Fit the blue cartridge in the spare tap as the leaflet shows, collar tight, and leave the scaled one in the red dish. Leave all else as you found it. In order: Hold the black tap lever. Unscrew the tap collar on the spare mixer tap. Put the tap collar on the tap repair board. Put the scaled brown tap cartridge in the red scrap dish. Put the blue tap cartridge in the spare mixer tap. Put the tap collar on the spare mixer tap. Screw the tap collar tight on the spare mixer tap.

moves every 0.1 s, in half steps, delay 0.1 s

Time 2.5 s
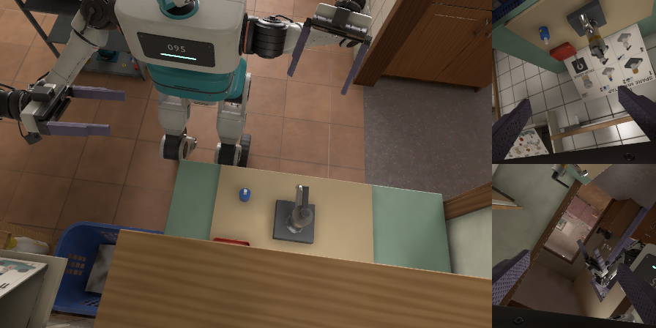C567 R432659346600507501496541591128e354713390 L548658371468550419589487456128e589692451

hold
R500496500 L500494500
R500482500e500482500 L500482500e500482500
R500466500e500466500 L500468500e499468502
R500454500e499456497 L500456500e501456498
R500450500e500454496 L500450500e505450494
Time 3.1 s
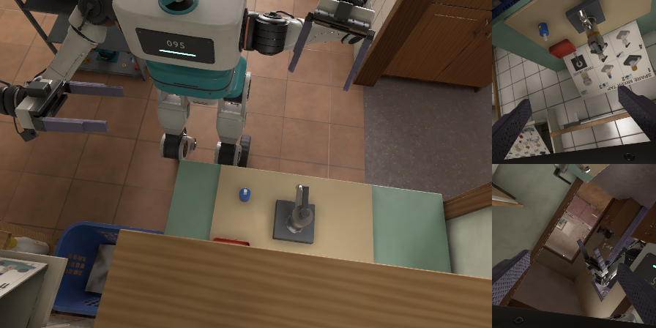C567 R432653346600507501496542591128e354709390 L548652371468550419589487456128e590688451

R500452500e499454497 L500452500e503452497
R500460500e500460500 L500460500e499460502
R500464500e499462502 L500462500e499464502
R500462500e500462500 L500462500e500462500
R500464500e500462500 L500462500e500464500
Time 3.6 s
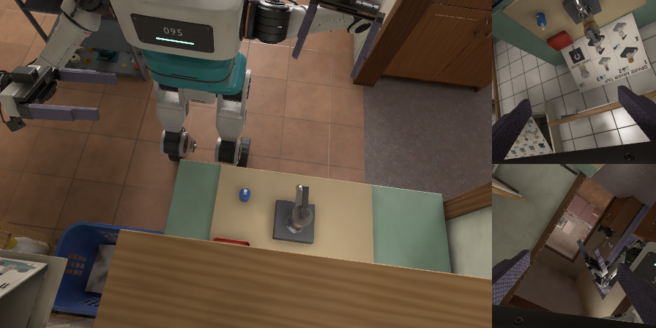C567 R432641346600507501496541591128e354698389 L548640371468550419589487456128e590676450

R500470500e500466504 L500468500e497470503
R500482500e501478507 L500482500e493482506
hold
hold
hold
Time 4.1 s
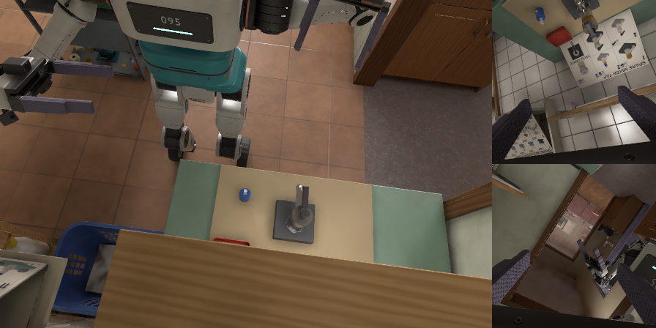C567 R432636346600507501496541591128e354691390 L548635371468550419589487456128e589669451

hold
R500500500502500501460 L498498499501500498460
R496506498509502504460 L495486502497506492460
R492516494520508509460 L488470501495514482460
R485530491538516518465 L475448502494526466460
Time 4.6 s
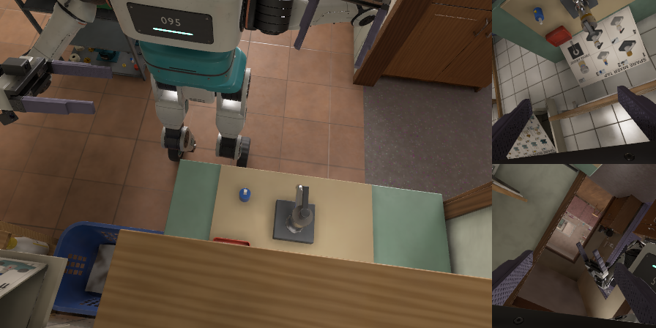C567 R432637346600509500496537593109e353690390 L547633371467550420587482454116e590668450

R479542488554522525500 L461436498491534452460
R476544489557524524500 L456452491491534454472
R476542489552526522500 L459474483491532463500
R478540490550528521500 L462484482491528467500
R477544487556536522500 L449500472491532463500
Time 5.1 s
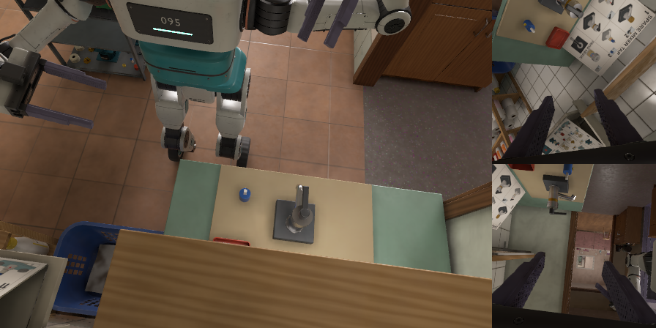C567 R426648343594533489515491599085e343682396 L538621369466557426557450435060e599648423

R468558483568550525500 L427526453488540455500
R460566482574564526500 L413546440486546449500
R457566482573572523500 L408554437486548449500e470484413
R457564482568578520500 L407558435487550452500e465486422
R457566482562584518500 L406558432486550454500e461494418
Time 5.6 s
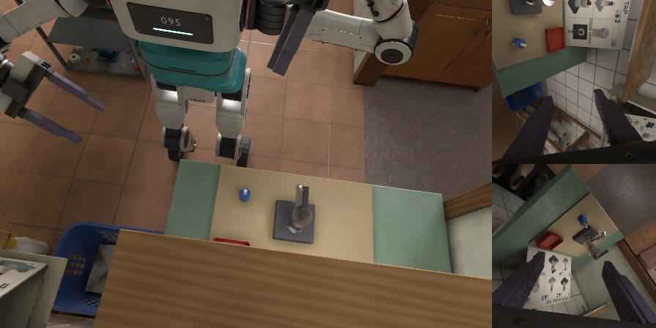C567 R417664338572564474566447554085e334669403 L517631355465565433501429430060e593640391

R457564484555590514500 L406560432485552456500
R455562483549594514500 L407560435485554456500
R455560483541598512500 L407558435484554458500
R455560483532600508500 L406558432484556459500
R458556487523596508500 L406560432484556459500
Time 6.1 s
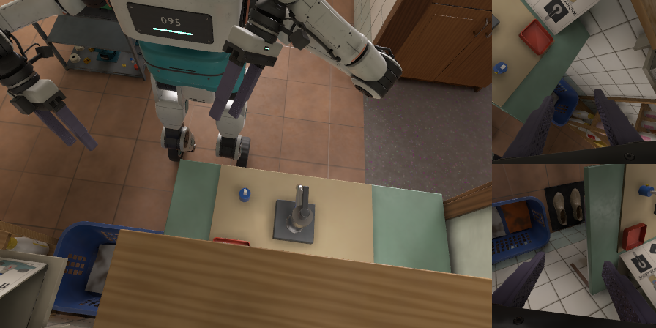C567 R405681333532587462578453459085e333661401 L491647336463573443441434454060e578641367

R463546489515584507500 L408558433483558461500
R471534491506566505500 L408558431485558462500
R480522495503544503500 L408558431484558464500
R490512498502524501500 L408560433483560466500
R496504500500510500500 L408558431484560468500
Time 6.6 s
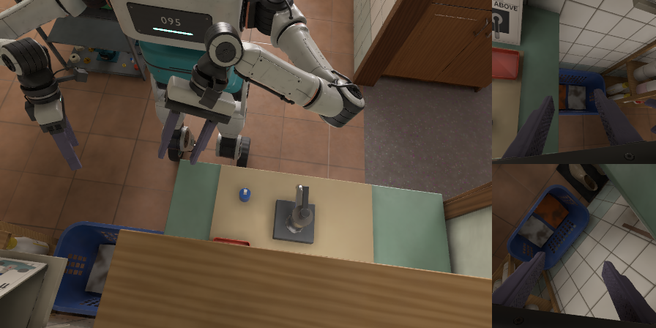C567 R397691331504591459540462417085e337662395 L466662318463580453408460505060e557647351

R500502500 L408558431483562470500
L408558431483562470500
L413556431482560472500
L419552436484556477500
L436542448486546483500
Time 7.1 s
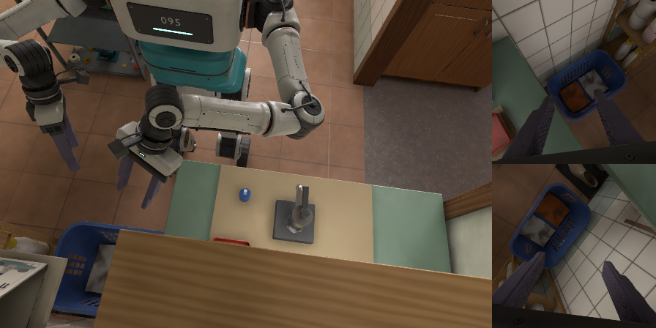C567 R397692331503591459538462416085e337662394 L441678300463586464420490560060e535649343

L458528463490532489500
L478514477494516495500
L494504489496506498500
hold
hold
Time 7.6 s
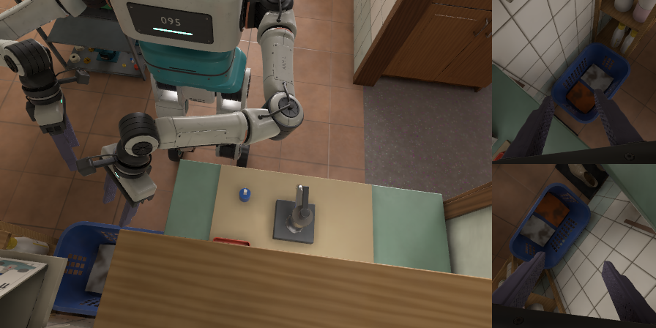C567 R397692331503591459539461416085e337662394 L433683293462587468435500576060e524649342

hold
L501502498
hold
L501502498
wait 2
L501500498
hold
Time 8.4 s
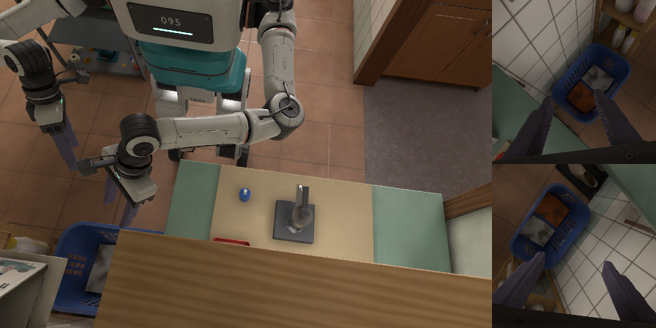C567 R397692331503591459539461416085e337662394 L433684293462587467434500576060e524649342

L500500500 B500500501
B497500510
B492500526
B486499543
R504498502 L504498500 B482499555
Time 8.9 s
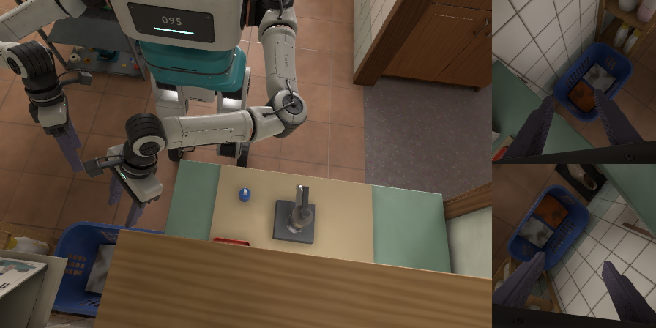C567 R400692330504591460541461417085e339662391 L438684293464587466432500573060e528649345

B480499562
L502500501 B480499564
R501500498 B481499560
B485499549
B490500533
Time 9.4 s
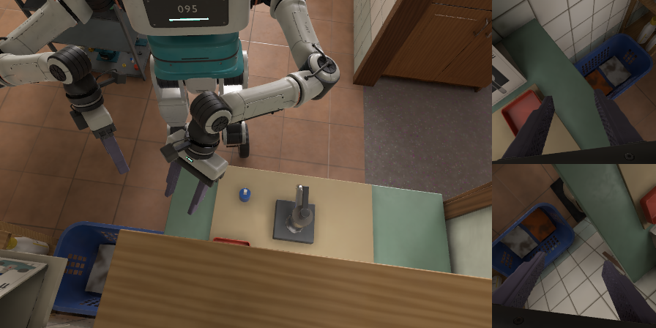C567 R427692329513591462559462429085e353662375 L472684302472587458417500556060e548649373

R498500499 B495500516
R498500499 L496502498 B501500510
R497500501 B507500518
B512500534
R503502497 L505502498 B516501550
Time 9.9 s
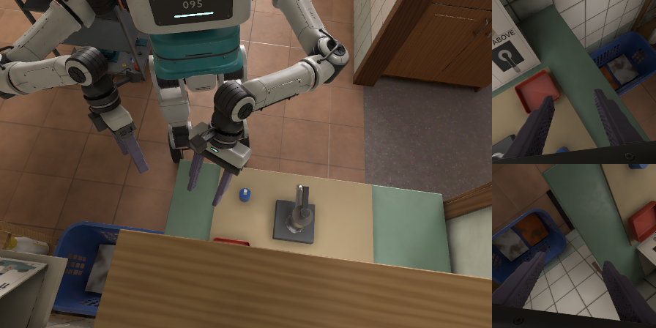C567 R437691328517591463565461434085e360662367 L484683305476587456413500549060e554649382

B520501561
R503500499 L504500500 B522501568
B522501570
R502500501 B521502568
L499498502500498500500 B520502561
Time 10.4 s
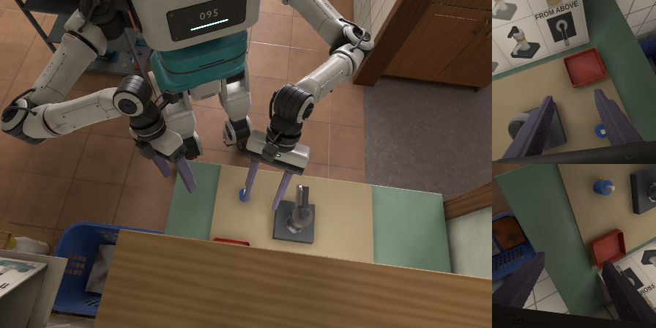C567 R470692315525591468578462451085e385662336 L521684303486587452404500528060e571649394

B517501552
L498500499500500500500 B512500539
R496500500 L496500500 B507500524
hold
R496498500 L496500498
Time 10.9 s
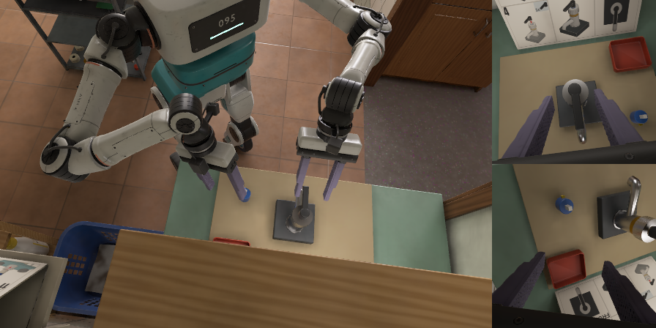C567 R497692311530591472586462465085e410662316 L549684308495587450400500510060e582649407

L496500498
R500500500
hold
hold
hold
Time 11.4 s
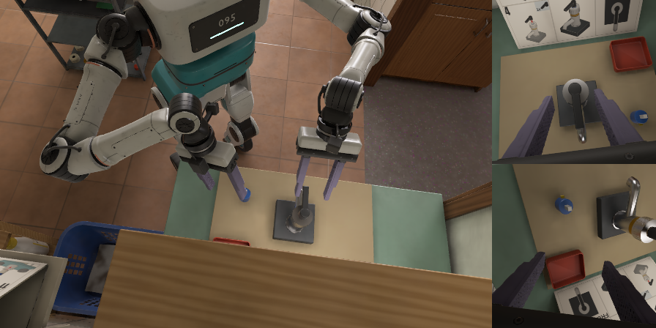C567 R496692311530591472585461465085e409662317 L548684308495587450400500510060e582649406

L498512495
L499528488
L498550481
L496560476
L496558476
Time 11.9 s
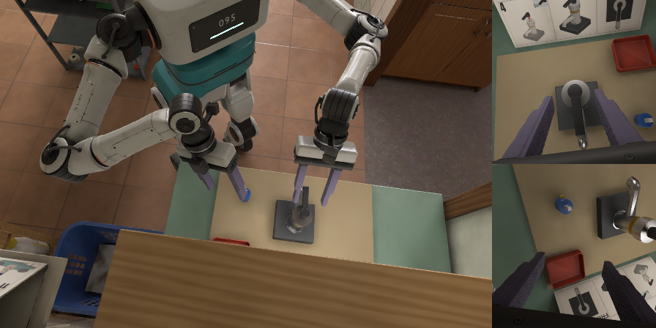C567 R496692311530591472585462465085e409662317 L548691305495587450400500510060e581652405

L498546477
L498536481
L498526486
L499514493
hold
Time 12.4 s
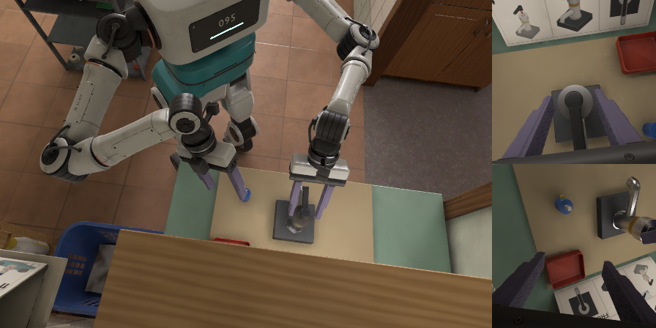C567 R496692311530591472585461465085e409662317 L547702300495587450400500510060e577657403

hold
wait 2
L498498499
L498496499
hold
hold
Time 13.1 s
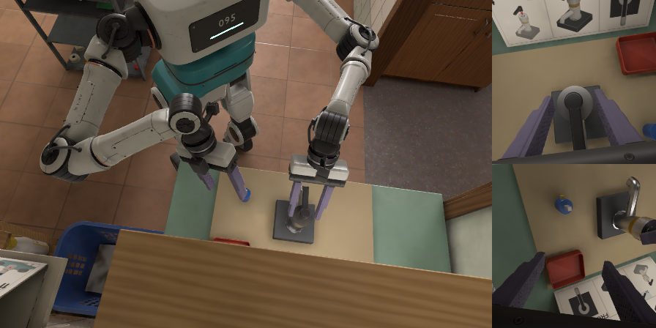C567 R496692311530591472585461465085e409662317 L547702300495587450400500510060e577657402

hold
L500500500500502500460
L499500502500502500460
L500500500500500500460
L500500500500498500460
L500500500500500500468
hold
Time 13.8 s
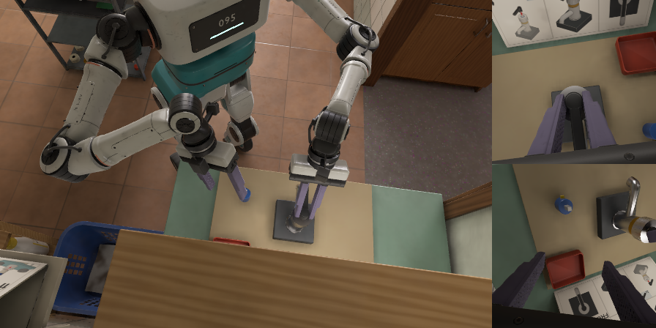C567 R496692311530591472585461465085e409662317 L547702300495587450400500510025e577657402

hold
hold
L500492500
L500478500
L500460500500498500500
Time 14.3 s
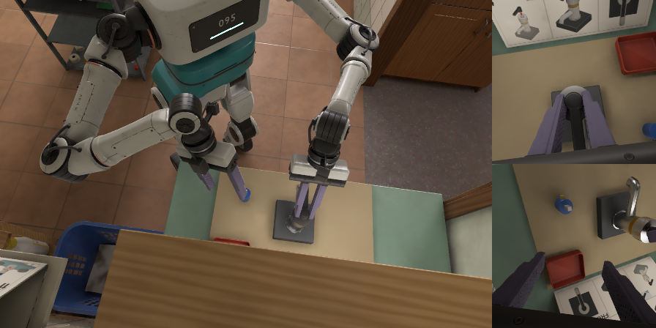C567 R496692311530591472585461465085e409662317 L547701300495587450401500510025e577657402

L500446500501494503500
L505448498502484510500
L512462497502466519500
L517480497503450528500
L520496496504440535500
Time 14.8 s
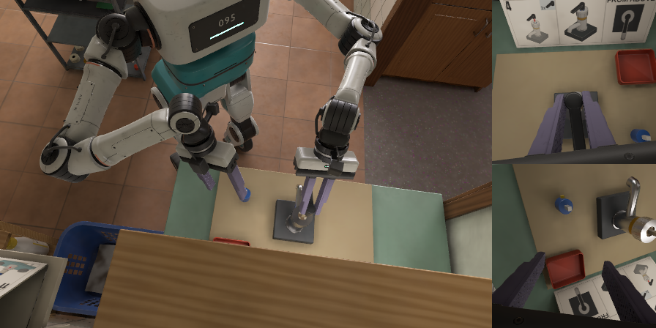C567 R496692311530591472585461465085e409662317 L549689300495587450400492496025e576651401

L522504495505434537500
L524506496504432539500e500518500
L522506495504432539500
L522506495504432539500
L522504495502432538500
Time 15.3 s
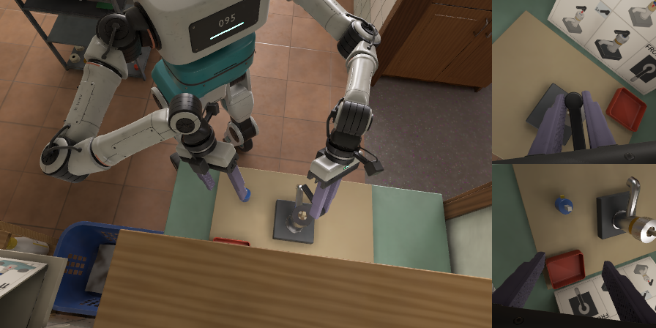C567 R496692311530591472585461465085e409662317 L554690299495587450429462441025e576654401

L524506496504432539500
L524506496504432539500
L522506495504432539500
L522504495504432539500
L521504497504432539500
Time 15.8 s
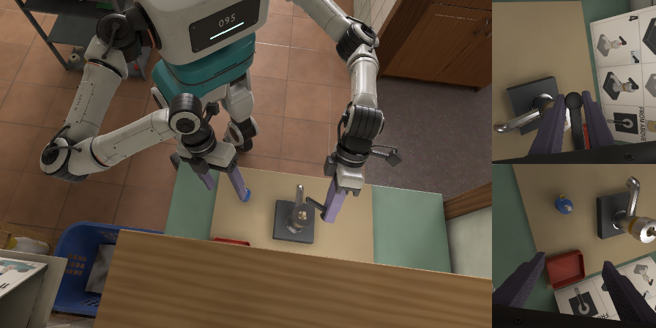C567 R496692311530591472585461465085e409662317 L561691297495586449495449414025e577656402

L521506497504432539500
L524506496504432539500e494514495
L522504495504434539500
L522506495504434539500
R507500499503504499500 L522504495504432539500
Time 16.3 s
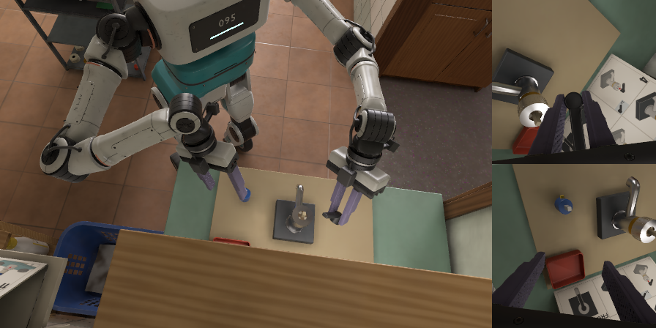C567 R496692311530591472585461465085e409662317 L567693296495586449564464432025e575659401

R520500496506512501500 L522504495504432539500
R542502491513524500500e552490487 L522506495504432539500
R567504485521540498500e580480484 L524506496504432539500
R589502479526554501500e604464484 L524506496504432539500
R603502477528564502500e622462493 L522506495503432541500
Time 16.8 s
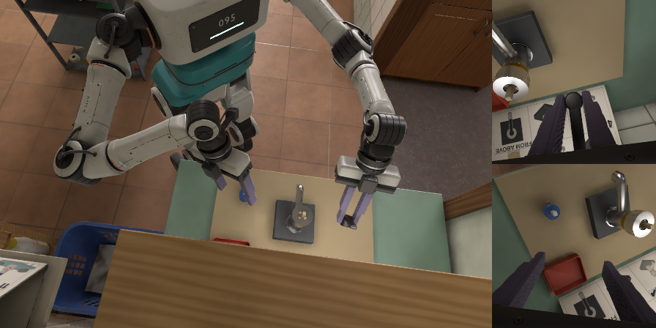C567 R505692309525594477577466446085e421660314 L573694295495586449599498487025e574660401

R608502477527568504500e629474507 L522508495504434539500
R603502477524564505500e629480520 L520506496503438537500
R596502478520560505500 L517506497504442535500
R582506481515554505500 L517508497504448530500
R572508483511548505500 L514508498503450528500
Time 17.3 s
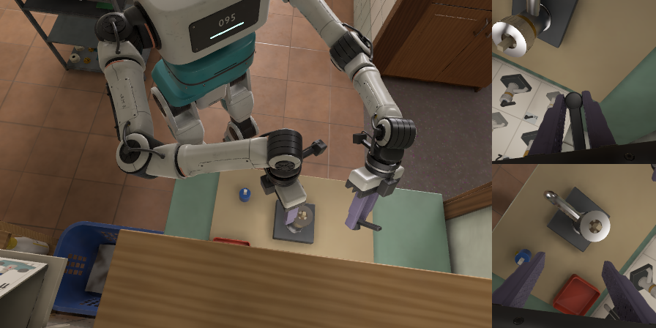C567 R533693304510599491533488406085e456652318 L579696294494585448583532545025e573661400

R561518487511546505500 L512510497504448530500
R549538490508544506500 L515514496503442537500
R530556492506536505500 L515518496504436539500
R513562495504522502500 L515520496506432540500
R503556497502512501500 L514522498506432540500
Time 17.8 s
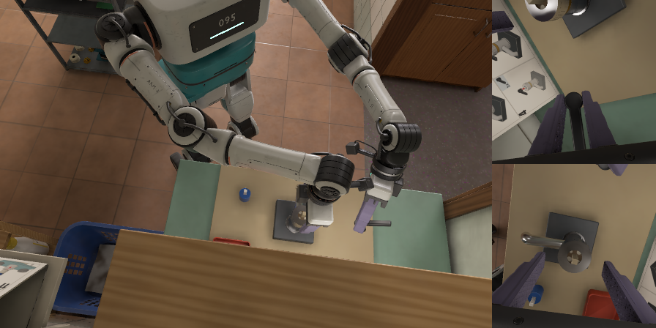C567 R547701301500600499493499400085e479647331 L583699293494585448536550579025e572662399

R501542498 L512522497504432539500
R502526501 L512526497504432539500
R500512500 L512526499503434541500
L510530498503434541500
L512532499505432542500
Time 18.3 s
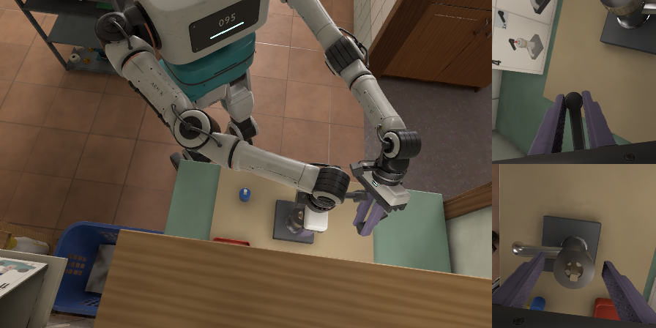C567 R547710301500600500487500401085e480652332 L586706292495585448463547580025e570664399

L510532498505432542500e485514493
L510530498504434539500
L508532497504436539500
L510530498505438537500
L507524499505448533500
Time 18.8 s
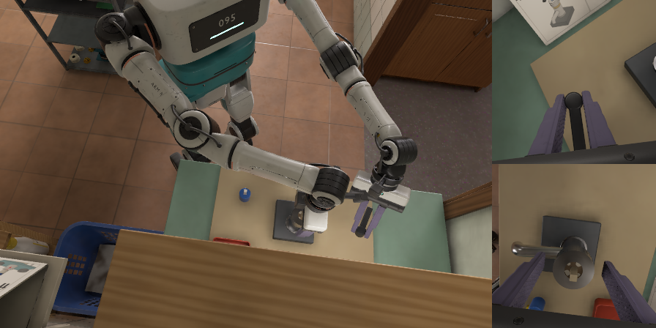C567 R547711301500600500488500401085e480652332 L589715292495585447410519539025e568668398

L504516500503464521500
L503508499501478512500
hold
L500500500
L500500500500500500500
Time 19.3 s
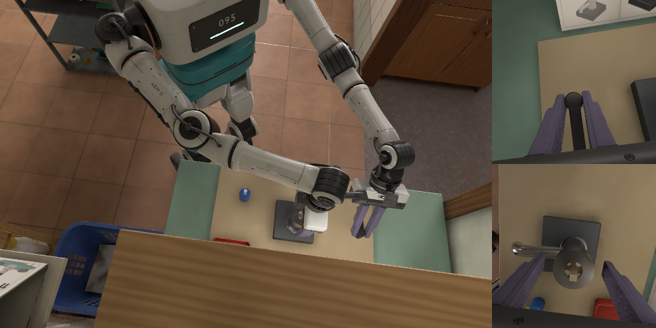C567 R547710301500600500488500401085e480652332 L590719292495585447401500510025e566668397

hold
R500502500 L500500500
R497504501
R497506501
hold
hold
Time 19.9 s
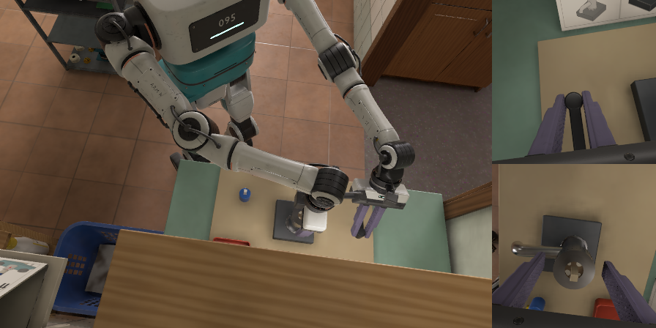C567 R547711301500600500488500401085e479653331 L590719292495585447401500510025e566668397

hold
R500500500500500500460
R500500500500500500460
R500500500500500500460
hold
R500500500500500500460
R500500500500500500490
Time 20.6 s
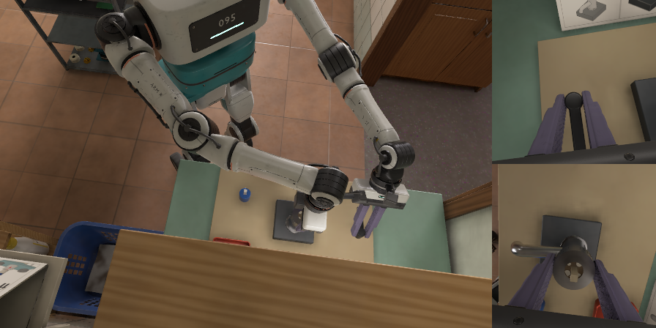C567 R547711301500600500488500401056e479653331 L590719292495585447401500510025e567668397

R500500500500480500490
R500500500500436500490
R500500500500402500500
R500500500500392500500
R500500500500390500500
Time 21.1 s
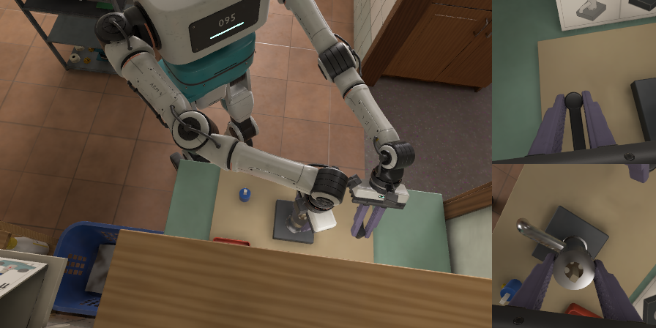C567 R547711301500600500539500408056e479652331 L590719292495585447401500510025e567668397

R500500500500390500500
R500500500500390500500
R500500500500390500500
R500500500500390500500
R500500500500388500500
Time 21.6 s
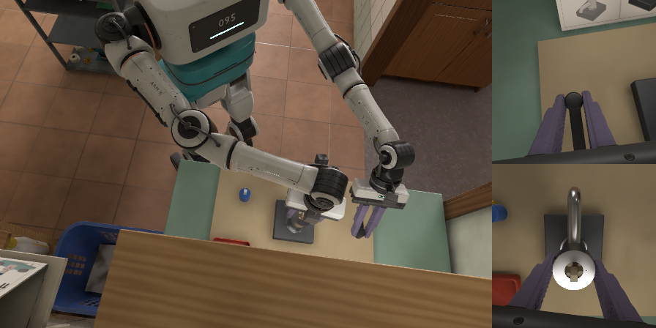C567 R547711301500600500599500486056e479651331 L590719292495585447401500510025e567668397

R500500500498388499500
R500500500498390499500
R500500500500390500500
R500500500500390500500
R500500500500390500500
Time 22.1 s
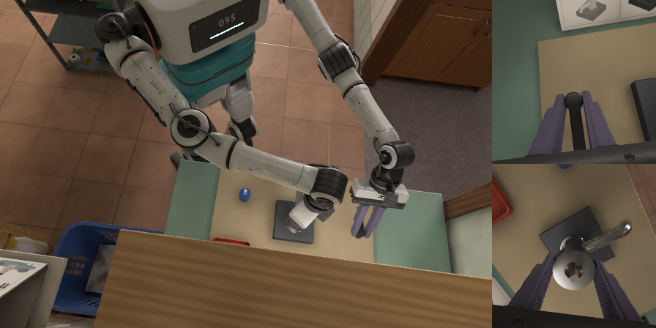C567 R547711301500600500562500579056e478651331 L590719292495585447401500510025e567668397

R500500500500390500500
R502500501500390500500
R502502501498388499500
R502502501498388499500
R500502500498390499500
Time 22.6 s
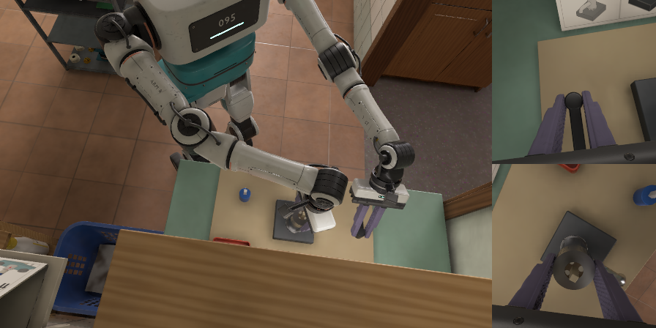C567 R547711301500600501463500593056e478650331 L590719292495585447401500510025e566668397

R502502501498390499500
R502502501498390499500
R502502501498388499500
R502502501498388499500
R502502501498390499500
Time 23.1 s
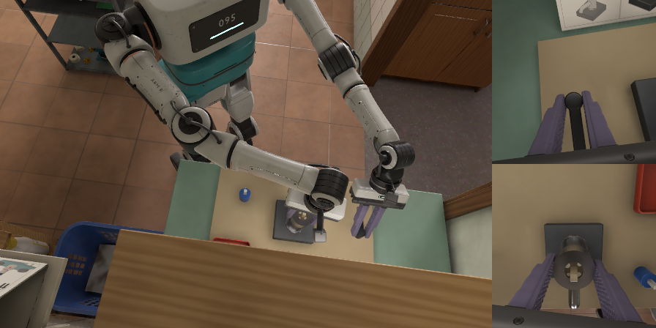C567 R547711301500600501401500515056e479649331 L590719292495585447401500510025e567668397

R500502500498390499500
R500502500500388500500
R500502500500390500500
R500502500500410500500
R500502500500454500500
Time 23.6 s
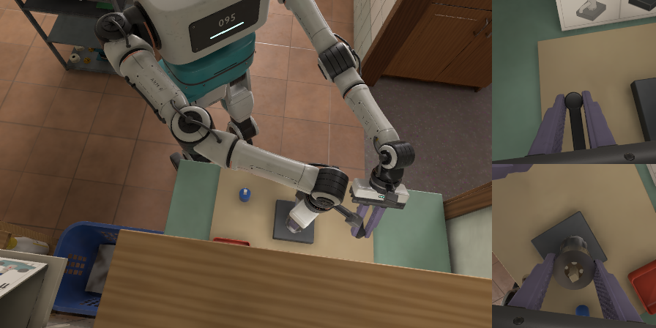C567 R547711301500600500435500424056e478648331 L590719292495585447401500510025e566668397

R500502500500488500500
hold
hold
R500502500500500500513
hold
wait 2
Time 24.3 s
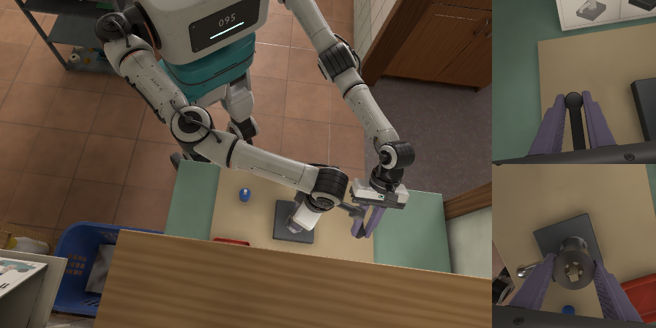C567 R547711301500600500445500416059e478648331 L590719292495585447401500510025e567668397

R500500500
hold
R500500500500522500500
R500500500500570500500
R500500500500606500500e502508501 Le500500500
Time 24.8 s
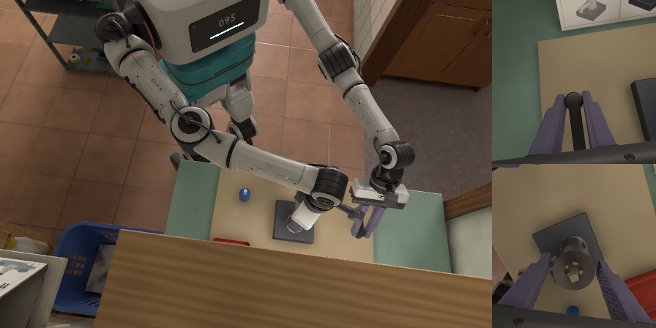C567 R547711301500600500434500425069e478649331 L590719292495585447401500510025e567668397

R500500500500616500500
R500500500500618500500
R500500500500620500500
R500500500500620500500
R500500500501618498500
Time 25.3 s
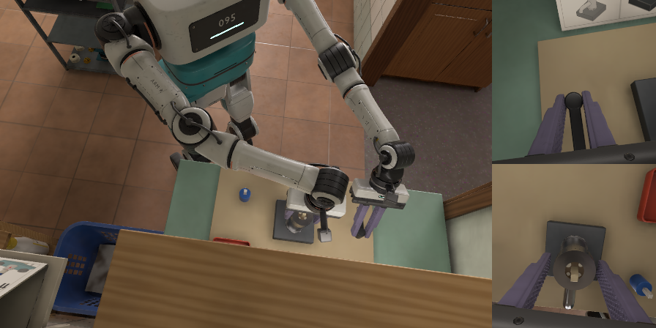C567 R547711301500600500403500525069e479650331 L590719292495585447401500510025e567668397

R500500500501618498500
R498500499500620500500
R500500500500620500500
R502500501500618500500
R500500500500618500500
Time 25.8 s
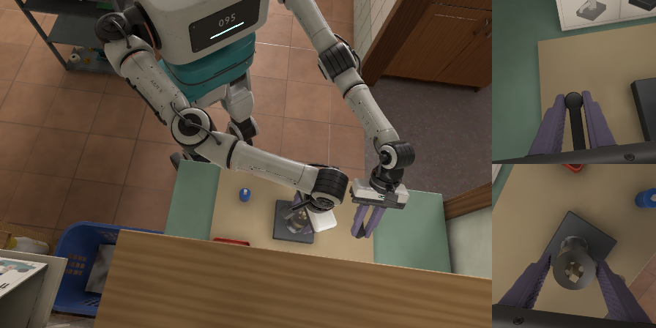C567 R547711301500600500480500598069e478650331 L590719292495585447401500510025e566668397

R500500500500618500500
R500500500500618500500
R500500500500620500500
R500500500498620499500
R500500500498618499500e496510498
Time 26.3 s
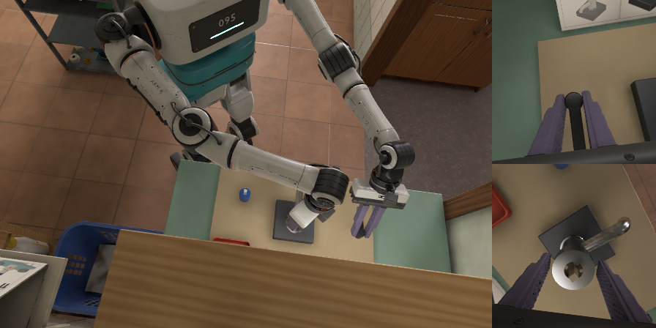C567 R547711301500600500580500560069e479650331 L590719292495585447401500510025e567668397

R500500500500618500500
R500500500500618500500
R500500500500618500500
R500500500501620498500
R500500500500620500500
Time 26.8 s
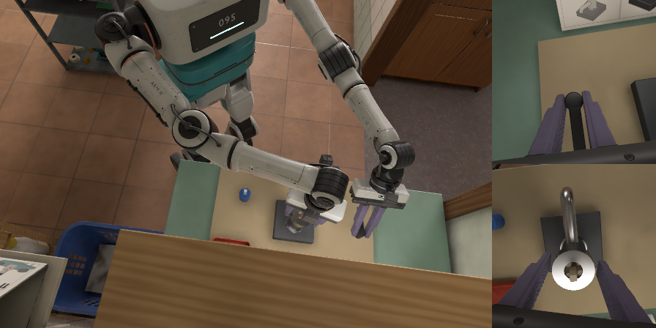C567 R547711301500600500589500455069e479652331 L590719292495585447401500510025e566668397

R498500499500618500500
R499500502500618500500
R500500500500620500500
R500500500500596500500
R500500500500548500500
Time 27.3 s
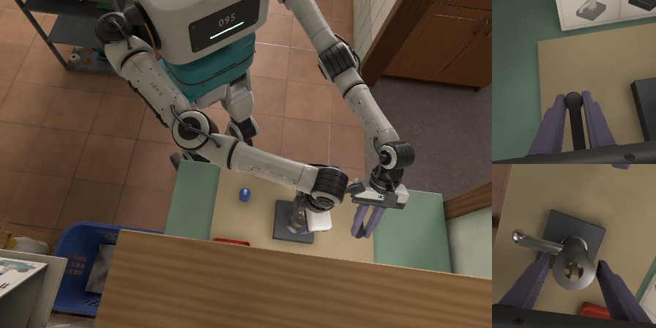C567 R547711301500600500500500400069e479652331 L590719292495585447401500510025e566668397

R500500500500514500500
hold
hold
R500500500500498500460
R500500500500498500460
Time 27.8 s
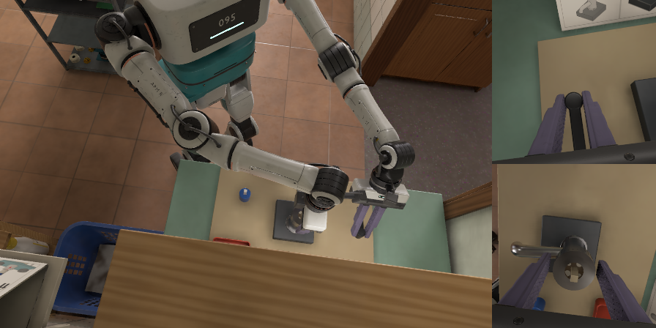C567 R547711301500600500487500401069e479652331 L590719292495585447401500510025e566668397

R500500500500500500460
hold
hold
R500500500500500500460
R500500500500500500490
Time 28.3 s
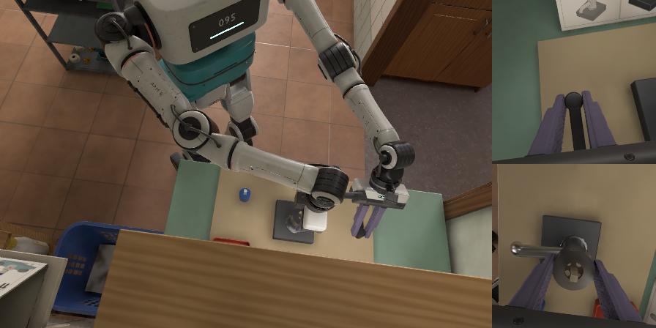C567 R547711301500600500487500401055e479652331 L590719292495585447401500510025e566668397

R500500500500500500490
R500500500500478500490
R500500500500436500500
R500500500500402500500
R500500500500392500500
R500500500500390500500
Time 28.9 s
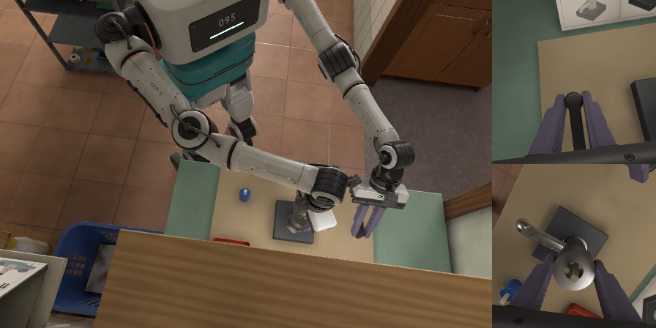C567 R547711301500600500539500408055e479652331 L590719292495585447401500510025e566668397

R500500500500390500500
R500500500500390500500
R500500500500390500500
R500500500499390502500
R500500500499388502500
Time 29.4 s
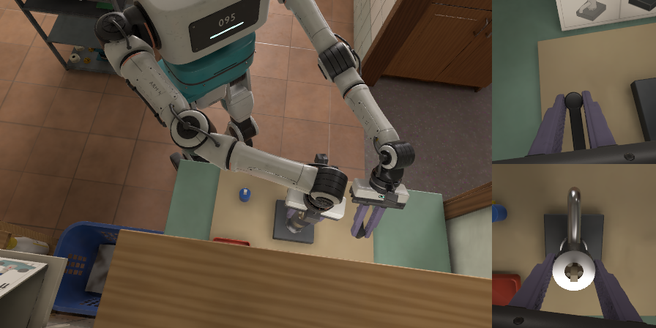C567 R547711301500600500599500486055e478651331 L590719292495585447401500510025e566668397

R500500500499388502500
R501500498499390502500
R501502498499390502500
R501502498499390502500
R501502498497390501500
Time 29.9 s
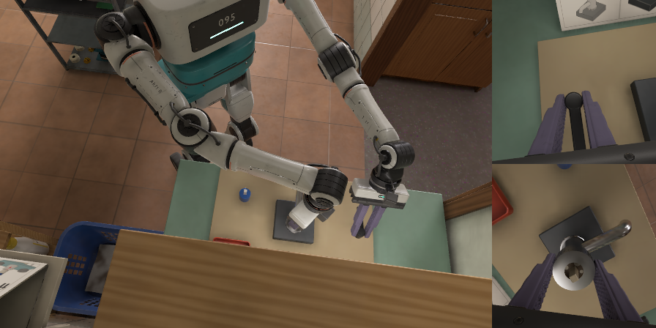C567 R547711301500600501562499579055e478650331 L590719292495585447401501510025e566668397

R500502500497390501500e500506500 Le500502500
R502502501497388501500
R502502501498388499500
R502502501498390499500
R502502501498390499500
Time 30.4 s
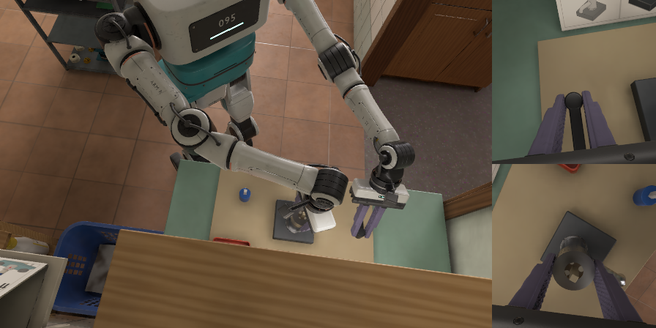C567 R547711301500600501463499593055e478650331 L590719292495585447401500510025e566668397

R502502501498388499500
R502502501498388499500
R502502501498390499500
R502502501498390499500
R502502501498388499500
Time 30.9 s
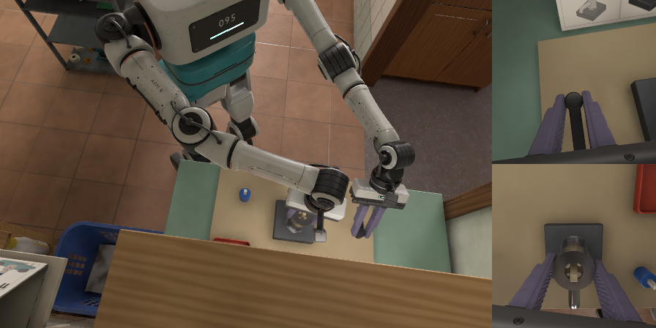C567 R547711301500600500401500515055e479649331 L590719292495585447401500510025e566668397

R501502503500388500500
R501502503500390500500
R499502502500390500500
R499502502500410500500
R499502502500454500500
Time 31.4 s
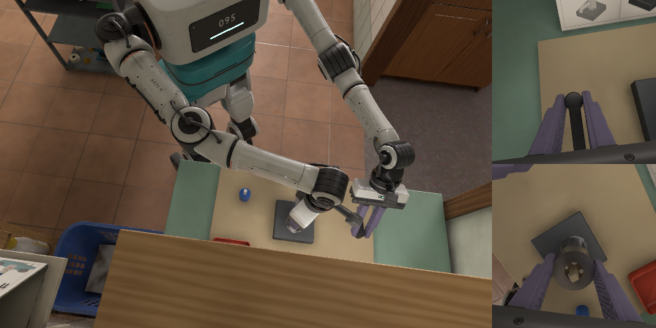C567 R547711301500600500436500424055e478649331 L590719292495585447401500510025e566668397

hold
R499502502500498500500
hold
hold
R499502502500500500513
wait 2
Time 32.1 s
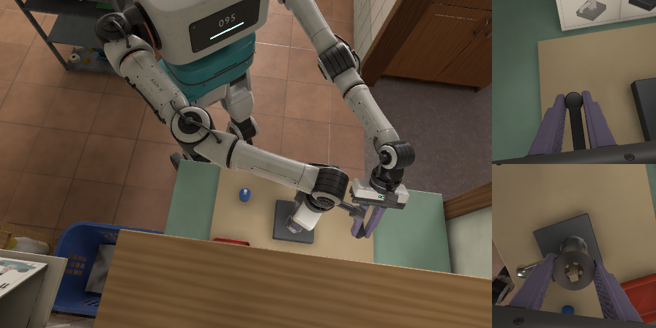C567 R547711301500600500446500416055e478649331 L590719292495585447401500510025e566668397

hold
R500502500
R501500498500502500500
R500500500500524500500
R500500500500570500500
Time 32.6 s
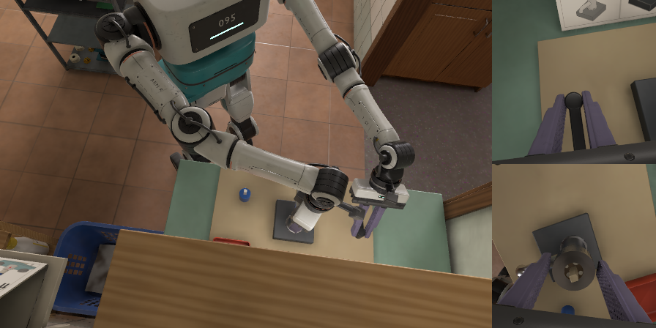C567 R547711301500600500444500417068e478649331 L590719292495585447401500510025e566668397

R500500500500606500500
R502500501501616498500
R500500500501618498500
R498500499500620500500
R500500500500620500500
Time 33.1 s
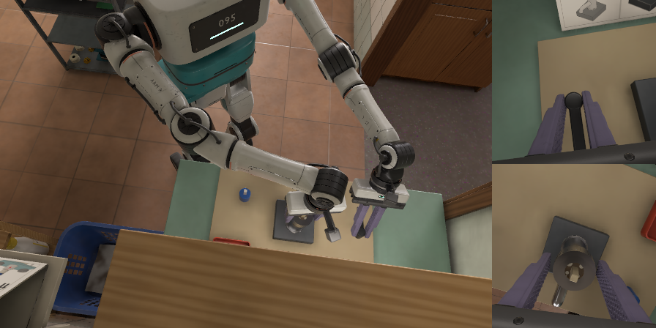C567 R547711301500600500400500502068e478649331 L590719292495585447401500510025e566668397

R502500501500618500500
R500500500500618500500e500510500 Le500500500
R500500500500618500500
R498500499500620500500
R500500500500620500500
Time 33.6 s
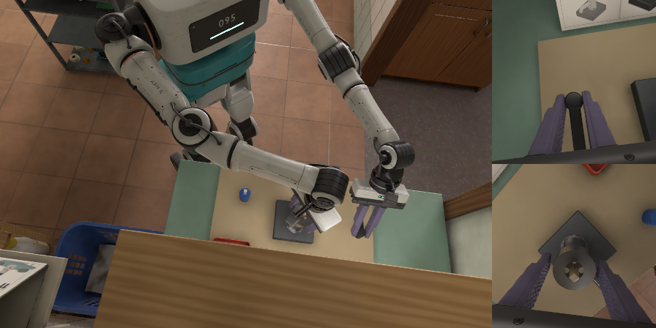C567 R547711301500600500458500591068e479650331 L590719292495585447401500510025e566668397

R500500500500618500500
R500502500500618500500
R500500500498618499500
R500500500498618499500
R500500500501620498500
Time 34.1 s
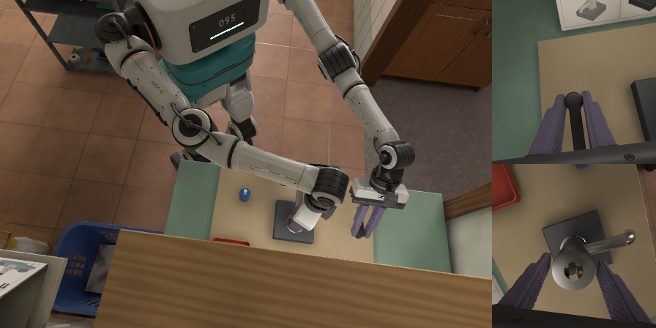C567 R547711301500600500564500577068e479651331 L590719292495585447401500510025e566668397

R500500500501620498500
R500500500500618500500
R500500500500618500500
R500500500500618500500
R500500500500620500500
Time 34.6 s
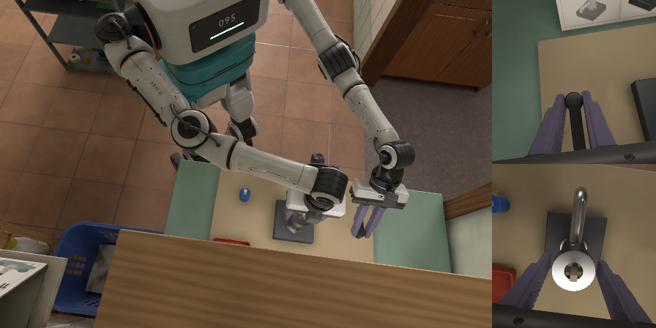C567 R547711301500600500597500476068e478651331 L590719292495585447401500510025e566668397

R500500500500620500500
R500500500500618500500
R499500502500618500500
R499500502500618500500e503512503
R500500500500596500500
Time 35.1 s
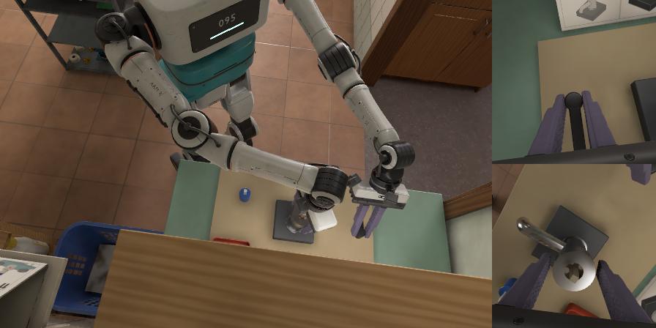C567 R547711301500600499521499402068e479652331 L590719292495585447401500510025e566668397

R500502500502550501500
R498500499500514500500
R500498500
hold
R500500500500500500460
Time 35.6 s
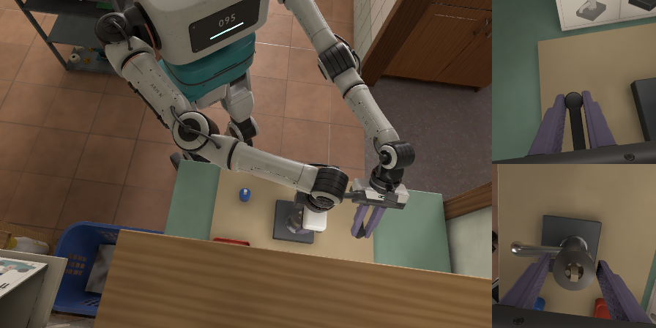C567 R547711301500600500487500401068e479653331 L590719292495585447401500510025e566668397

R500500500500500500460
R500500500500500500460
hold
R500500500500500500490
R500500500500500500490
R500500500500478500490
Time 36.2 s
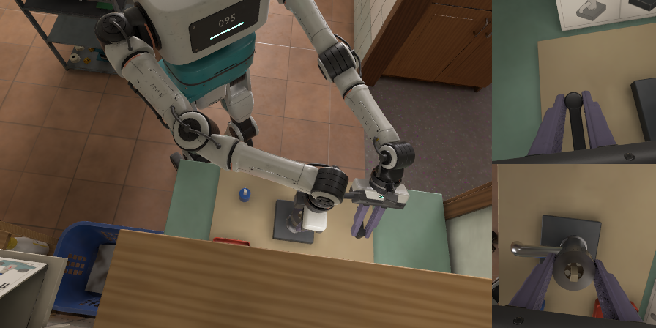C567 R547711301500600500487500401055e479653332 L590719292495585447401500510025e566668397

R500500500500434500500
R500500500500402500500
R500500500500392500500
R500500500500390500500
R500500500500390500500
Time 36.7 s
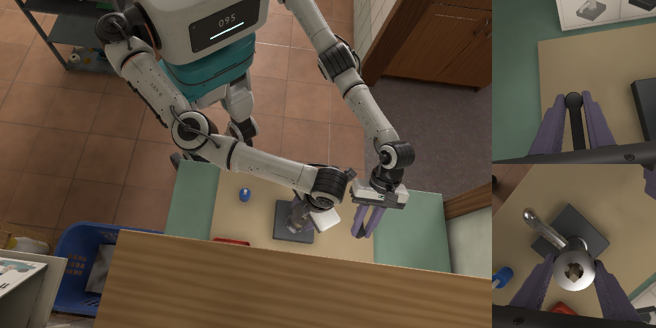C567 R547711301500600500557500418055e479653331 L590719292495585447401500510025e566668397

R500500500500390500500
R500500500500390500500
R500500500499390502500
R500500500499390502500
R500500500499388502500
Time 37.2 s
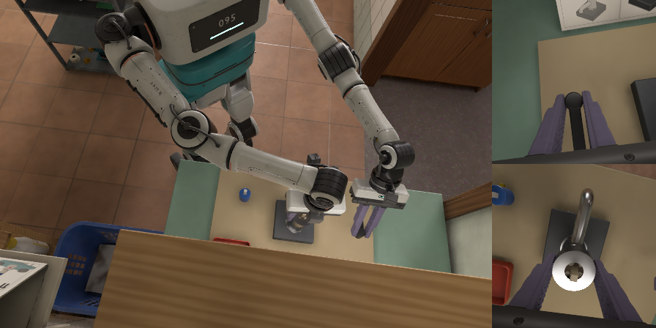C567 R547711301500600500600500507055e478651331 L590719292495585447401500510025e566668397

R500500500499388502500
R500502500499390502500
R500502500497390501500
R500502500498390499500
R500502500499390502500
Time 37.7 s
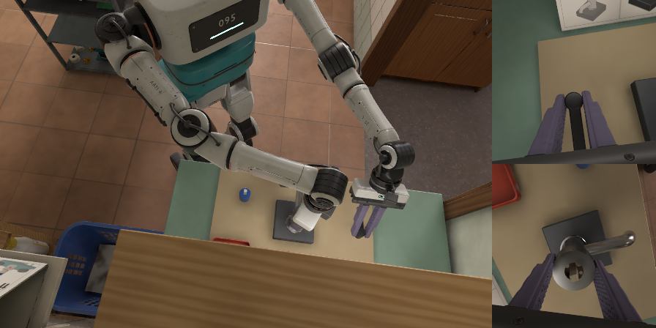C567 R547711301500600501544499590055e478651331 L590719292495585447401500510025e566668397

R500502500497388501500
R500502500498388499500
R500502500498390499500
R500502500498390499500
R502502501498390499500
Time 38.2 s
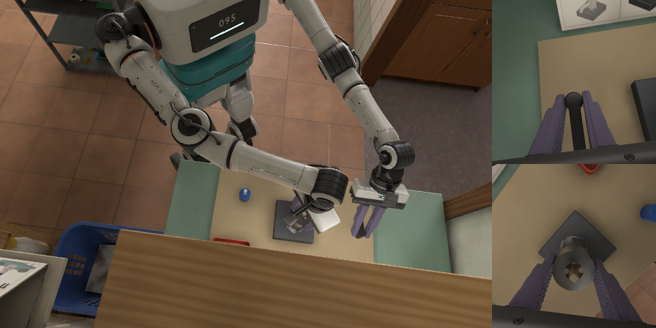C567 R547711301500600501445499583055e478650331 L590719292495585447401500510025e566668397

R502502501498390499500
R502502501498390499500
R500502500498388499500
R500502500498388499500
R500502500498390499500
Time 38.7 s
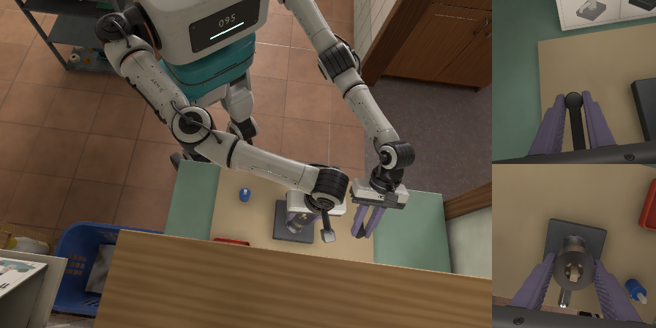C567 R547711301500600500400500494055e479649331 L590719292495585447401500510025e566668397

R500502500500390500500
R500502500500390500500
R500502500500410500500
R500502500500454500500
hold
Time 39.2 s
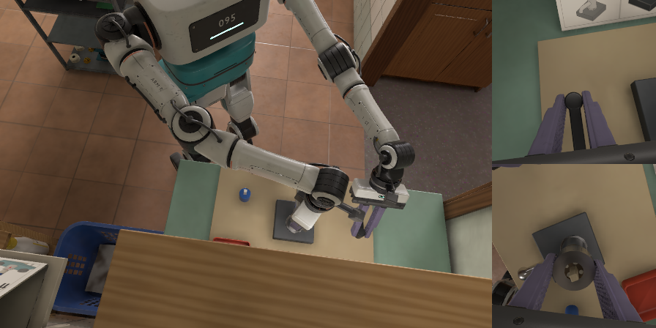C567 R547711301500600500444500417055e479648331 L590719292495585447401500510025e566668397

hold
R500502500500500500513
hold
hold
R500502500
R500500500500506500500
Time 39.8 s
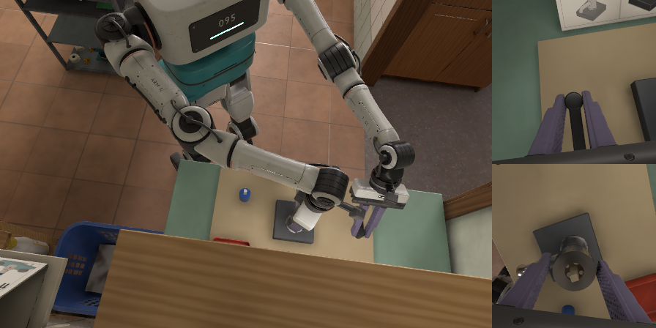C567 R547711301499600500445500416068e479649331 L590719292495585447401500510025e566668397

R500500500500542500500
R500500500501582498500
R500500500501604498500
R500500500500608500500
R502498501500608500500e503508503 Le500500500
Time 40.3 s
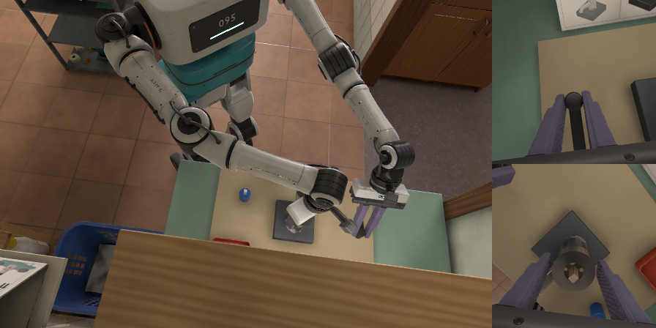C567 R547711301500600500411500454068e478649330 L590719292495585447401500510025e566668397

R502498501500608500500
R500500500500608500500
R498500499500604500500
R500500500500568500500
R500502500500526500500
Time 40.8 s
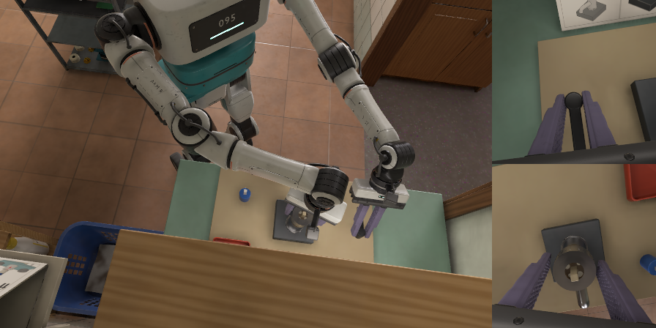C567 R547711301500600500414500551068e478650331 L590719292495585447401500510025e566668397

hold
hold
R500500500500498500460
R500500500500498500460
R500500500500500500460
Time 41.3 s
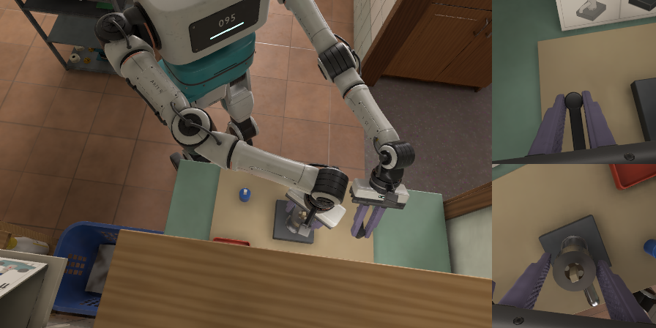C567 R547711301500600500420500560068e479650331 L590719292495585447401500510025e566668397

hold
hold
R500498500500500500490
R500498500500494500490
R500498500500460500490
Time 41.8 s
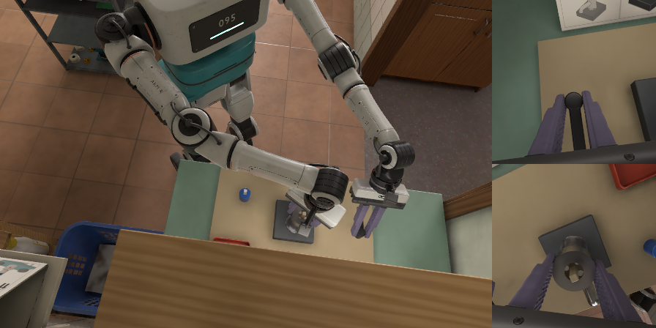C567 R547711301500600500420500560055e479650331 L590719292495585447401500510025e566668397

R500498500500420500500
R500500500500398500500
R500500500500394500500
R500500500500394500500
R500500500500394500500
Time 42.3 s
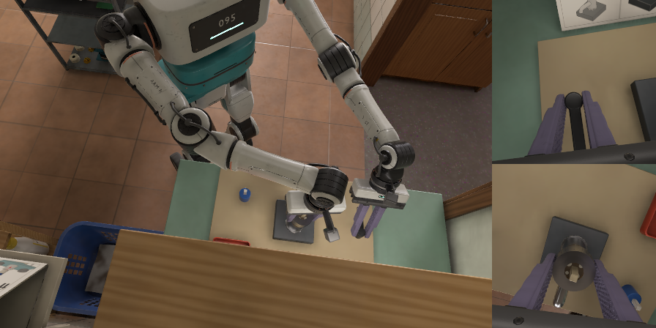C567 R547711301500600500401500484055e478650331 L590719292495585447401500510025e566668397

R500500500500392500500
R500500500500398500500
R500496500500434500500
R500492500500476500500
R500492500
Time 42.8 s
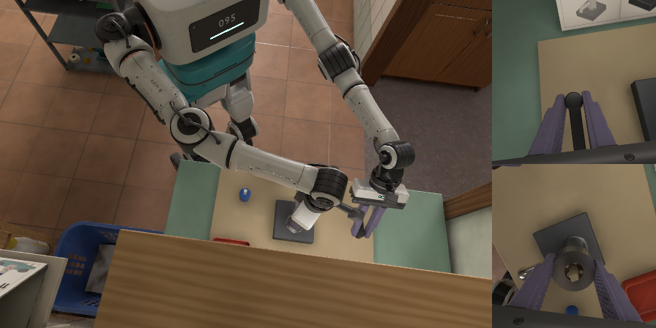C567 R547711301500600500442500418055e478649330 L590719292495585447401500510025e566668397

R502496501500500500500
hold
hold
R500484500500502500500
R498468499500504500500
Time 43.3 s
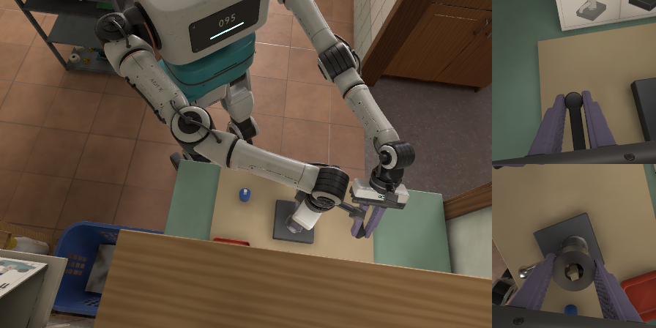C567 R547710301500600500442500418055e478648331 L590719292495585447401500510025e566668397

R496446500500506500500
R490432502500510500500
R471440504500514500500
R446462506500518500500
R421492508502520501500
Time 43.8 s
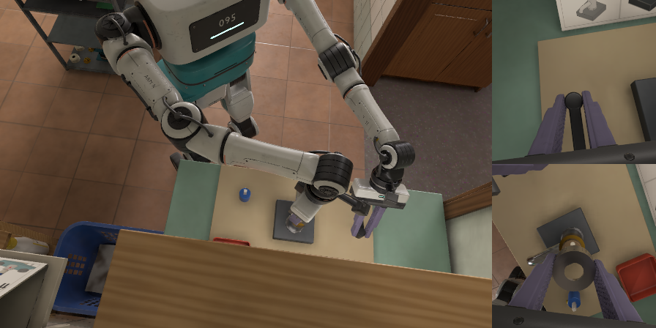C567 R543696301500600499435500424055e475642329 L590719292495585447401500510025e566668397

R406518512504522502500
R406550512504526502500e395550456
R415576511502526501500
R439600509502524501500
R466614506502522501500
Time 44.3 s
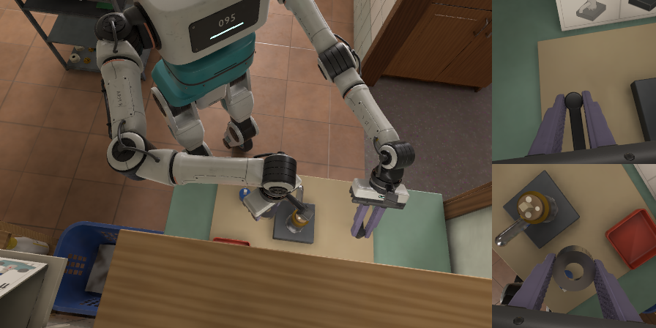C567 R520707303501600499420500440055e448651316 L590719292495585447401500510025e566668397

R486616502502518501500
R496612500500514500500
R498590499500510500500
R500564500
R500540500
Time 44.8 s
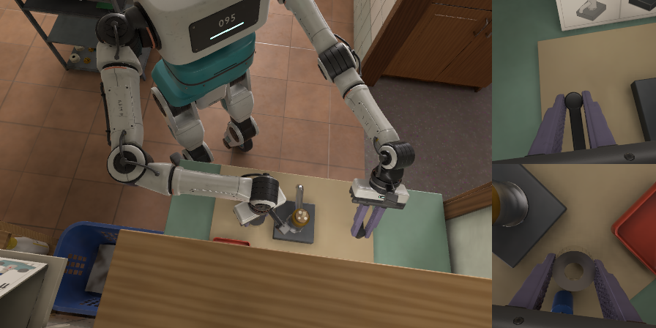C567 R517735304500600500412500452055e443665316 L590719292495585447401500510025e566668397

R499528502
R500514500500502500500
hold
R500502500500500500500
hold
R500502500500500500513
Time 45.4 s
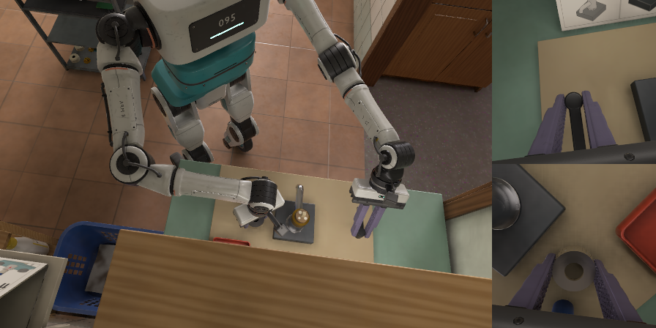C567 R517740304500600500412500452055e443668317 L590719292495585447401500510025e566668397

hold
hold
hold
hold
R500488500
R500474500
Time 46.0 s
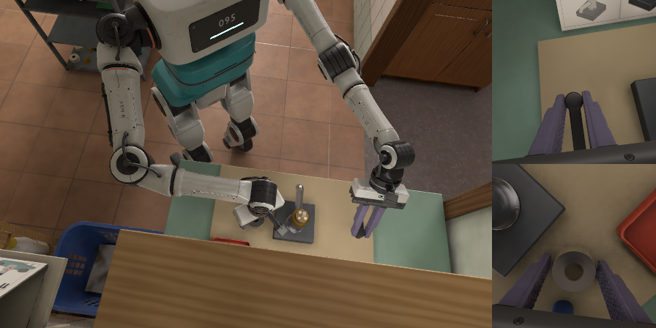C567 R517740304500600500412500453068e443668317 L590719292495585447401500510025e566668397

R501446498498502499500
R501420498496506500500
R502398496487516500500
R503386495476526500500
R513384495470534499500
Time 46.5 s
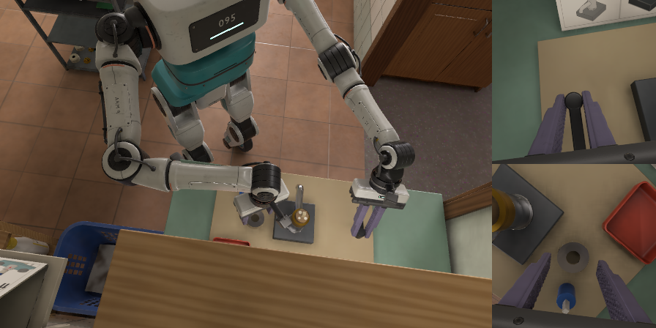C567 R517720303500600492408497460068e442660315 L590719292495585447401500510025e566668397

R530390496468538498500
R557410500467538496500e569438517
R582432505466536493500e594442530
R595458509468532494500e605460544
R596480511472528494500
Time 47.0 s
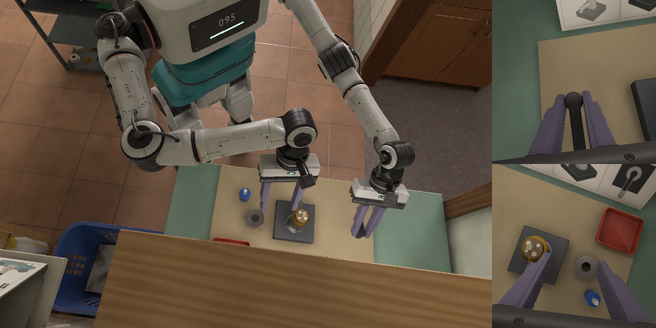C567 R532695304497593463400495496068e457644318 L590719292495585447401501510025e566668397

R578504503479520493500
R554520494485512493500
R527536484494506495500
R510542478497502497500
R501538478
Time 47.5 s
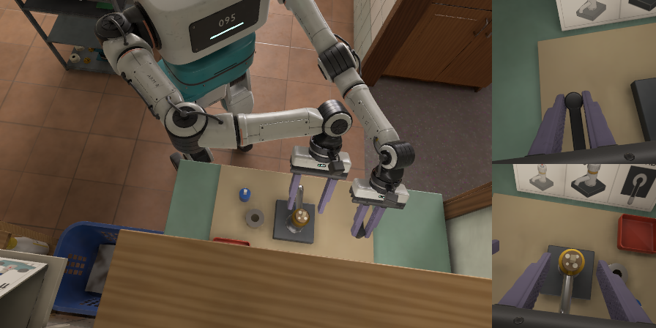C567 R547699303494587451401499511068e476643329 L590719292495585447401500510025e566668397

R499530482
R498518490
hold
hold
hold
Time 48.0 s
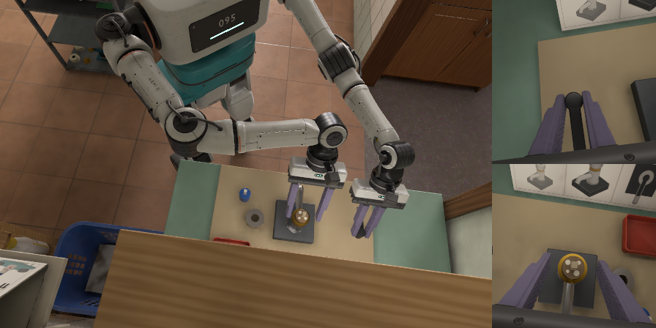C567 R547705300495587450401500511068e475647328 L590719292495585447401500510025e566668397

R501500498500500500460
R501500498500500500460
R500500500500500500460
R499500502500500500460
R500500500500500500464
hold
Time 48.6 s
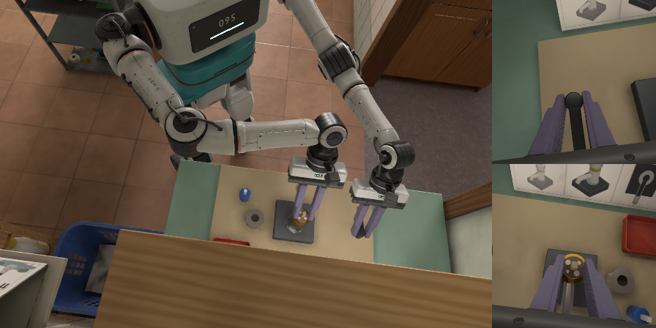C567 R547705300495587450401500511028e475647328 L590719292495585447401500510025e566668397

hold
hold
hold
hold
R500494500
R500482500
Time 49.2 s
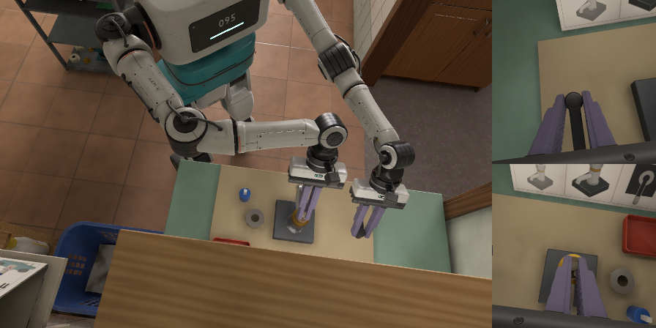C567 R547705300495587450401500511008e475647328 L590719292495585447401500510025e566668397

R500466500
R500452500
R495444497
R480450491
R461464480
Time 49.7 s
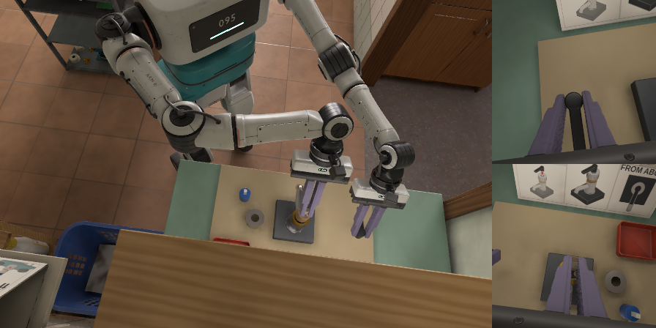C567 R546693299495587450401500510008e475641329 L590719292495585447401500510025e566668397

R436486466
R416504457
R402514450
R395516447
R395520447
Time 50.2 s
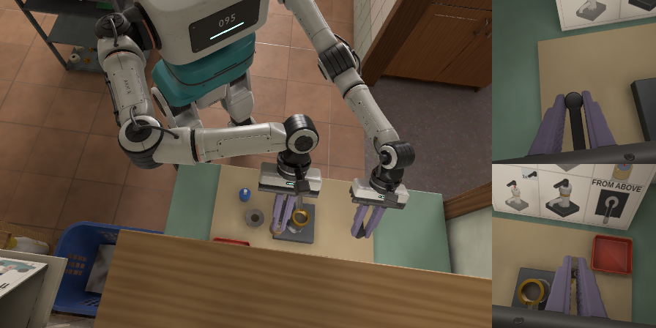C567 R526692288496586450401501510008e457640319 L590719292495585447401500510025e566668397

R400530449
R411548454
R427566462
R452578475
R473576487
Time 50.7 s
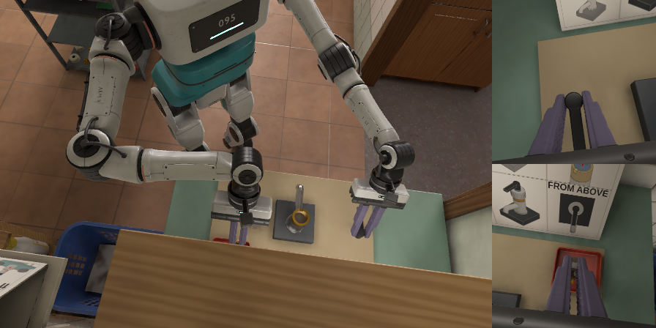C567 R502705275495587450401500511008e431646313 L590719292495585447401500510025e566668397

R489558495
R496534498
R500512500
R500502500
hold
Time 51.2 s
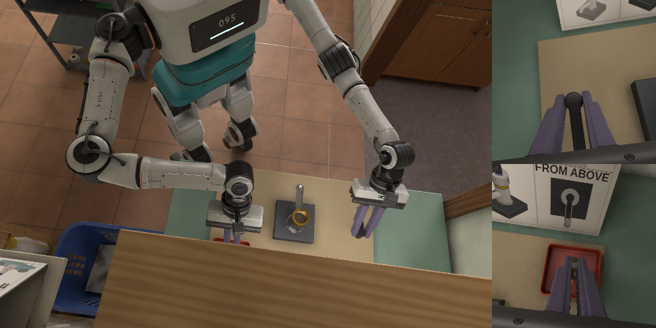C567 R500716274495587450401500511008e428651313 L590719292495585447401500510025e566668397

hold
R500514500
R500530500
R501542498
R499546497
R498538499500498500500
R500526500
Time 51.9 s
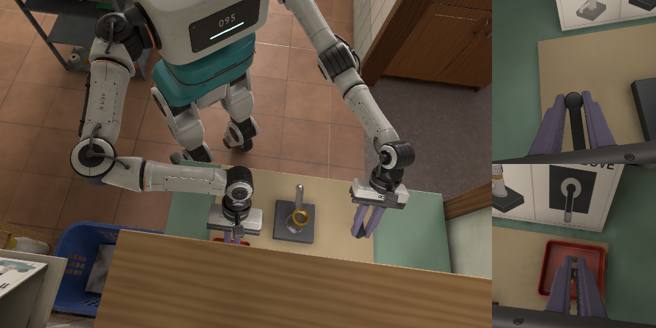C567 R500724274495587450401500511008e429655313 L590719292495585447401500510025e566668397

R500514500
hold
hold
R500502500500500500532
hold
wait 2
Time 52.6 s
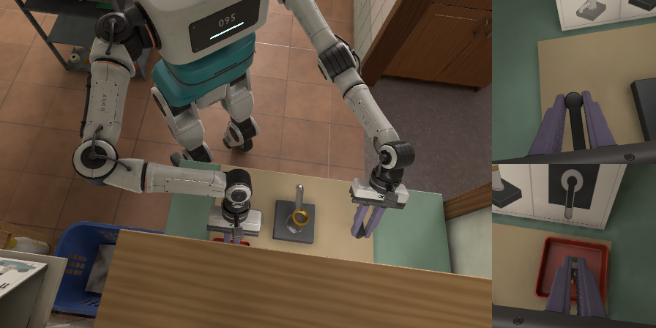C567 R500727274495586450400500510008e429656313 L590719292495585447401500510025e566668397

hold
hold
R500492504
R501478512
R504462529
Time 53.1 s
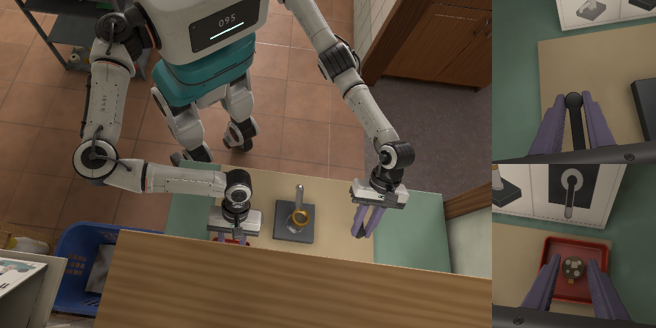C567 R500727274495587450400500510040e429656313 L590719292495585447401500510025e566668397

R508450550
R513456577
R522476600
R526496616502500501500
R527504623
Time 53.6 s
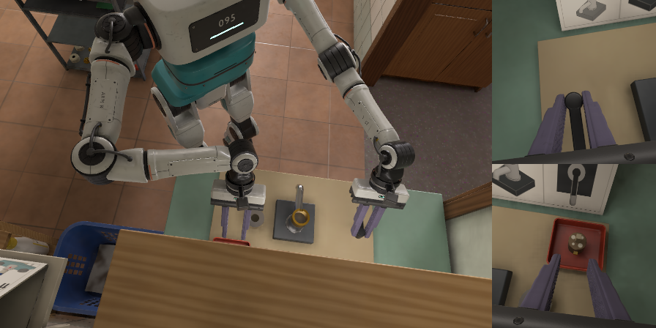C567 R502717291496586450400501509040e431653313 L590719292495585447401500510025e566668397

R527506623
R525506617502498501500e576478511
R520504595e569456512
R512502560e550460512 Le501494498
R506502534502500501500e531474510
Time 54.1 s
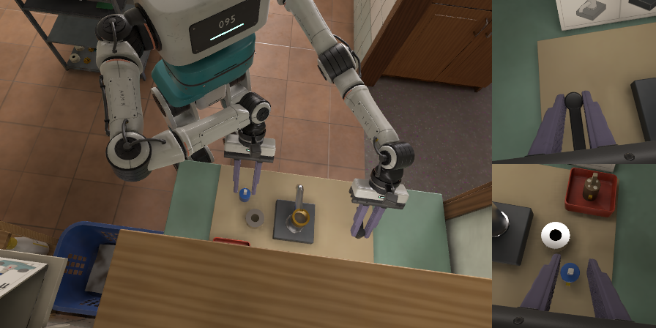C567 R509718322496586450400500508040e448649315 L590719292495585447401500510025e567668397

hold
R501500503
hold
hold
R499510493500502500500
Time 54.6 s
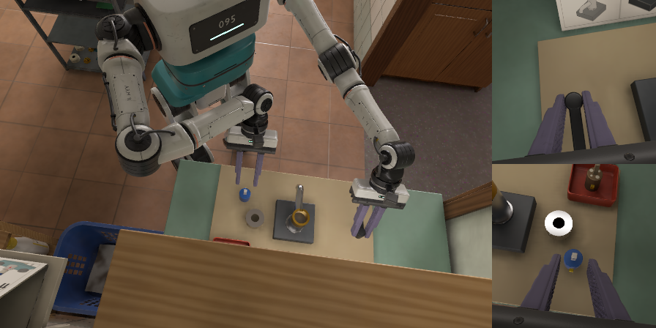C567 R510718326496587450400500508040e452646317 L590719292495585447401500510025e567669397

R498522486
R498532479500502500500
R499536478500502500500
R498532481
R497524488
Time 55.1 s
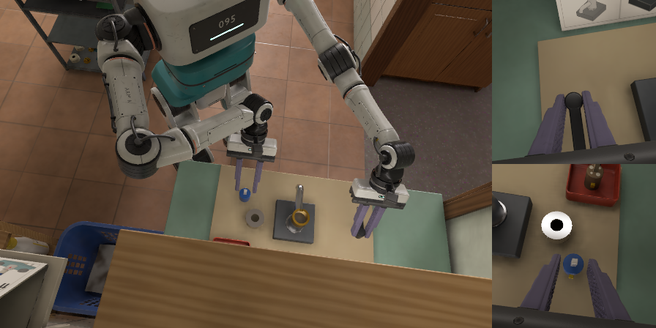C567 R509725322495587450401500510040e451649316 L590719292495585447401500510025e567669397

R499512493
hold
R500500500
hold
R500500500500500500460
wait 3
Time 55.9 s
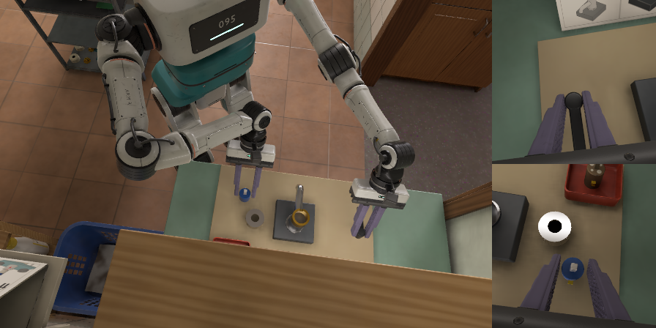C567 R509728320495587450401500510040e450651316 L590719292495585447401500510025e567669397

hold
hold
R500498500
R500484500
R503464499
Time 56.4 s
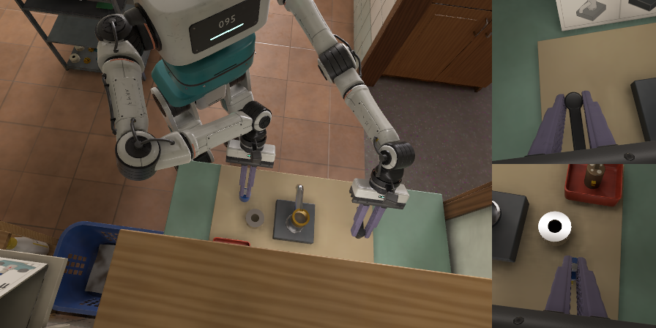C567 R509728321495587450401500510008e450651316 L590719292495585447401500510025e567669397

R506432496
R512404492
R527390484e509426509
R542390475e521420516
R566404462e536436523
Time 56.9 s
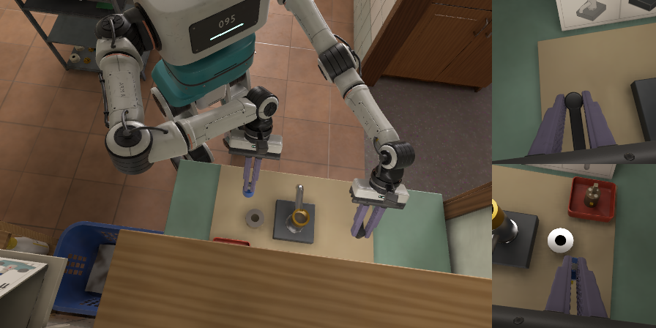C567 R512708319495587451401500510008e450639317 L590719292495585447401500510025e567668397

R584428451
R599456442498500499500
R606482439
R594500444
R574508455
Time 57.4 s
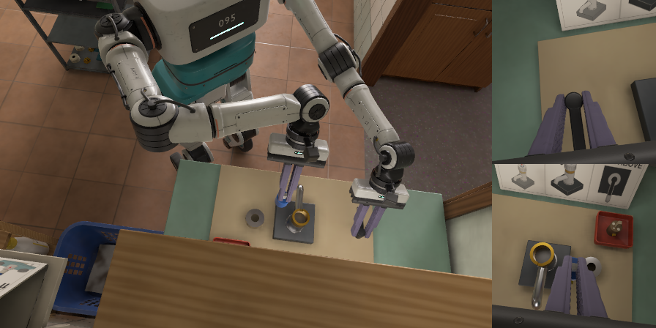C567 R535691306493587452401499511008e466630325 L590719292495585447401501510025e567668397

R547518471
R523524484
R507518494
R503506499
R500502500
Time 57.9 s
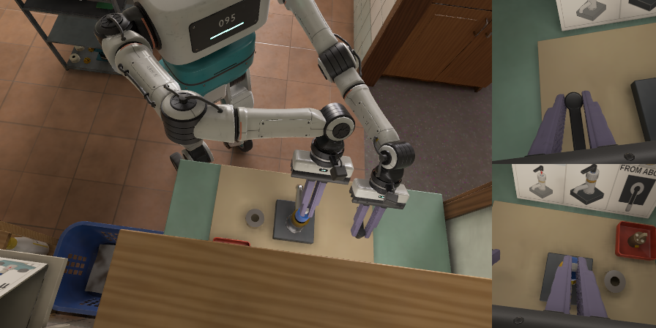C567 R547695299494587451401499510008e475634330 L590719292495585447401500510025e567668397

hold
hold
hold
R500508500
R500518500
R500524500
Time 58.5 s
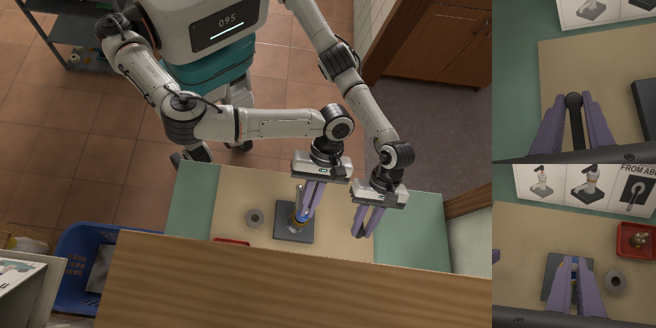C567 R547696299494587450401500510008e475635330 L590719292495585447401500510025e567668397

R500524500
R499524502
R499524502
R500522500
R500516500
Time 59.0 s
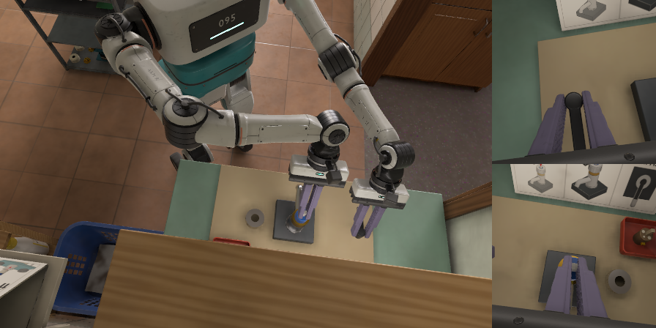C567 R547702299495587450401500510008e475638329 L590719292495585447401500510025e567668397

R500508500
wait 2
R500502500500500500540
R500502500500500500540
R500502500500500500540
R500502500500500500540
R500502500500500500540
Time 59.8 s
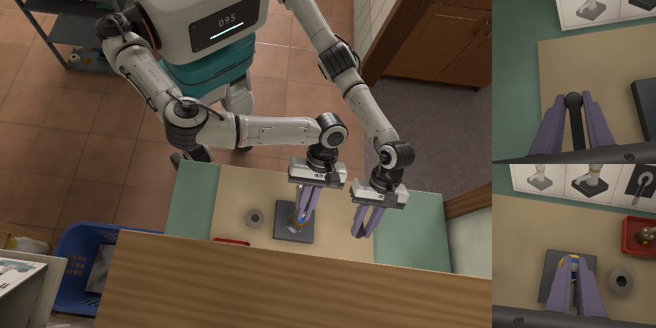C567 R547704299495587450401500510008e476639329 L590719292495585447401500510025e567668397

R500500500500500500540
R500500500500500500530
hold
hold
hold
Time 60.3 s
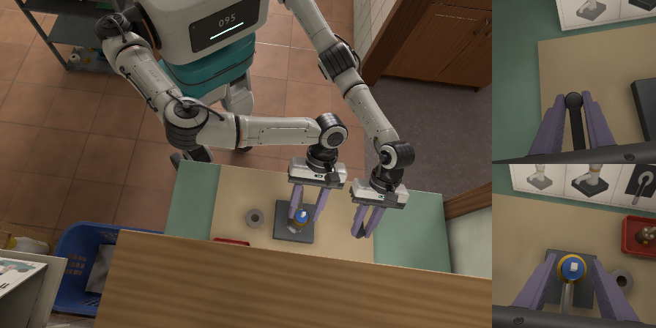C567 R547704299494587450401500510062e476639329 L590719292495585447401500510025e567668397

R499498502
R501486507
R500474513
R490464522504494502500
R472462522509488504500
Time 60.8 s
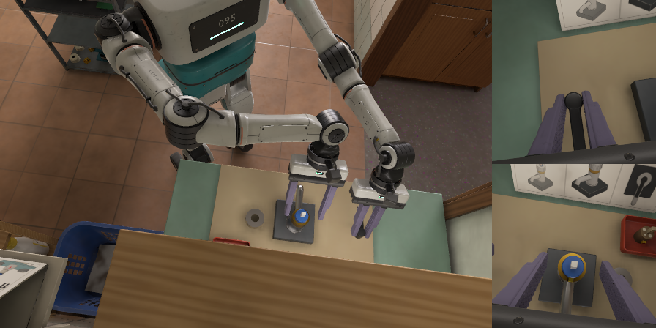C567 R547702301495587450401500510078e476637330 L590719292495585447401500510025e567668397

R444476512519476511500
R416500501528462515500
R401522494535452514500
R399540495540444514500
R419568500539442511500
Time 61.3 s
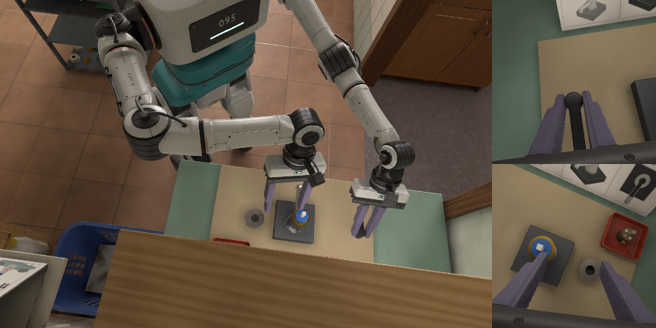C567 R530698303498594466402491481078e456635319 L590719292495585447401500510025e567668397

R446592503535446510500
R473604505530456507500
R491600505523464502500
R497576505515474500500
R499546502509486500500
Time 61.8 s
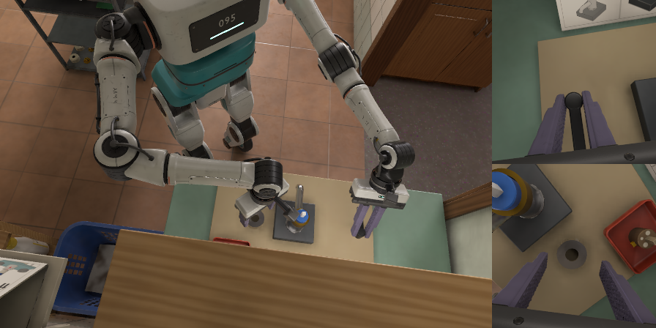C567 R517722304500600496422497437078e443648314 L590719292495585447401500510025e567668397

R502520501503494499500
hold
R500500500500500500500
hold
hold
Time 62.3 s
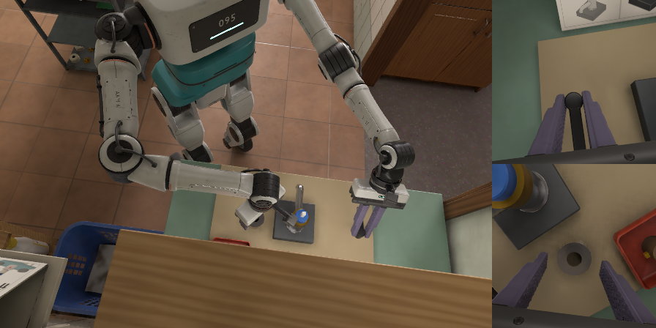C567 R517728304500600500427500432078e443652314 L590719292495585447401500510025e567668397

R500512500
R500526500
R498540499
R498544499
R500538500
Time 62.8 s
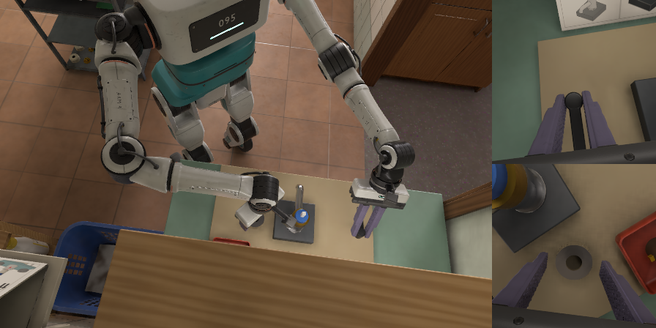C567 R517733304500600500427500432078e444654315 L590719292495585447401500510025e567668397

R500528500
R500516500
hold
hold
R500500500500500500460
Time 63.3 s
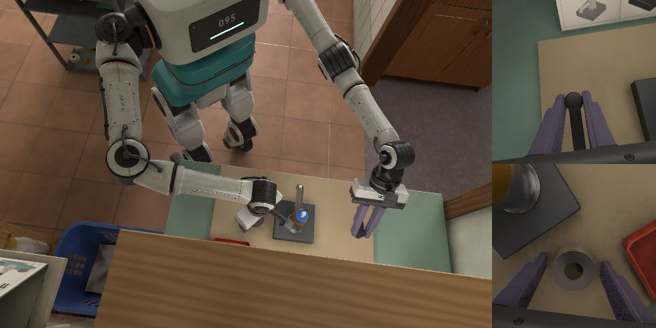C567 R517740304500600500427500432078e444658315 L590719292495585447401500510025e567668397

R500500500500500500460
R500500500500500500460
R500500500500500500460
R498500499500500500460
R500500500500500500490
R500496500500500500490
R500486500500500500490
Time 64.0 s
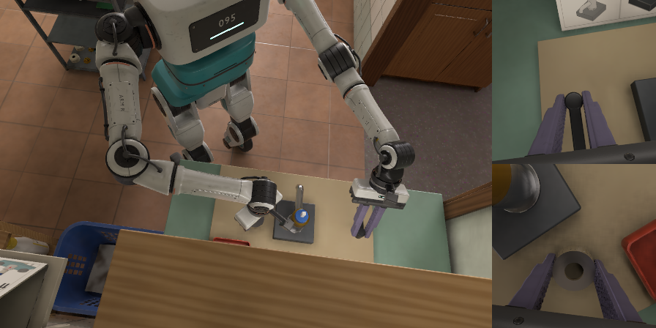C567 R517740304500600500427500432055e444658315 L590719292495585447401500510025e567668397

R500468500
R500438500
R500410500500498500500
R502390501500494500500
R504382500500494500500
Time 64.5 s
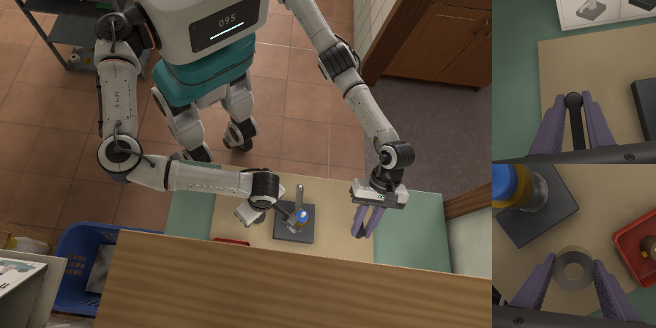C567 R517724304500600500427500431055e443652314 L590719292495585447401500510025e567668397

R519384498502494501500
R537392495502492501500
R567414494499490502500
R588438490497490501500
R595468489498492499500
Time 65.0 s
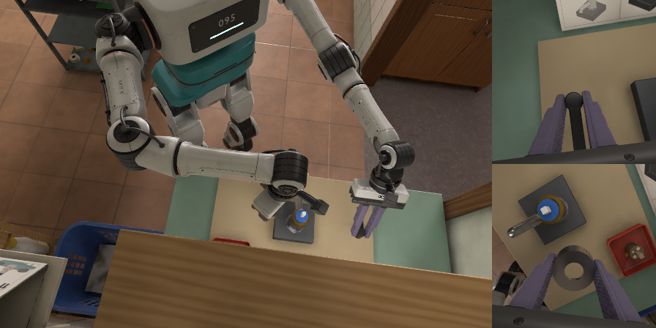C567 R528696303500600501433500426055e452639317 L590719292495585447401501510025e567668397

R592492487498494499500
R571520489498496499500
R547540493496496498500
R523546493496496498500
R509538495498496499500
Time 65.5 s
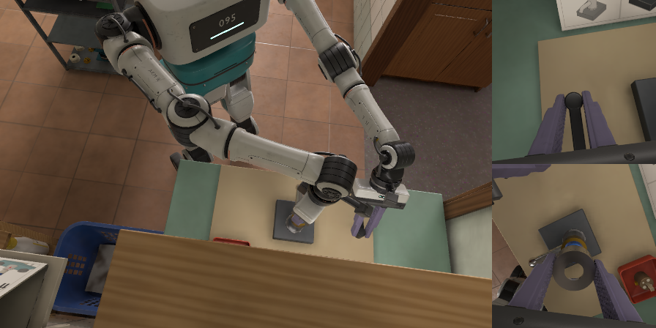C567 R546698301500600500437500422055e478639331 L590719292495585447401500510025e567668397

R503524497
hold
hold
hold
R500510500500494500500
R499520502500490500500
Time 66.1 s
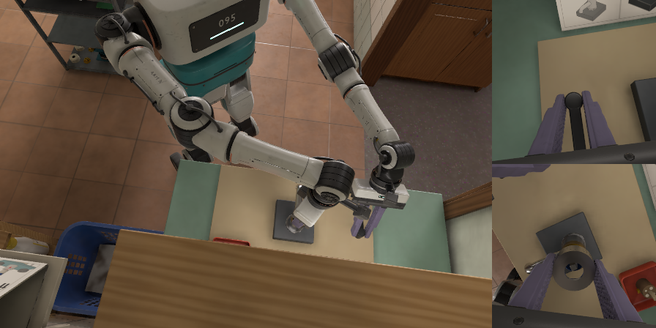C567 R547703301500600500438500421055e479641331 L590719292495585447401500510025e567668397

R497524501500490500500
R498524499500492500500
R500522500500494500500
R502520501
R500516500
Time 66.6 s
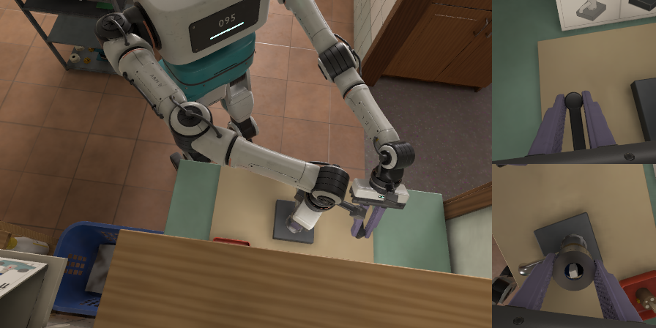C567 R547709301500600500445500417055e478644330 L590719292495585447401500510025e567668397

R500514500500508500500
R500508500500546500500
R498506499500588500500
R498506499500608500500
R498506499500612500500
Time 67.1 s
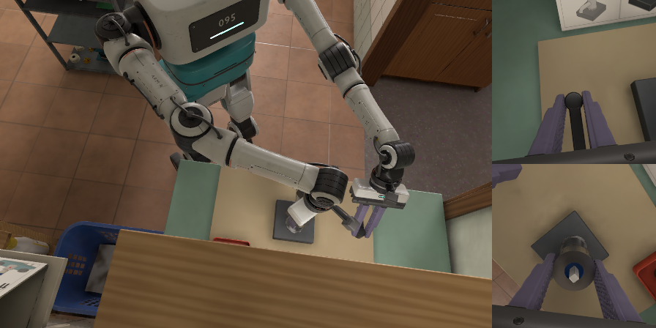C567 R547711301500600500415500448055e478646330 L590719292495585447401500510025e567668397

R500506500500612500500
R500504500501612498500
R498504499501612498500
R498504499501612498500
R498504499501612498500
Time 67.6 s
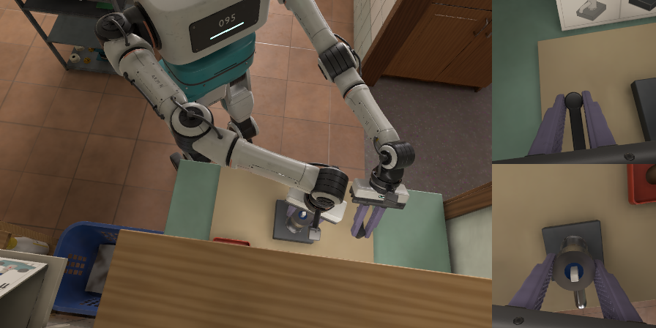C567 R547711301500600500412500547055e478645331 L590719292495585447401500510025e567668397

R500504500500612500500
R498504499500612500500
R498504499500612500500
R498504499500612500500
R498504499500612500500
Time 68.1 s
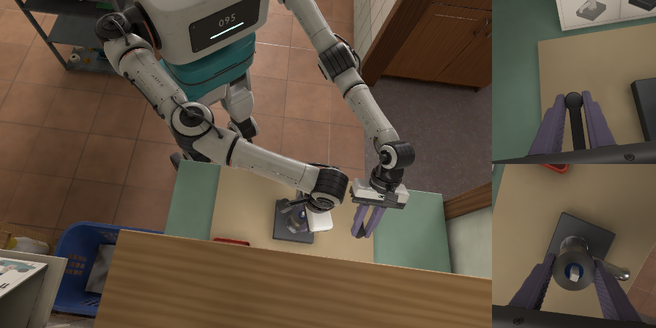C567 R547711301500600500497500600055e478645331 L590719292495585447401500510025e567668397

R498504499500612500500
R498504499500612500500
R498504499500612500500
R498504499500612500500
R498504499500612500500
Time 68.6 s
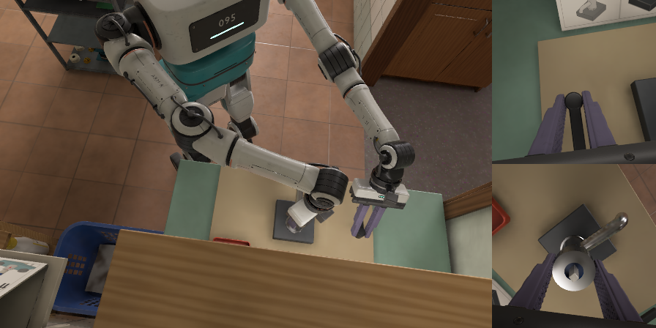C567 R547711301500600500585500553055e478645331 L590719292495585447401500510025e567668397

R498504499500612500500
R498504499500612500500
R498504499500612500500e498492499
R498504499500612500500
R498504499500612500500
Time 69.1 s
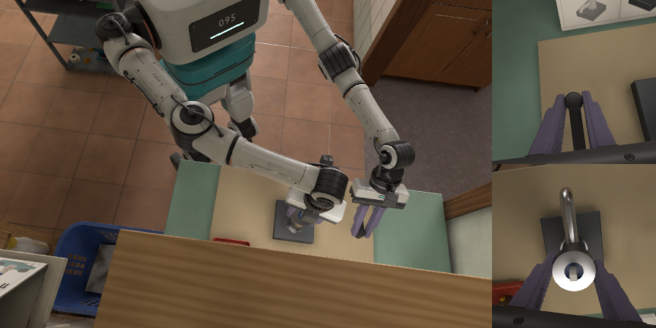C567 R547711301500600500589500454055e478644331 L590719292495585447401500510025e567668397

R498504499500612500500
R498504499500610500500
R498502499500610500500
R498502499500604500500
R498502499500566500500
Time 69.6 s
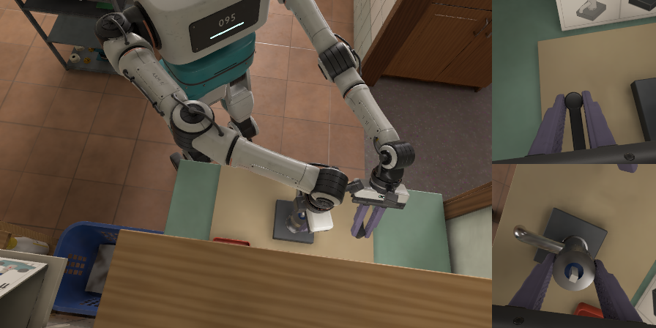C567 R547711301500600500506500400055e478644331 L590719292495585447401500510025e567668397

R498502499500524500500
hold
hold
R498504499500498500513
hold
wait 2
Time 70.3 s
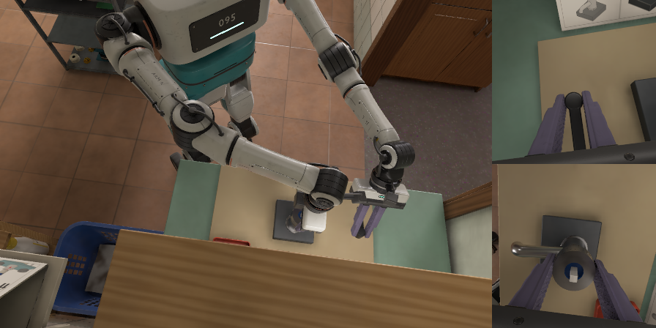C567 R547711301500600500486500401055e478644331 L590719292495585447401500510025e567668397

R500502500
hold
R502498501498492499500
R500500500498450499500
R501500498500406500500
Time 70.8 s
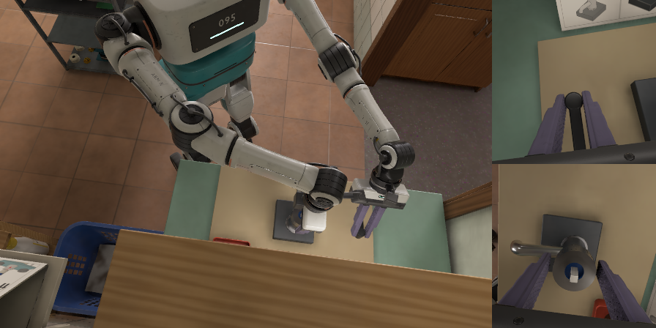C567 R547712301500600500494500400068e478644330 L590719292495585447401500510025e567668397

R500500500500386500500
R500500500500382500500
R500500500500380500500
R502500501500380500500
R500500500499382502500
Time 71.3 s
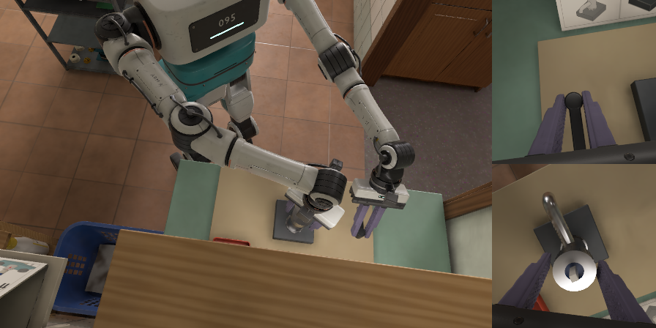C567 R547712301500600500585500447068e477644330 L590719292495585447401500510025e567668397

R500500500499382502500
R500500500500382500500
R500500500500380500500
R500500500498380499500
R502500501500382500500
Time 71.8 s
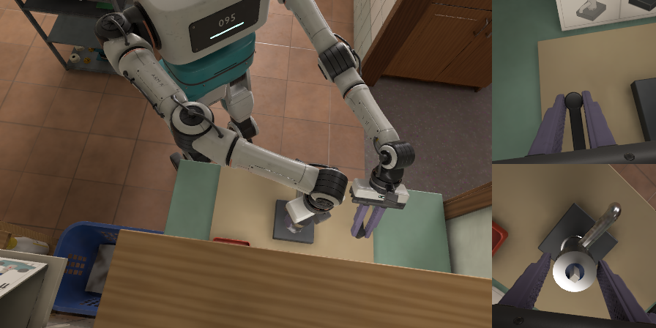C567 R547712301500600500584500554068e478645331 L590719292495585447401500510025e567668397

R500500500500382500500
R500500500500382500500
R500500500500382500500
R500500500500380500500
R500500500500380500500
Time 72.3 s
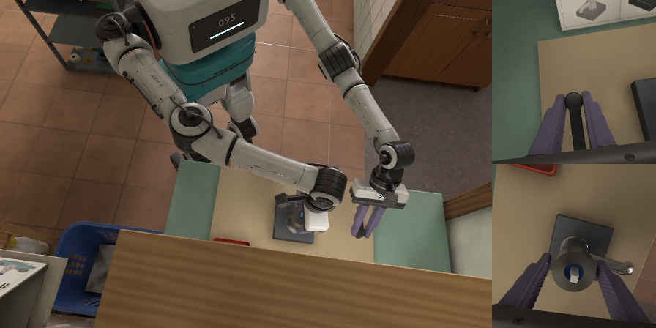C567 R547712301500600500489500599068e478645330 L590719292495585447401500510025e567668397

R499500497500382500500
R498500499500382500500
R500500500499382502500
R500500500499382502500
R502500501500380500500
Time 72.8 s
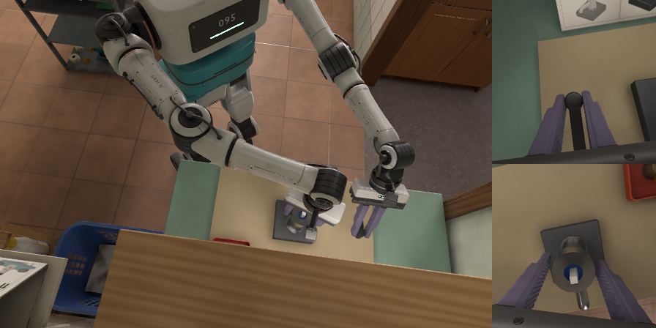C567 R547712301500600500406500533068e478645330 L590719292495585447401500510025e567668397

R500500500500380500500
R500500500500382500500
R500500500500382500500
R500500500500390500500
R500500500499430502500
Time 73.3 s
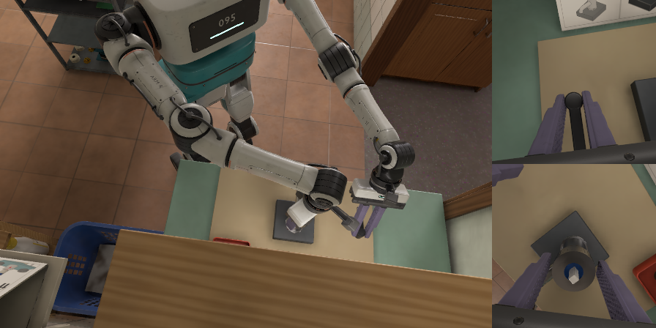C567 R547712301500600500429501430068e477646330 L590719292495585447401500510025e567668397

R500500500
hold
hold
R500500500500500500460
R500500500500500500460
R500500500500500500460
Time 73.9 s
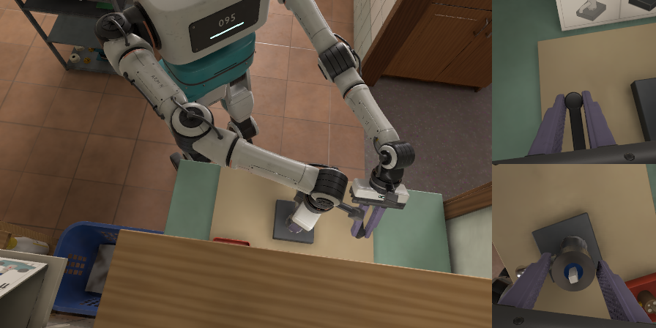C567 R547712301500600500445500417068e478646331 L590719292495585447401500510025e567668397

R500500500500500500460
R500500500500500500490
R500500500500500500490
R500500500500526500490
R500500500500570500500
R498500499500600500500
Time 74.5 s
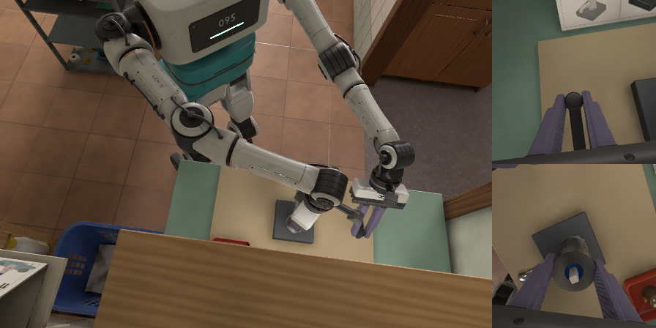C567 R547712301500600500433500426055e478646331 L590719292495585447401500510025e567668397

R498500499500608500500
R500500500500610500500
R500500500500610500500
R500500500500610500500
R498500499498610499500
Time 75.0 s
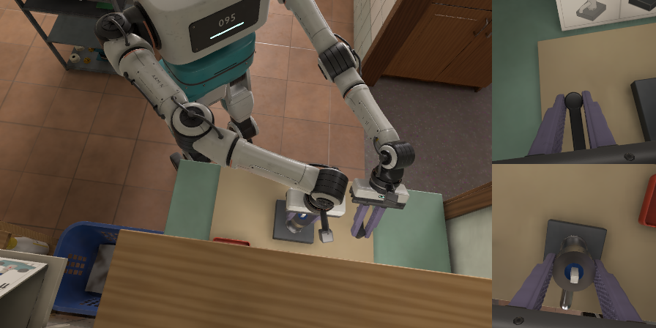C567 R547712301500600500402500519055e478646331 L590719292495585447401500510025e567668397

R498500499498610499500
R500500500500612500500
R500500500500612500500
R500500500498610499500
R498498499498610499500
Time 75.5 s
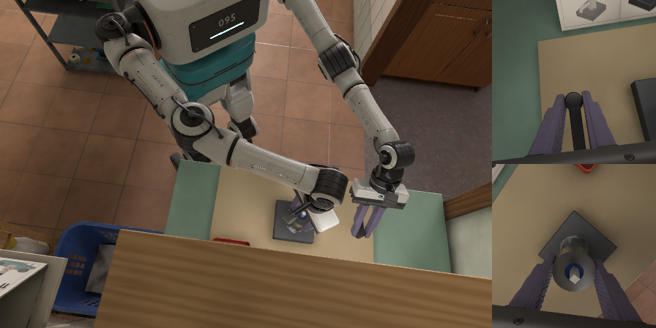C567 R547712301500600500467500594055e478646331 L590719292495585447401500510025e567668397

R498498499498610499500
R498498499498610499500
R500498500498610499500
R500498500500612500500
R498498499500612500500
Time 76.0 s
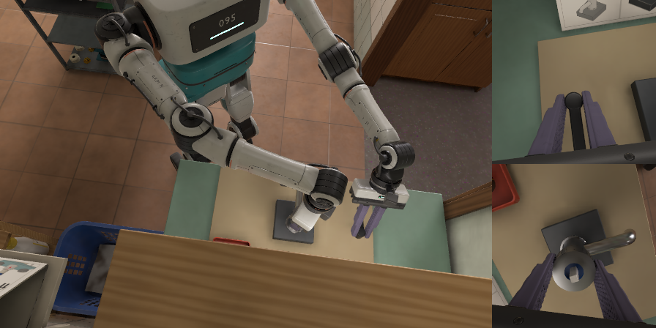C567 R547712301500600500564500577055e478645330 L590719292495585447401500510025e567668397

R498498499500610500500
R498498499500610500500
R498498499500610500500
R498498499500610500500
R498498499500612500500
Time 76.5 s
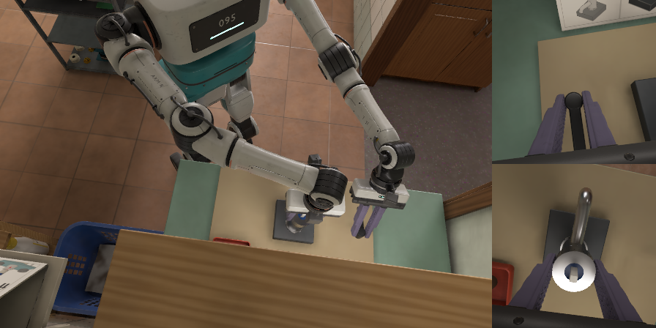C567 R547712301500600500599500483055e478645330 L590719292495585447401500510025e567668397

R498498499500612500500
R498498499500610500500
R498498499500610500500
R498498499500612500500
R498498499500612500500
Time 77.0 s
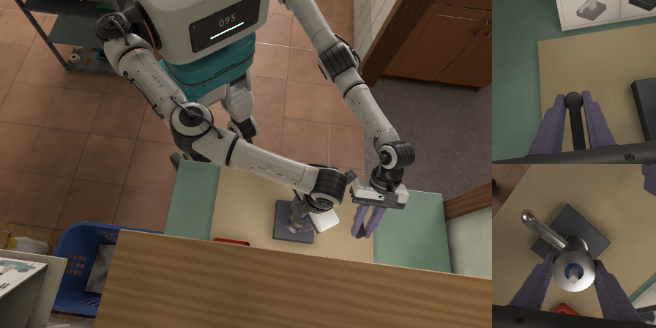C567 R547712301500600500535500406055e478645330 L590719292495585447401500510025e567668397

R498498499500586500500
R498498499500540500500
R498498499500510500500
hold
hold
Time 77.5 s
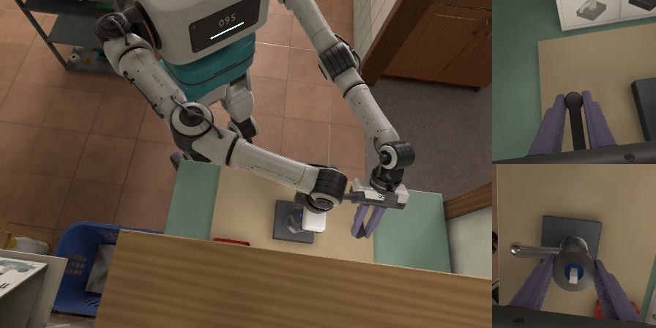C567 R547712301500600500486500401055e478645330 L590719292495585447401500510025e567668397

R498498499500500500513
hold
hold
hold
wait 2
R502500501500472500500
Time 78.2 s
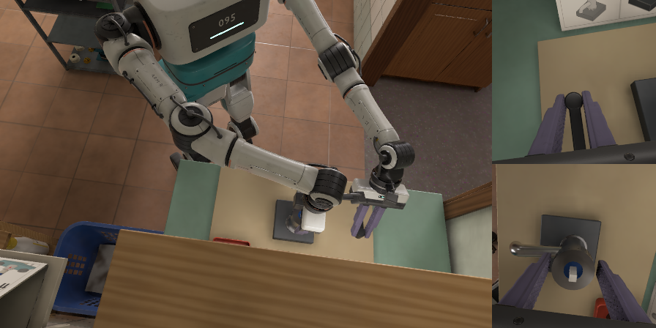C567 R547712301500600500486500401068e478645330 L590719292495585447401500510025e567668397

R502500501500426500500
R499500502500392500500
R499500502500382500500
R500500500500382500500
R501500498500382500500
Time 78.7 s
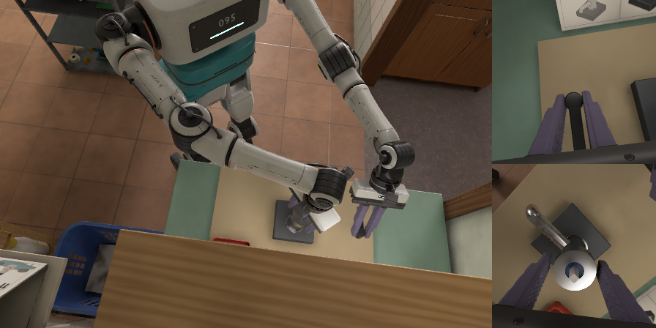C567 R547712301500600500562500422068e477645330 L590719292495585447401500510025e567668397

R501500498498380499500
R500500500498380499500
R500500500500382500500
R500500500499382502500
R502500501500382500500
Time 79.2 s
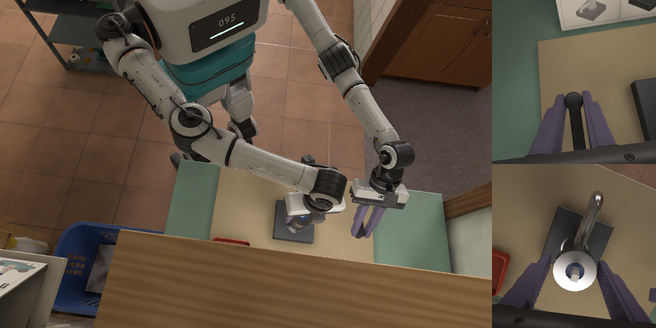C567 R547712301500600500598500522068e478645330 L590719292495585447401500510025e567668397

R502500501500380500500
R500500500500380500500
R500500500500382500500
R500500500500382500500
R500500500500382500500
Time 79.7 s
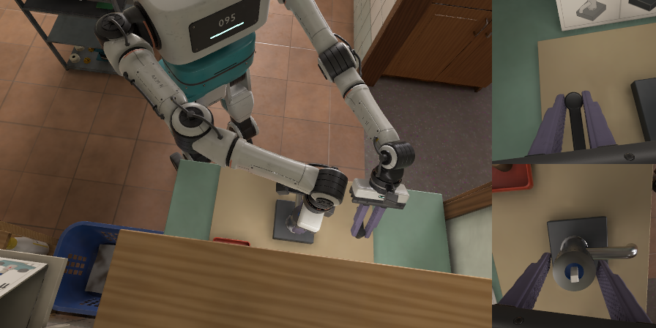C567 R547712301500600500522500597068e478646331 L590719292495585447401500510025e567668397

R500500500500380500500
R500500500500380500500
R500500500500382500500
R500500500500382500500
R498500499500382500500
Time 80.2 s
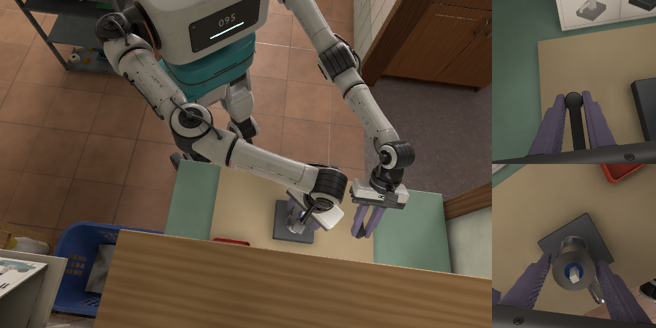C567 R547712301500600500422500562068e478646330 L590719292495585447401500510025e567668397

R498500499500382500500
R500500500500382500500
R500500500499380502500
R500500500499380502500
R500500500500382500500
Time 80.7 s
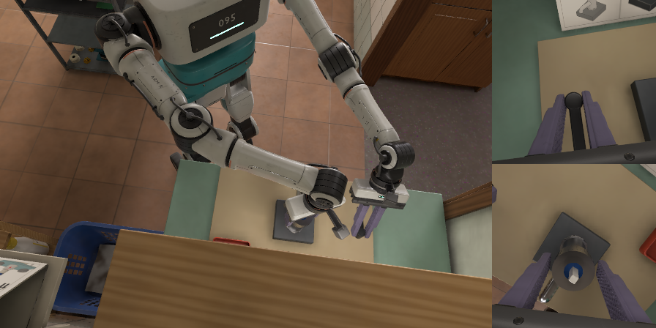C567 R547712301500600500410500457068e478646330 L590719292495585447401500510025e567668397

R500500500500408500500
R500500500500456500500
hold
R502500501500500500500
hold
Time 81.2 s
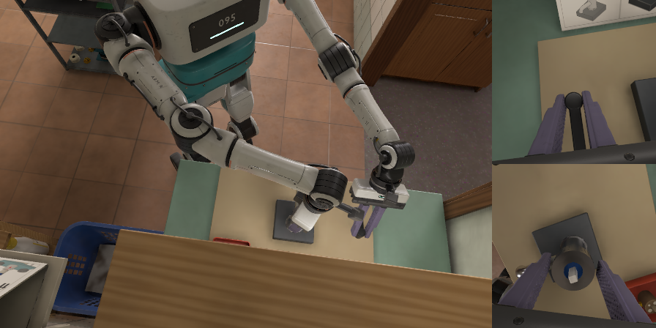C567 R547712301500600500444500417068e478646330 L590719292495585447401500510025e567668397

hold
R500500500500500500460
R499500502500500500460
R499500502500500500460
hold
R499500497500500500460
R500500500500500500490
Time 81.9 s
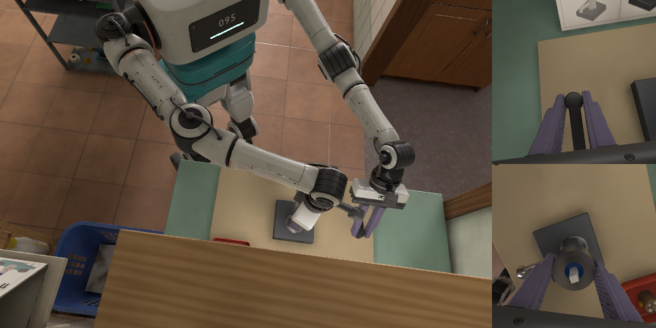C567 R547712301500600500444500417055e478646330 L590719292495585447401500510025e567668397

R500500500500524500490
R500500500500570500490
R500500500500600500500
R501500498500608500500
R501500498500610500500
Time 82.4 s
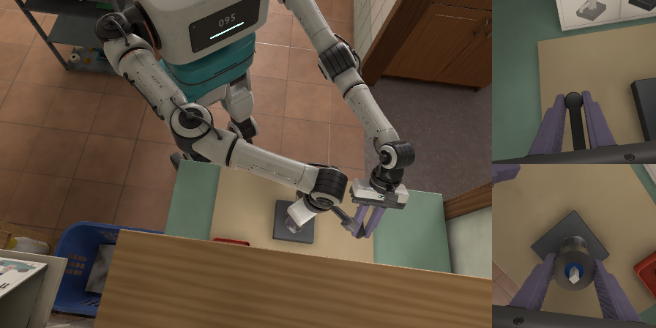C567 R547712301500600500414500449055e478646330 L590719292495585447401500510025e567668397

R499500497500612500500
R498500499500610500500
R498500499500610500500
R498500499500610500500
R498500499498612499500
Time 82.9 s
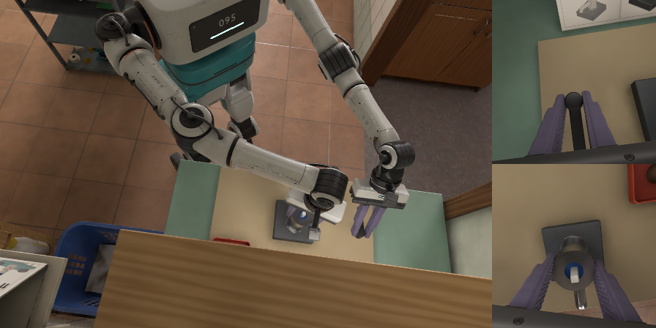C567 R547712301500600500412500548055e478646331 L590719292495585447401500510025e567668397

R498500499498612499500
R498498499498610499500
R498498499498610499500
R498498499498610499500
R498498499498610499500
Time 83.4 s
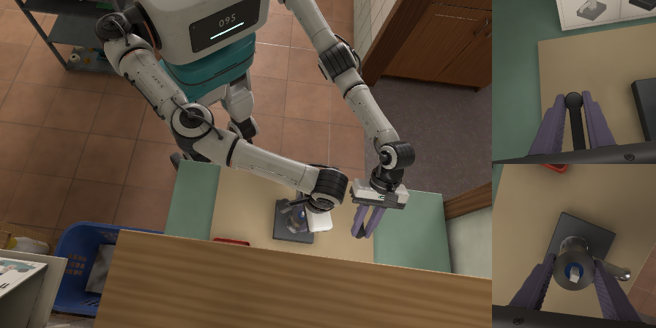C567 R547712301500600500497500600055e478646331 L590719292495585447401500510025e567668397

R498498499500610500500
R498498499500610500500
R498498499500610500500e496488500
R497498501500610500500
R497498501500612500500
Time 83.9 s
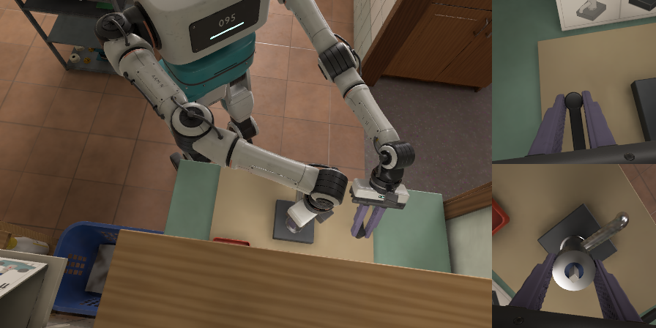C567 R547712301500600500585500553055e478645331 L590719292495585447401500510025e567668397

R499498502500612500500
R500498500500610500500
R500498500500610500500
R500498500500610500500
R500498500500610500500
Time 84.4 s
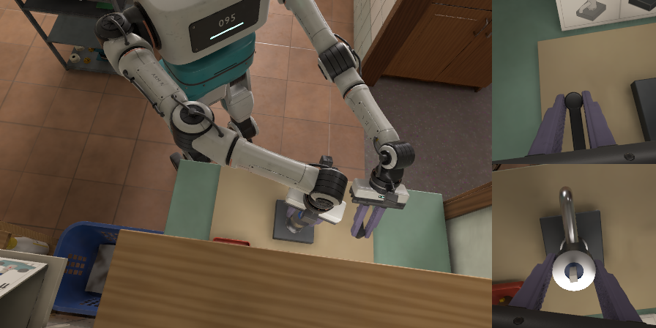C567 R547712301500600500589500454055e478644331 L590719292495585447401500510025e567668397

R500498500500612500500
R500498500500612500500
R500498500500610500500
R500498500500584500500
R500498500500542500500
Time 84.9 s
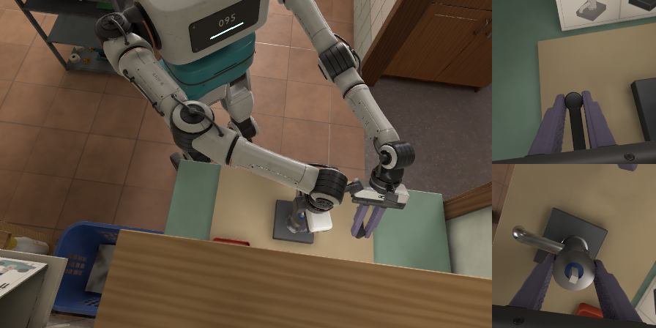C567 R547712301500600500504500400055e478644331 L590719292495585447401500510025e567668397

hold
hold
R500498500500500500513
hold
hold
hold
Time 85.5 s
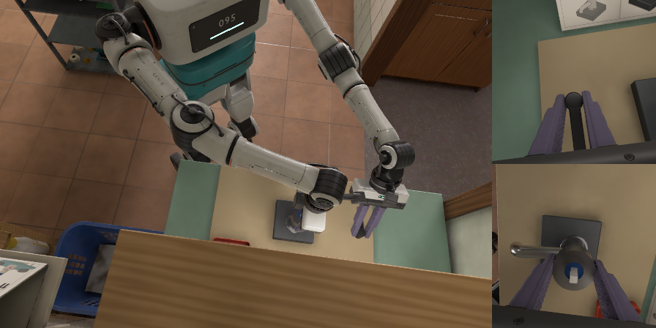C567 R547712301500600500486500401055e478644331 L590719292495585447401500510025e567668397

hold
hold
R500500500500492500500
R500500500500456500500
R500500500500420500500
R500500500500402500500
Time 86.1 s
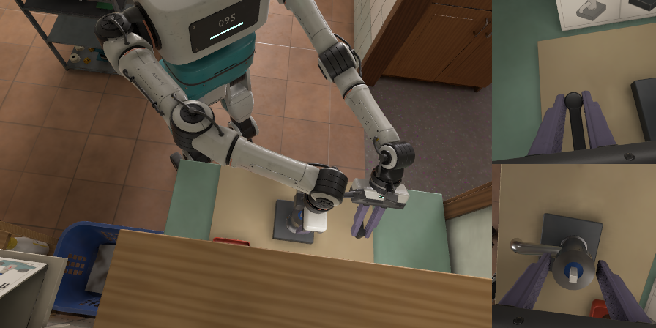C567 R547712301500600500500500400068e478644331 L590719292495585447401500510025e567668397

R500500500500398500500
R500500500500400500500
R500500500500400500500
R500500500498398499500
R500500500498398499500
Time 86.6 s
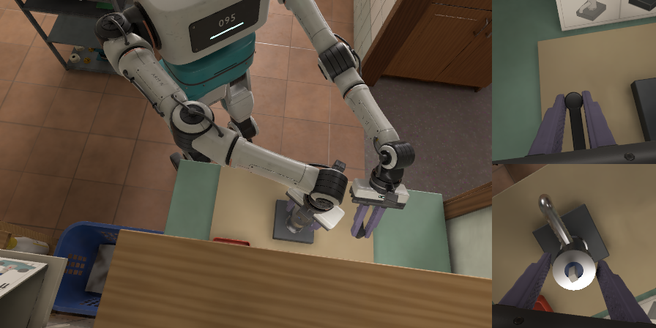C567 R547712301500600500580500441068e478644331 L590719292495585447401500510025e567668397

R500500500500400500500
R500502500500400500500
R500500500500398500500
R498500499500406500500
R500500500500442500500
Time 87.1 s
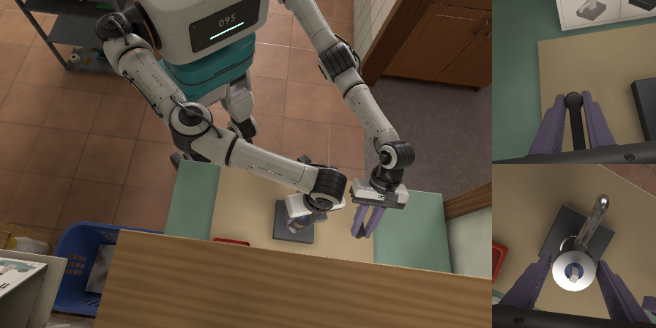C567 R547712301500600500595500532068e478645330 L590719292495585447401500510025e567668397

hold
hold
R500500500500500500500
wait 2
R500500500500500500460
R500500500500500500460
R500500500500500500460
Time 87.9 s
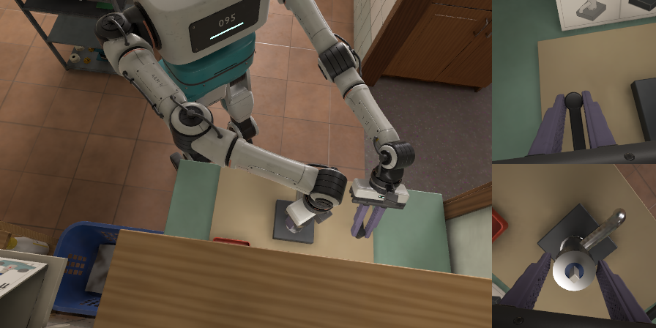C567 R547712301500600500583500555068e478645330 L590719292495585447401500510025e567668397

hold
R500500500500500500460
R498500499499500502490
R498500499499508502490
R498500499500546500490
R498500499500586500500
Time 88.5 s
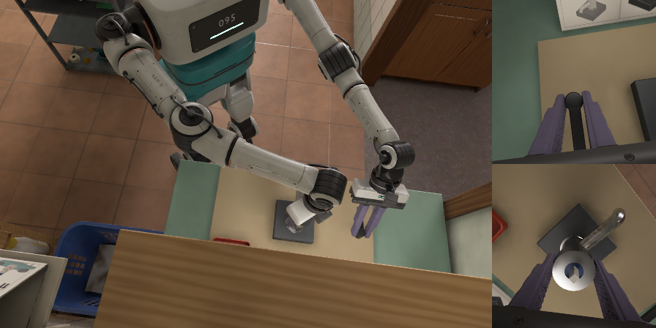C567 R547712301500600500585499553055e478645330 L590719292495585447401500510025e567668397

R498500499500604500500
R500498500500608500500
R500498500500608500500
R498498499500606500500
R498498499500594500500
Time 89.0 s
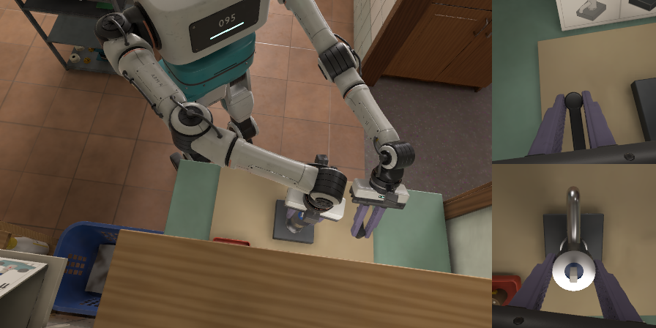C567 R547712301500600500594500465055e477644330 L590719292495585447401500510025e567668397

R498498499500580500500
R498498499500566500500
R498498499500554500500
R498498499500546500500
R498498499500542500500
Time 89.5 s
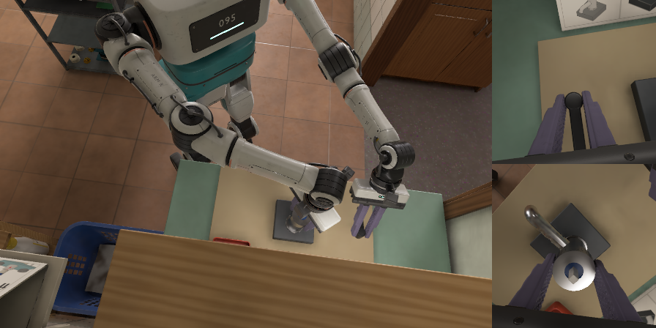C567 R547712301500600500549500413055e478644330 L590719292495585447401500510025e567668397

R498498499500538500500
R500498500500532500500
R504498502501518498500
hold
hold
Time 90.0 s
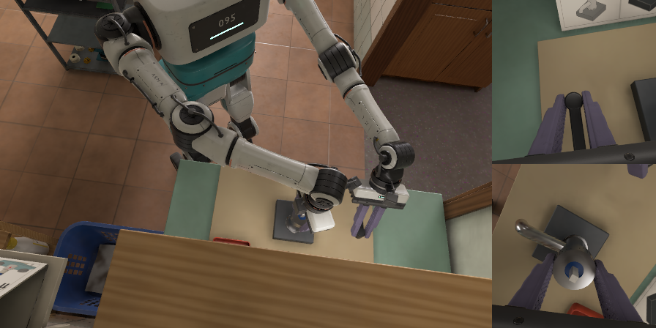C567 R547712301500600500525500403055e478644331 L590719292495585447401500510025e567668397

R500498500500504500520
hold
hold
hold
hold
hold
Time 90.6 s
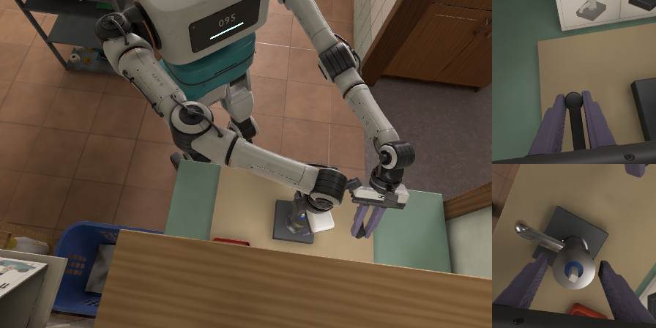C567 R547712301500600500524500403075e478644330 L590719292495585447401500510025e567668397

R500494500498500499500 L500498500499504497500
R500482500498498499500 L497492501499514493500
R501460498498496499500 L495484502499528484500
R500438500497494497500 L495474502497544472500
R492428503495490496500 L493468501496556465500
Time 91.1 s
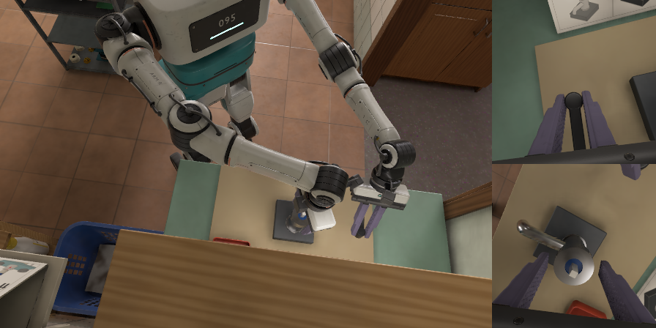C567 R547707301501600499525499403075e477642330 L590717292495585447403507521025e567668397

R477434507492486494500 L492464503495562463500
R460452515490484493500 L492464503495562463500
R443472522489480490500 L491470500496556465500
R435486527489478490500 L491472500496550470500
R424490531486476491500 L492472503497552468500
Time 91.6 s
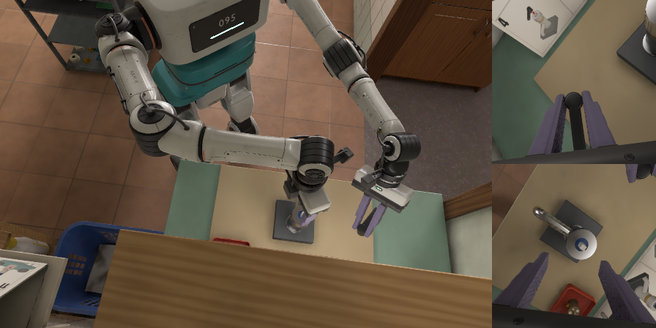C567 R539692303508599491537488408075e459632321 L588709292495585447435537566025e569665398

R415492536485472491500 L495470502496556465500
R407492539480470491500 L490470502496560465500
R402490541477468492500 L486472502495562463500
R403490539479470493500 L486472502494566460500
R411492536480472495500 L488476503494566460500e503494497
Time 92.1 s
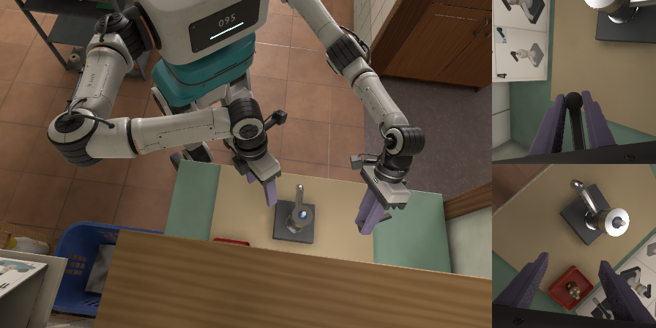C567 R516690312522595476557468425075e427631315 L585701293495585448493552585025e571662399

R429494529484478497500 L488478503496566461500e500494500
R453496520489486499500 L485482504496566461500
R475498511496492500500 L483484503495568458500
L483486503495568458500
R497502501 L483488503496566461500
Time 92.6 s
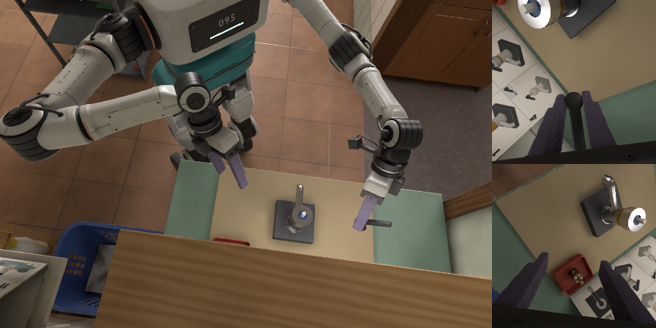C567 R499688319531590468567456441075e407633318 L581695294495585448562543565025e572660399

R500502500499500502500 L480490504496566461500
L478494505496568461500
R500500500 L478496505496568461500
L480496504496566461500
L479496503496568461500
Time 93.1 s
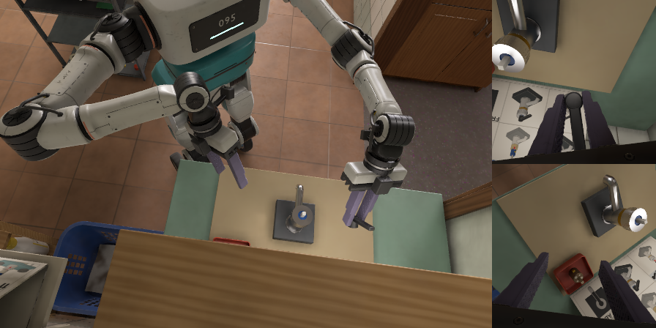C567 R499688319531590468568456441075e407633318 L575693295495586449599512511025e574659400

L476498504496568461500
L476498504493568462500
L478498505494568460500e505504504
L480498506496566461500e500502500
L476498504496566461500
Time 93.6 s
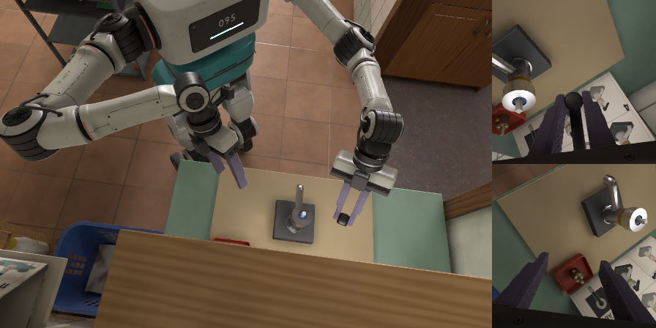C567 R499688319530590468568456441075e407633318 L569692296495586449583475450025e576659401

L476498504496568461500
L478498505496568461500
L478498505496568461500
L478498505496568461500
L478496505496566461500
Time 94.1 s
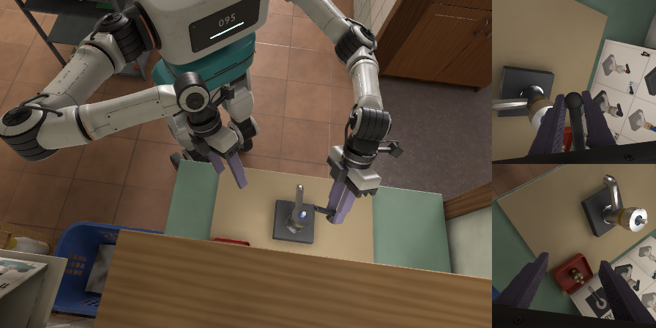C567 R499688319530590468568456441075e407633318 L563692297495586449523452416025e576657402

L478498505496566461500
L478498505495568463500
L478498505495568463500
L479498503496568461500
L476496504496568461500
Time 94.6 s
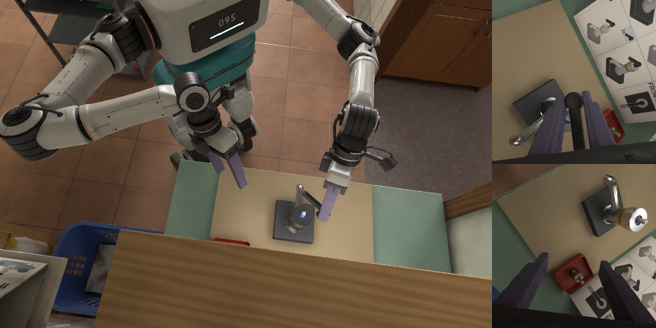C567 R499688319530590468568456441075e407633318 L557691298494586449452453426025e577655402

L476496504496568461500
L478498505496566461500e498494499
L478498505496568461500e499498502
L478502505497564463500
L480506504497558468500
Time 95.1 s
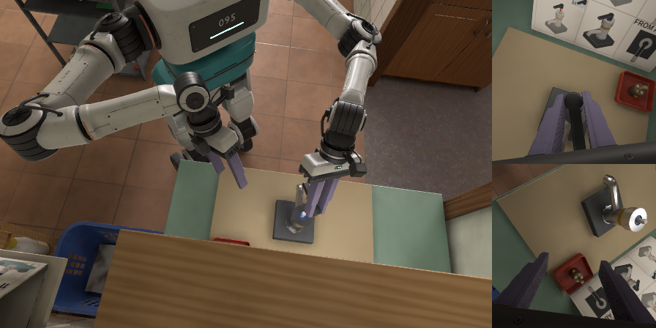C567 R499688319530590468568456441075e407632318 L551690299495586450405480475025e577653402

L486512502497544474500
L493522501498526486500
L497522501499512493500
hold
hold
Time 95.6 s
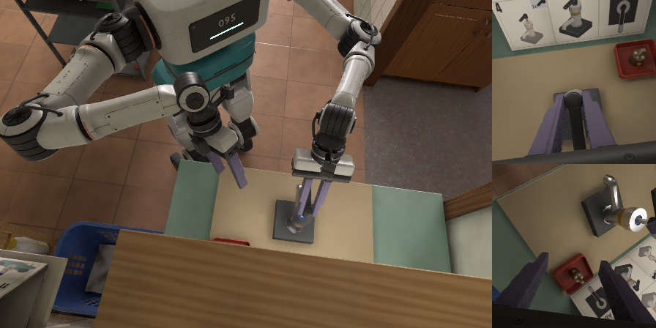C567 R499688319530590468568456441075e407633318 L547695300495587450400499509025e577653402

L500500500
hold
L500504500
L497510501
L498516499
L500518500
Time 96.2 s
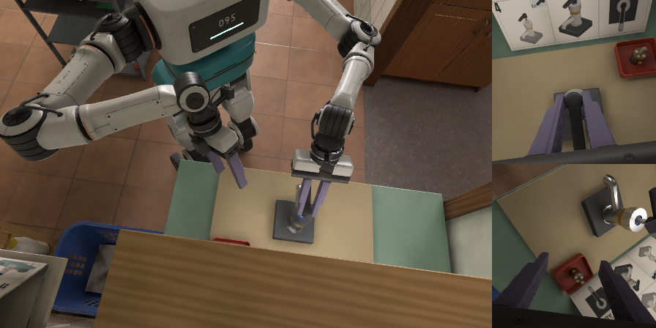C567 R499688319530590468568456441075e407633318 L547696300495587450400500509025e577654402

L500520500
L500520500
L501518498
L500514500
L500510500
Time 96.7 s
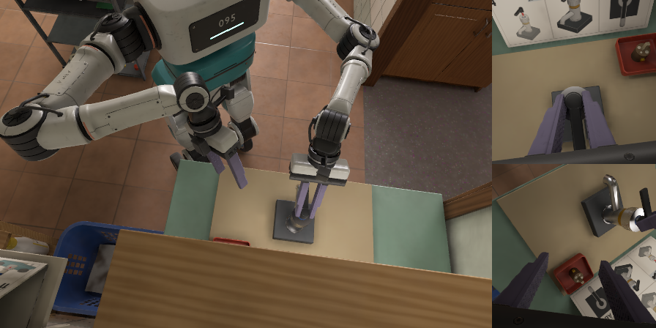C567 R499688319530590468568456441075e407633318 L547701300495587450400500509025e577656402

hold
hold
L500504500500500500535
hold
hold
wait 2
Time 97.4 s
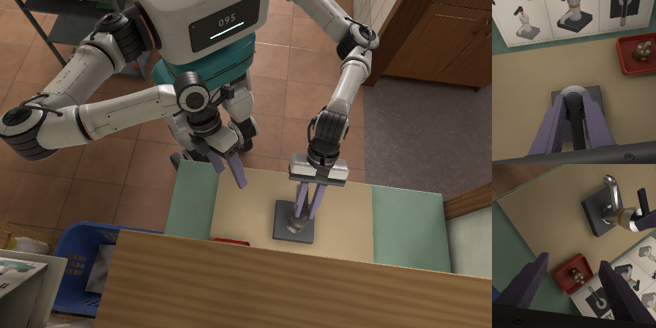C567 R499688319530590468568456441075e407633318 L547702300495586450400500509035e577657403

hold
L500498500
hold
L501492503
L500482509
L504466520
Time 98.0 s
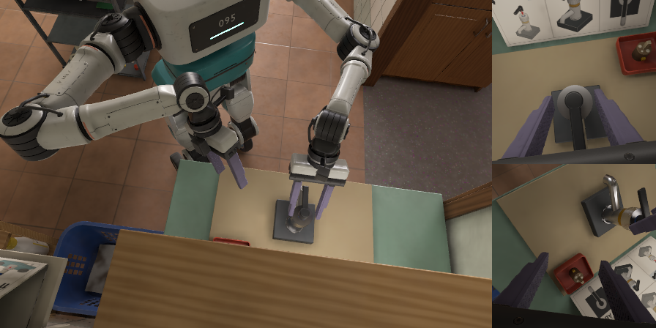C567 R499688319530590468568456441075e407633318 L547701300495586450400500509060e577657403

L506450529
L523444535
L544448538
L562456538
L572466535
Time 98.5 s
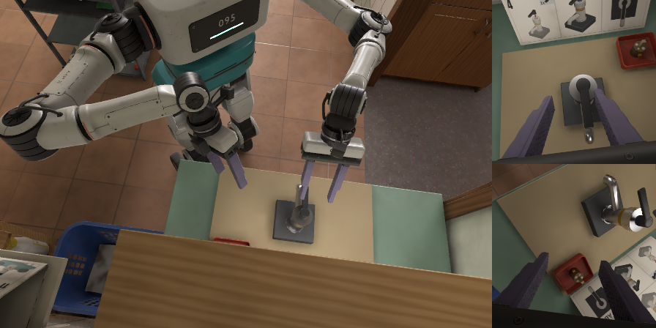C567 R499688319531590468568456441075e407633318 L554688309495586450400500509060e584652409

L564474528
L544482518
L524490509
L510496502502500501500
L502500501
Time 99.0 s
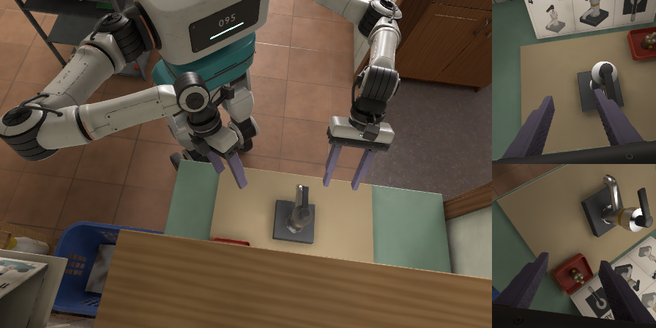C567 R499688319531590468568456441075e407633318 L567682315495586450400500510060e590649416

hold
hold
hold
hold
hold
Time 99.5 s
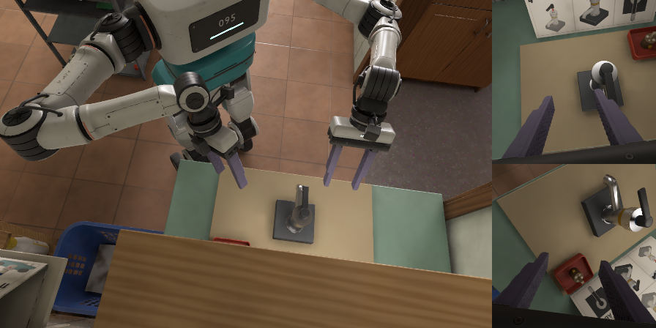C567 R499688319530590468568456441075e407633318 L566683315495587450400499510060e590649416

hold
hold
hold
hold
hold
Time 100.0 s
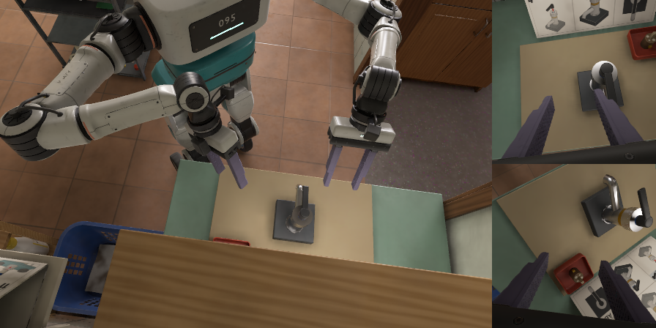C567 R499688319530590468568456441075e407633318 L566683315495587450400499510060e590649416

done
